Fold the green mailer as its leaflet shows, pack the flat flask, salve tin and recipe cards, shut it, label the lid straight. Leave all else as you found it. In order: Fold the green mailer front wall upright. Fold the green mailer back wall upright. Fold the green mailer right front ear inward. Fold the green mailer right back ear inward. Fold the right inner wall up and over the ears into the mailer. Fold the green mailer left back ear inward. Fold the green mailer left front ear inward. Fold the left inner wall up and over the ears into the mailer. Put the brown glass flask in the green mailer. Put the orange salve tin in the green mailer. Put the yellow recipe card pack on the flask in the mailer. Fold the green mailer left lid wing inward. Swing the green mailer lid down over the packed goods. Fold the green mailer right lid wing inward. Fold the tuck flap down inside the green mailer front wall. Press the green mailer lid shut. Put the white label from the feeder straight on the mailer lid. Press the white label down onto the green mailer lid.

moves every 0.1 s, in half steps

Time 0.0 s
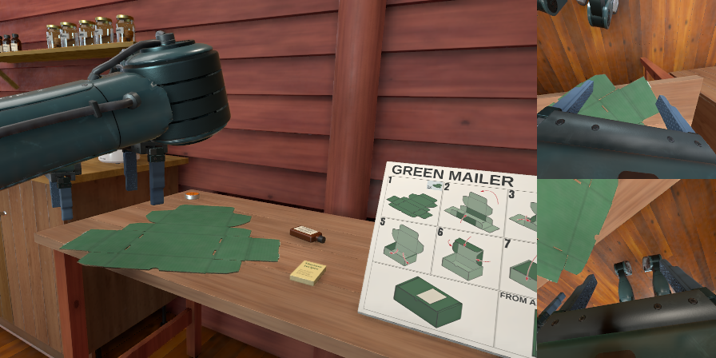C512 R443541401500600500564500423110e476498335 L379563442500600500436500577110e305520447

hold
R500494500 L500494500
R500482500e500482500 L500482500e500482500
R500466500e500464500 L500466500e500464500
R500452500e500454500 L500452500e500456500
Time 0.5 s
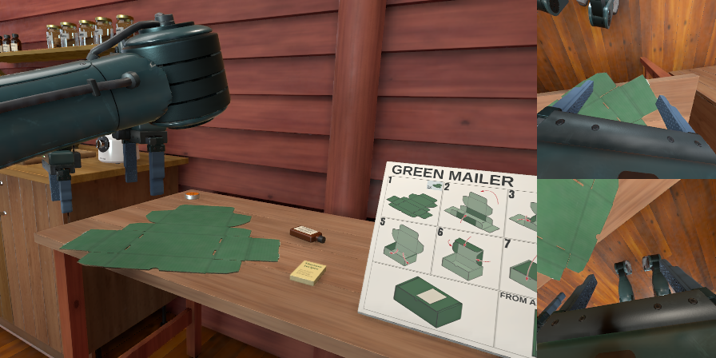C512 R443536401500600500564500423110e476494335 L379558442500600500436500577110e305517447

R500446500e498452500 L500446500e502454500
R500452500e498456500 L500454500e502456500
R500460500e500460500 L500460500e500462500
R500462500e500460500 L500460500e500460500
R500464500e500462500 L500464500e500460500
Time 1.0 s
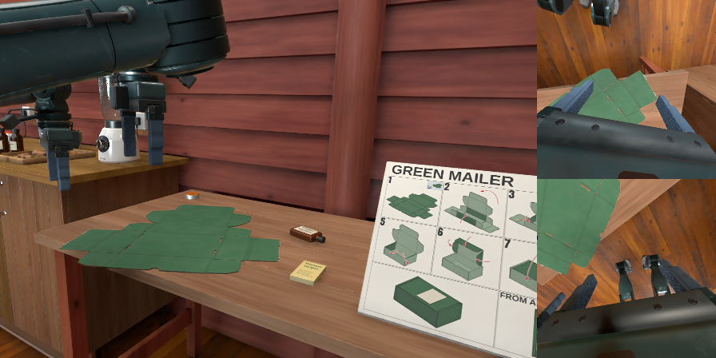C512 R443524401500600500564500423110e476482335 L379546442500600500436500577110e305505447

R500474500e502468500 L500474500e498464498
Re502480500 Le498480498
hold
hold
hold
hold
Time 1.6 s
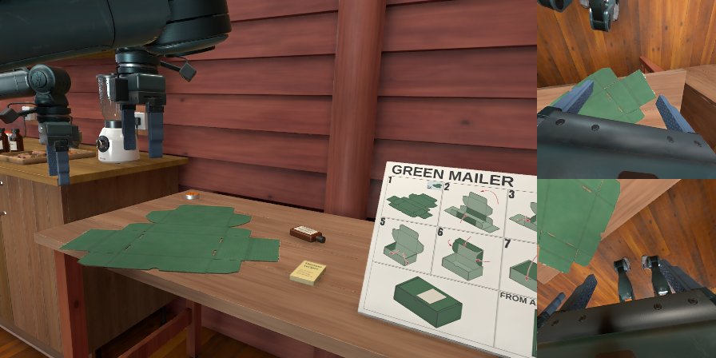C512 R443521401500600500564500423110e476477335 L379544442500600500436500577110e305501447

B501500501
B508503504
B519507510
B531511517
B541515524
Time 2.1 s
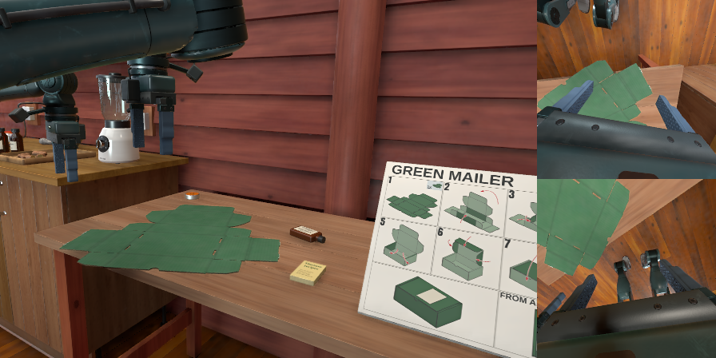C512 R445521412500600501567500426110e480477344 L380543451500600500433500574110e305501452

B549519528
R500500502 B555521531
B559523534
B561523535
B559523534
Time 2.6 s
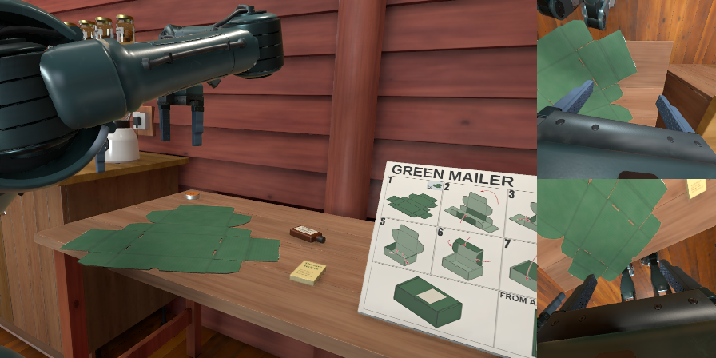C512 R449521450500600500576500435110e491477385 L379544481500600500425500566110e305501471

B556521532
B550519528
B542516524
B533512519
B521508512
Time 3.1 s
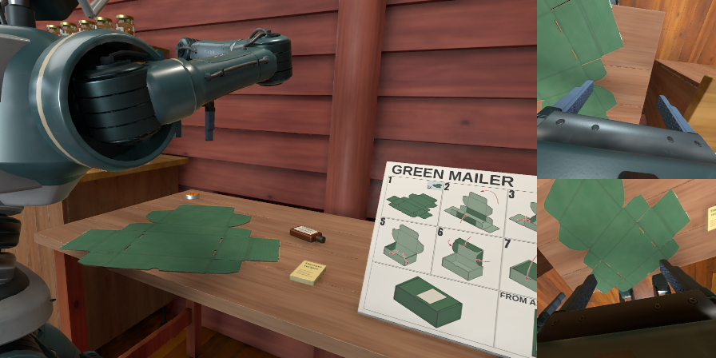C512 R449521480500600500581500442110e497477421 L377544503500600500419501558110e304501488

B510504506
hold
hold
hold
hold
hold
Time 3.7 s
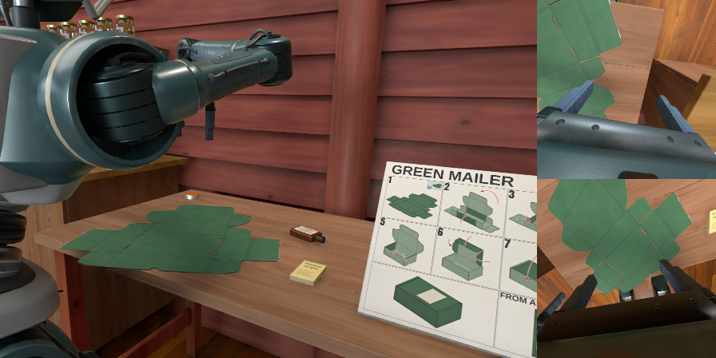C512 R449521481500600500582500442110e498477425 L376544504500600500419500558110e303501490

hold
R500520480500512500460 L527500529515498488460
R502540462500522500460 L557498562530496479460
R503548453500526500460 L577490578539496472460
R503548455500526500460 L586482583545498467460
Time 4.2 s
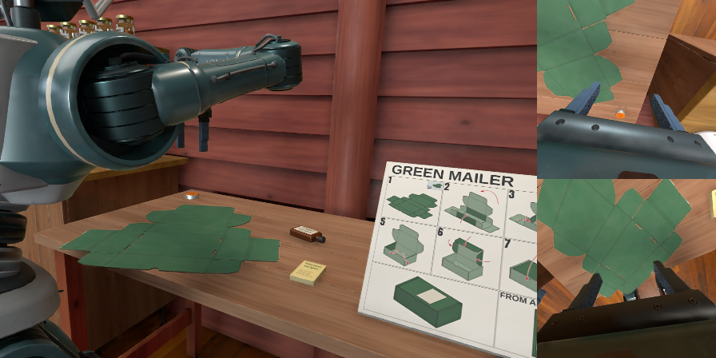C512 R449528474500600501573500432090e502480422 L387543515513598517417501556089e306501492

R501548456500526500460 L596468586550502460468
R501548456498526500460 L604454585553506456500
R501546454498528500460 L611438576555512454500
R501546456500528500460 L616426562555518454500e526506519
R501548454500526500460 L617414539555526454500
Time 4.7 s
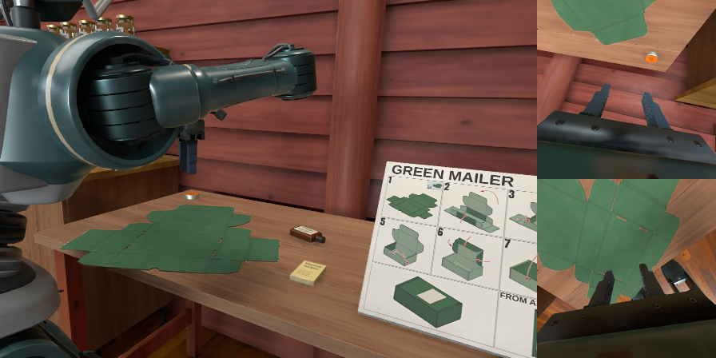C512 R449542461500600500552500415041e508484417 L417527536554562557425505566057e313504497

R501548454500526500460 L615406517555532456500
R501546454500526500464 L614404489554540458500
R503546455500526500500 L611408464554546462500
R503546455500526502500 L602418438553552466500
R501546456498528500500 L593430415551558470500
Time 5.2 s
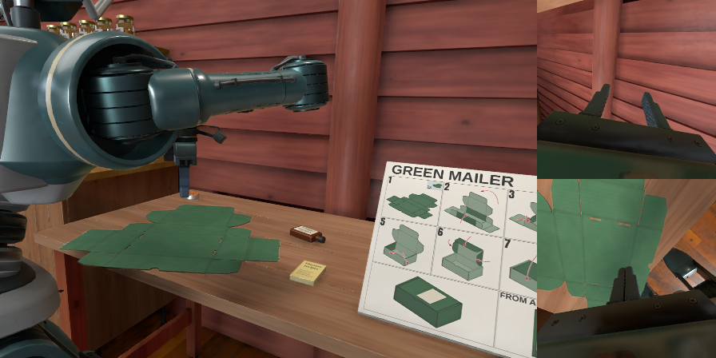C512 R450555449500600501530501405000e514490412 L446504528589511544457489590057e322509502

R501548454498528500500e511516487 L583448392544562477500
R501548456500526500500 L571470377532566484500
R501546456500526500500 L554492367513568489500
R501546456500526500500 L538508357495570494500
R501544458500524500500 L522520353490572501500
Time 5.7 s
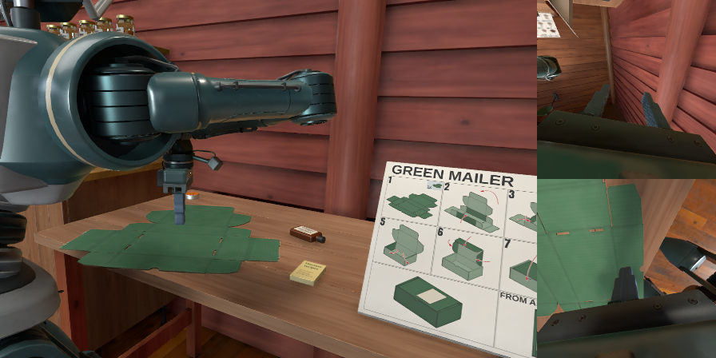C512 R450568437500600500505500400000e517495408 L461500493599495484514477596057e331508506

R500540460500520500500 L508526354496572504500e540444518
R500536466500516500500 L491542364513570507500e544450513
R501534470500512500500 L476564374531570511500e547448511
R501532476500508500500 L464588391548566513500e551446508
R500528480 L456608412556562516500e555440504
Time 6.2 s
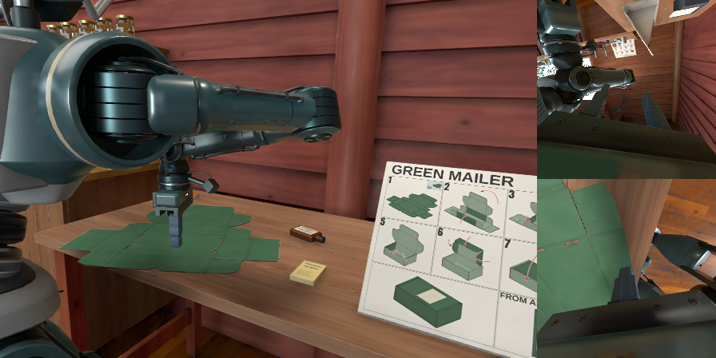C512 R450577429500600500493500400000e518502405 L456516460570515431569461561057e343494510

R500524482 L447622439561558519500
R500524482 L444630466563552525500
R500522482498500500500 L443634496568546531500
R500524482496500500500 L442632525570540534500
R500524484 L444624555574534536500e583426469
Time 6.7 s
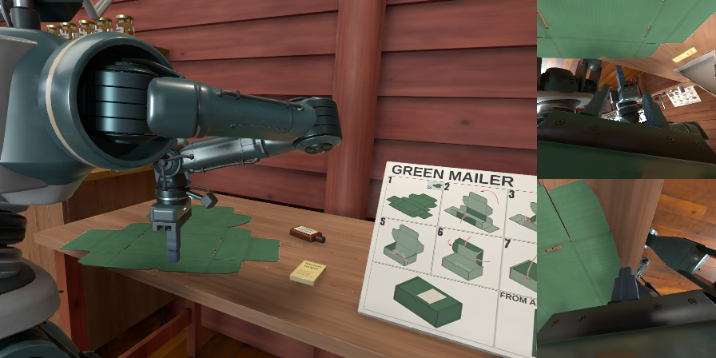C512 R450584424500600499493499400000e519507404 L440552458527572436594465500057e361476507

R498524484 L448612578578528536500e579444469
R498522486 L458596593576520536500e574466474
R499522488 L472580592568510533500e570492480
R501520492 L498574553539496522500e556534498
R500518496502500500500 L521576508507484511500e540572516
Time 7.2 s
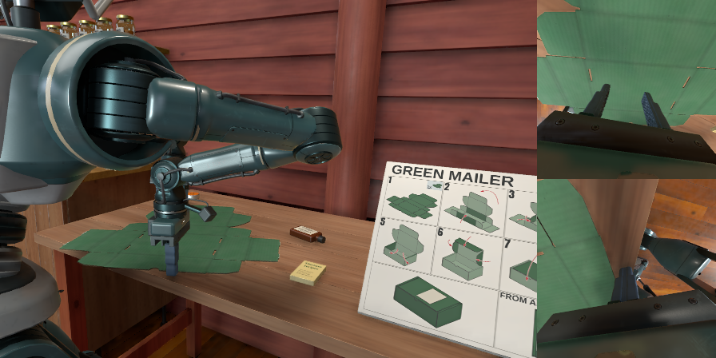C512 R450590421500600499493499400000e519511403 L434576476498598480598498481057e379471502

R500518502 L529576487492480505500e527590521
R500518502502500500500 L526570483490482503500e514590519
L517552488494488503500e507568511
L508536495e503544506
R500512500 L502524500500498500500e498528504
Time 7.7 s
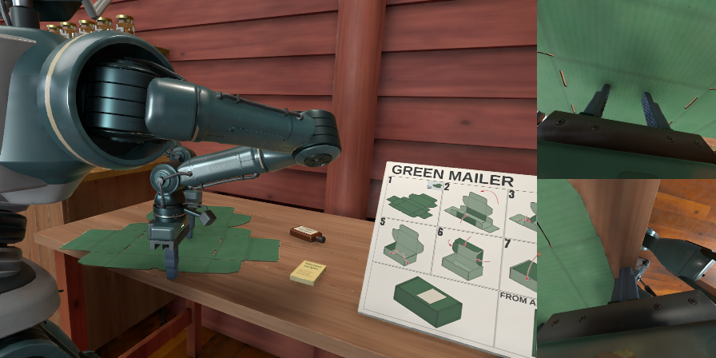C512 R450591421501600500493500400000e519513403 L438588474498597475600500492056e383490506

L500528500e496528504
L500530500
hold
hold
R501510510 L500530496
R500506520498502502500 L501530492
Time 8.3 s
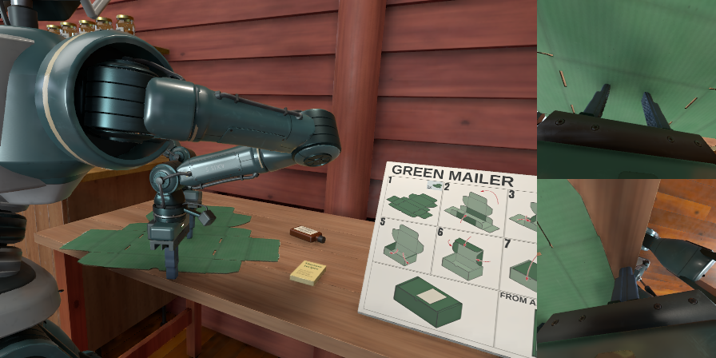C512 R450591421501600500494500400000e519513403 L439588474498597475600500492056e382492506

R501504528
R504502532
R503500524
R504496514
R503490510504500500500
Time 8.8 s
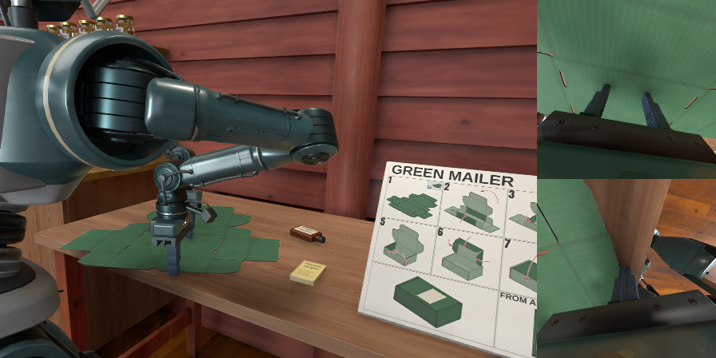C512 R450591425500600499493499400000e518512404 L438588474498597476600500492056e382492506

R503482512508500499500
R504474514512500501500
R504470518514500500500
R504468522510500499500
R505468524
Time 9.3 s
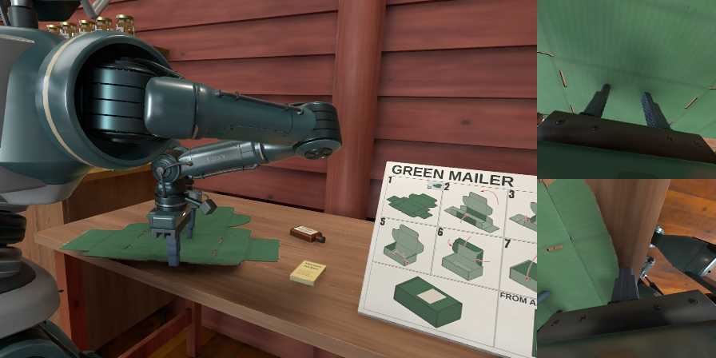C512 R450586425500600505493505400000e519509403 L438588474498597476600500492056e382492506

R505472528506500499500
R505478524
R503492506498500498500e497488508
R502512484492500499500e497498506
R501540476496500500500
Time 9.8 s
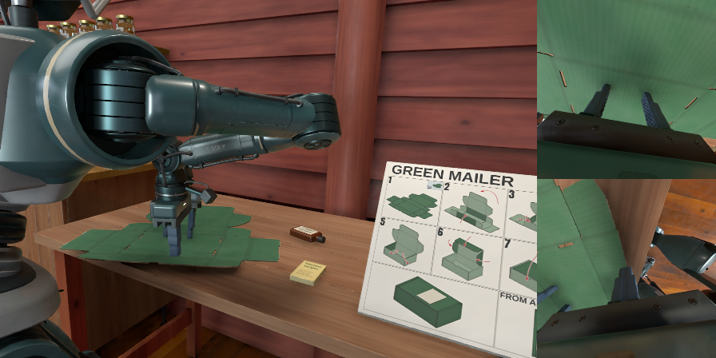C512 R450582426501600503493504400000e519506404 L439588474498597476600500492056e382492506

R499558476504500502500
R502544496508500501500
R502518516508500501500
R504494520506500499500
R504476516
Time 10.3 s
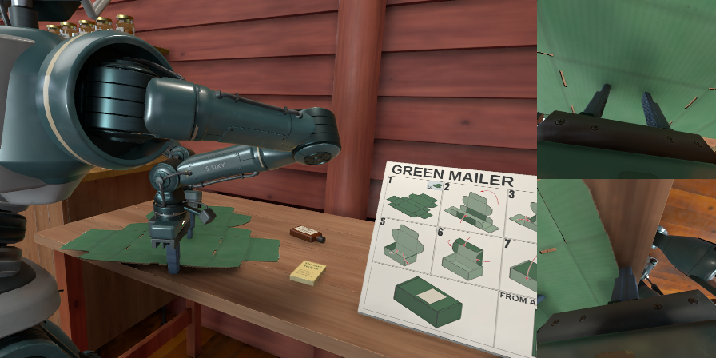C512 R450589425501600508493508401000e519512403 L439588474498597476600500492056e382492506

R504462522502500498500
R506454532502502496500
R505452548510500497500
R507458562518500500500
R508470570518500502500
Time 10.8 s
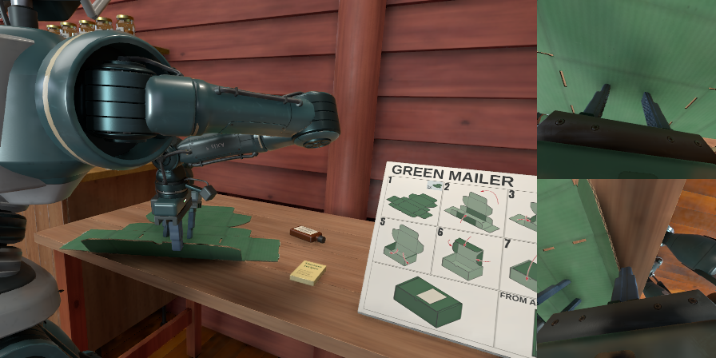C512 R450578433503599514493514401000e518504405 L439588474498597476600500492056e382492506

R508482574512500503500
R508500574508500503500
R508512570510500501500e490500517
R507524562510500499500
R506532554508500499500
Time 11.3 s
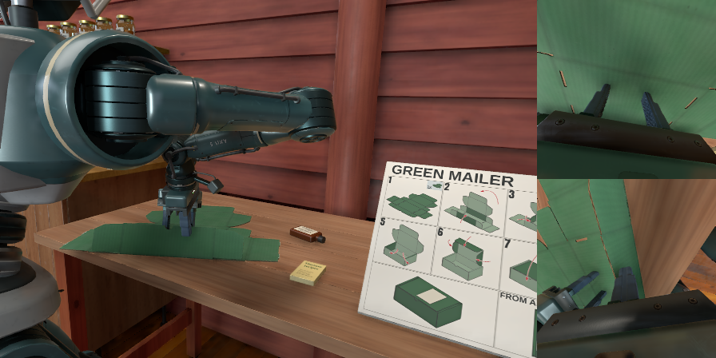C512 R451578450502597524493524403000e517503408 L439588474498597476600500492056e382492506

R504534540
R505532528
R504528520
R504528518
R504526516
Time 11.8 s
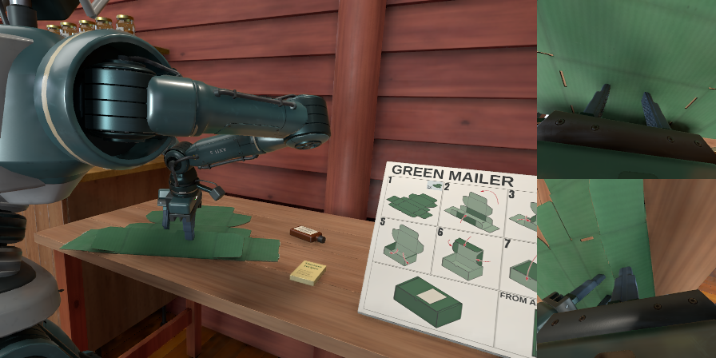C512 R452582455502597526494526404000e515506410 L439588474498597476600500492056e383492506

hold
hold
hold
hold
L492512503
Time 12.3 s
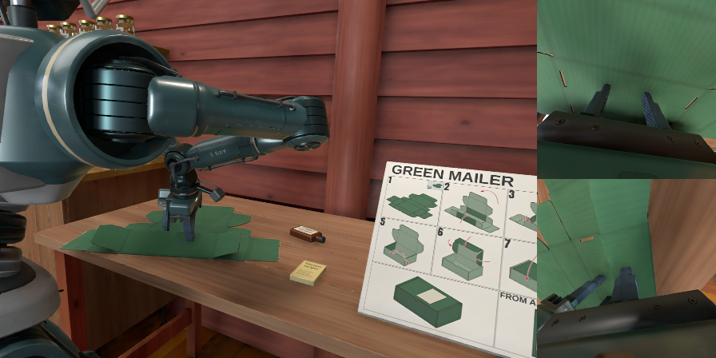C512 R452583456502597526494526404000e515507410 L439588474498597476600500492056e382492506

L481494514
R503514506500502500500 L451482530502498502500e439494517
L428472538508498499500e404498523
L408482540510500499500e382508521
L398496540514500498500e379510512
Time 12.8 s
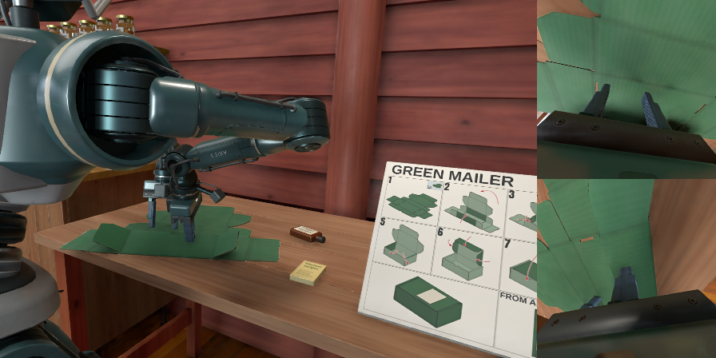C512 R452584456502596526493526404000e515507411 L424584481499598480600500492057e364492510

L394504538516500500500e377516502
L391504536516500500500e374522490
L393504536514500500500e371524478
L395504536514500500500e371530464
L405510533512500501500e387530458
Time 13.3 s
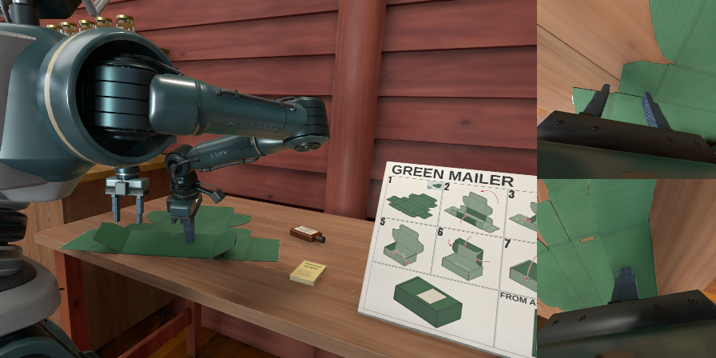C512 R452584457502596526493526404000e515507411 L396585491500600494600499493057e329498506

L419518527510500501500e409528458
Re496506502 L448524518508500501500e449520472
L473530509
L491528505
L498524502
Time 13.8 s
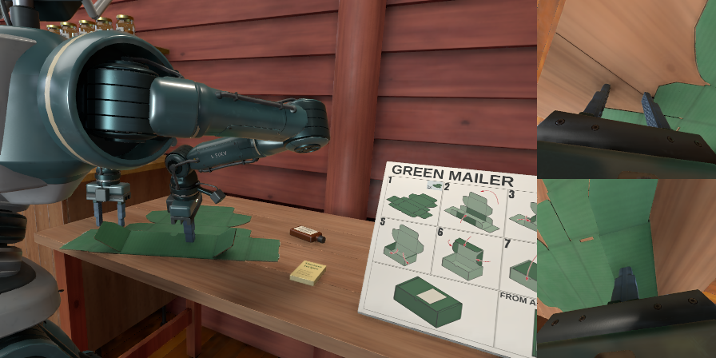C512 R452584457502596526493526404000e515508411 L384590495500600500600500492057e316502499

hold
hold
L506514501
L514510500
L520504500500498502500
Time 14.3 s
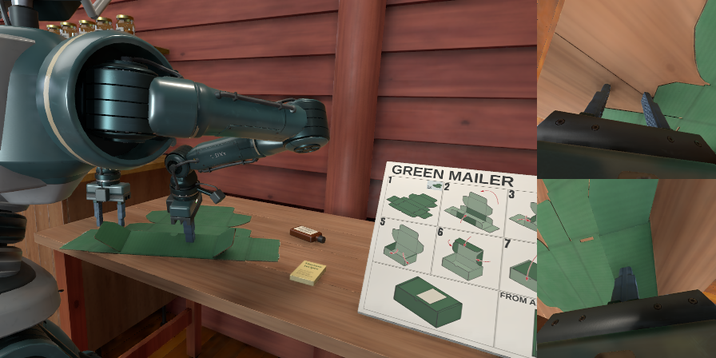C512 R452584457502596526493527404000e515508411 L384590495500600500600500492056e316503500

R502508504 L526502499
L516500500
L510500501500498500500
L508498501
L508494501500500498500
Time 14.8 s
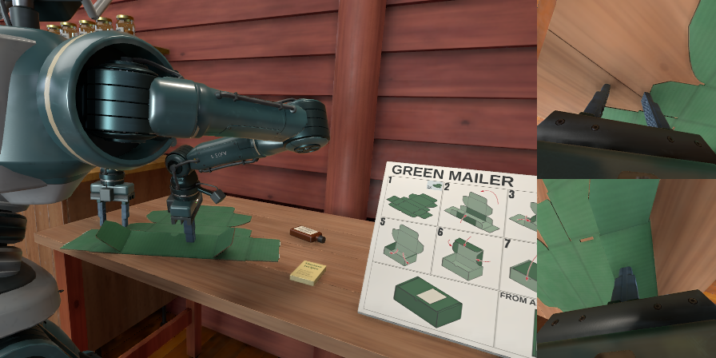C512 R452584457502596526493526404000e515508410 L386589495499600500600501494056e319503501

L508488501499500492500
L510486501500500486500
L514486500499500474500
L518484502498502466500
L524482501498502460500
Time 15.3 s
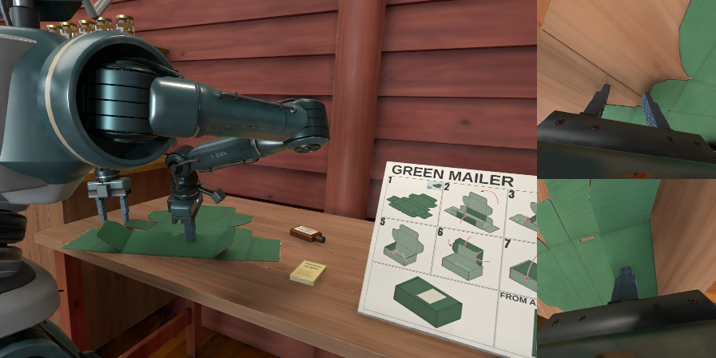C512 R452584457502596527493527404000e515508410 L387587495512599500599488494056e311502496

L530482503498500460500
L536482502498500462500
L542484501498502464500
L542486501498502468500
L536490502497500472500
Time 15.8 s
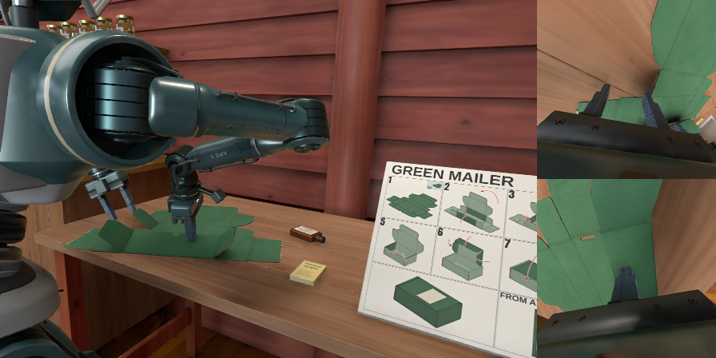C512 R453584457503596527493527404000e515508410 L396581496546589497589454494057e302503489

L516486500497500472500
L498480500499500470500
L494484501500500480500
L496494502
hold
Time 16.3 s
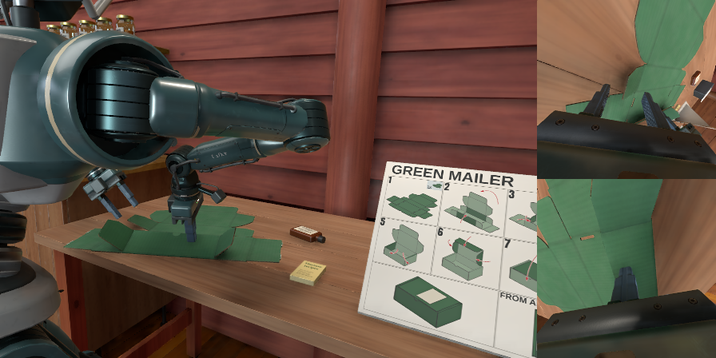C512 R453584457503596527493527404000e515508410 L397578496562579496578438495057e297503483

hold
L518514498487512495460
L536528496475524491460
L548534497468530485460e565526559
L550532496466532484460e566536555
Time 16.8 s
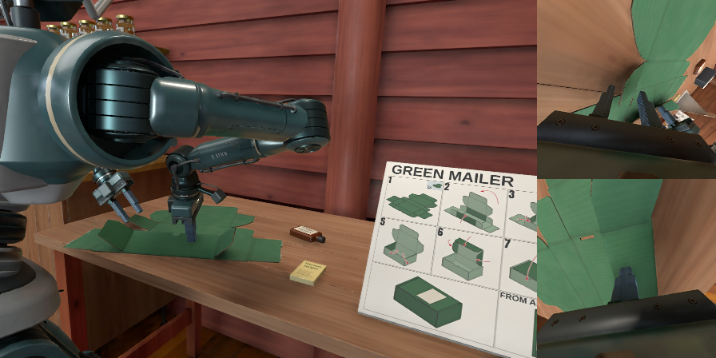C512 R453584457503596527493527404000e515508410 L403582496564573476574433493036e305505491

L546526495470528485464e563540545
L536516498477522491500
L526510499486514498500
L516512500496504504500
L506518501501500510500
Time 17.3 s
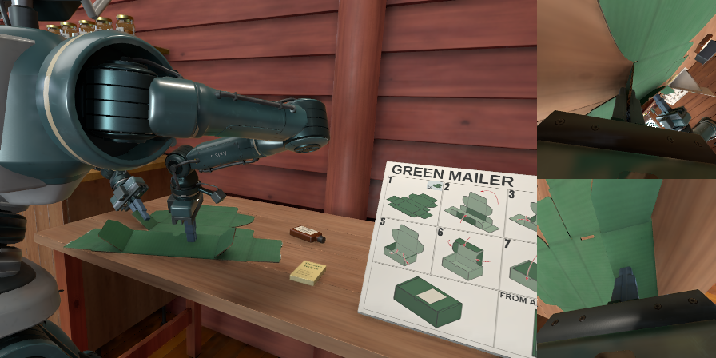C512 R453584457503596527493527404000e515508410 L411584495563562453568427494002e316512499

L508518503503500512500
L508516501513500505500
L506512499526500495500
L506508495546502483500
L505504493566506475500
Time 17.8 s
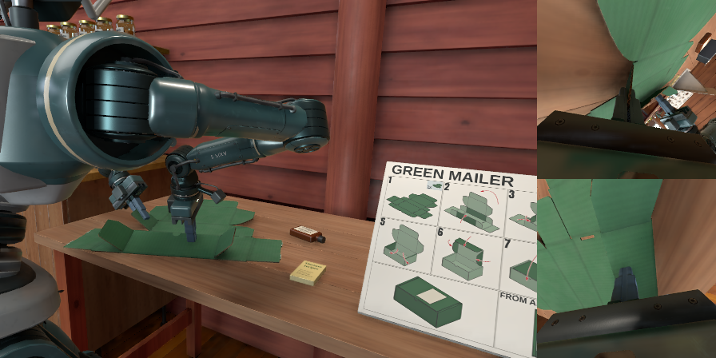C512 R453584457503596527493527404000e515508410 L411583495565565462565426484002e313510497

L505504491575510470500
L505502491575514471500
L507504493564514477500
L508506497547512485500
L508508499535510490500
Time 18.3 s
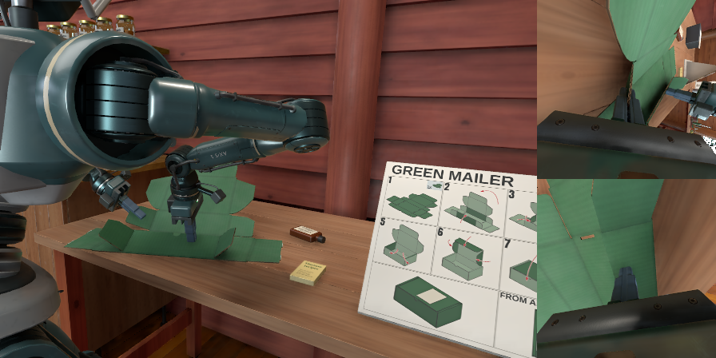C512 R453584457503596527493527404000e515508410 L410581492578561490544433440002e303508489

L508508499531508490500
L508506499529510491500
L508506499529510491500
L508506499527512493500
L508506497525510493500
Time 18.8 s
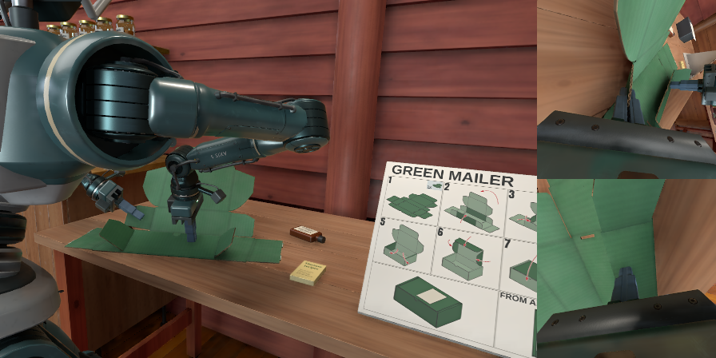C512 R453584457503596527493527404000e515508410 L410580490583555498534446423002e302508488

L506506497526510495500
L506504495524510495500
L506504495524510495500
Re495480507 L506504495528514495500e498512486
L505502489543524491500
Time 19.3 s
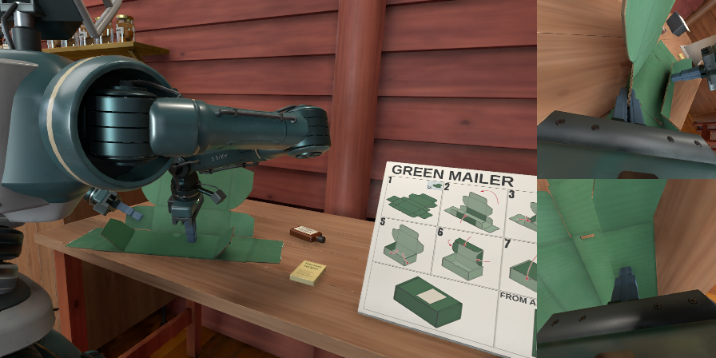C512 R453584457503596527492527404000e515509410 L409580489587549501523461411002e298514483

L504502485559534489500
L502502478565540491500e498512484
Re498504498 L501502476566542497500e501504492
L503504473568548500500e508496503
L503508473563546505500e512486517
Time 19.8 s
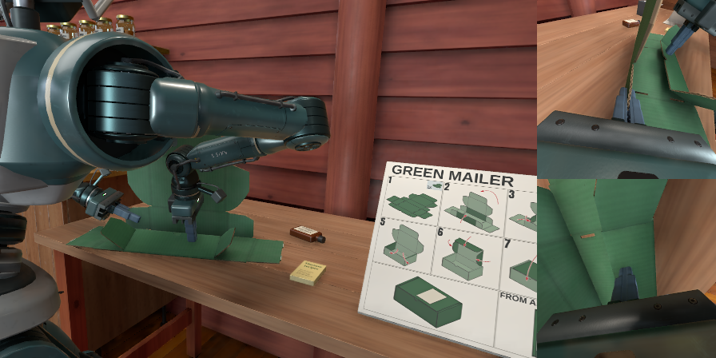C512 R453584457503596527493527404000e515507411 L409580487592539498491515402002e298514482

L504504477549538511500
L504504479531526511500
L504504485507510507500
L505502493483498506500
L506500501460490504500
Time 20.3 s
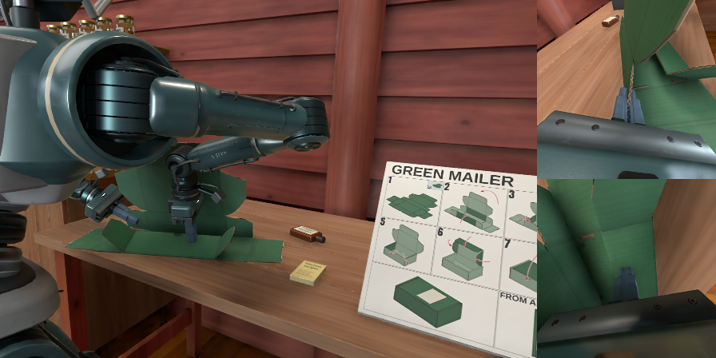C512 R453584457503596526493527404000e515507411 L409580485590543491474536410002e300511485

L507500505446484506500
L507500507443480508500
L509502509441480509500
L507502511441480511500
L507502509445480512500
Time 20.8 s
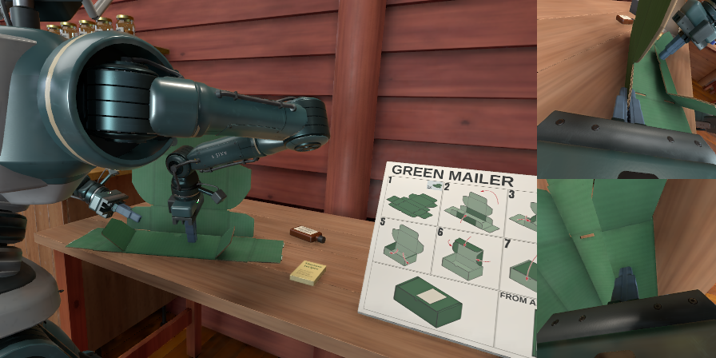C512 R453584457503596527493527404000e515507411 L409580489590539483489482402002e304509490

L507502505457484511500
L504502502471490507500
L504502500484496504500
hold
hold
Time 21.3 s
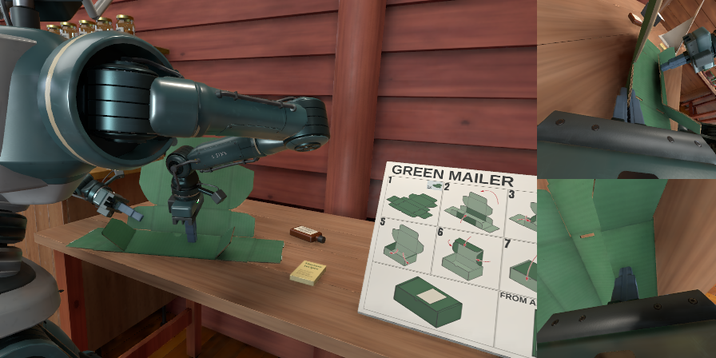C512 R453584457503596527493527404000e515507411 L410581491590540481499459409002e306508492

L504500496498500500528
L504502500488500501500
L504504504476500503500
L507502505476502501500
L515498504482502500500
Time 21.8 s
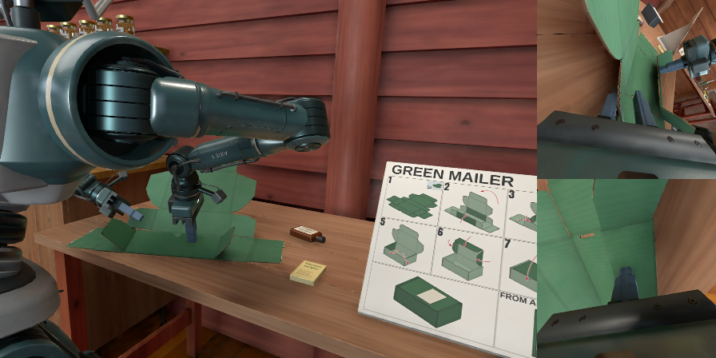C512 R453584457503596527493527404000e515507411 L411581491589538476499448415030e309508494

L522496502488504497500
L528494501496506496500
L528494499504506496500
L523494493515506494500
L512494481538504494500
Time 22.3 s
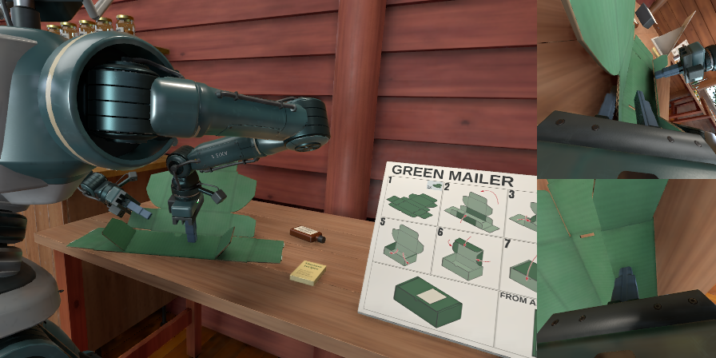C512 R453584457503596527493527404000e515507411 L417580491589535471493448415030e314509498

L503492473556502494500
L499492472556502496500
L499494476546502497500e471514475
L500496480540502496500e475520475
L498496484532502496500e477518476
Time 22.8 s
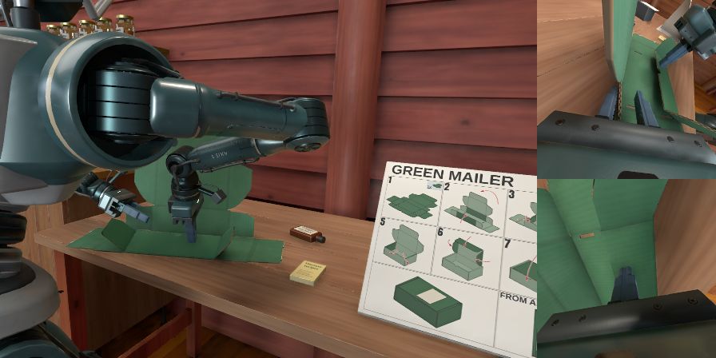C512 R453584457503596527493527404000e515507411 L417578485591540488491490401030e306513491

L497498490e489508487
L500500496504500500500e498504496
Le500498502
hold
hold
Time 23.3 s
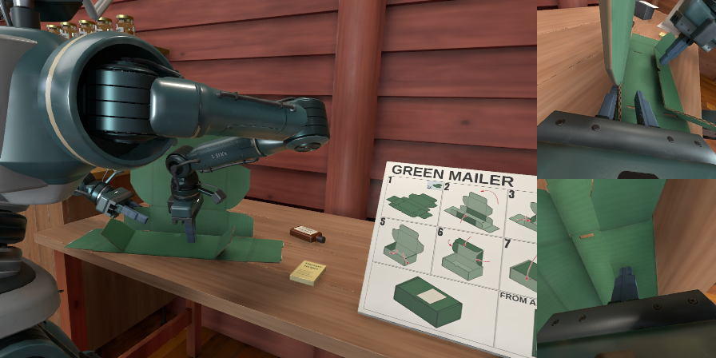C512 R453584457503596526493527404000e515507411 L417578484591541491491497400030e305514490

hold
L501502506500502500470
L501502512
L501502512
R498502496 L501502506
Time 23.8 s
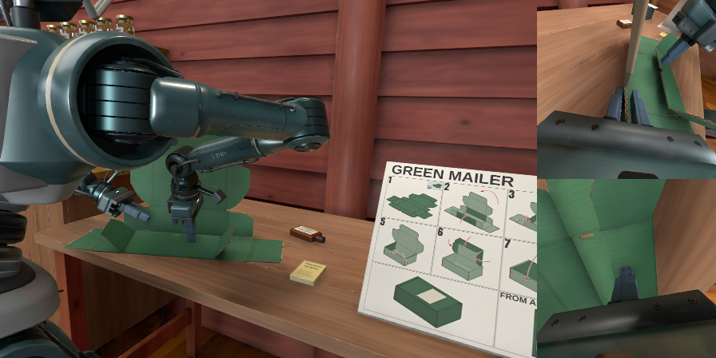C512 R453584457503596526493527404000e515507411 L417578486591541490491498400016e306513491

R496486484
R496470466496498502500
R497460440488494501500
R501460421482488500500
R510476428473470497500 L500502500
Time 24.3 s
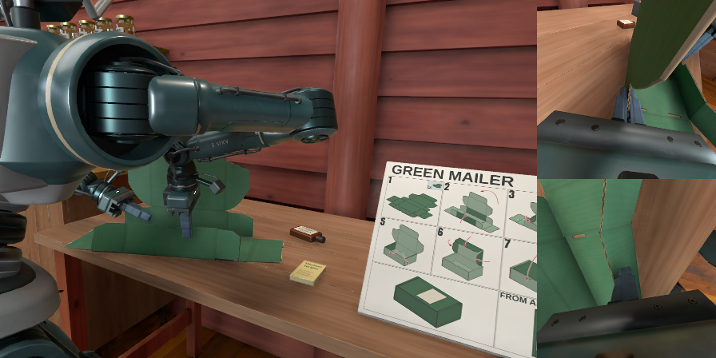C512 R452577446501598520497520402000e518502406 L417578486591540490491497400003e306513491

R520490447467450496500 L502502502
R524498463472448497500 L509502511500504500500
R521500473482454498500 L519502526500510500500
R523502487492456499500 L533502545502518500500
R524502497498452500500 L539502558502524500500
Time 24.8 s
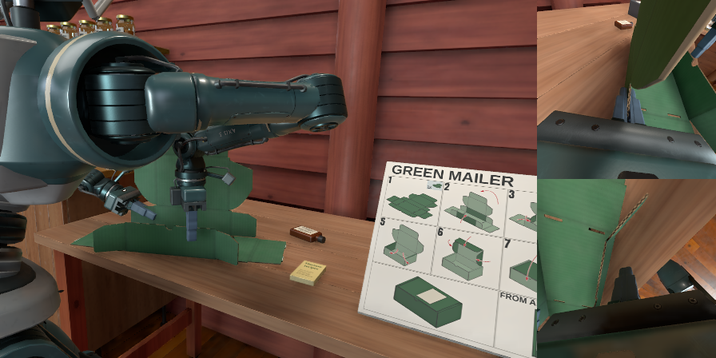C512 R458576436500600500539500408000e520497402 L421578490590540483483496402003e313510497

R523502504500446500500 L544502568502526500500
R523502506500442500500e505486487 L548502569502528502500
R521504506500442500500e501488492 L552504567502528502500
R517504504500444500500e503492492 L549504561504524500500
R512502503500452500500e500494496 L542506550504520500500
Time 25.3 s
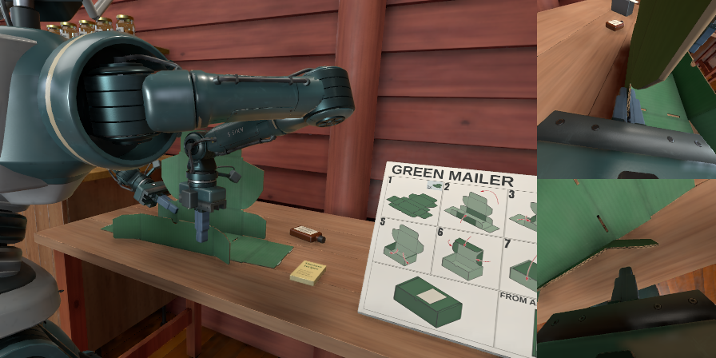C512 R463576437500600500580500439000e522495398 L433578507582540460458496409003e338504509

R508502503500466500500 L532508537502514500500
R504502502500480500500 L519508524502508500500
hold
hold
hold
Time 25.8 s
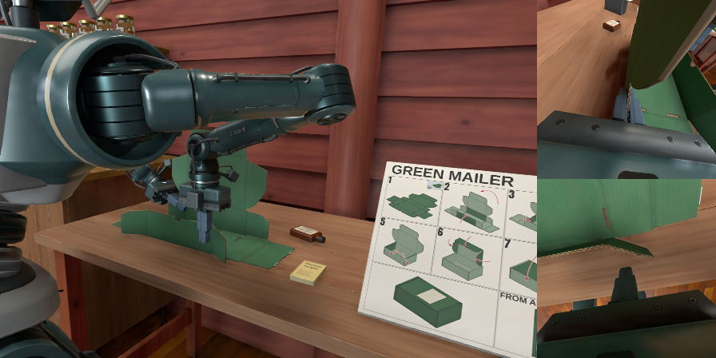C512 R464576437500600500589500454000e522494398 L437578511579540453451495413003e347505510

R508516503500502500500
R519532504
R533550504504504498500
R544556511511504495500
R551542528531504490500
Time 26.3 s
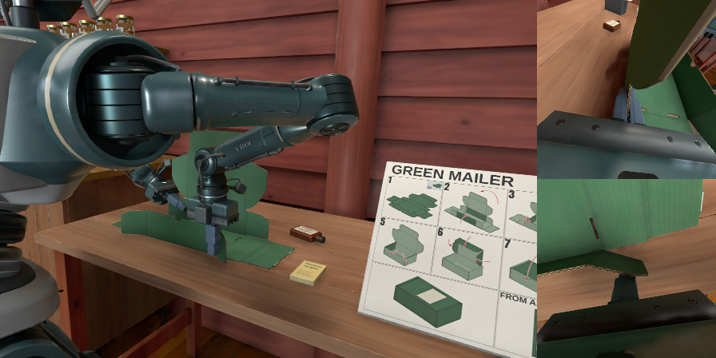C512 R471586438502600504588500452000e523499395 L437578511579540453451495413003e347505510

R556518548547504489500
R540502566543502505500
R519496578525500525500
R495496579502496536500e496488519
R470496574482492538500e485484560
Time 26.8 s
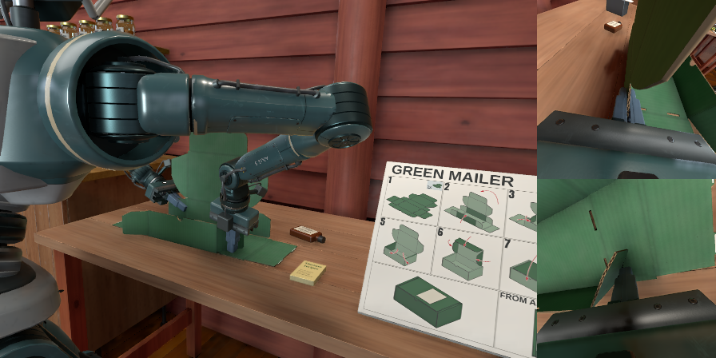C512 R478588455491595529585522453000e525501387 L437578511579540454452496413003e346505510

R448494558469490530500 L500508502504500500500
R432498538464490516500
R423500511464492504500
R426502490467494494500
R443504478476498487500
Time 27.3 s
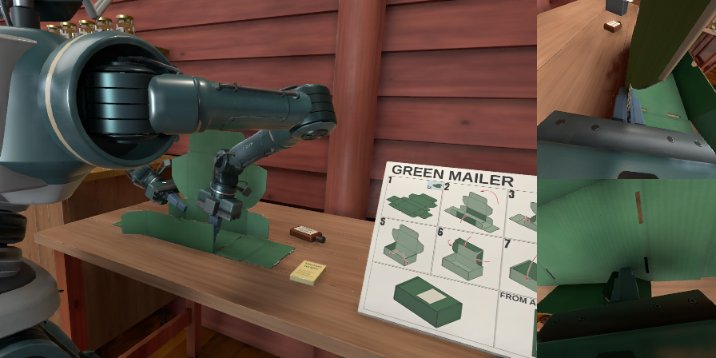C512 R461587462478598498586518452000e515501410 L437578511579540454451496413003e346505510

R461504474486500483500
R482504482
hold
R500502496
hold
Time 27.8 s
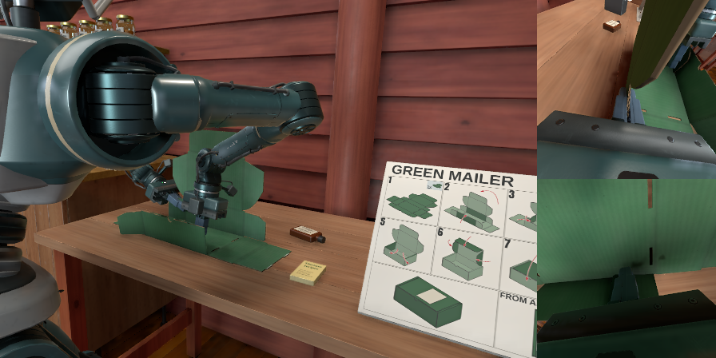C512 R456588459486599493587509451000e511500416 L437578511579541454451497413003e347505510

hold
hold
R516502514503500508500
R537502524512500517500
R569502523528502515500e548502428
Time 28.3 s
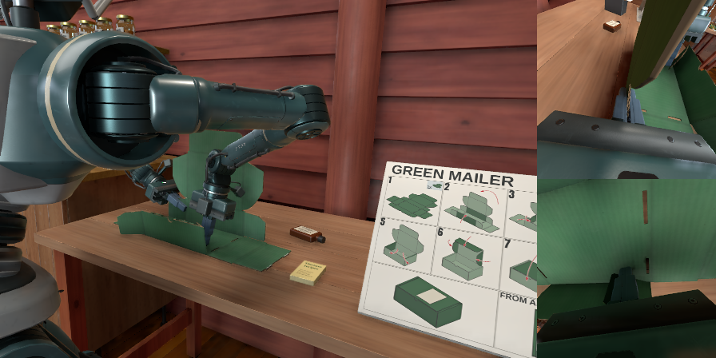C512 R461588462478598499586518452000e514502412 L437578511579540454451497413003e346505510

R592500514540506512500
R603496505540508512500
R604494496534508512500
R604492498526506515500
R603492505522506520500
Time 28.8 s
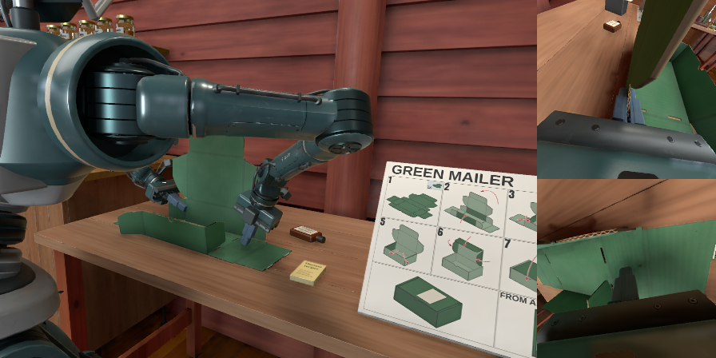C512 R489586462468590530579543456000e526504383 L437578511579540454451497413003e346505510

R595494522521504524500
R581496537519502526500
R553498540514500521500
R526500535510500515500
R513502531507500511500
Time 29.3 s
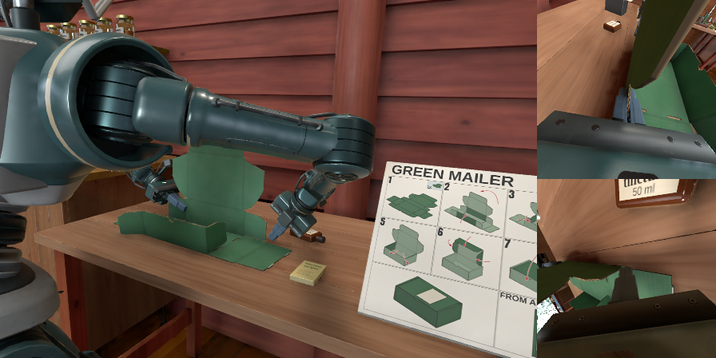C512 R504586470452577542568563462000e526514378 L437578511579540454451497413003e346505510

R510500531507498509500e487548511
R510500533507498509500e479576506
R513502531505500509500e468592506
R502504534505502509500e468576516
R479504545505502508500
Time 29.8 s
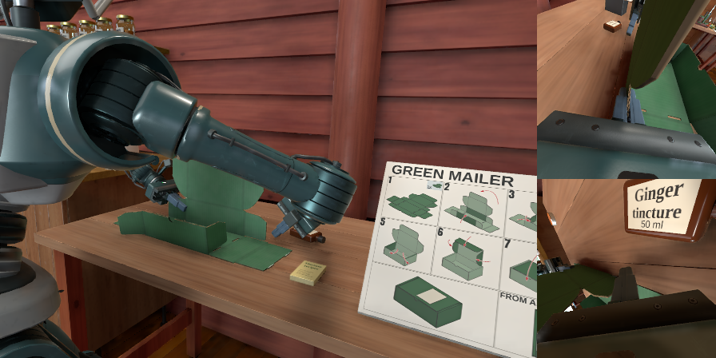C512 R506586479445570546562570466000e520532381 L437578511579540454451497413003e346505510

R461500532506504503500
R456500501510510497500
R458502468513518487500
R458502452515524476500
R451500455504520465500
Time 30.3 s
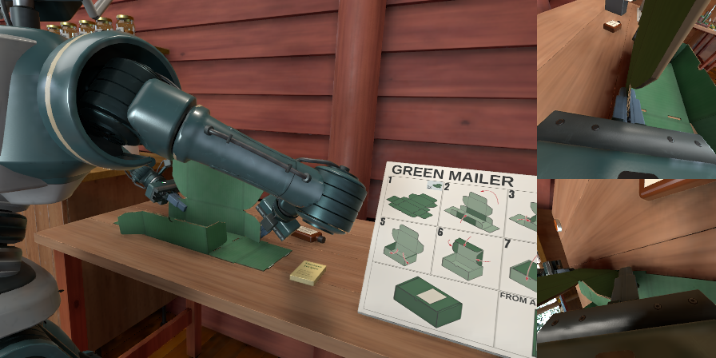C512 R494587474462571559566566463000e521532371 L437578511579541454451497413003e346505510

R442500464487508455500e519454504
R446498482470498451500
R455500495456494453500
R456502507453494455500
R452500517459496454500
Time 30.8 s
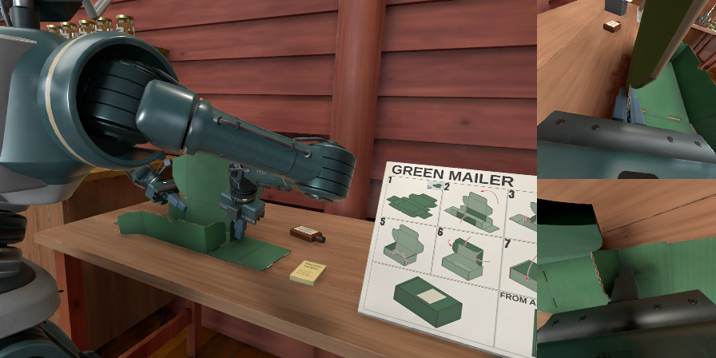C512 R481586472497595532586519452000e522525387 L437578511579540454451497413003e346505510

R450500536479500456500
R452500558506502463500
R465500566519500476500
R483500562519500486500
R497500545511500495500
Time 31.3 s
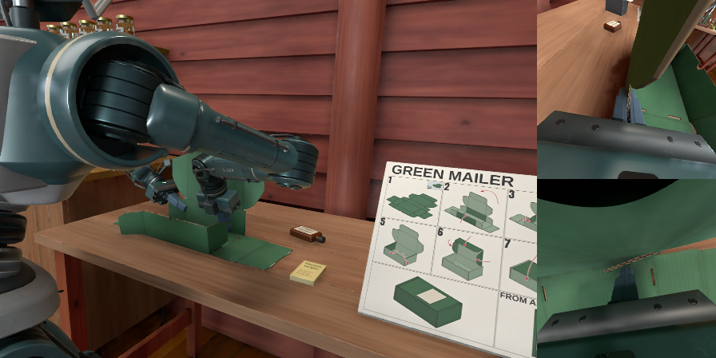C512 R472586486521591537587499451000e510525410 L437578511579540454451497413003e346505510

R500502522506500499500
R501502506502500500500
R500502502
hold
hold
R501500492498500502500
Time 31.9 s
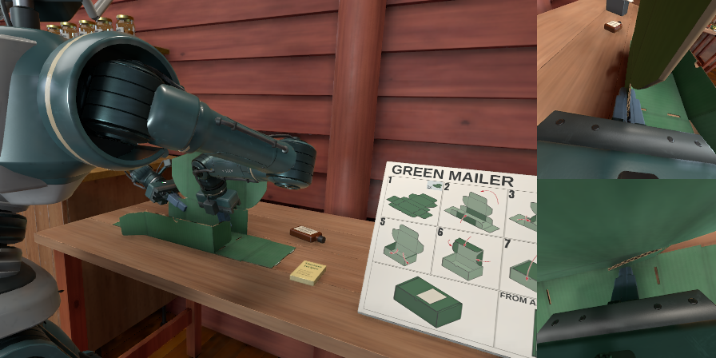C512 R472586487521590538587500451000e510526411 L437578511579540454452497413003e346505510

R501500474492500505500
R511502451485500510500
R527502435476500521500
R535500438481498526500
R535500456495498525500
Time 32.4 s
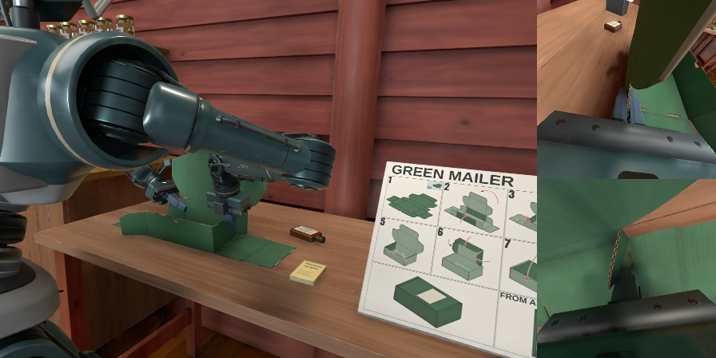C512 R477586475509596526587505452000e517524401 L437578511579540454452497413003e346505510

R524500477502500516500
hold
R502500500500500502500
hold
hold
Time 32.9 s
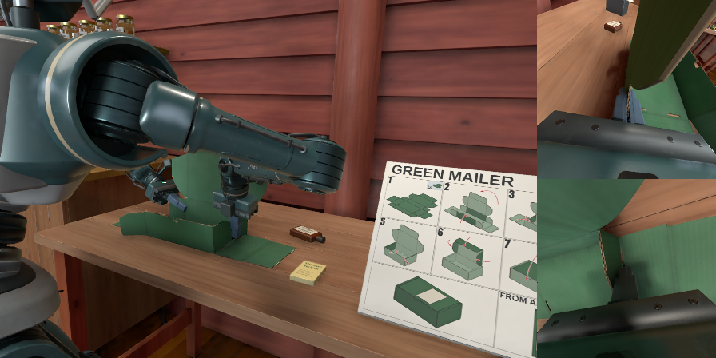C512 R480586472501596527587512452000e520524394 L437578511579540454452497413003e346505510

L500508502
R502502500498500500540
R517500488492500501540
R535498472482498500540
R561498453472498501540
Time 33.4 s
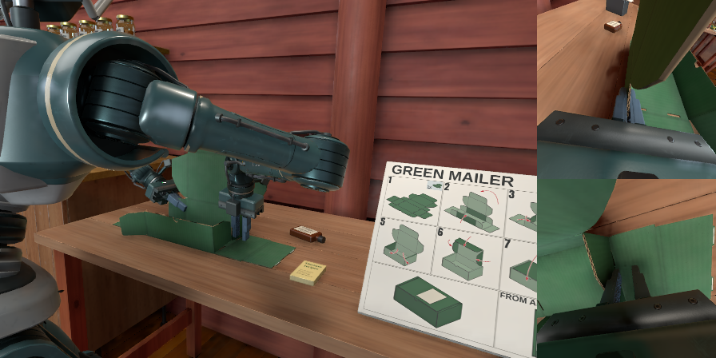C512 R485586467501598518587508452025e520522393 L437578511579540454451497413003e346505510

R580498439468498502540
R590498442474496501540
R595498449480494500540
R598502455488492499533
R598504463496492498500
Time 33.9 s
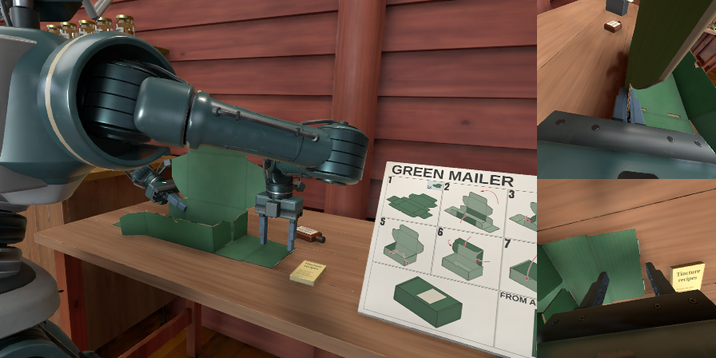C512 R510585453500600500589500455070e525517382 L437578511579540454451497413003e346505510

R595508467500492500500
R585512470500494500500
R564518479
R539524488500498500500
R517524494500498500500
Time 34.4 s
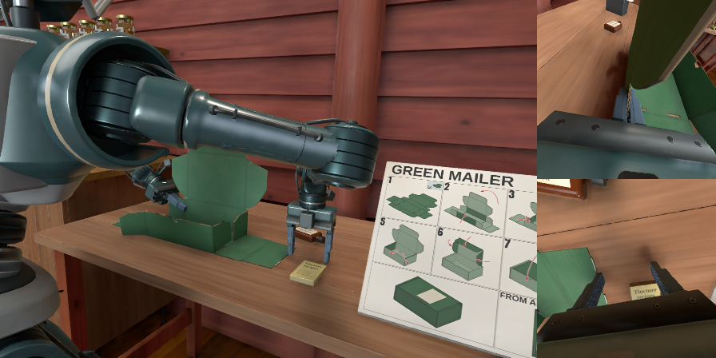C512 R527590447499600500591501459080e526516374 L437578511579540454451497413003e346505510

R504520498
R500512502
hold
hold
R495506509500498500500
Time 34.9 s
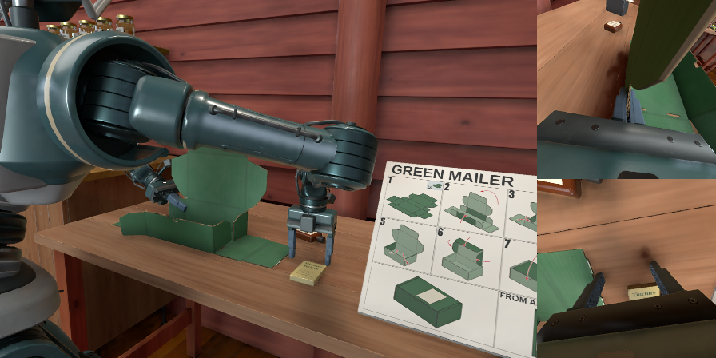C512 R527591446500600500591500459080e526517374 L437578511579540454451497413003e346505510

R491504513500496500500
R488504519500494502500
R490502517
R492500515
R491498513
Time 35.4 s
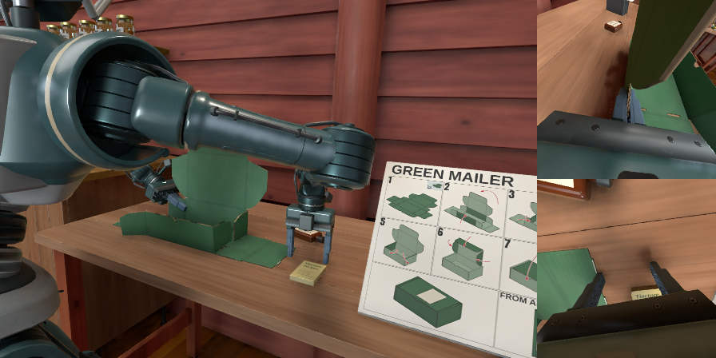C512 R526591448500600499592499462080e526517377 L437578512579541455452497412003e346505510

R491492511
R491482509
R489468511
R483460512
R477458515502498502500
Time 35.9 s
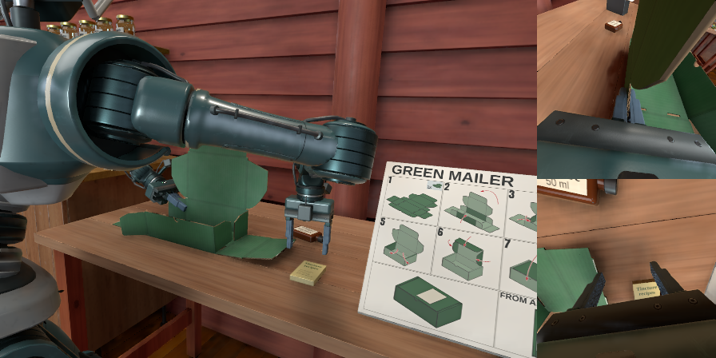C512 R525584449501600499592499462079e526515377 L437578512579541455452497412003e346505510

R470456517 L502508500
R464460520
R470468517
R496492504
R525518489
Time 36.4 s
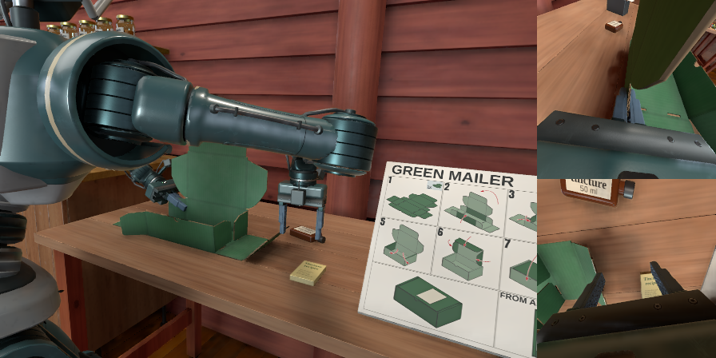C512 R522577451500600500593500463080e526513378 L437578512579541455452497412003e346505510

R538554482
R534578484
R517560492
R498526502
R487492509
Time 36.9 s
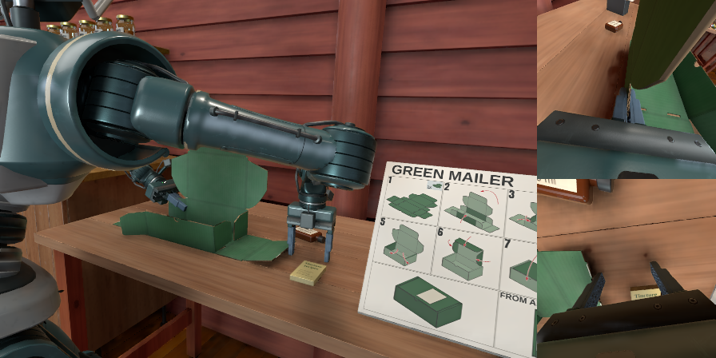C512 R526590449500600500593500462080e526517376 L437578512579541455452497412003e346505510

R483472510
R479454512
R472444515e503476512
R462436520e502474518
R453432525e501474524
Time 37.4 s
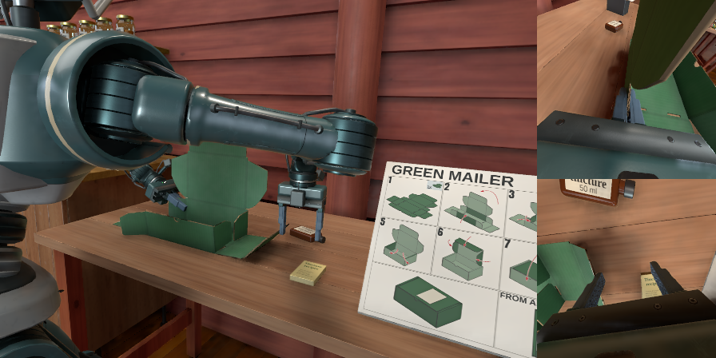C512 R520576452500600500593500462080e526513378 L437578512580541455452497412003e346505510

R445432530
R437438531
R429448530500504500500
R425458529500506500500
R419470527504508498500
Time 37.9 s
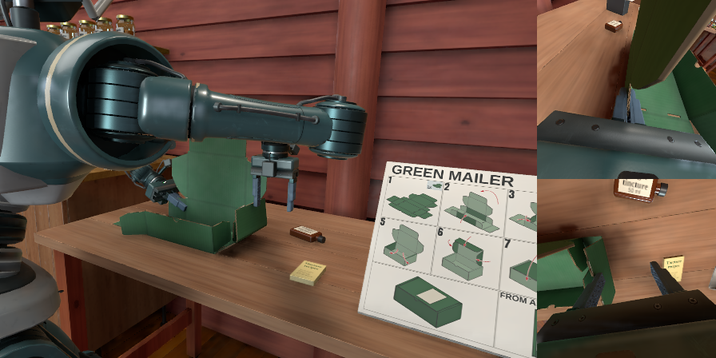C512 R504562460501600500592500460080e525508388 L437578512579541455452497412003e346505510

R414484526509508495500
R419498529515508494500
R427510532517506494500
R441520533517504492500
R455528531515500492500
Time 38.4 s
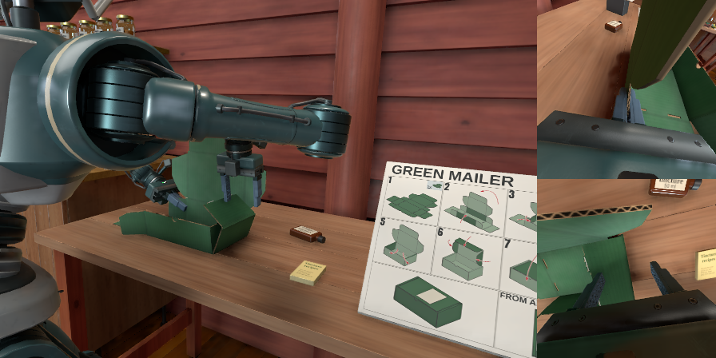C512 R482562469508599515589500454080e521509398 L437578512579541455452497413003e346505510

R467538530515500492500
R475546525513500494500
R486550518509500495500
R497546510506500495500
R503528506504500498500
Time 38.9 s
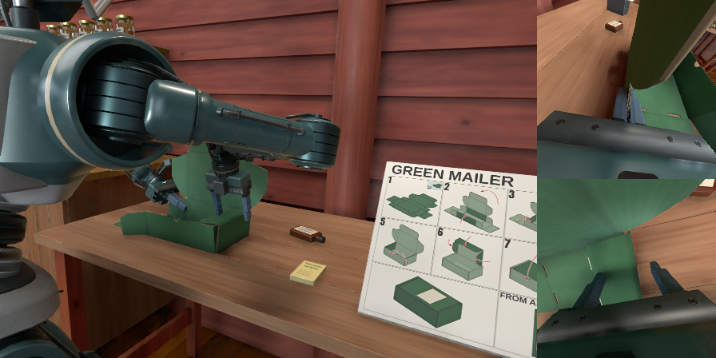C512 R478573473513596524589500454080e518515402 L437578512580541455452497412003e346505510

R502512502
hold
hold
hold
R510522503509500495460
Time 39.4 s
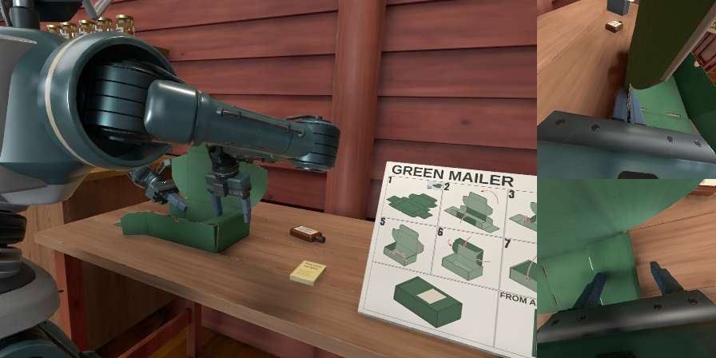C512 R478574474513596526589500454080e518516402 L437578512580541455452497412003e346505510

R517544506519500490460
R519552506525500485460
R517546508527502485460
R515536506523502487460
R513524505515500490463
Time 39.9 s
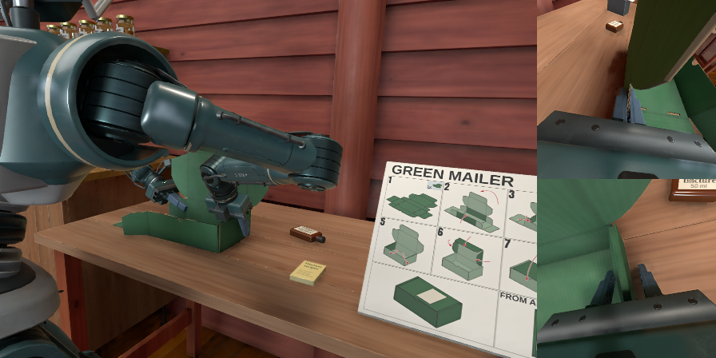C512 R481585475523586545589500454037e519523397 L437578512580541455452497412003e346505510

R506514503508500495500
R502508502
R502506500500500500500
hold
hold
R504506500500500498494
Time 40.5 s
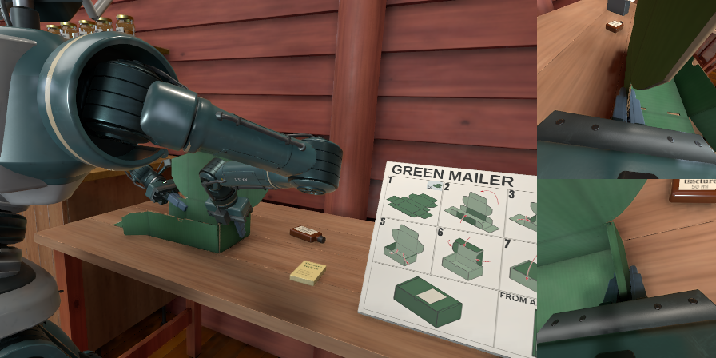C512 R482586475524585547589500454014e519524396 L437578512580541455452497412003e346505510

hold
hold
hold
hold
R504514500
R504520500
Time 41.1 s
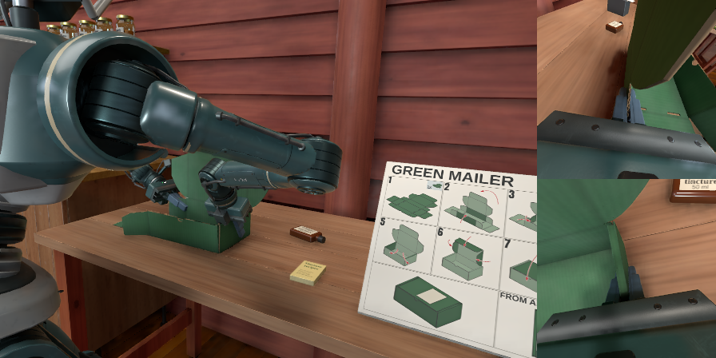C512 R481586475524585547589500455009e519524396 L437578512580540455452498412003e346505510

hold
R504522500
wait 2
R504528500500502500505
R504536500
R504538500
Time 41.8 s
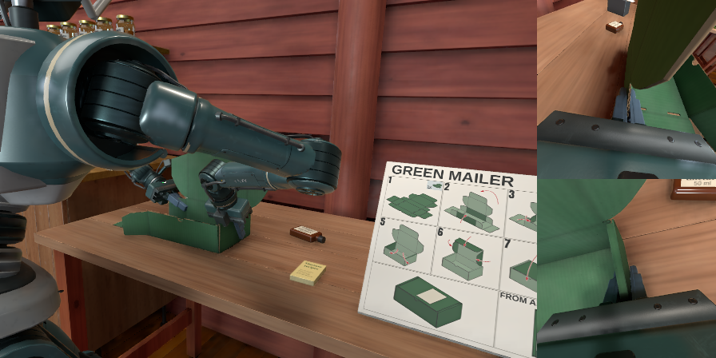C512 R481587475523585547589500454014e518524396 L437578512580540456452498412003e346505510

R506540499
R506542499
hold
hold
R508538501
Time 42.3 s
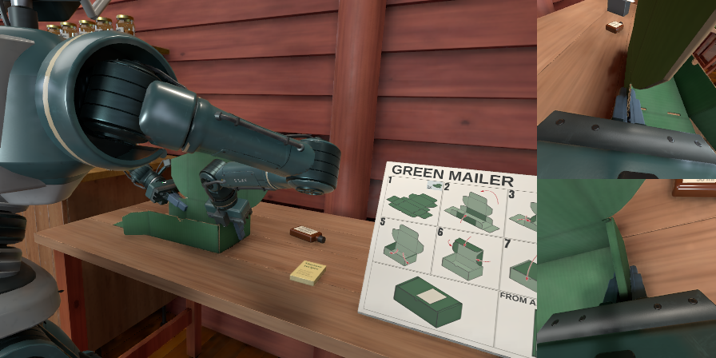C512 R481587475522586545589501454014e518524397 L437578512580540456452498412003e346505510

hold
L502504502500500500500
hold
hold
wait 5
R508528501506500495486 L502504504500500500510
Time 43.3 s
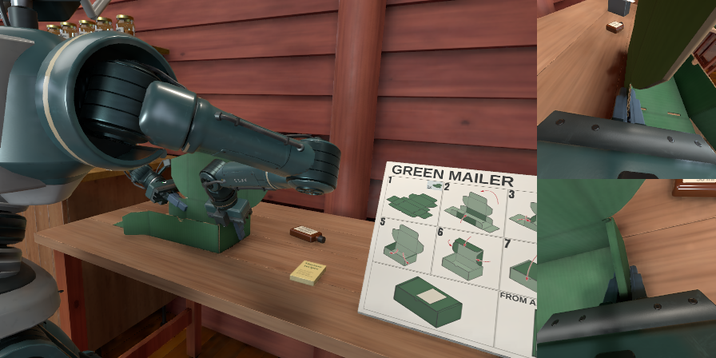C512 R481587475522586545589501455014e518524397 L437578512580540456453498412003e346505510

R508520499 L498504504500500500508
R506510499 L483506508498502500500
R506502499 L463508512500502502500
R504500502 L438510525502498502500
R504500502 L425508534504498500500
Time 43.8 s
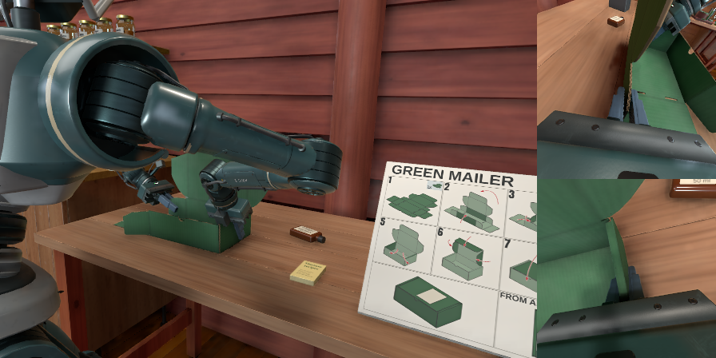C512 R481587475523586545589500454009e519524396 L430580515580541457453498412011e342505509

L426506544514502496500
L441506551526508495500
L473504543541514491500
L503504530555518490500
L528508503565514489500
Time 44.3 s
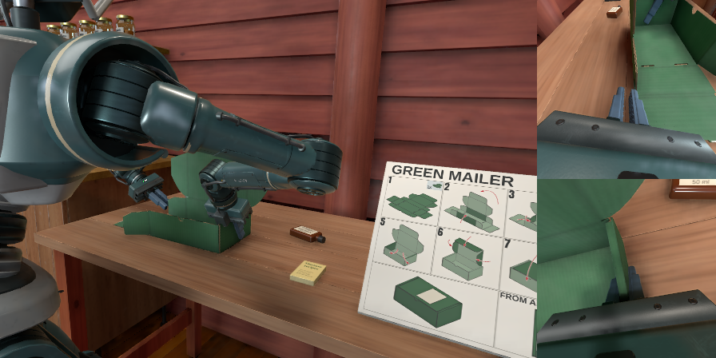C512 R481587475524586546589500454009e519524396 L419581526580550466446533422011e338502509

L540512479569510488500
L523514467567512489500
L502514464567516490500
L488512463568518494500
L488508465568518500500
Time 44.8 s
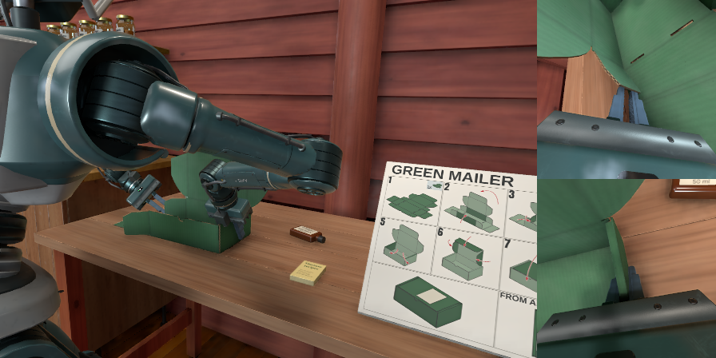C512 R481587475523586546589500454009e519524396 L422584517582557490444575465010e328501505

L492506467566520511500
L496504466563524519500
L502502468559528526500
L507500471552532530500e542458515
L509500475545534539500e561452519
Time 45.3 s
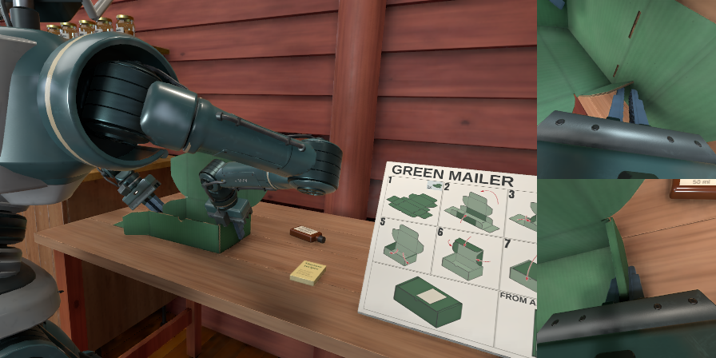C512 R481587475523586546589500454009e519524396 L422585509568573507427565521011e328496505

L511500477539534546500e577450520
L517500474526526555500e615436519
L523500473517516563500e648434510
L537500472517508563500e653462501
L551500472520502554500e642502494
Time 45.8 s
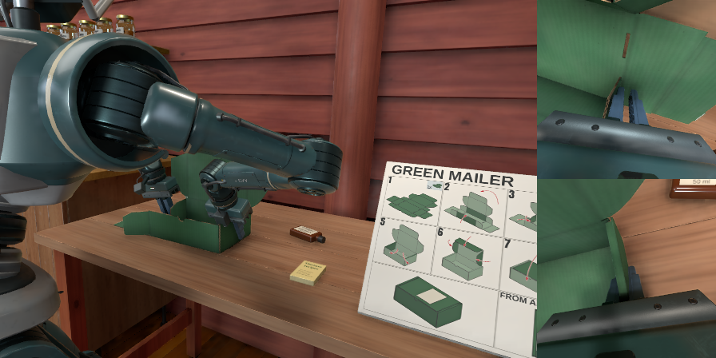C512 R481587475524586546589500454009e519524396 L428585502523596517412513545010e359482509

L568500480527498529500e614530493
L578500497534498502500e578550495
L570500514529498491500e542552499
L553500524517500492500e516542502
L528500521508500495500e504524502
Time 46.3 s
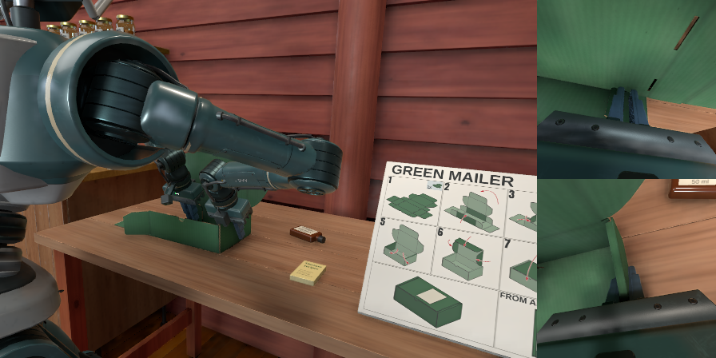C512 R482587475524586546589500454009e519524396 L444585503519590538411499546010e378492508

L511500509
hold
hold
hold
L481500490494500503490
L458500481487500506500
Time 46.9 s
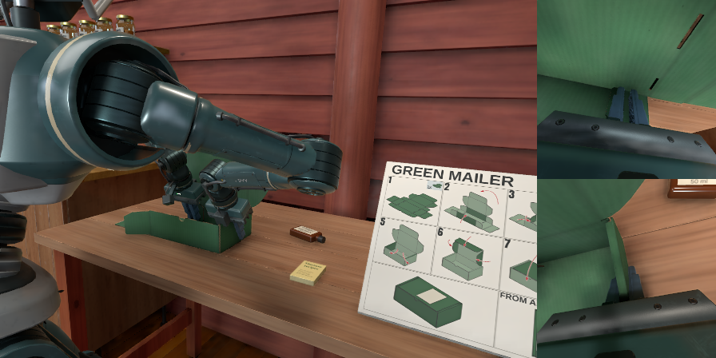C512 R482587475524586546589500454009e519524396 L443585502519591537411500546010e377493508

L428502484472500505500e421502515
L407502494462500506500e379510517
L391498500458500517500e380500509
L387494496461500527500e407494498
L389494482469502526500e413508494
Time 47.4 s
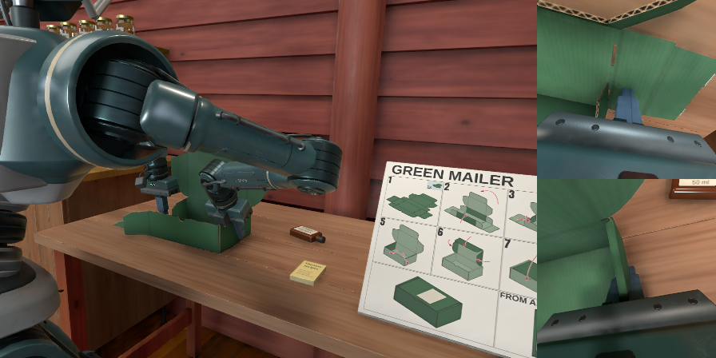C512 R482587475524586546589500454009e519524396 L422584500510599511411504545000e352493510

L390496470478502519500e408516488
L401496457487500511500e414516483
L413500443491500507500e421524479
L437500424492500505500
L462500412492498505500
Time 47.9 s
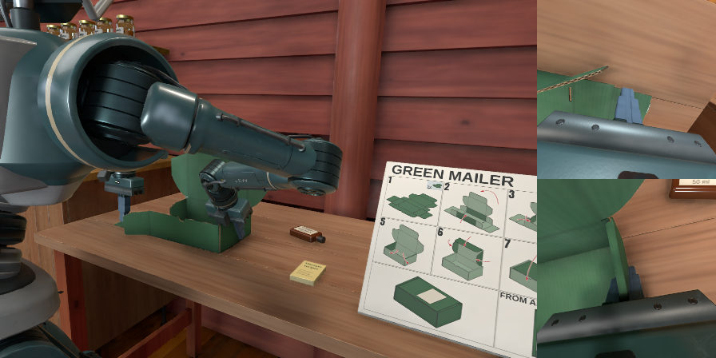C512 R482587475524586546589500454009e519524396 L396583489498600495411501546000e330498506

L494502414498500502500
L522504429504500500500
L547506449508500495500
L557508471511500493500
L544514515517500490500
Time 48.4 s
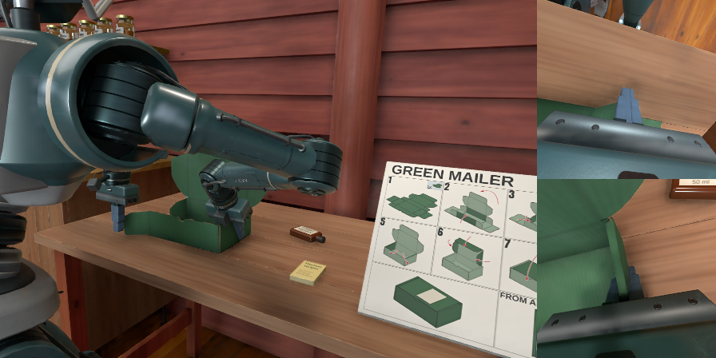C512 R482587475524586546589500454009e519524396 L401584470499600499411500546000e344501510

L526516555523500487500
Re500500498 L516512575529498475500e463502494
L521506576530498464500
L536502568510498463500
L552500555487502469500
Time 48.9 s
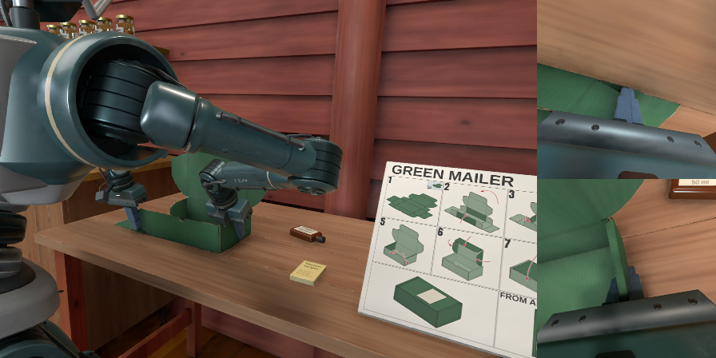C512 R482587475524586546589500454009e519524396 L408587487523596518412513545000e335503508

L566498533468506483500
L576496510458508499500
L577496483461510512500
Re500502498 L566498460468510522500e606490516
L548500442479508527500
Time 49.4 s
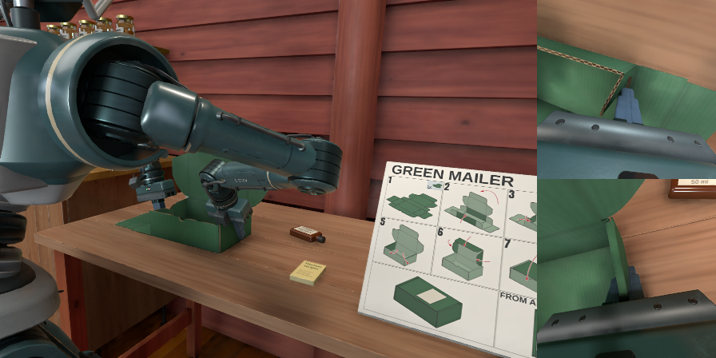C512 R482587475524586545589500454009e519524396 L426586487521597486414525544000e350500511

L531500436489504527500
L513502440499502524500
L501502454506500519500
L497502474
L496502486500500504500
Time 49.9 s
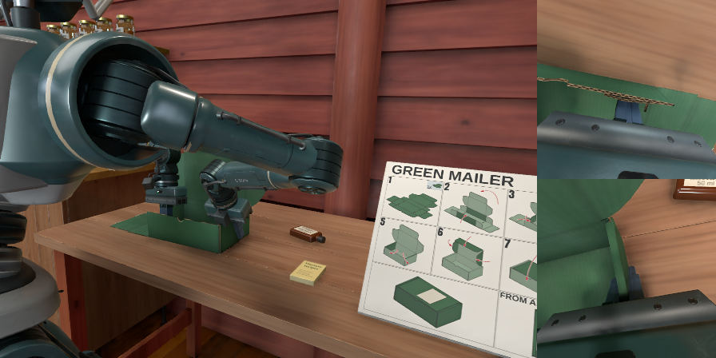C512 R481587475522586547590500457009e519524396 L430586475502599485411509545000e368498510

L497502494
L498502498
L498502514495500492500
L496504535492500483500
L481504561499498472500
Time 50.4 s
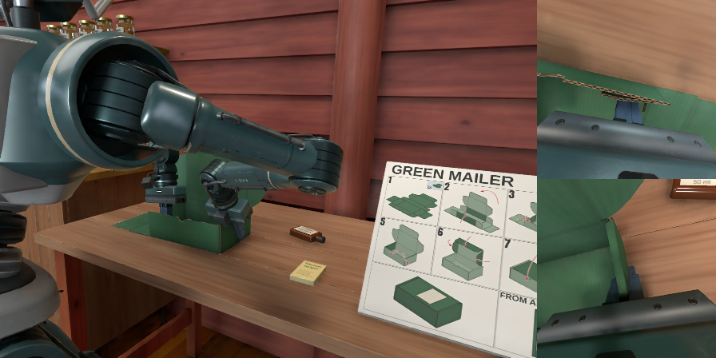C512 R482587474523586546589500455009e519524396 L430587478507598482412515545000e363499511

L466502576508494467500
L461500563515494470500e403494493
L466500538514494478500e426496490
L480500516509496489500
hold
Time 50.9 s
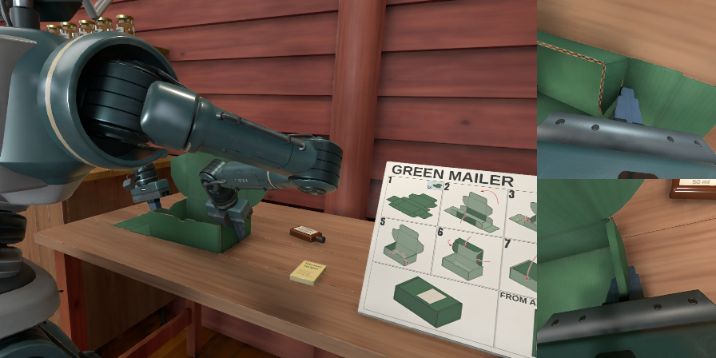C512 R482587474523586546589500455009e519524396 L422587491530595491415531543000e341500509

L500500502
hold
hold
L484498518503500510540
L466494536506500521540
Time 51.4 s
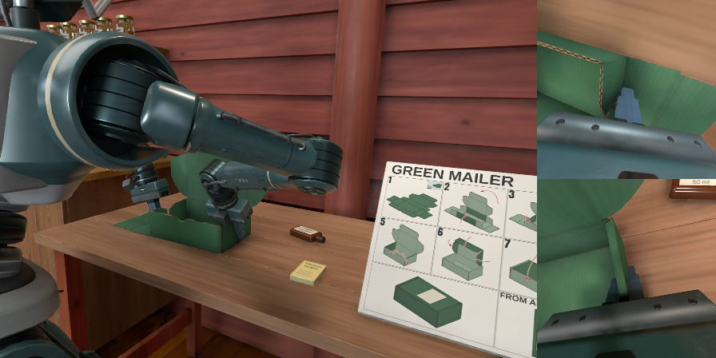C512 R482587474523586546589500455009e519524396 L421586492528596493414528544000e341499509

L444490557508502531540
L425488569508502535540
L413490572508500531540e461496490
L411496566506500521540
L408500559503500512540
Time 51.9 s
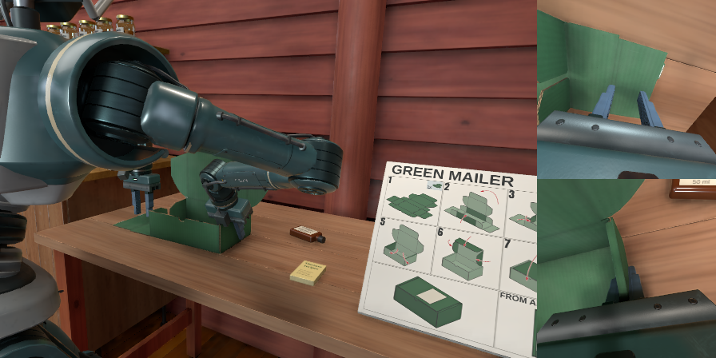C512 R482587474523586546589500455009e519524396 L401584509502600499411502545046e333496507

L407502553501500506535e422514470
L411506548e424520466
L418512543e440516468
L441518531e463506478
L464522518e483506490
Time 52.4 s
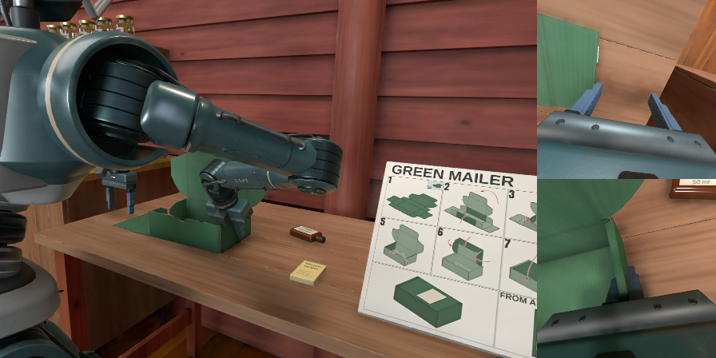C512 R482587474523586546589500455009e519524396 L381586520500600499411500545081e316499500

L483522510
L494520503
L500512500
hold
L502506500500500502500
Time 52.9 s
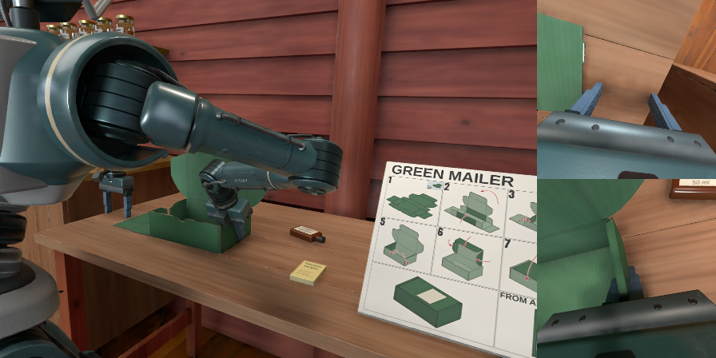C512 R482587474524586546589500455009e519524396 L378590522501600500411501546080e315500499

hold
hold
L513504494
L527504489
L537502486
L537502486
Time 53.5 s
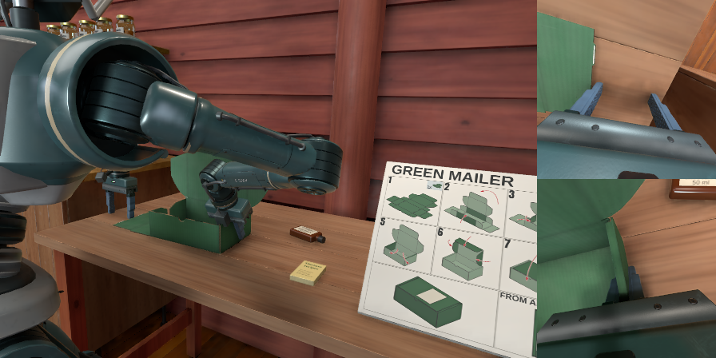C512 R482587474524586546589500455009e519524396 L382589520500600500411500546080e318500501

L525500491
hold
L512492497500500498500
L513482494
L515470494
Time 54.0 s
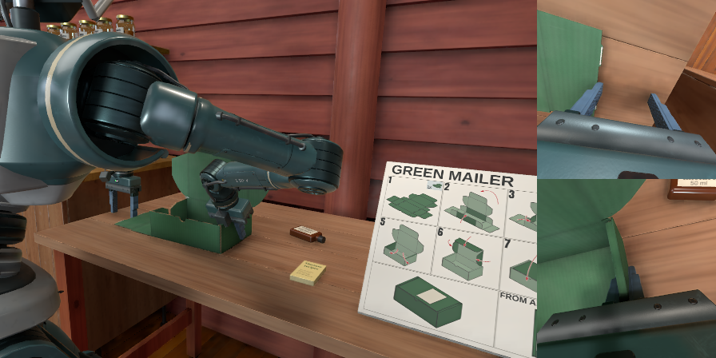C512 R482587474524586545589499454009e519524396 L384588520498600500411498545080e320500502

L519462492
L525456487
L528456485
L534462484
L532470484
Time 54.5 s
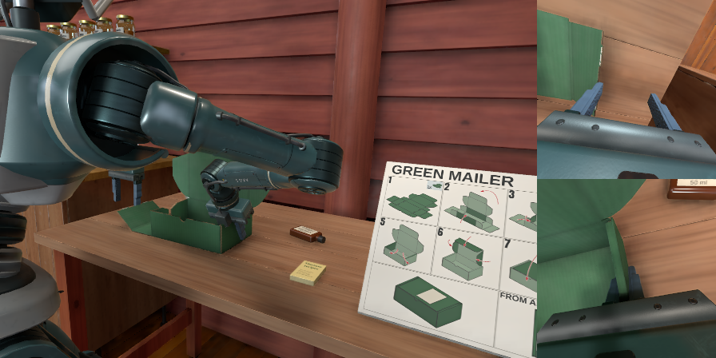C512 R482587474524586545589499454009e519524396 L388577518499600500411499545080e320497502

L506490497
L473518513
L458554519e481512490
L462576518e494514497
L483560508
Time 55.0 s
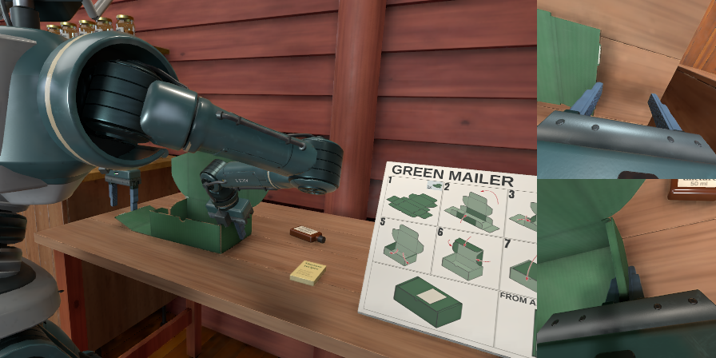C512 R482587474524586546589499455009e519524396 L383585520500600500411500545081e318499501

L502528500
L513494494
L517472492
L523456489
L531446487
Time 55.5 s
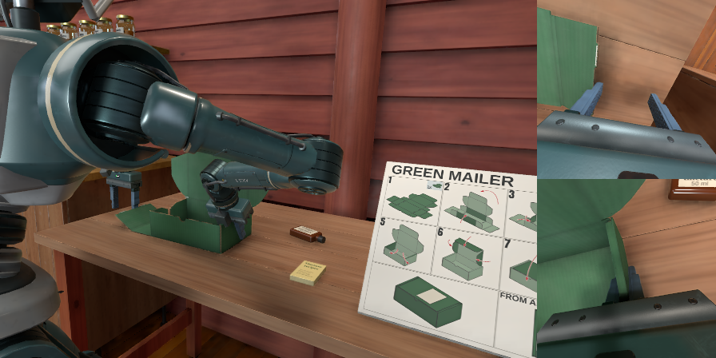C512 R482587474524586546589499455009e519524396 L386583519500600500411500545080e319498501

L540436481
L548430479
L555432474
L563436471
L569444468500500498500e554468518
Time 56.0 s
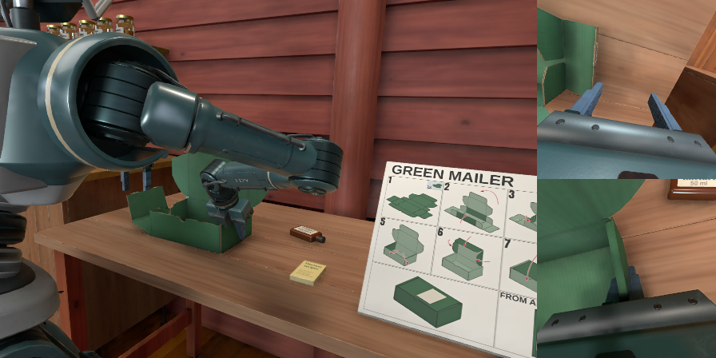C512 R482587474524586545589499454009e519524396 L398566513499600500411499546080e326493504

L575454466
L578470463506500495500
L582482463511500493500
L581498467515500492500
L578510473517500492500
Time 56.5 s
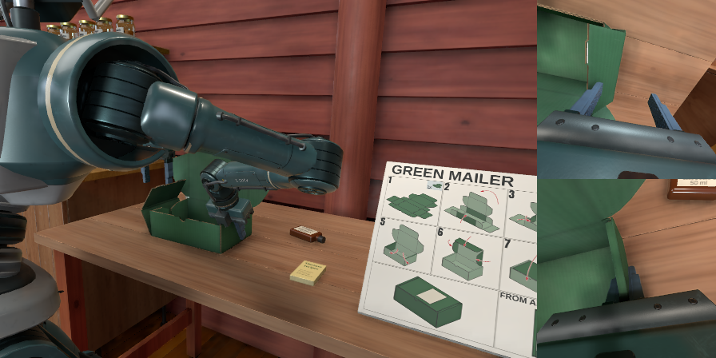C512 R482587474524586545589499454009e519524396 L418558503503600507411500546081e344487509

L566520481517500490500e567496507
L555528486517500490500
L543538489515500492500
L534546494513500494500
L522548500509500495500
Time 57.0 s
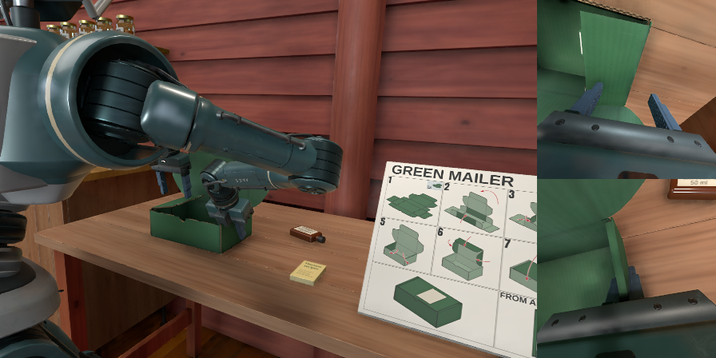C512 R482587474524586545589499454009e519524396 L432566499510597521411499546080e360489510

L510544501508500495500
L502530502
hold
hold
hold
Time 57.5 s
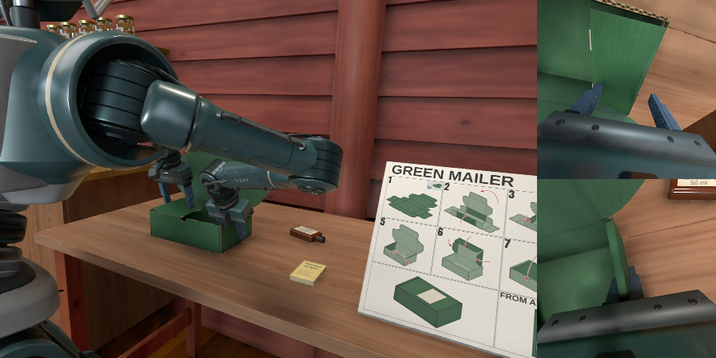C512 R482587474524586545589499454009e519524396 L434572499513596525411500546081e362492510

L499522508509500495460
L496542515521500490460
L496550519529500487460
L500544516529500487460
L497536512523500489460e510526501
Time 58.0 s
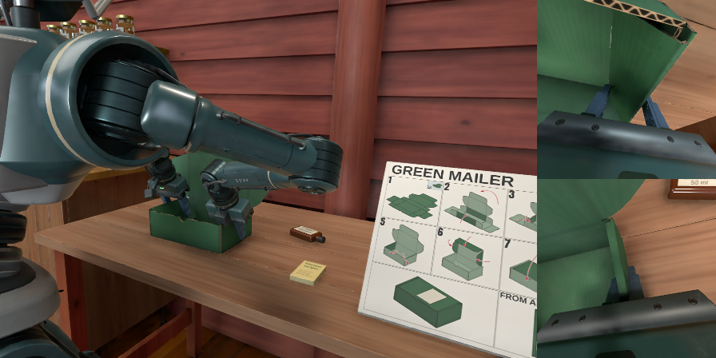C512 R482587474524586545589499454009e519524396 L433581502521589541411500546049e363498511

L495524511515500492465e510518499
L497514508
hold
L498508504
hold
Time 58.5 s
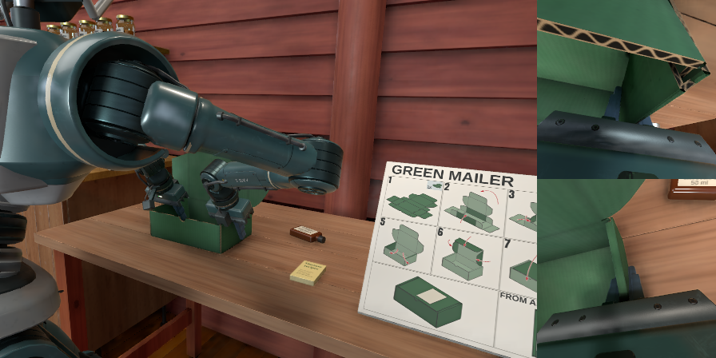C512 R482587474524586545589500454009e519524396 L433584503524585547411500545016e364501511

L498508502502500500500
hold
hold
hold
L500506502502500500493
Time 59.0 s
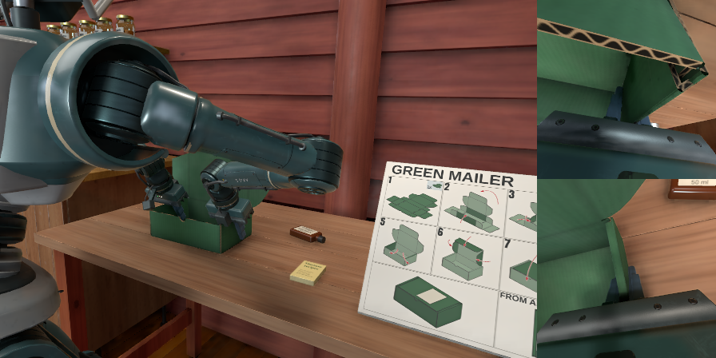C512 R482587474524586545589500454009e519524396 L433585503524585547411500545015e364501511

hold
hold
hold
L504510500
L504518500
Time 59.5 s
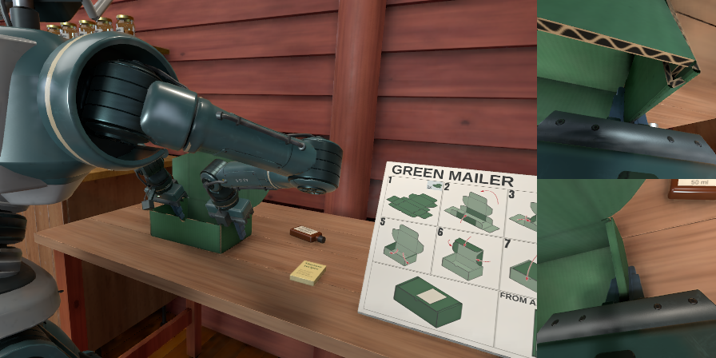C512 R482587474524586545589499454009e519524396 L432585503524585547411500545009e363501511

L504522500
hold
hold
L502526500502500500505
L502532500
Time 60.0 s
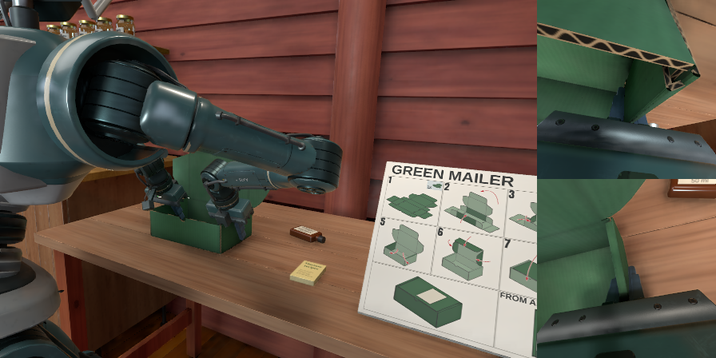C512 R482587474524587544589499454009e519524396 L433585503524585546411501545011e363501511

L502536500
L500534502
L500534502
hold
hold
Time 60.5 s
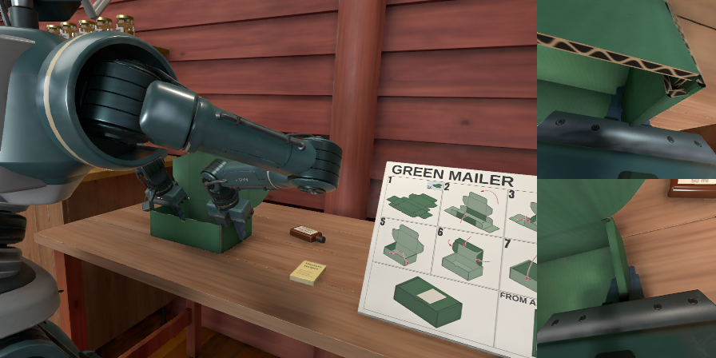C512 R482587474523587544589499454009e519524396 L433586503525586544411502546014e363502511

L500514504
L500498504
L500492504
L502490504
hold
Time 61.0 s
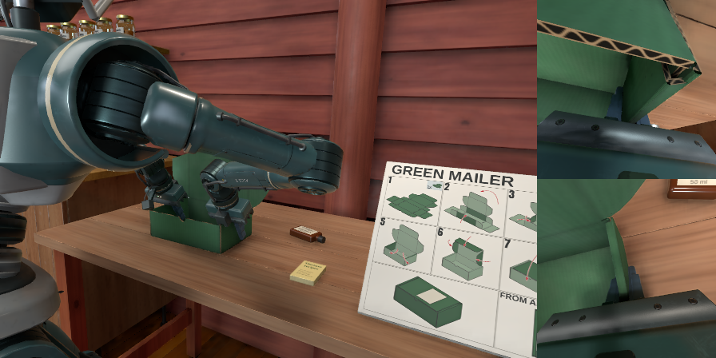C512 R482587474524586545589499454009e519524396 L433585503524586546411501546014e363501511

L502502504
L500504502
hold
hold
L500504500500500502493
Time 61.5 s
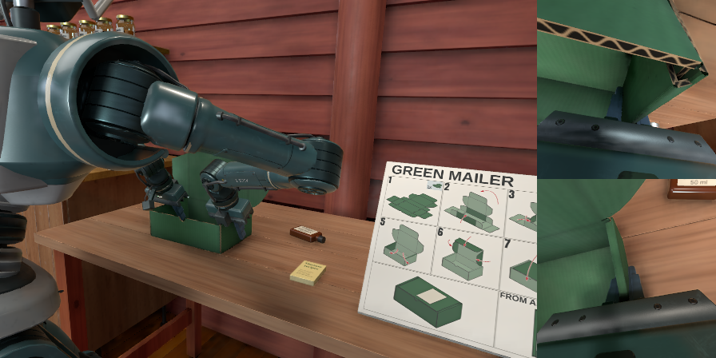C512 R482587474524586545589499454009e519524396 L433584503524585547411500545014e363501511

hold
hold
hold
L504508500
L504518500
L504522500
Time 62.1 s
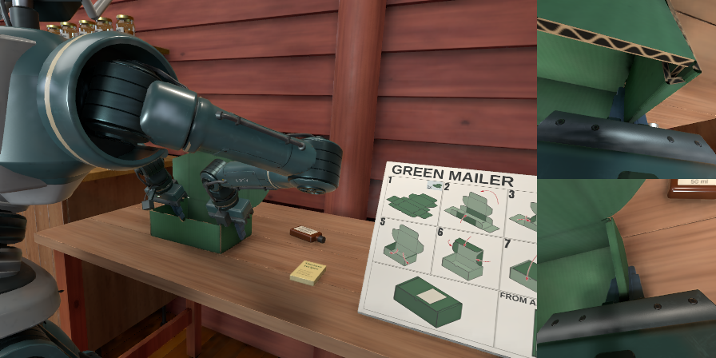C512 R482587474524586544589499454009e519524396 L432585504524585546411500545009e363501511

L504522500502500500500
hold
hold
L502528498504500500505
L502536498
L502542500
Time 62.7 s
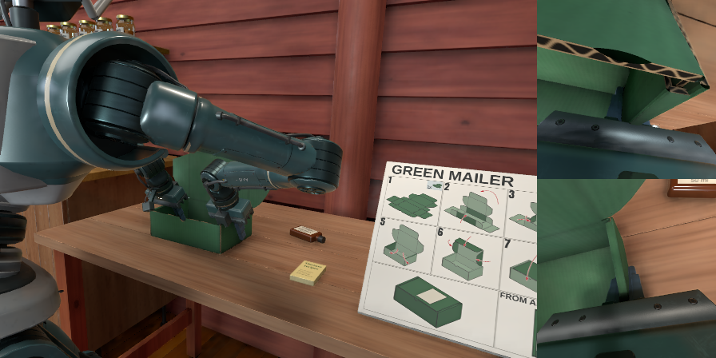C512 R482587474524587544589499454009e519524396 L433586503524586545411501546014e363502511

L500542500
L500542500
L498542502
hold
hold
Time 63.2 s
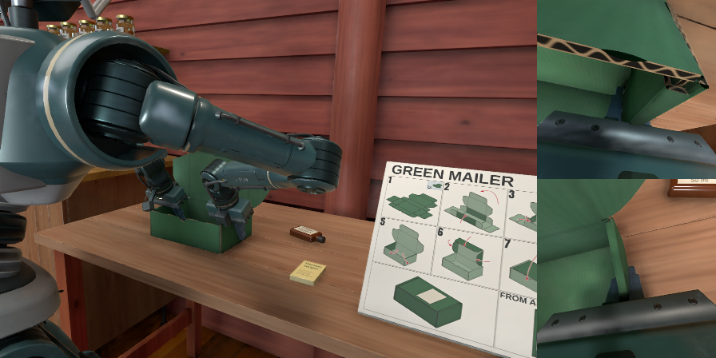C512 R482587474524587544589499454009e519524396 L433587503524587544411502546014e363502511

R496478498500498500540 L498518498504498502540
R493452491494498505540 L493494493500498504540
R491424477483498510540 L490452485497498506540
R494408464475500513540 L485414477491498507540
R509412459475506515540 L477402478483498508540e465430496
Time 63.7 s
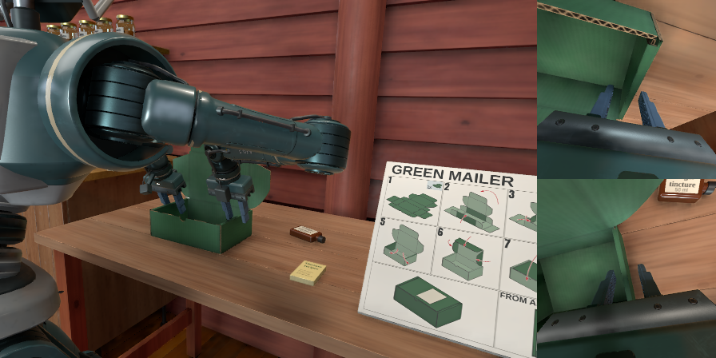C512 R481573470518592534589500454039e521515396 L431577500519591538411500546044e360495511

R530430460477512515538 L468412483481498510538
R558454463483520514500 L456428499485498508500
R581476465487528513500 L440450521492498503500
R595488469491534513500 L428468544500496498500
R598494477493536511500 L424484559506496495500
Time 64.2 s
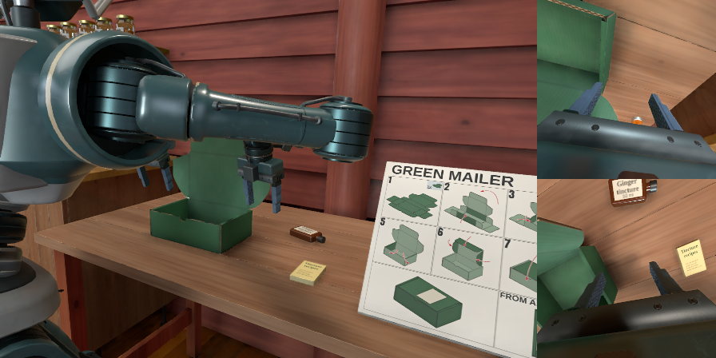C512 R500562459510598518575504434077e526508383 L415560504515594529410501543082e341486508

R593498490495542511500 L433494570509496495500
R589500502495546511500 L444500577510496497500
R581502519495550511500 L463502583510496497500
R574504536495556511500 L479504587508498497500e475506489
R564508553497562508500 L496510593506498499500e500498500
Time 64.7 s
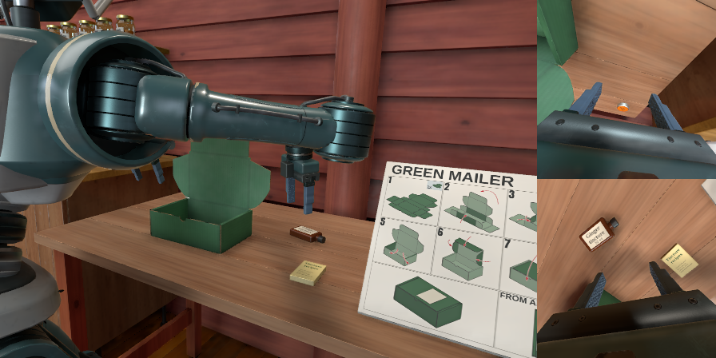C512 R522562463505599509536507407077e526508382 L405560526518591537409502541082e323490502

R557508564499566508500 L513512597506500499500
R548512567499568506500 L525514600506500499500
R536516566496570504500 L531516601506500499500
R518528556496568502500 L533516601
R507536545494568501500 L535516601504500500500
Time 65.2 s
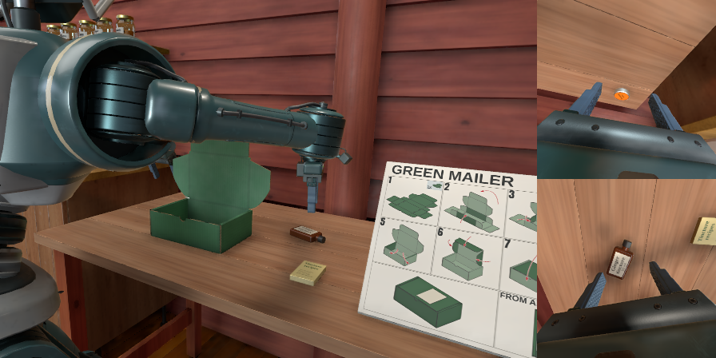C512 R532567479504600503473504404077e520510402 L412564553519589541409501541082e333491507

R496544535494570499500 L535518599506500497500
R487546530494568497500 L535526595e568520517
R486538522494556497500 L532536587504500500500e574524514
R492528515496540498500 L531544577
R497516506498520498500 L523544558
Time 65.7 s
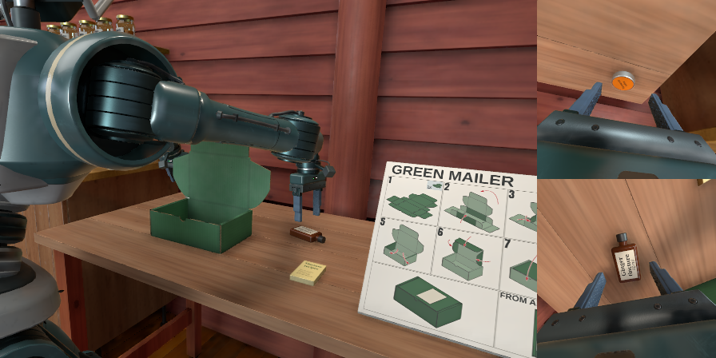C512 R530576485505600495430500428077e511514415 L421572577519588543409500541082e352497511

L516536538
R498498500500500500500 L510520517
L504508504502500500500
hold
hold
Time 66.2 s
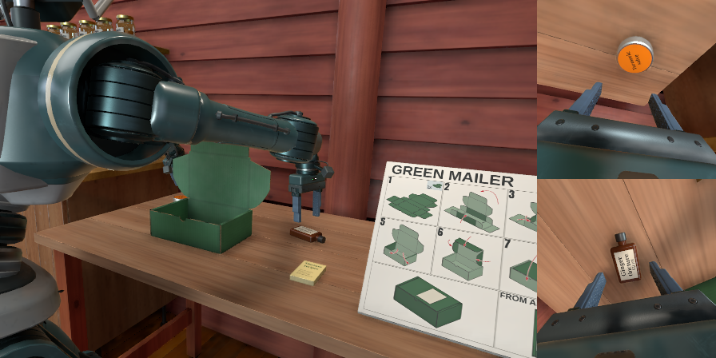C512 R529576485505600495430500429077e510514415 L423576580519588544409500541082e358502511

hold
hold
hold
R504512498500500500490 L495504489496500500492
R506526497500502500500 L489508475492500503500
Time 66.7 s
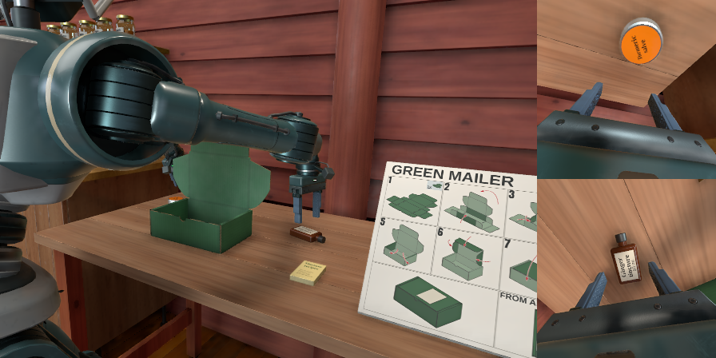C512 R530578485505600495430500429069e510514415 L422577578519588542409500541076e357502511

R504544496 L483514460489500505500
R504554496 L480522450487500506500
R504552496 L484532462489500505500
R502538498 L494540483492500503500
R502524498 L500542498
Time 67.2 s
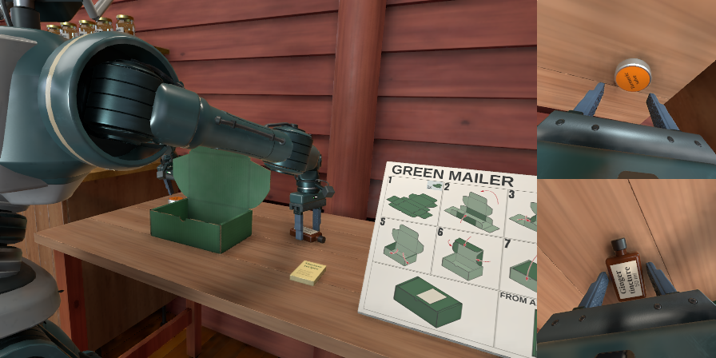C512 R531590484505600495429500430067e508520416 L418584570515593534409500541074e354503511

L503536506
R500500500 L503520506
hold
L500500502
hold
R500500500500500500497 L502500500500500500497
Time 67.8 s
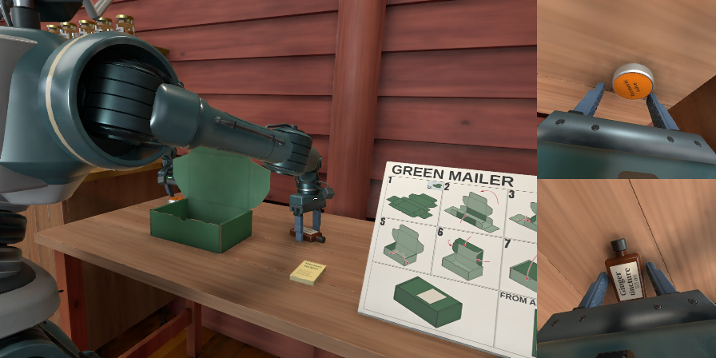C512 R531590484505600495429500429067e508520416 L419588571516593534409500541074e356506511

hold
R500500500500500500497 L500500500500500500497
hold
R500500500500500500497 L500500500500500500497
hold
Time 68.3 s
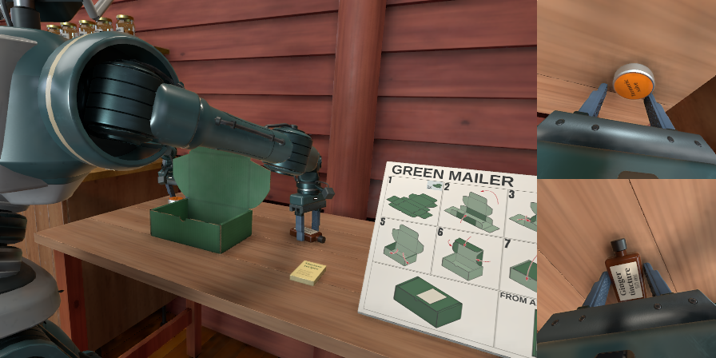C512 R531590484505600495429500429058e508520416 L419588571516593534409500541066e356506511

R500500500500500500497 L500500500500500500497
hold
R500500500500500500497 L500500500500500500497
hold
R500500500500500500497 L500500500500500500497
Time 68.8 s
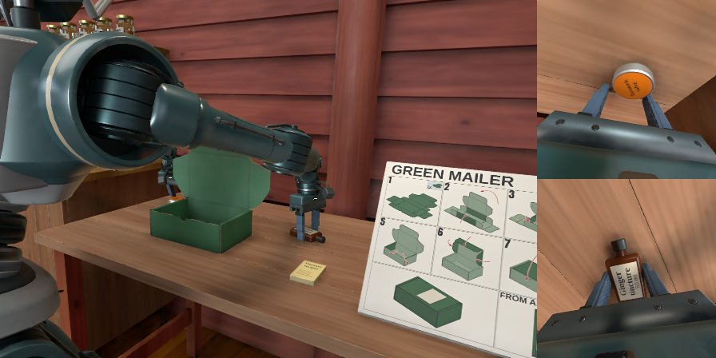C512 R531590484505600495429500429053e508520416 L419588571516593534409500541060e356506511

hold
L500500500500500500497
hold
L500500500500500500497
hold
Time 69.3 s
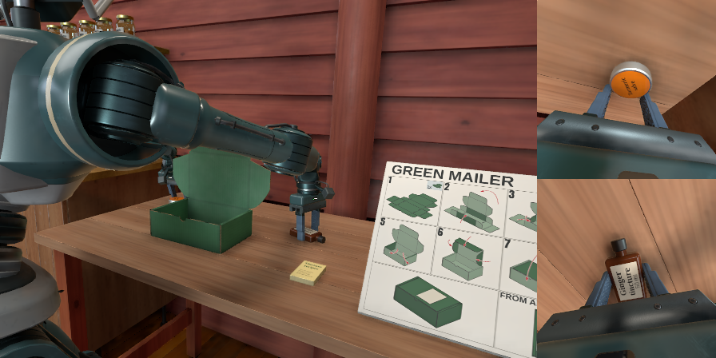C512 R531590484505600495429500429053e508520416 L419588571516593534409500541051e356506511

L500500500500500500497
hold
L500500500500500500497
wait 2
R500478500 L500480498
R500454500 L498456496
R500420502 L497424494
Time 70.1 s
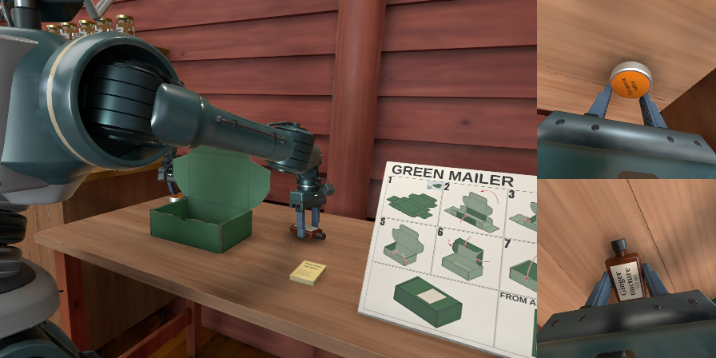C512 R531586484505600495429500429053e509518415 L419584571516593534409500541049e355503511

R498400500500498500500 L495408489
R497402494502490500500 L492410479
R498422484504480500500 L484426466e459452492
R501448472506464501500 L478448446
R500468462508450503500 L470468429
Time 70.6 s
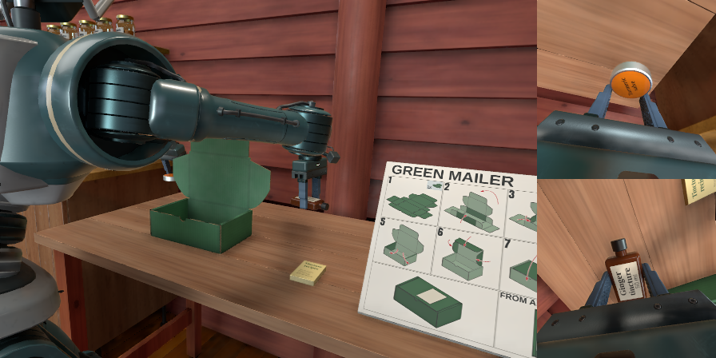C512 R530565481505600498441502419053e516509408 L415563563516593534409500541049e343491509

R495482454508442503500 L462484416498500498500
R486490449506436501500 L462492408
R478496444504434500500 L459498404
R469496441502434498500 L461498404
R461496438500434498500 L467498405e447502478
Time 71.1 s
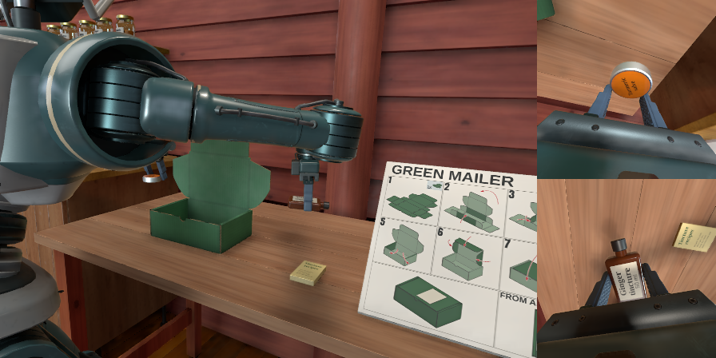C512 R526563467504600506495506400053e525509389 L405561538516593534409501541049e325490504

R455496439498434496500 L477498406500502500500e464498482
R451498443498436496500 L494498406500504500500
R448498451498438496500 L508500411500504500500
R442498466496444498500 L516500428500506502500
R434500481496452498500 L519500450
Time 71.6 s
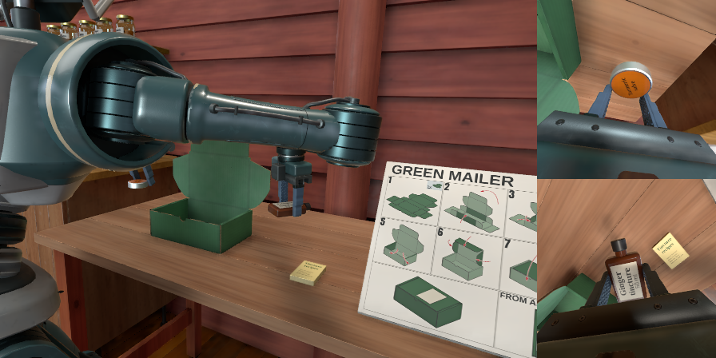C512 R512562454504600507551504414053e527509377 L403561515517593534410500544049e322490502

R424500500498458498500 L511500475
R415500515500464498500
R407502529500472498500
R403502537498476498500
R402502543498476500500e472502588
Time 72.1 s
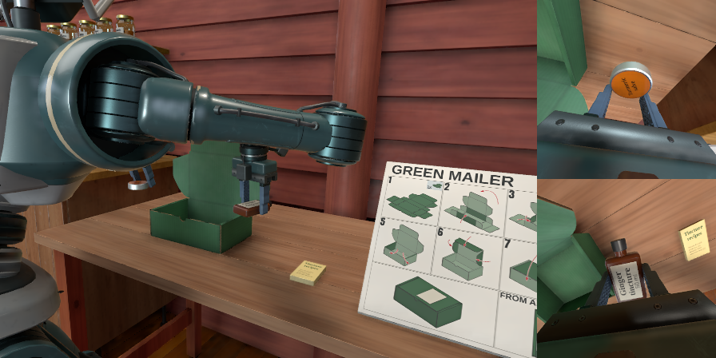C512 R489563458504600506576501435053e524510390 L405561511517593534411500545049e324489503

R402502545500476500500e467502584
R402502543500476500500e461504583
R404502539500478498500e457506579
R423500533500482498500e461502565
R446500522500486500500e471500544
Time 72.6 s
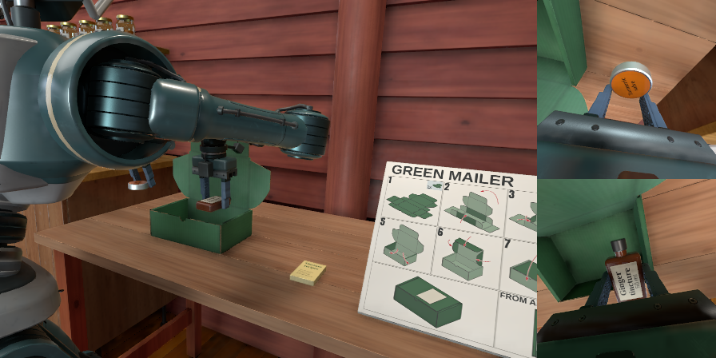C512 R465564469504600506587500452053e514511411 L404561511517593533411500545049e324489503

R473500511e484498522 L500498500500502500500
hold
hold
R500496500
hold
hold
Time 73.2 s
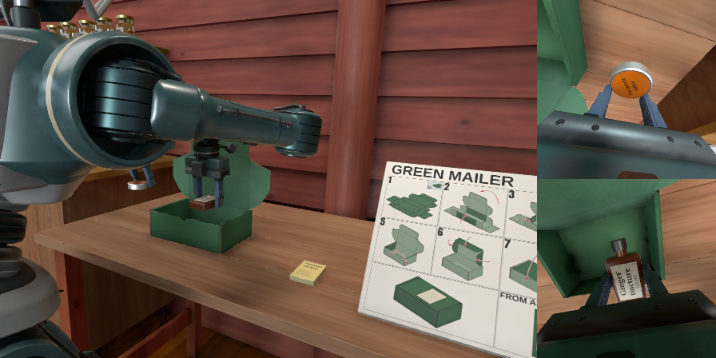C512 R461564471503600506589500454053e512511414 L404561512517593533411500546049e324489503

R507516509
R512538521
R513562527500502500500
R513576527
R513580523
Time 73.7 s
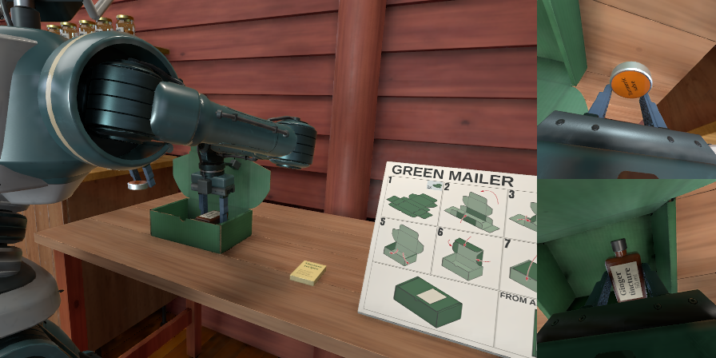C512 R464579477503600506588500453053e510517415 L404561512517593533411500546049e324489503

R510572517
R505554511
R505532506
R502512504
hold
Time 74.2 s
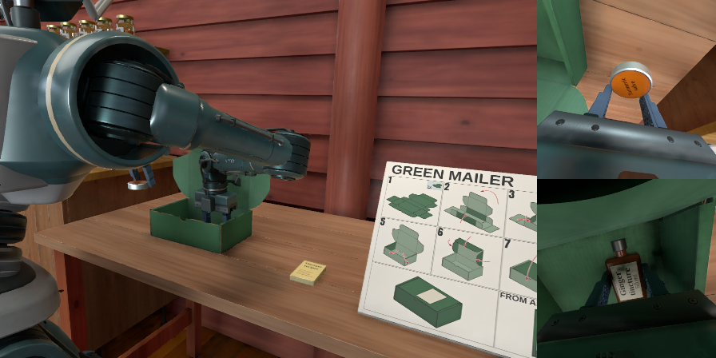C512 R466590479503600506589500454053e507523416 L404561511517593533411500546049e324489503

hold
R500502500500500500526
hold
hold
hold
hold
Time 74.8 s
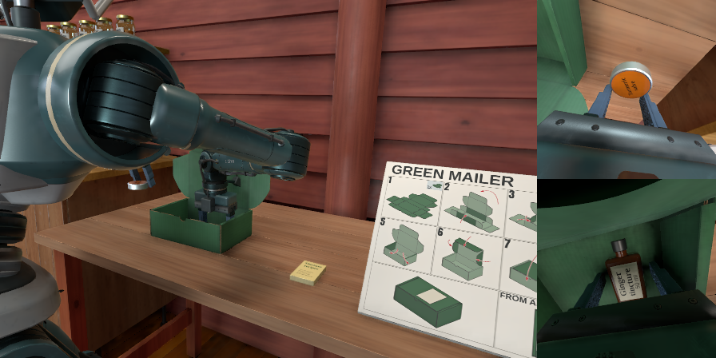C512 R466590479503600506589500454079e507523416 L404561512517593533411500546049e324489503

hold
R498488498
R498468496
R497440494
R495416489
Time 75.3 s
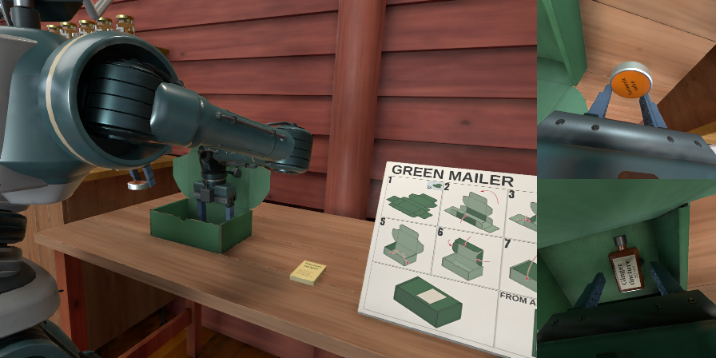C512 R465581478503600506589500454079e508519416 L404561512517593533411500546049e324489503

R500408482 L511500493
R509416477 L530500485
R530440464 L557502473
R553468450500500500500 L580502463e602482529
R570490440 L595502453e619484525
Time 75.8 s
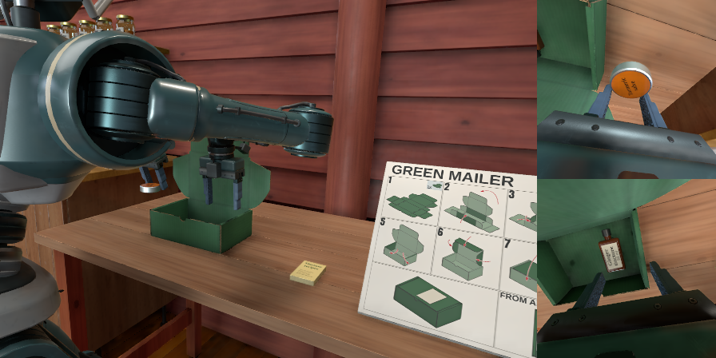C512 R473564468503600507589500454079e516510408 L418561505516593533411499545049e338487507

R577500433 L599502451500500498500e624490514
R579504431500500498500 L599504451
R579504433502500498500 L597502453
R581504433 L586502458
R581504433 L567502468
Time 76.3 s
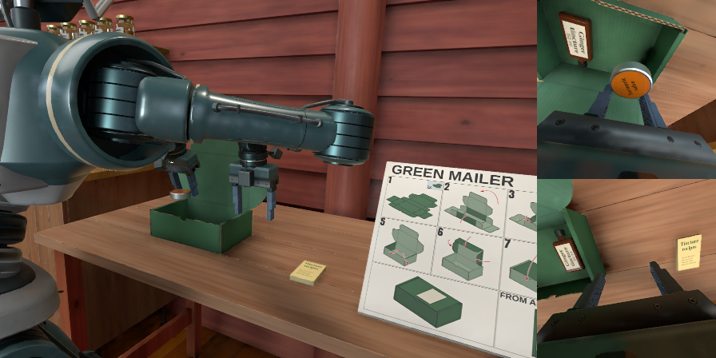C512 R494565450504600508589500454079e526509382 L443562493516593533411500545049e369486508

R579504433500500500500 L540502481
R579504431 L515500492
R577506433
R576510437502500498500 L500498500
R567522448 L500500500
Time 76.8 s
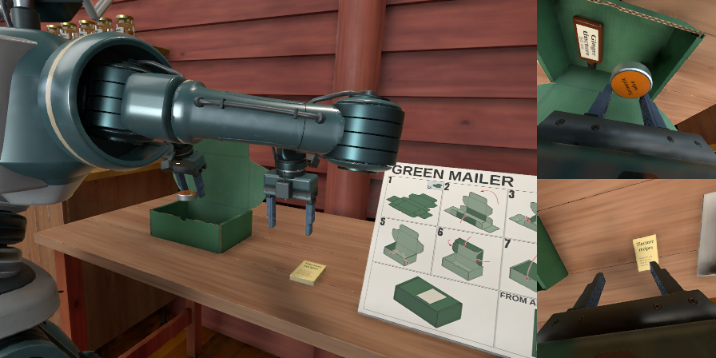C512 R515567432505599509589500454079e527507356 L446562491517593533411500545049e375486507

R556538460
R541544471
R528538483
R515526492
hold
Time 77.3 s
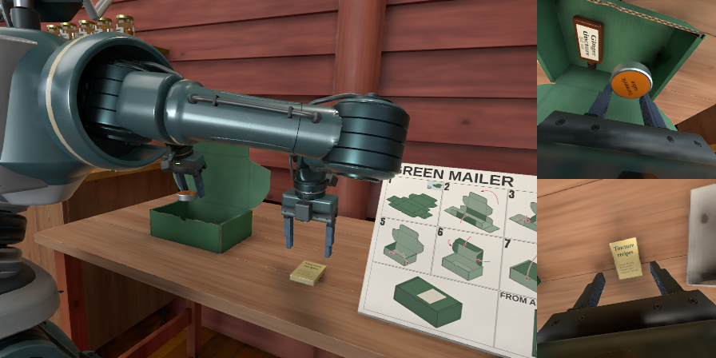C512 R523576426505599509589500454079e525508348 L446562491517593533411500545049e375486507

R500502500
hold
R500500500
R502506500500500500497 L500510502
R504518502 L503528506
R504534504500502500497 L505552509
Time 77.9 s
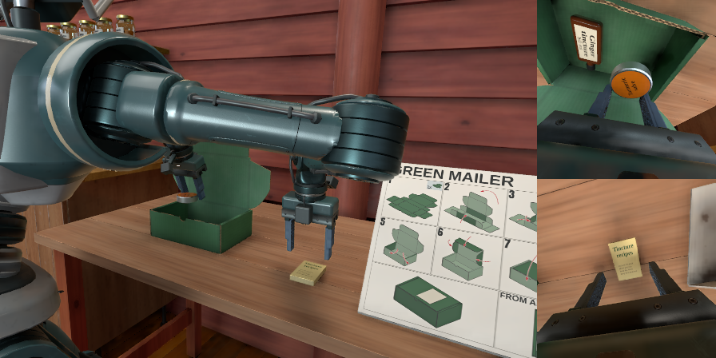C512 R524578426505599509589500454076e525509348 L446565492517593533411500545049e375488508

R505550506 L508574515
R505554506500500500497 L508584517
R504546504 L508582515
R500530502 L505566511e514536498
L503546508e512522497
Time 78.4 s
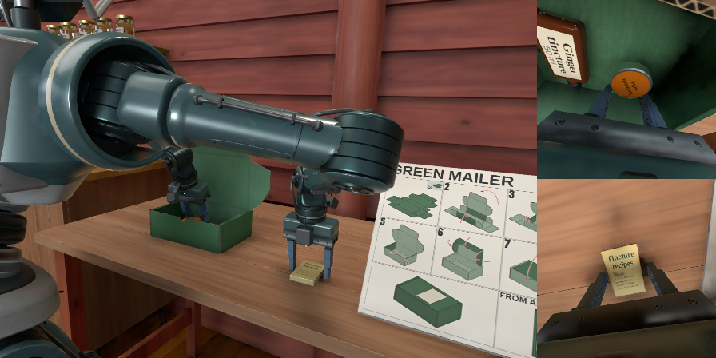C512 R525590427505599509588499453070e525512351 L448585496517593533411500545049e380500507

R500502502e502492502 L500524504
Re502492500 L500510500
L500502500
hold
hold
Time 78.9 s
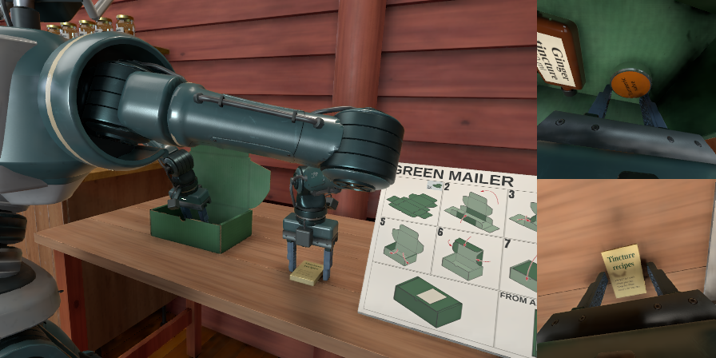C512 R525590428505599509588500453070e526512352 L448588496517593533411500545049e380501507

R500500500500500502497
R500500500500500502496
hold
R500500500500500498497
hold
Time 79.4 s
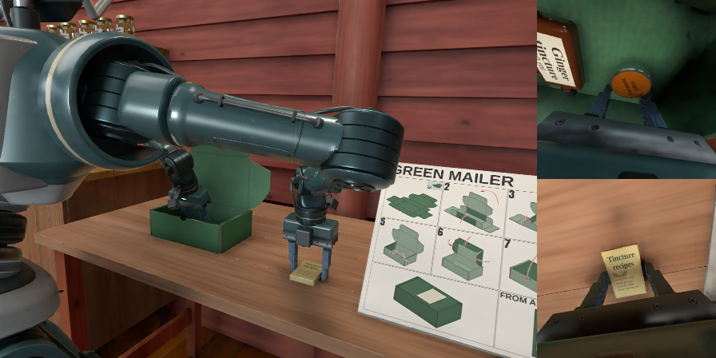C512 R525590428505599509588500453063e526512352 L448588496517593533411500545049e380501507

R500500500500500500497
hold
R500500500500500500497
hold
R500500500500500500497
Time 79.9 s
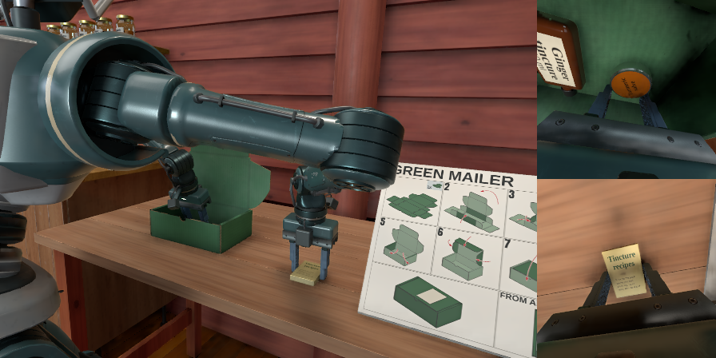C512 R524590428505599509588500453055e526512352 L448588496517593533411500545049e380501507

hold
R500500500500500500497
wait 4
L500500500
hold
hold
hold
R500478500 L500500500500500500524
R500454498 L500498500
R500424498 L498482496
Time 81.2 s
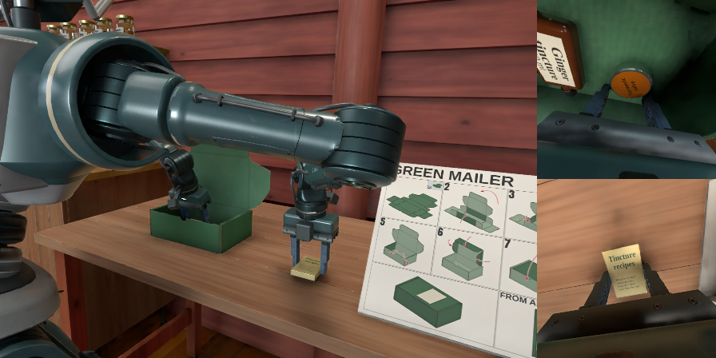C512 R524585427505599509588500453054e525510350 L448588496517593533411500545062e380501507

R496406500 L497462490
R487410508 L494434485
R472426519 L490414481500498500500
R454448535 L482412484498496498500
R435468549 L473422489496490496500
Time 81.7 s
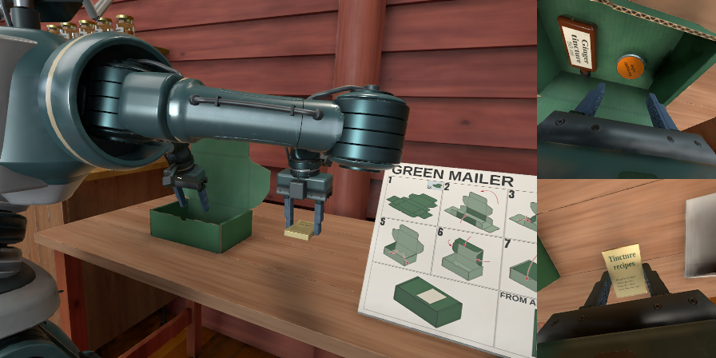C512 R519565432505599509588500453054e526506352 L446570492517593533410501544073e376491508

R424484559 L452442503491480491500
R419490563e508504586 L432462518486470485500
R415492566e502498594 L417480527484462482500
R413494566 L411486532482456482500e369506500
R417494566 L407490532480456482500e366510487
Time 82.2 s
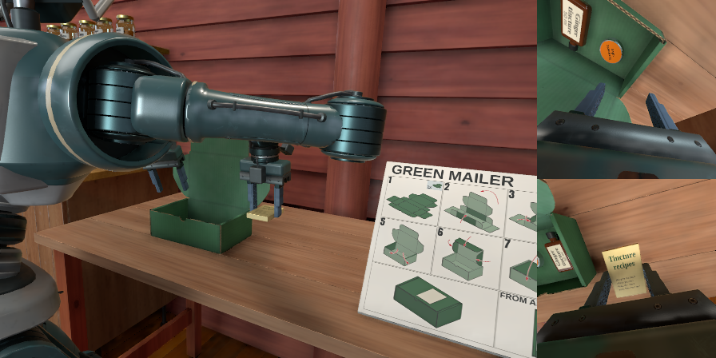C512 R497562448505599509588500453054e527507376 L427560497521594527403517516073e349488510

R417494566 L411490532482458482500
R415494566 L426494526486466485500
R415492566 L450494518489476489500
R417492566 L475498509
R420494561
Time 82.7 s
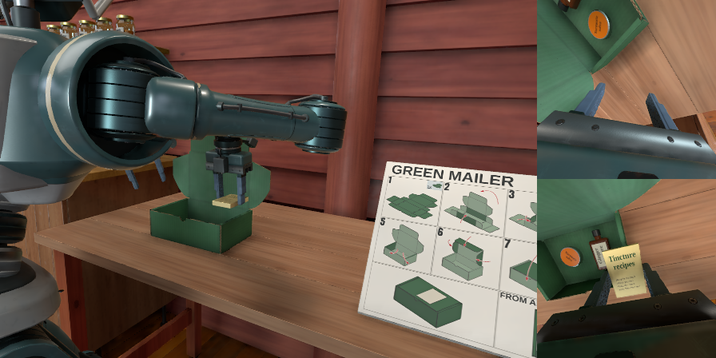C512 R474560466505599509588500453054e519507404 L411558502526594521405529487073e324492504

R433494552
R454496535 L500500502500498500500
R476498519
hold
hold
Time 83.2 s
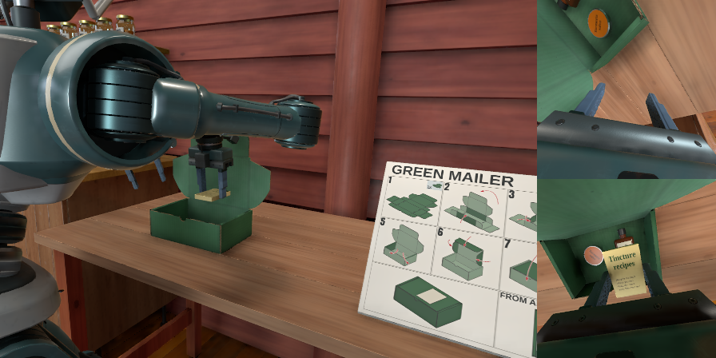C512 R463559475505599509588500453054e512507415 L411558503526594521405529486073e324492504

hold
hold
R502518502
R503540506
R505564511
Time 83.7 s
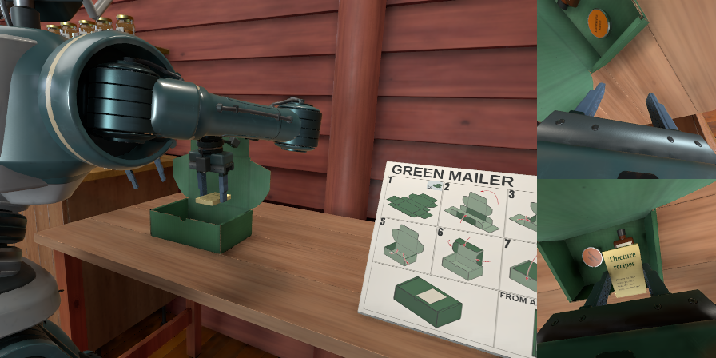C512 R464563475505599509588500453054e512509415 L411558503526594521405529486073e324492504

R508578515
R510582515
R508574513
R503554510
R501534506
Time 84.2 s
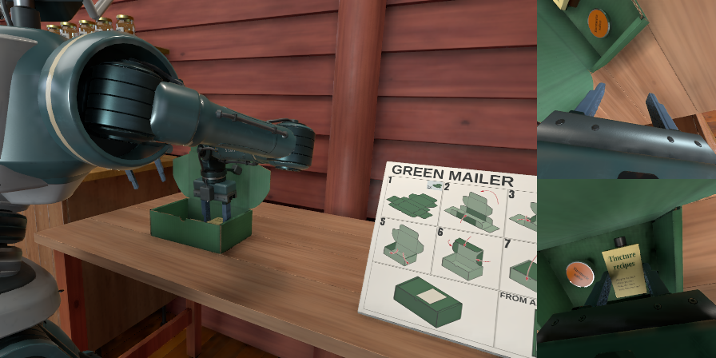C512 R466582479505599509588500453054e509518415 L411558503526594521405529486073e324492504

R502516502
hold
hold
R500500500
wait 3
R500500500500500500512 L499494506493488493497
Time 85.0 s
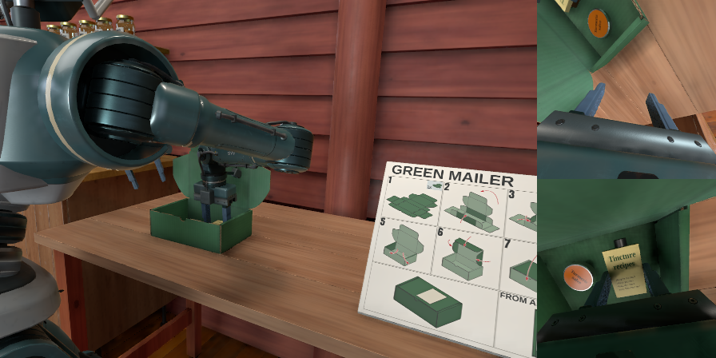C512 R466584479505599509588500453054e509519416 L411558503526594521405529486073e324492504

R500496500 L495486513484474484500
R500480496 L490480521475458471500
R499456490 L491476527468446463500
R500428484 L494476533463442458500
R508412477 L498482534463444456500
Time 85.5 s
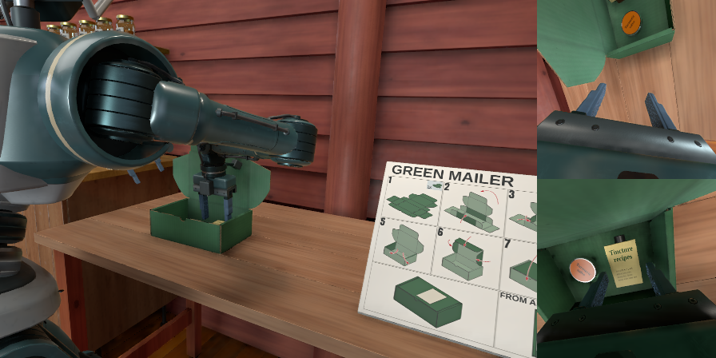C512 R465575477505599509588500453066e511515415 L410553508545589512430543444070e311496496

R531426470502500500500 L502490538463446454500
R554456464504498498500 L506494538462448452500
R563496467504500498500 L510500539462450450500
R555526474 L513506543462450446500
R532554484500500500500 L515510545464452446500
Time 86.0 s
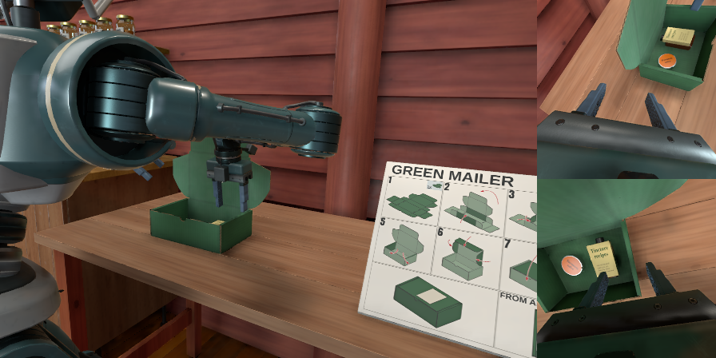C512 R478567469506599512588500453066e519510402 L412551519575565512486534407070e301501488

R513564492 L515508545466456447500
R502548498 L512506535473468461500
R500526500 L511506527483478476500
R500514502 L511504523490484483500
R500514500 L510504521490488483500
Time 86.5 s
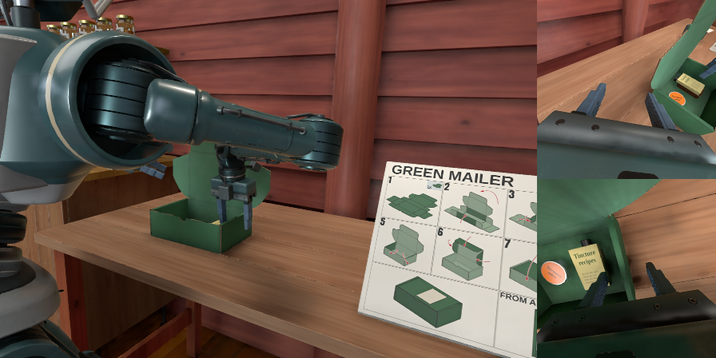C512 R479578468506599512589500454066e519515401 L416553528587542524521511403070e302503489

R498514500 L511504523490488483500
L513508527490488485500
R500502500 L518510534493490489500
L515508527495494492500
L507504511
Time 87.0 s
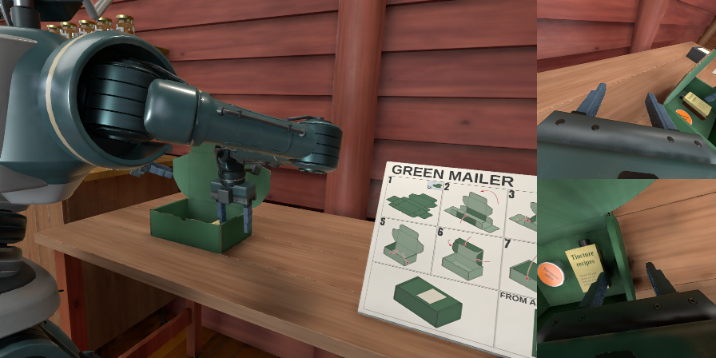C512 R479579468506599512589500454066e519516401 L419555536589534529531500405070e305511491

R500500500
hold
R500500500500500500460
R500500500500500500460 L506500499
R500500498500500500460 L516500498500502500500
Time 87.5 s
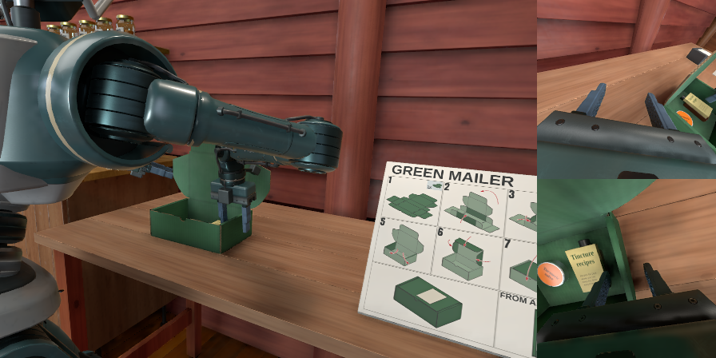C512 R479579468506599512589500454054e519516401 L420555536589534529531500405070e306511491

R500500496500500500460 L522500500
R500502496500500500460 L524500499
R500504498500500500464 L522500496
R500506500 L521500494
R500508500 L518500480
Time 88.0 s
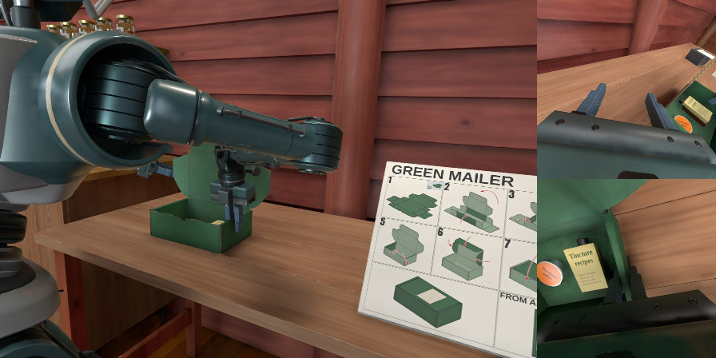C512 R479580467506599512589500454014e519516400 L425555535589534529531500405070e311507496

R502510498 L514498460
R502512498 L506498447
L500500442500502500500
L506494441500510500500
L516486442500520500500
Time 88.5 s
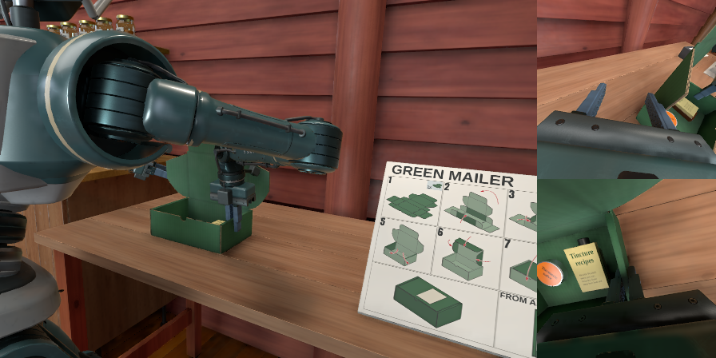C512 R479580468506599512589500454009e519516400 L427555524590534528530500405069e312502497

L519482458500522500500
L519490476498520500500
L521492486498520500500
L519494490498520500500
L517492490500518500500
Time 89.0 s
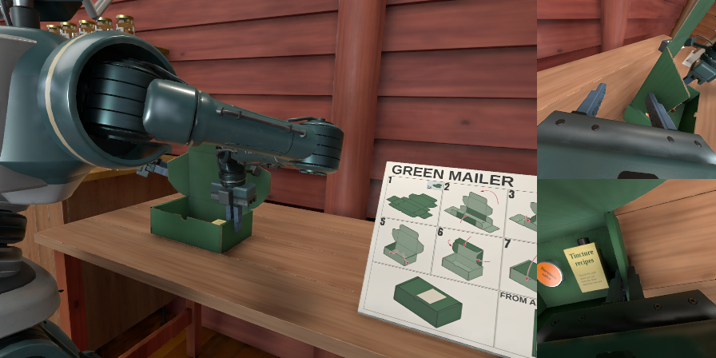C512 R479580467505599513589502454009e519516399 L432551516593535509510500400069e311508496

R500512500500500496500 L517492490500518500500e506540497
L525490487498524500500e515536504
L538488480498536500500
L554484476498548498500
L560486479498552498500
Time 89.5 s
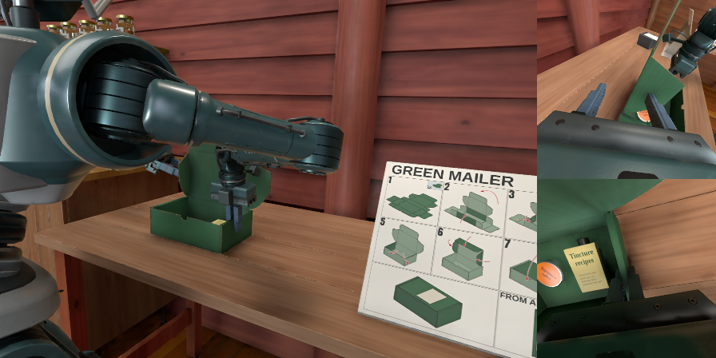C512 R479580468505599513589501454009e519516400 L439549511592535483481501402070e318517499

L557488488498546498500
L546492495498534498500
L530494499498522500500
L514498500500510500500
L506500501
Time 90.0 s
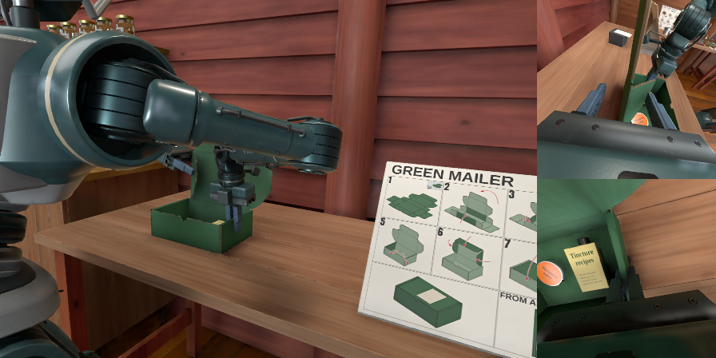C512 R479580468506599512588500453009e519516400 L449546509583534457454500411070e334522504

hold
hold
L506502497498502500460
L507502493498506500460
L509502489500508500460
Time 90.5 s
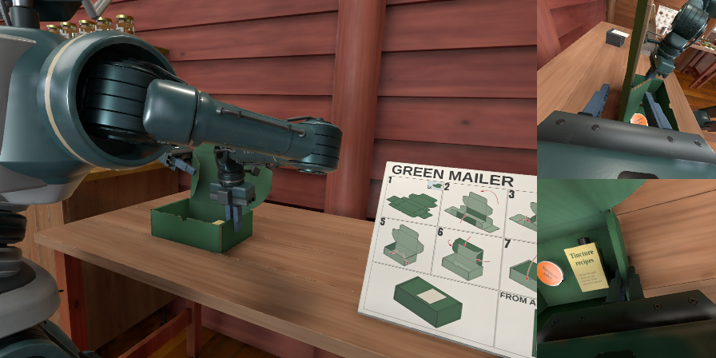C512 R479580468506599512588500453009e519516400 L450546508582534455452500412059e335523505

L509500491500508500460
L505500493500506500460
L504500496500502500460
L499500494
hold
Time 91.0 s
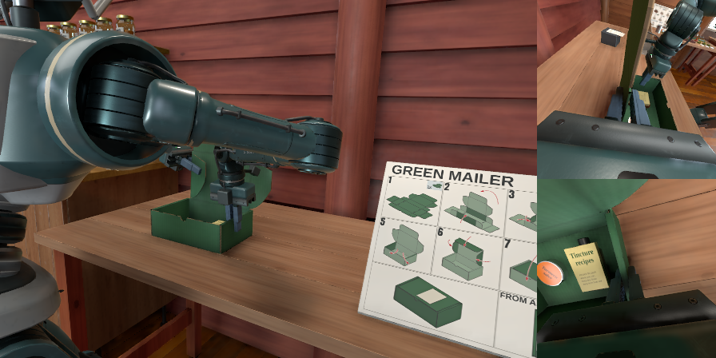C512 R479580468506599512588500453009e519516400 L450546506580534451448500415010e337523505

L500502498
hold
hold
hold
R500500500500498500515
R502484500
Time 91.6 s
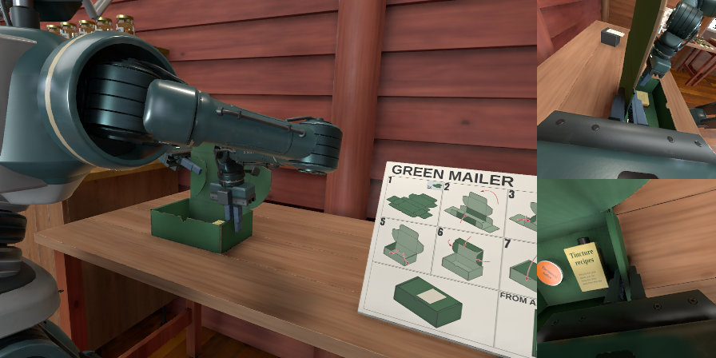C512 R479580467506599512588500453017e519516400 L450546506580534451448499414008e336523505

R504452502502502502500
R508430501503510506500
R522438502502528518500
R534460500505548530500
R542476501506562538500
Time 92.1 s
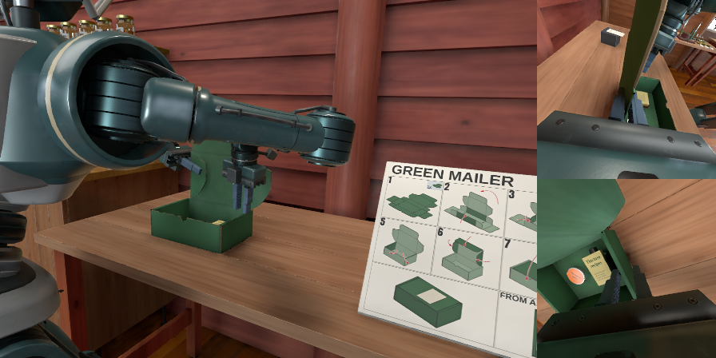C512 R485566467494599516572515432024e522512394 L450546506580534451448499414008e336523505

R544482501506568540500
R547482503507570542500
R549482503507568542500
R549482505509568541500
R549482507509568541500
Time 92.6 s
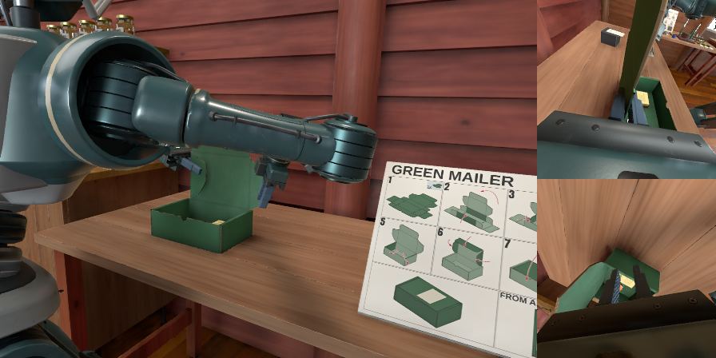C512 R497561468473590534507537407024e526515378 L450546506580534451448499414008e336523505

R544482511509566545500
R538482518510564549500
R533484525512558551500
R530484531516556555500e496516464
R526486535518554556500e495518470
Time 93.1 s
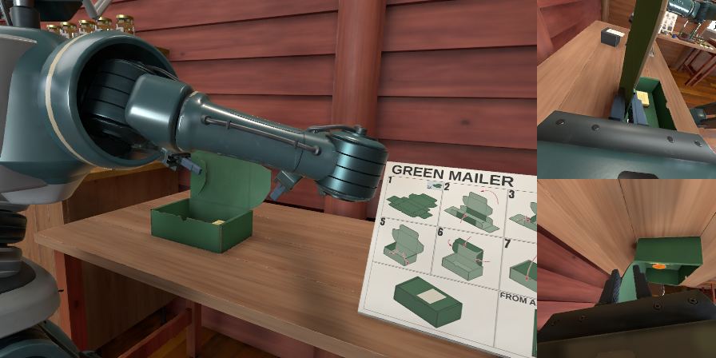C512 R507556474461568562441533427024e526518366 L450546506580534451448499414008e336523505

R526486535518552556500e493522475
R526484537521552558500e491526477
R526484537520552556500
R514488539515544547500
R496488537512530533500
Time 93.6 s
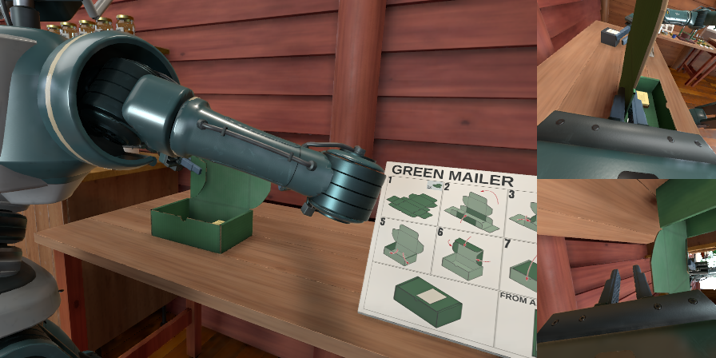C512 R513553483468539586407507463024e524524361 L450546506580534451448499414008e336523505

R473490527506516517500
R455492511503506506500
R446494488
R446498468
R438498465500490500500
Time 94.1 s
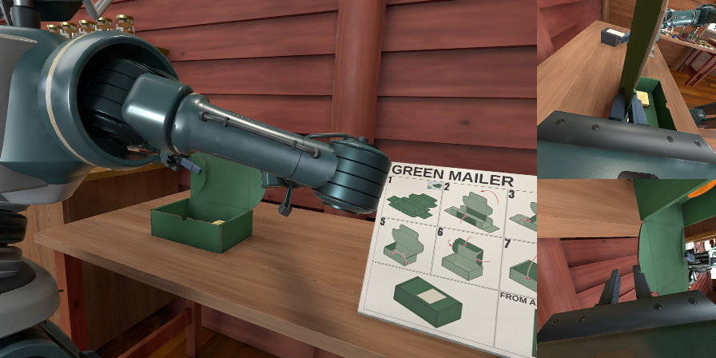C512 R501550482472534590405500470023e525521360 L450546506580534451448499414008e336523505

R433496473498482500500
R439496491498466498500
R442492506500450498500e488552536
R447488512502448502500
R455488513502458502500
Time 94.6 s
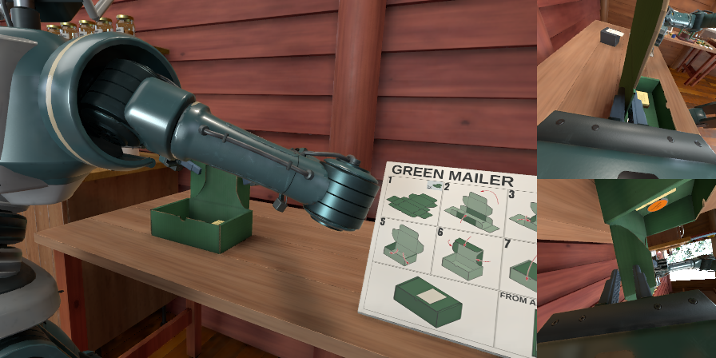C512 R486549481443534574421500439023e523528364 L450546506580534451448499415008e336523505

R467492510502472500500
R481496506
hold
hold
hold
R497506494498500498500 L497504494511500495500
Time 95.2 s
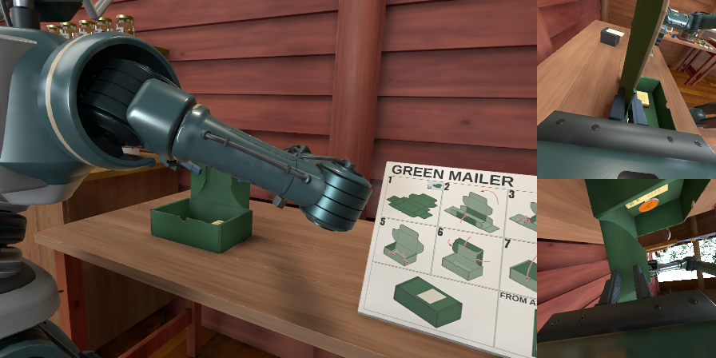C512 R483548482437534570426500433024e522530369 L450546506580534451448499415008e336523505

R492510487493500495500 L494504487521500490500
R490516481489500491500 L490506481529500487500
R490520479487500487500 L489508477532500484500
R492522479486500485500 L487510475534500484500
R491524477484500486500 L487514473536500484500
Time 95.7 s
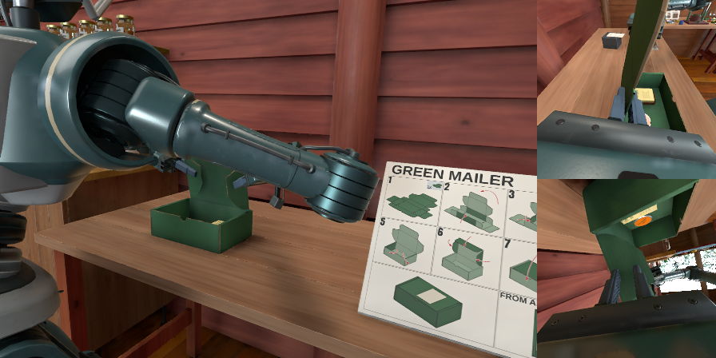C512 R481552477440546566426500433024e524526367 L447547501585534459450525417008e329524502

R494526479482500484500 L487516473536500484500
R496526478482498484500 L489518475536500484500
R500528480484498484500 L489520477536502484500
R502526478486496479500 L489522477537502486500
R505508475496482468500 L492524479535500486500
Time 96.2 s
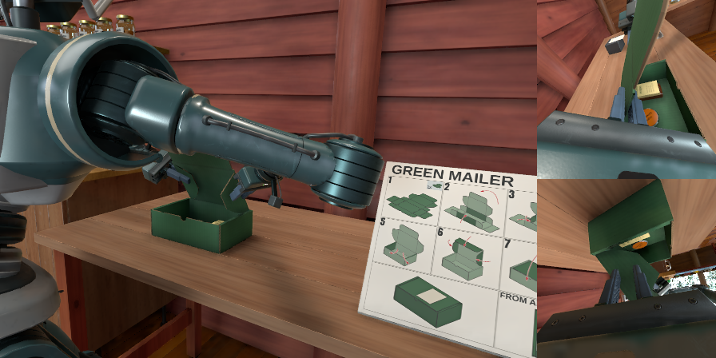C512 R480559471448564557427502432024e525521367 L444551494590531470457557430008e321526497

R507488469509468459500 L492524481531500489500
R510478467515460452500 L494524483529500489500
R510476465517456450500 L496524484529500491500
R507470469513452450500 L496524486525500491500
R501464472509450453500 L497522488521500494500
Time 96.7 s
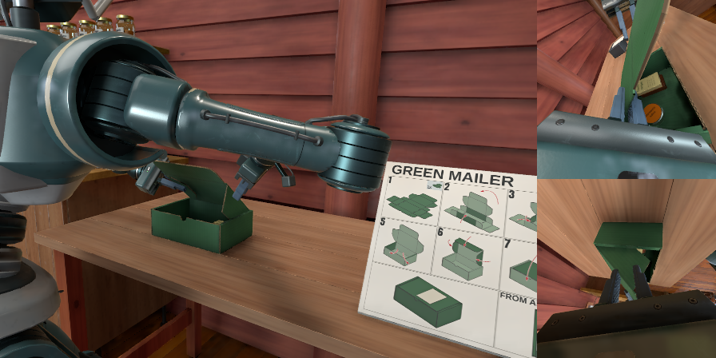C512 R482553462461578548465535413024e527514365 L442555490594525477467578447008e316531492

R491454475501448456500 L499516492514500498500
R483448476495448458500e505460544
R480446480493446458500 L502508500502500504500
R476448485493446458500
R465458496492450463500
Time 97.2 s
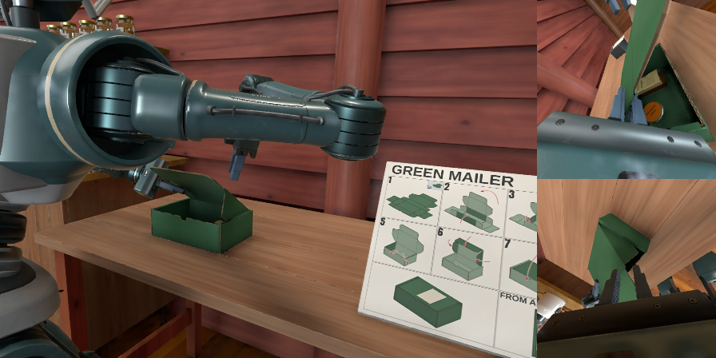C512 R477540456476592530525536410024e527505377 L441557489595523479469582452008e315532491

R451470508492452467500
R432486524491454473500
R417498535491458477500 L502506500
R408504544492458479500
R405506547492458481500
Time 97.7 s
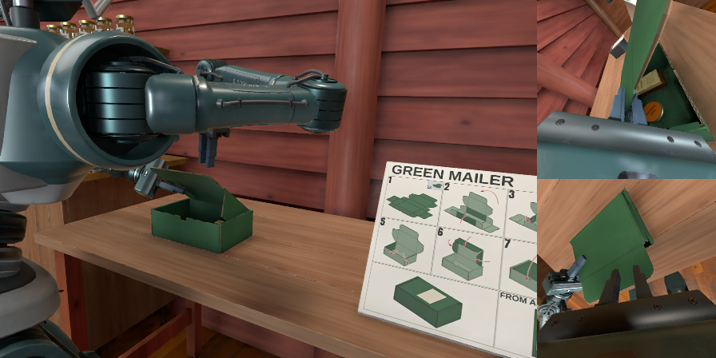C512 R458536463492598515567517428024e518497406 L441557489595524479469582452008e316532491

R405508547492460481500
R408508544494460481500
R426506536496468484500
R447504526497478490500
R473502513498488496500
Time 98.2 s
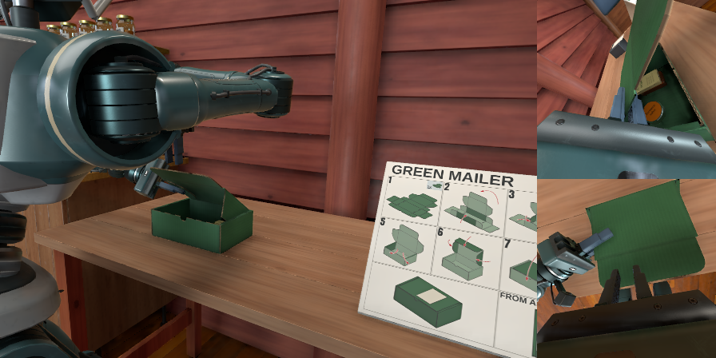C512 R438537473503600508587501450024e497493429 L441557489595524479468582452008e316532491

hold
R500500500
hold
R498504500500500500476
R493520493
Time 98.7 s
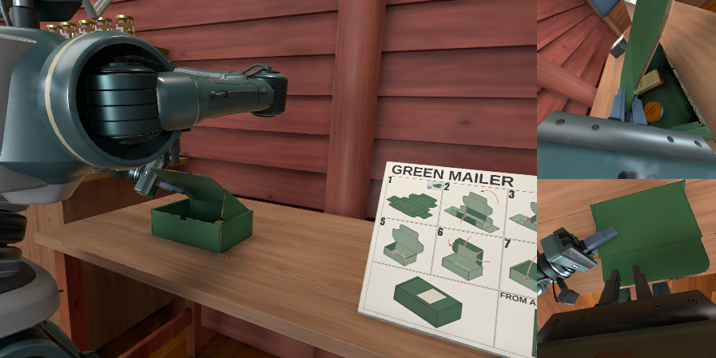C512 R435538474504600508589500454024e496493430 L441557489595524479468582452008e316532491

R486538485500502500500
R486544483
R488542485
R490544483504500498500
R490550481509500495500
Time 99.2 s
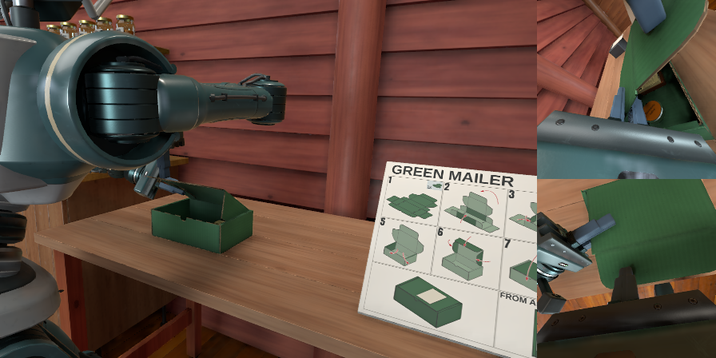C512 R432548470505599509588500453000e496497431 L441557489595525479468583454008e315532491

R492554487515500492500
R500554496519500490500
R507548511523500487500
R513544523527500487500
R518536534529500487500
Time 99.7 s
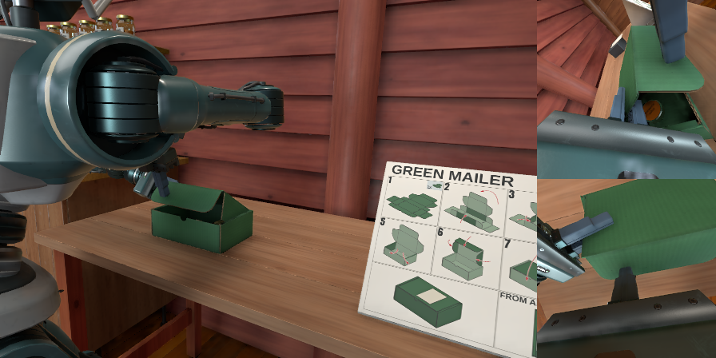C512 R433559471515594529588500453000e495500431 L441558489595525479468583454008e315532491

R520526538527500487500
R520520536523500487500 L504502502500500500500
R517514530521500488500 L502506498506500495500
R512512519515502492500 L499512492511500493500
R507512509509502495500 L497516490515500492500
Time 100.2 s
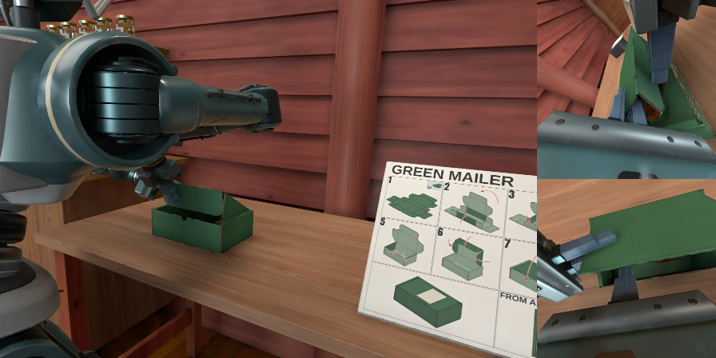C512 R436564478524585546588500453000e493501433 L441558489595523480470585457008e315534490

R502512500504500498500 L497518488517500492500
R497510494500500500500 L497520488519500492500
R495510491496500502500 L497522488519500492500
R495510489494500503500 L497522490519500492500
R497508490494500503500 L499518490515500494500
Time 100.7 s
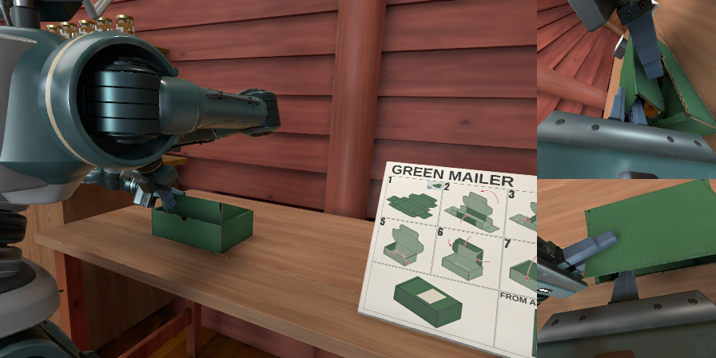C512 R435568476524586545588500453000e493503433 L440562487597517484479594473008e313542483

R497504494494502503500 L499514492510500497500
R501492492494502503500 L499510494506500499500
R502476486492500503500
R512460483489500505500
R525450485485500510500
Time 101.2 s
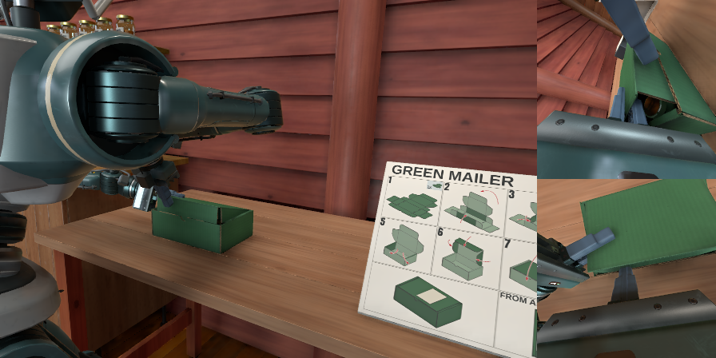C512 R435564472520590538588500453000e495501431 L440564487598515485481596477008e313544480

R536452494481500510500
R545462507481500510500
R551484523485500508500
R551506528491500505500
R539520526494500503500
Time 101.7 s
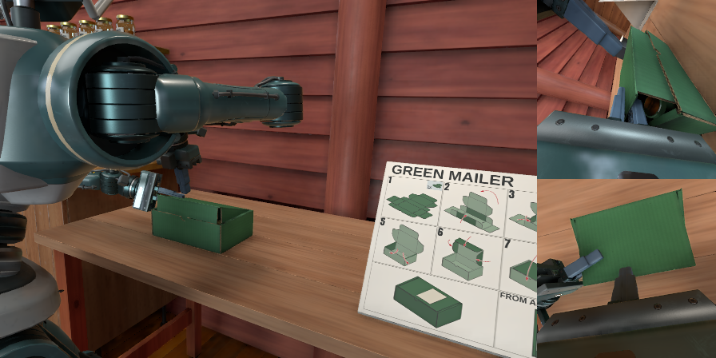C512 R447557474513596525588501453000e504498423 L440564487598515485481596478008e313544480

R528522517496500500500
R515514508
hold
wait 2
L500500500500500500500
hold
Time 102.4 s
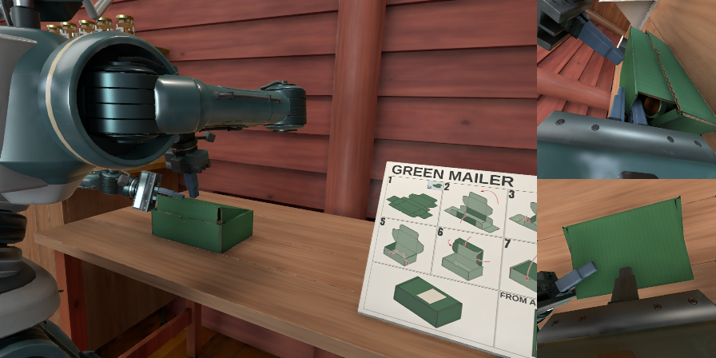C512 R450560477513596523588500453000e506500422 L440564487598515485481596478008e313544480

hold
hold
L500500500500500500510
L500500500500500500508
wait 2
L494498501
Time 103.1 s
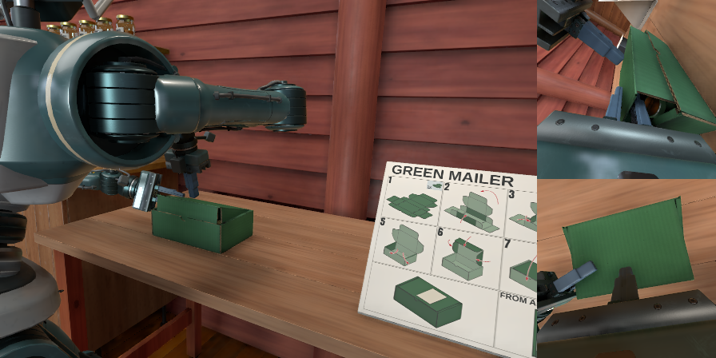C512 R450560477513596523588500453000e506500422 L440564487598516485481596478016e313544480

L478498500498500502500e482496486
L454496503e464496468
L426490508e446492446
L413488514498500500500e440488434
R500500500 L421486515490498503500e450484445
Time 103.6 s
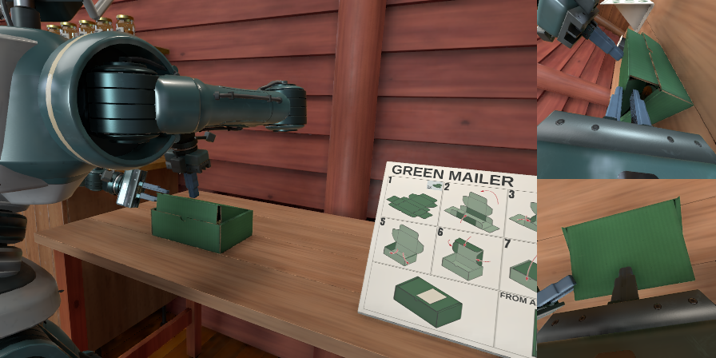C512 R450560477512596523588500453000e506500422 L426562489597516485480595476016e303542470

R500508498 L441486517479494508500e463470474
R497526494 L464484520465490514500e473450507
R495540492 L474480523452486517500e477430531
R495548492 L475478527438480523500
R498544496500500502500 L471476529430478526500
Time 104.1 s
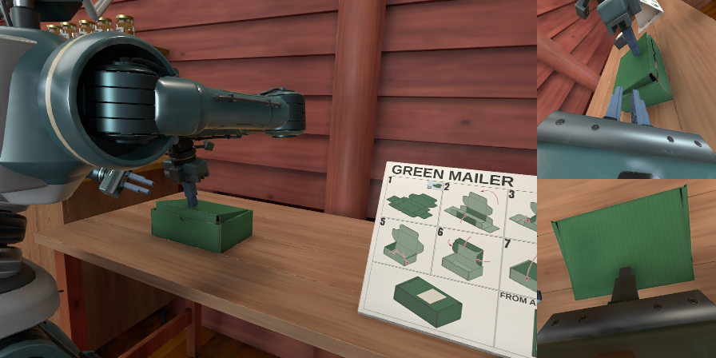C512 R450567475513596523588500453000e505504423 L415557494596525487472576442016e295526472

R498534498 L469476530428478526500
R500524500 L471478527430478526500
R500514500 L476480523440482523500
L482484518450486520500
L482486518456486517500
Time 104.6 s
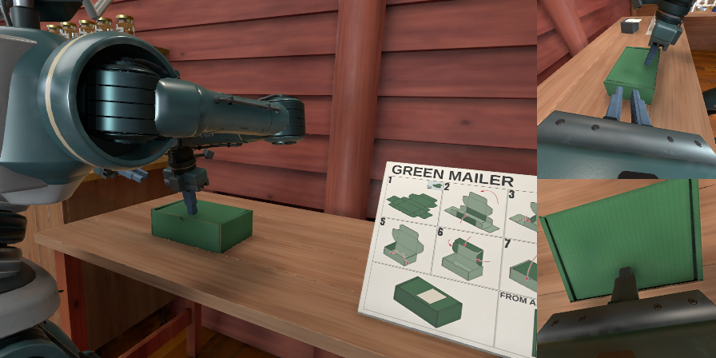C512 R450572475512596524588501453000e505506422 L408552500591539484473523407016e294506479

L482486516461486514500
L485490512469490511500
L493496507483496506500
hold
hold
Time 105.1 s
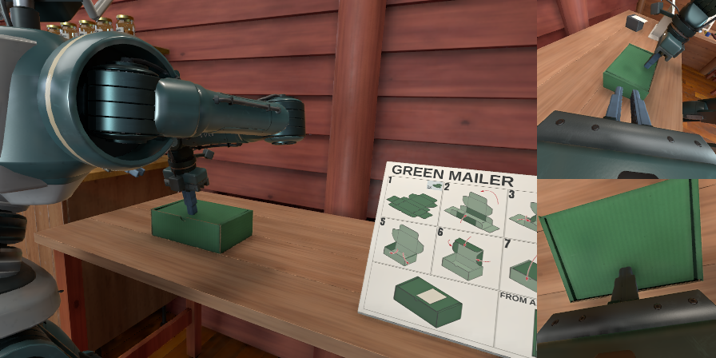C512 R450572475512596524588501453000e505506422 L405550503589542481479500402016e293507478

hold
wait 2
Le497518492
Le497528490
Le497534488
Le499536488
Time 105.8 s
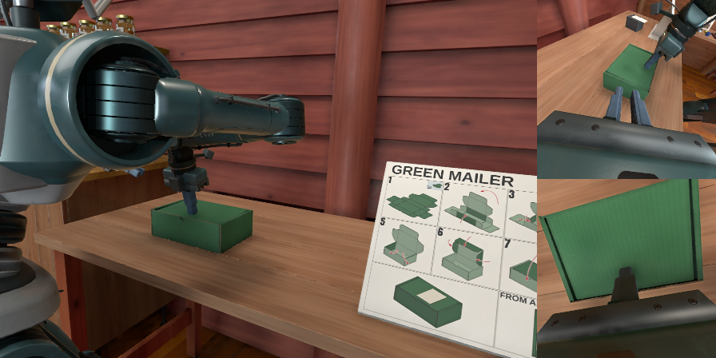C512 R450572475512596524588501453000e505506422 L405550503589542481478500402016e293512476

Le501538488
R502500498 L506500499494496501513e503528494
R511480493 L516500496478490500500e507510505
R526454481500502500500 L531496490460484498500
R544436465500504500500 L547494485437476497500
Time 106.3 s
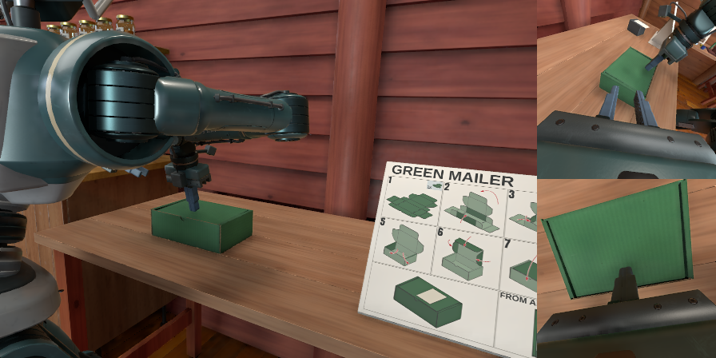C512 R452567473512596523588501452000e508503420 L409549502590539480485485402029e294517477

R563436449500504500500 L556494482423470496500
R577450433502506500500 L560494481419468497500
R586462422502508502500 L562494481417468497500
R589470418502508502500 L562494481417468497500
R592470419502508500500 L561494483417468497500
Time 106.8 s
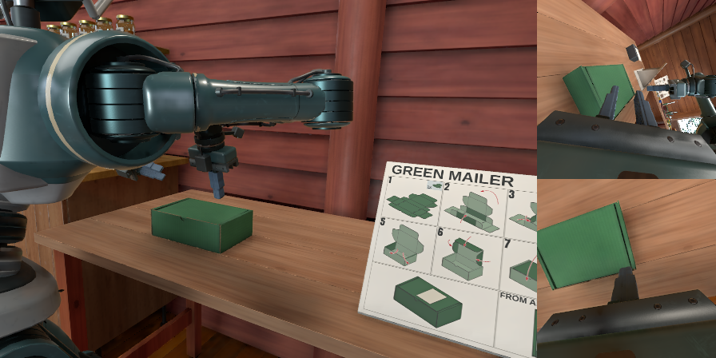C512 R472554455512596525585503447000e523497394 L425547497596522483506422438029e301527481

R593470417502508500500 L561494483415468497500
R591470417502508500500 L561494485415468497500
R591472417502508500500 L561494483417468497500
R592472419502508502500 L559496485419468497500
R594470419502508502500 L561498485419470497500
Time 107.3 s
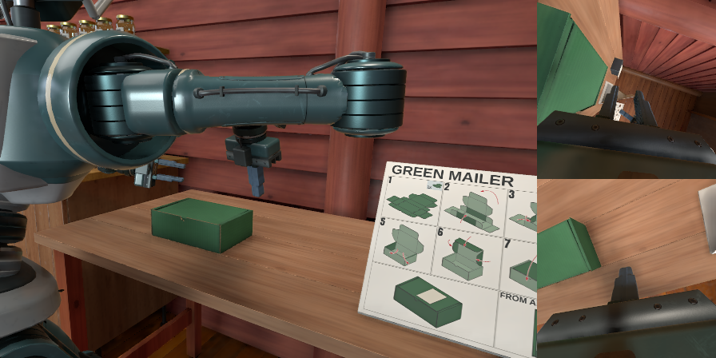C512 R497546433513596526581505442000e526497353 L441546493599511498511402514029e312529490

R592470419502508500500 L563500485430472500500e566498547
R592470419500510500500 L568502482446476502500e579512542
R584472424500508500500 L578506477464482506500e591518538
R566478440502506500500 L588508476487490508500e605512537
R546486461 L596508473505496511500
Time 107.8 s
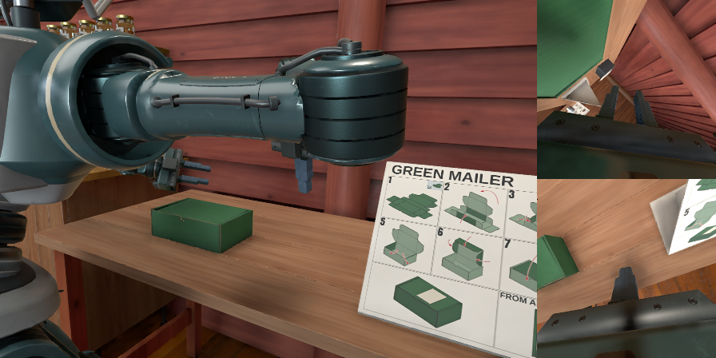C512 R518539414515595527577506437000e514500324 L458547488598515511507418556029e335531501

R522494481500502500500 L601510471524502513500
L609512468538506516500
L611512468546508517500
L611512466546510519500
L609516466542510517500e635458487
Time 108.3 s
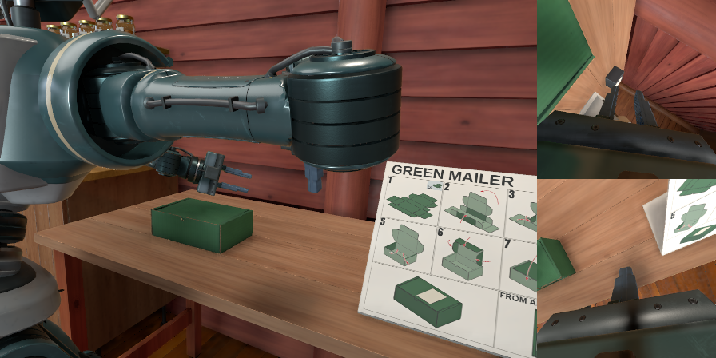C512 R522538410515595527576507436000e513500321 L490550479595526514522406525029e371527505

L607526466534508514500e626470472
L603538466523504509500e610496456
L589544470515502504500e591516448
L568540474
L543530485
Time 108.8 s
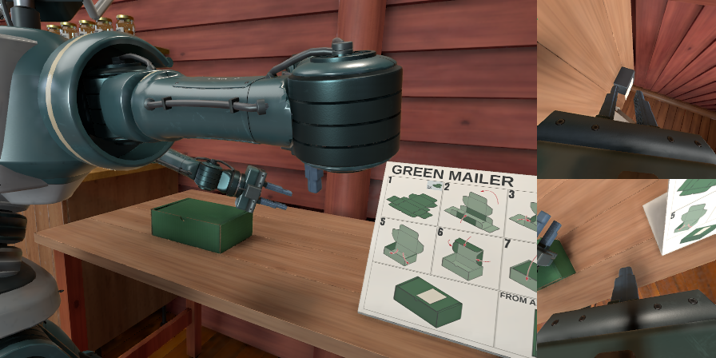C512 R522538410515595527576507436000e513500321 L515559470594531516530405504029e398525494

L517516494498500500500
L504506498
hold
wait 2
B500497500
B501492500
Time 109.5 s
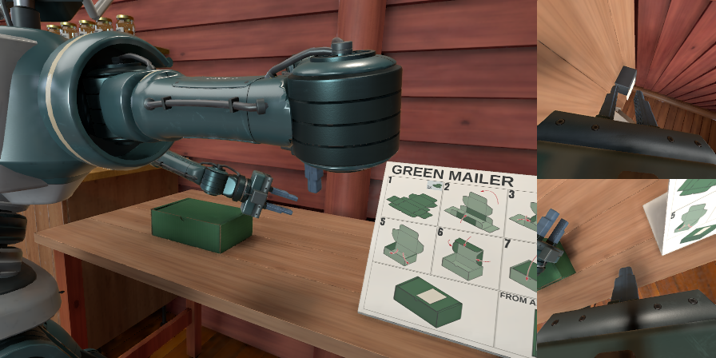C512 R522538410515595527576507436000e513500321 L518561469594531516530405505029e400527492

B502486500
R502502500 B502482500
B502478500
B502474500
B503470499
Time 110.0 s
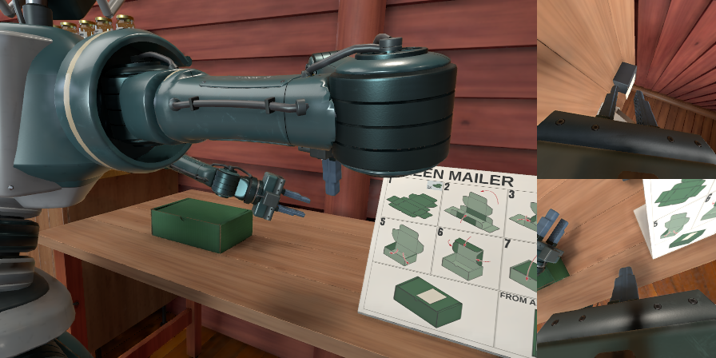C512 R531538405515595527576507436000e522500316 L526561464594531515530405505029e409527487

B503468499
B504466500
B504464500
B504463500
B504463500
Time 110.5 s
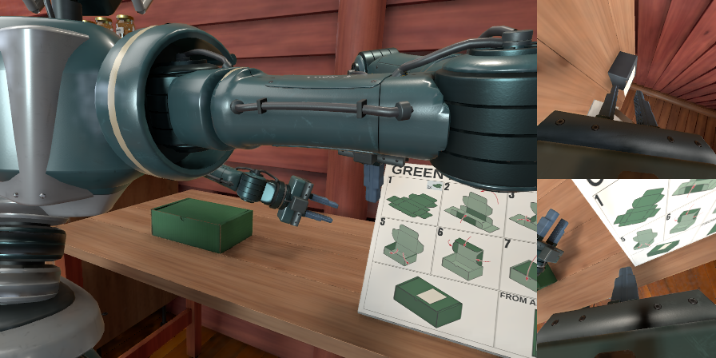C512 R548538396515595527576507435000e538500307 L543561455594531515530405505029e426527478

B504463500
B504463499
B503465499
B503467500
B503470500
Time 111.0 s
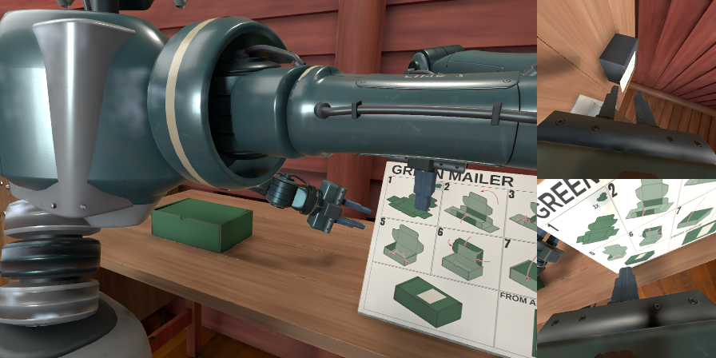C512 R565538386515595527576507435000e555500297 L560561445594531515530405505029e443527468

B503473500
B502476500
B502480500
B502485499
B501490499
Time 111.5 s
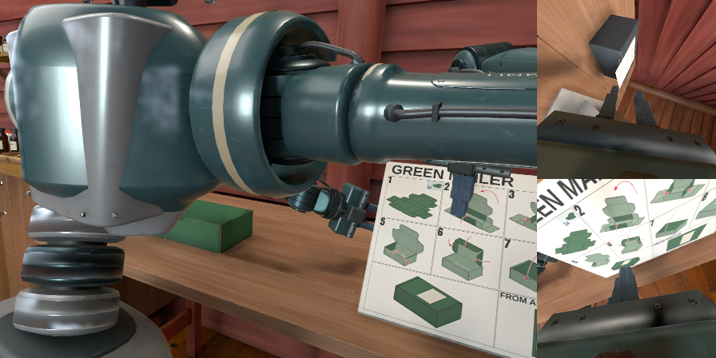C512 R575538380515595527576507435000e566500291 L571561439594531515530405505029e453527462

B501494500
hold
hold
hold
hold
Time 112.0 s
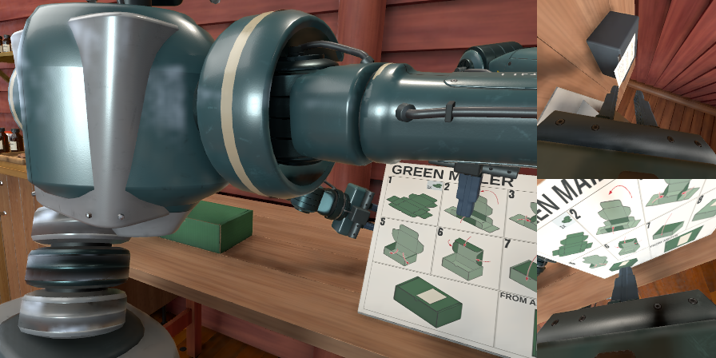C512 R576538379515595527576507435000e567500291 L572561439594531515530405505029e455527462

hold
L506512501501500492500
L512524503504500481500
L519532504505500473500
L521534504505500471500
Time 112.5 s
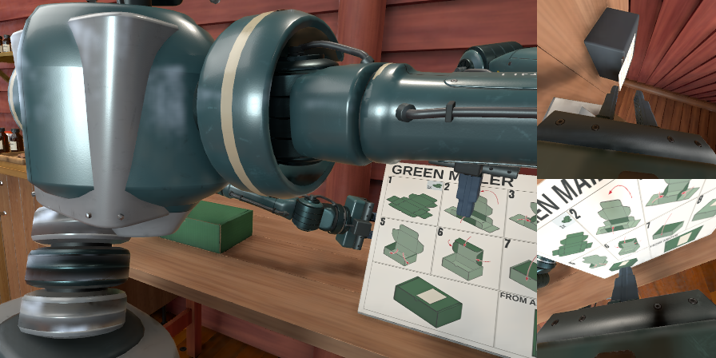C512 R577538379515595527576507435000e567500291 L576566439597516516516401503029e453538457

L523534506505500473500
L529526505504500479500
L533518504504500485500
L535510504503500492500
L527504505502500496500
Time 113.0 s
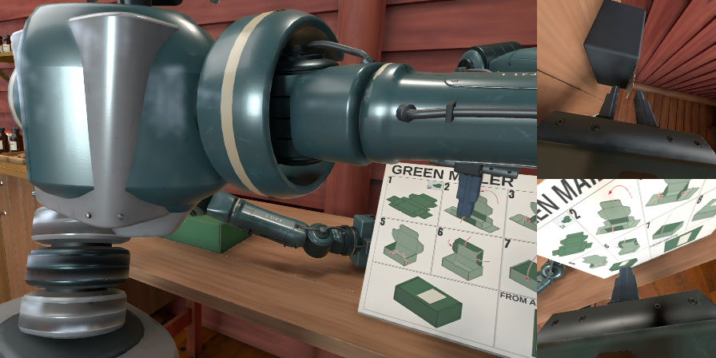C512 R577538379515595527576507435000e567500291 L583571441599501516501400500029e457550442

L514500502
hold
hold
hold
L500500500500500498471
hold
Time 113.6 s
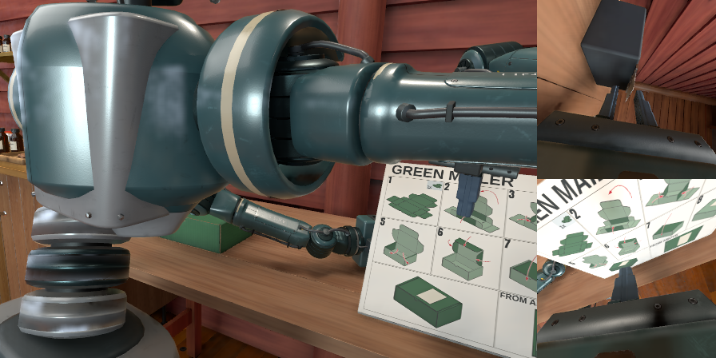C512 R577538379515595527576507435000e567500291 L585571441599500516500400500025e459549440

L500500500500500500500
hold
hold
hold
hold
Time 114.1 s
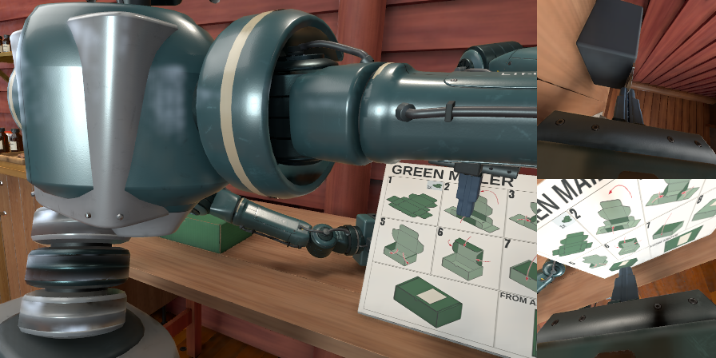C512 R577538379515595527576507435000e567500291 L585570441599499516499400500000e459549440

hold
hold
hold
L496488500
L492464501
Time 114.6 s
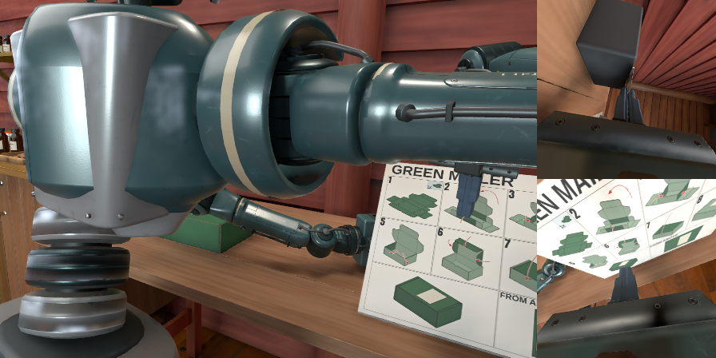C512 R577538379515595527576507435000e567500291 L585569441599499516499400500000e459549441

L476438505500498500500e471492544
R496498502 L459430509e460482559
R485500514 L437448513500498500500e443484565
R467502530502498502500 L418468519500496500500e428494560
R445500550502498504500 L404484523500496500500e416500556
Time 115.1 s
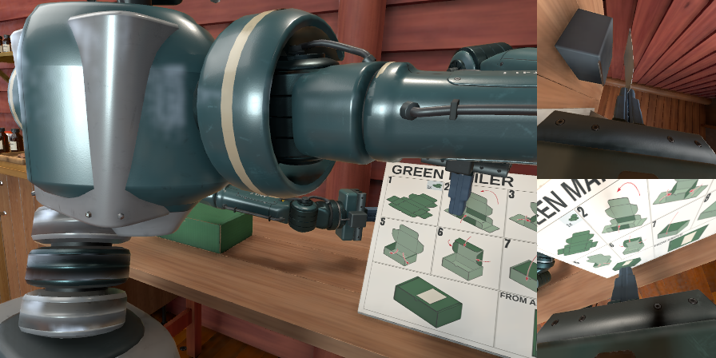C512 R573538382514595528576508436000e569500293 L571556444598500518500400500000e446546455

R431494564505496506500 L396490524500496500500e407502547
R423492571505496506500 L392494526500496498500e402500539
R421492571504496504500 L392496524500496498500
R422496573504496504500 L392496524500496500500
R422498573505496506500 L392494526500496500500
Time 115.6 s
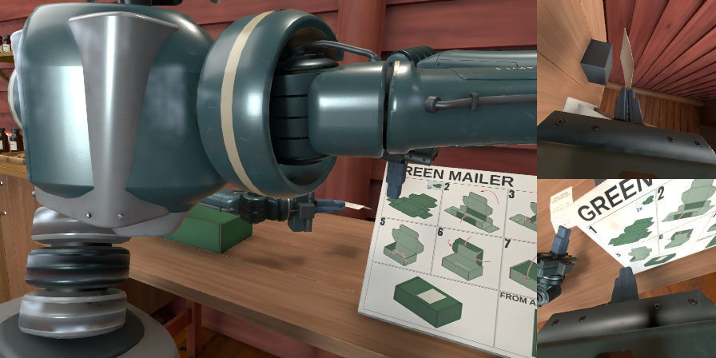C512 R553536401510594532578513439000e580495316 L542554450598501522501400500000e419546466

R421502571505496506500 L392494526500496498500
R421504571505496506500e510484610 L392494524500496498500e392480506
R423506571507496505500e502484608 L392494524500496500500e394472502
R423510571507496505500 L394494524500496500500e393468494
R423514571505496506500 L392496524500496498500e392464484
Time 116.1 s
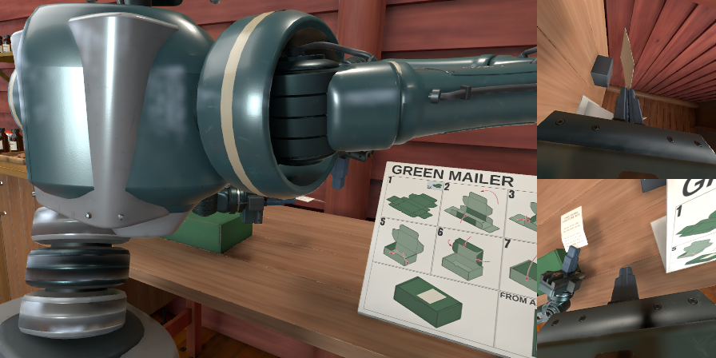C512 R532538421504593536579519442000e582492346 L513552457597501526501400500000e390540467

R424514573505496506500 L392496526500496498500
R422516573505496506500 L392498526502496500500
R422518573507496505500 L392500524502496500500
R424520573507496505500 L392504524500496500500
R423520571505496506500 L392506524500496500500
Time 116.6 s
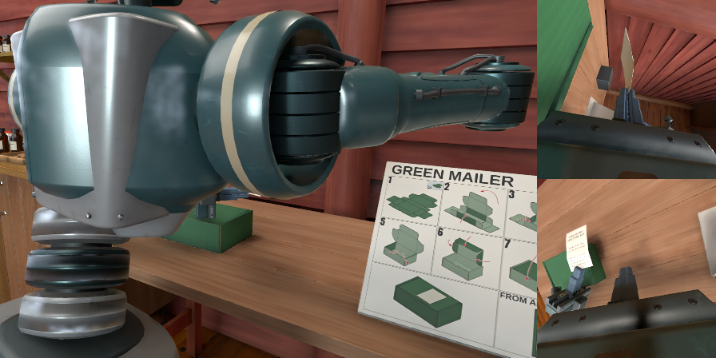C512 R511542440498592540580525446000e573494374 L484552463596500530500400500000e363525459

R423520571505496506500 L392506524500496500500
R424520573506496503500 L394508522
R424518573506496503500 L398512521500498500500
R424518573505496506500 L404516521500496500500
R426518573505496506500 L429524516
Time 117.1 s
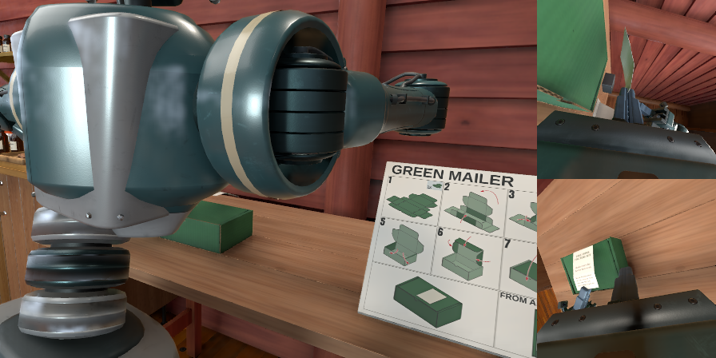C512 R490548460493590543581530450000e557498395 L456555470594500533500400500000e349504450

R426516573507496505500 L459536511
R424514573507496505500 L485546508
R424514573505496506500 L500548504
R424514575505496506500 L504532502
R428512572507496505500
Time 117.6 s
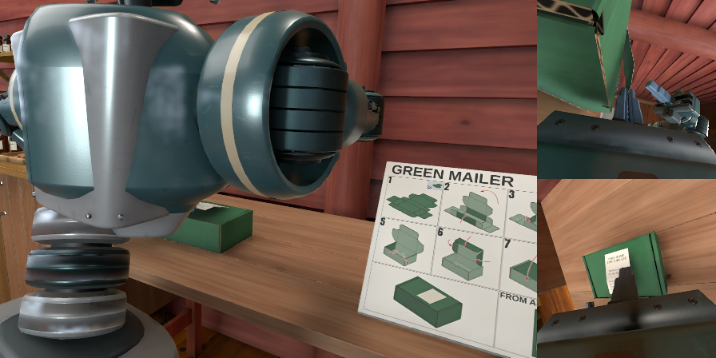C512 R472552477488588546581536453000e536503408 L451564471594500533500400500000e350508451

R444508557
R460506539504498502500
R482502522
R497500508
hold
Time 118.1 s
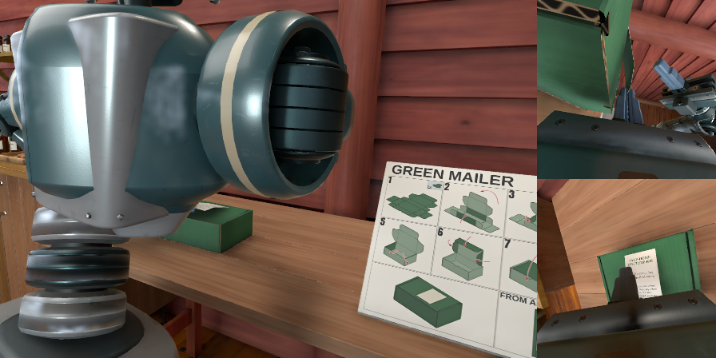C512 R460553489485586549581539456000e524504412 L452565471594500533500400500000e350508451

hold
hold
R505514506500500504500 L502500498
R509532513501500508500 L504500496
R514552521501500510500 L505500493
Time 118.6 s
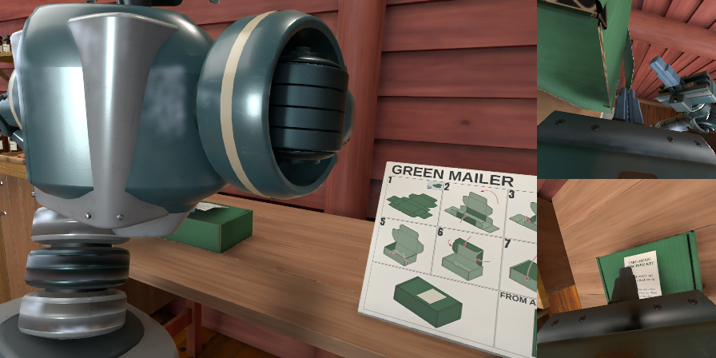C512 R461557490483585549580541456000e525507412 L452565471594500534500400499000e350508451

R517562522501498512500 L505500493498498500500
R514554517501498510500
R509540509501500506500 L502500498500500500500
R502530502
R500524500
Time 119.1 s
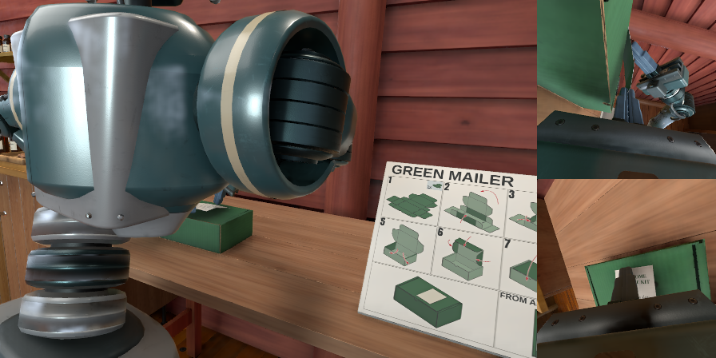C512 R464569493477584550577547457000e526515410 L453565470594500534500400500000e350509451

R500514500
hold
hold
L500500500500500500500
hold
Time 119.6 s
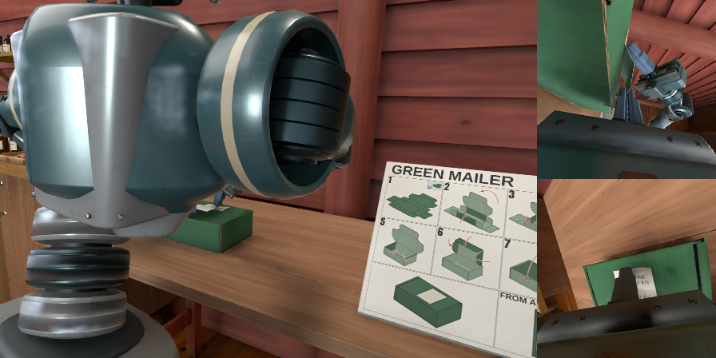C512 R464570493476583550577547458000e526516410 L453565470594501535501400500000e351509451

hold
hold
L500500500500500500500
hold
hold
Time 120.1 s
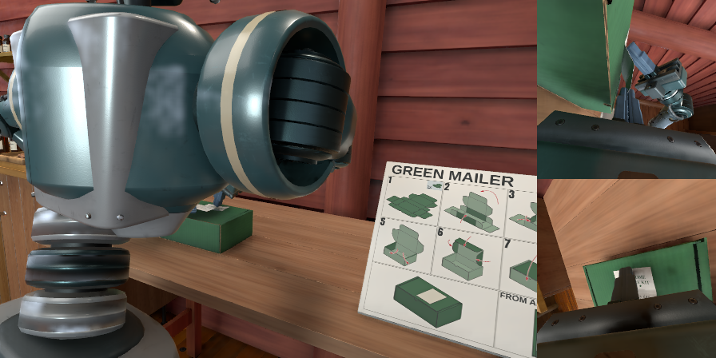C512 R464570493476583550577547458000e526516410 L453565470594501535501400501000e351509451

hold
R502510502 L500498498500500500512
R502512502 L498496498502502498500
L496496496
L490500499500500500500
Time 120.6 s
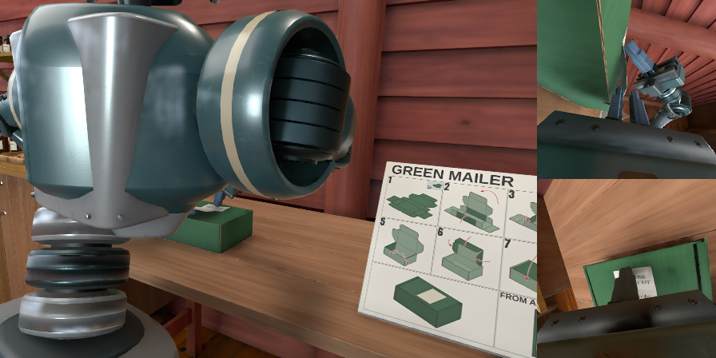C512 R464570493476583550577548458000e526516410 L452564470594500534500400500012e350509451

R502512502 L467498494
R502510500 L438496487
R500494496 L414496489
R494476487 L408494506
R480478462 L406492521
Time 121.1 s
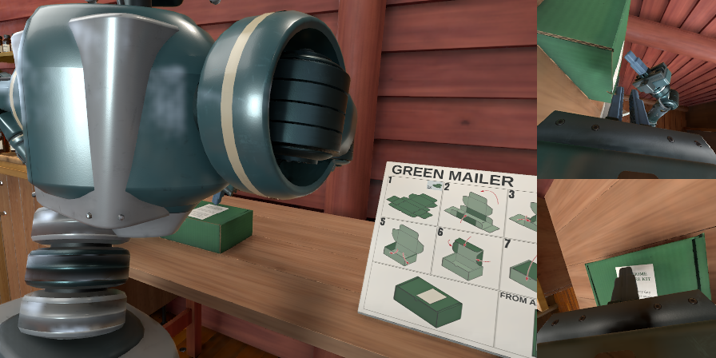C512 R463568492477584550577547457000e527514410 L436563469594500534500400500012e347498447

R470494443 L405490529
R477514458 L405490535
R492524485 L409492534
R498526496 L427494528
R498518498 L450496520500500500500
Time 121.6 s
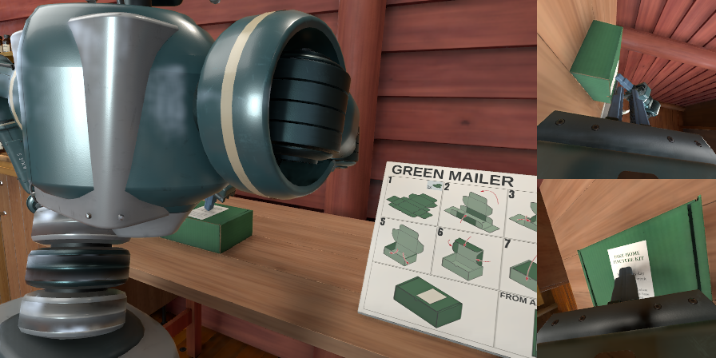C512 R459570484477583550577547457000e529515409 L411561478594500534500400500012e347489445

R498514498 L475498511
R498510496 L492500505
R495492492
R490474483
R480476464
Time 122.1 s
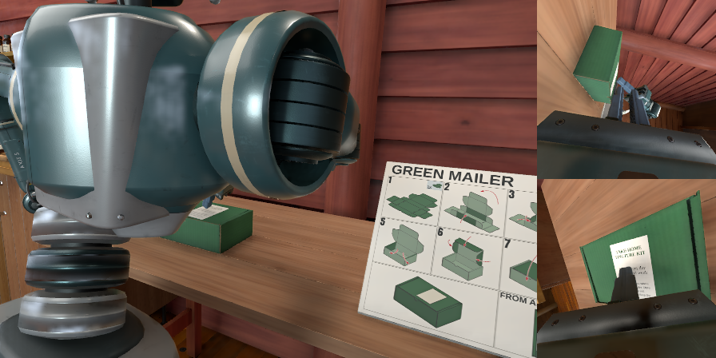C512 R457567482477584550577547457000e530514410 L409561478594500534500400500012e347488445

R475492453
R482516466
R492528487
R498526496
R498520498
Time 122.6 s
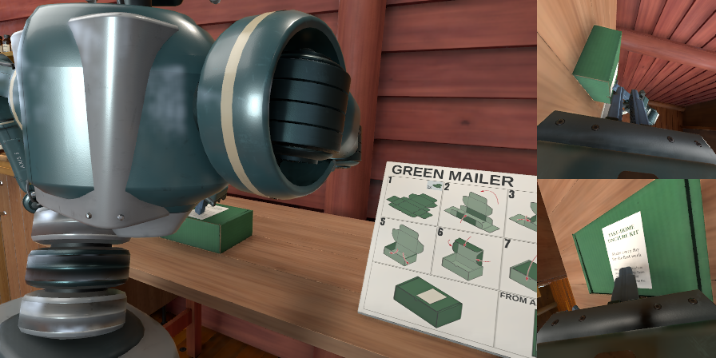C512 R454571476477583550577547457000e530515409 L409561478594500534500400500012e347488445

hold
R500510498
R500486498
R500462500
R500464502
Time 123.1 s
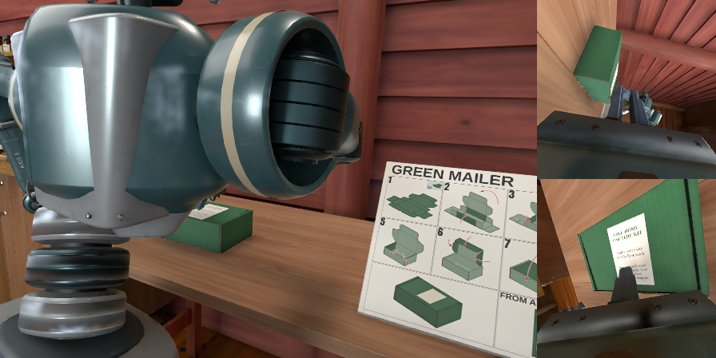C512 R454566476477584550577547457000e531513409 L409561478594500534500400500012e347488445

R500484500
R500498500
hold
R504498500500500500540 L500500500500500500538
R517486494500500500540
R535472490500500500540
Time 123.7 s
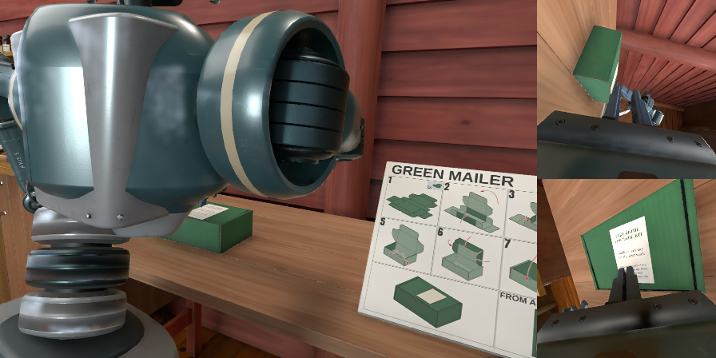C512 R456564475477584550577547457008e532511409 L409561479594500534500400500023e347488445

R556454482502500500540
R572442478500500500534
R564448479
R547462485
R523482493
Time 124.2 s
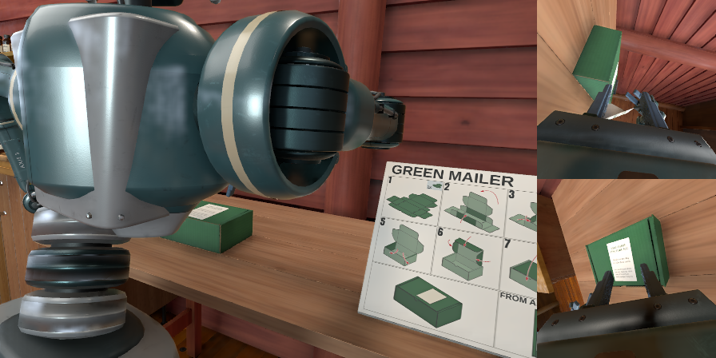C512 R471552470477584550577547457051e547504402 L409561478594500534500400500050e347488445

R508494499
hold
hold
hold
hold
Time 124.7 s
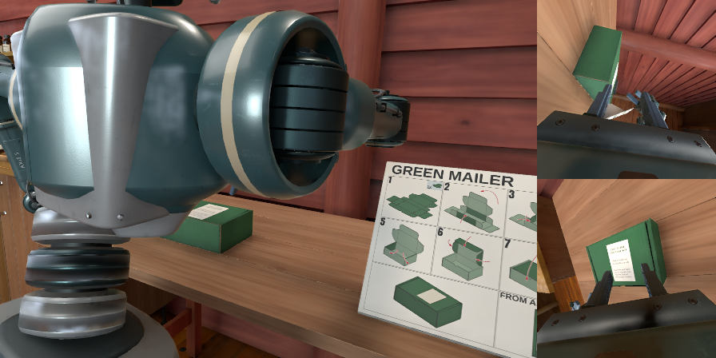C512 R472551470477584550577547457051e548504402 L409561478594500534500400500050e347488445

hold
hold
hold
hold
hold
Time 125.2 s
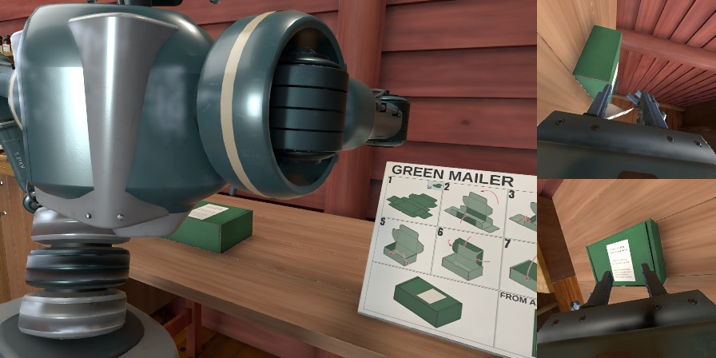C512 R472551470477584550577547457051e547504402 L409561479594500534500400500050e347488445

done
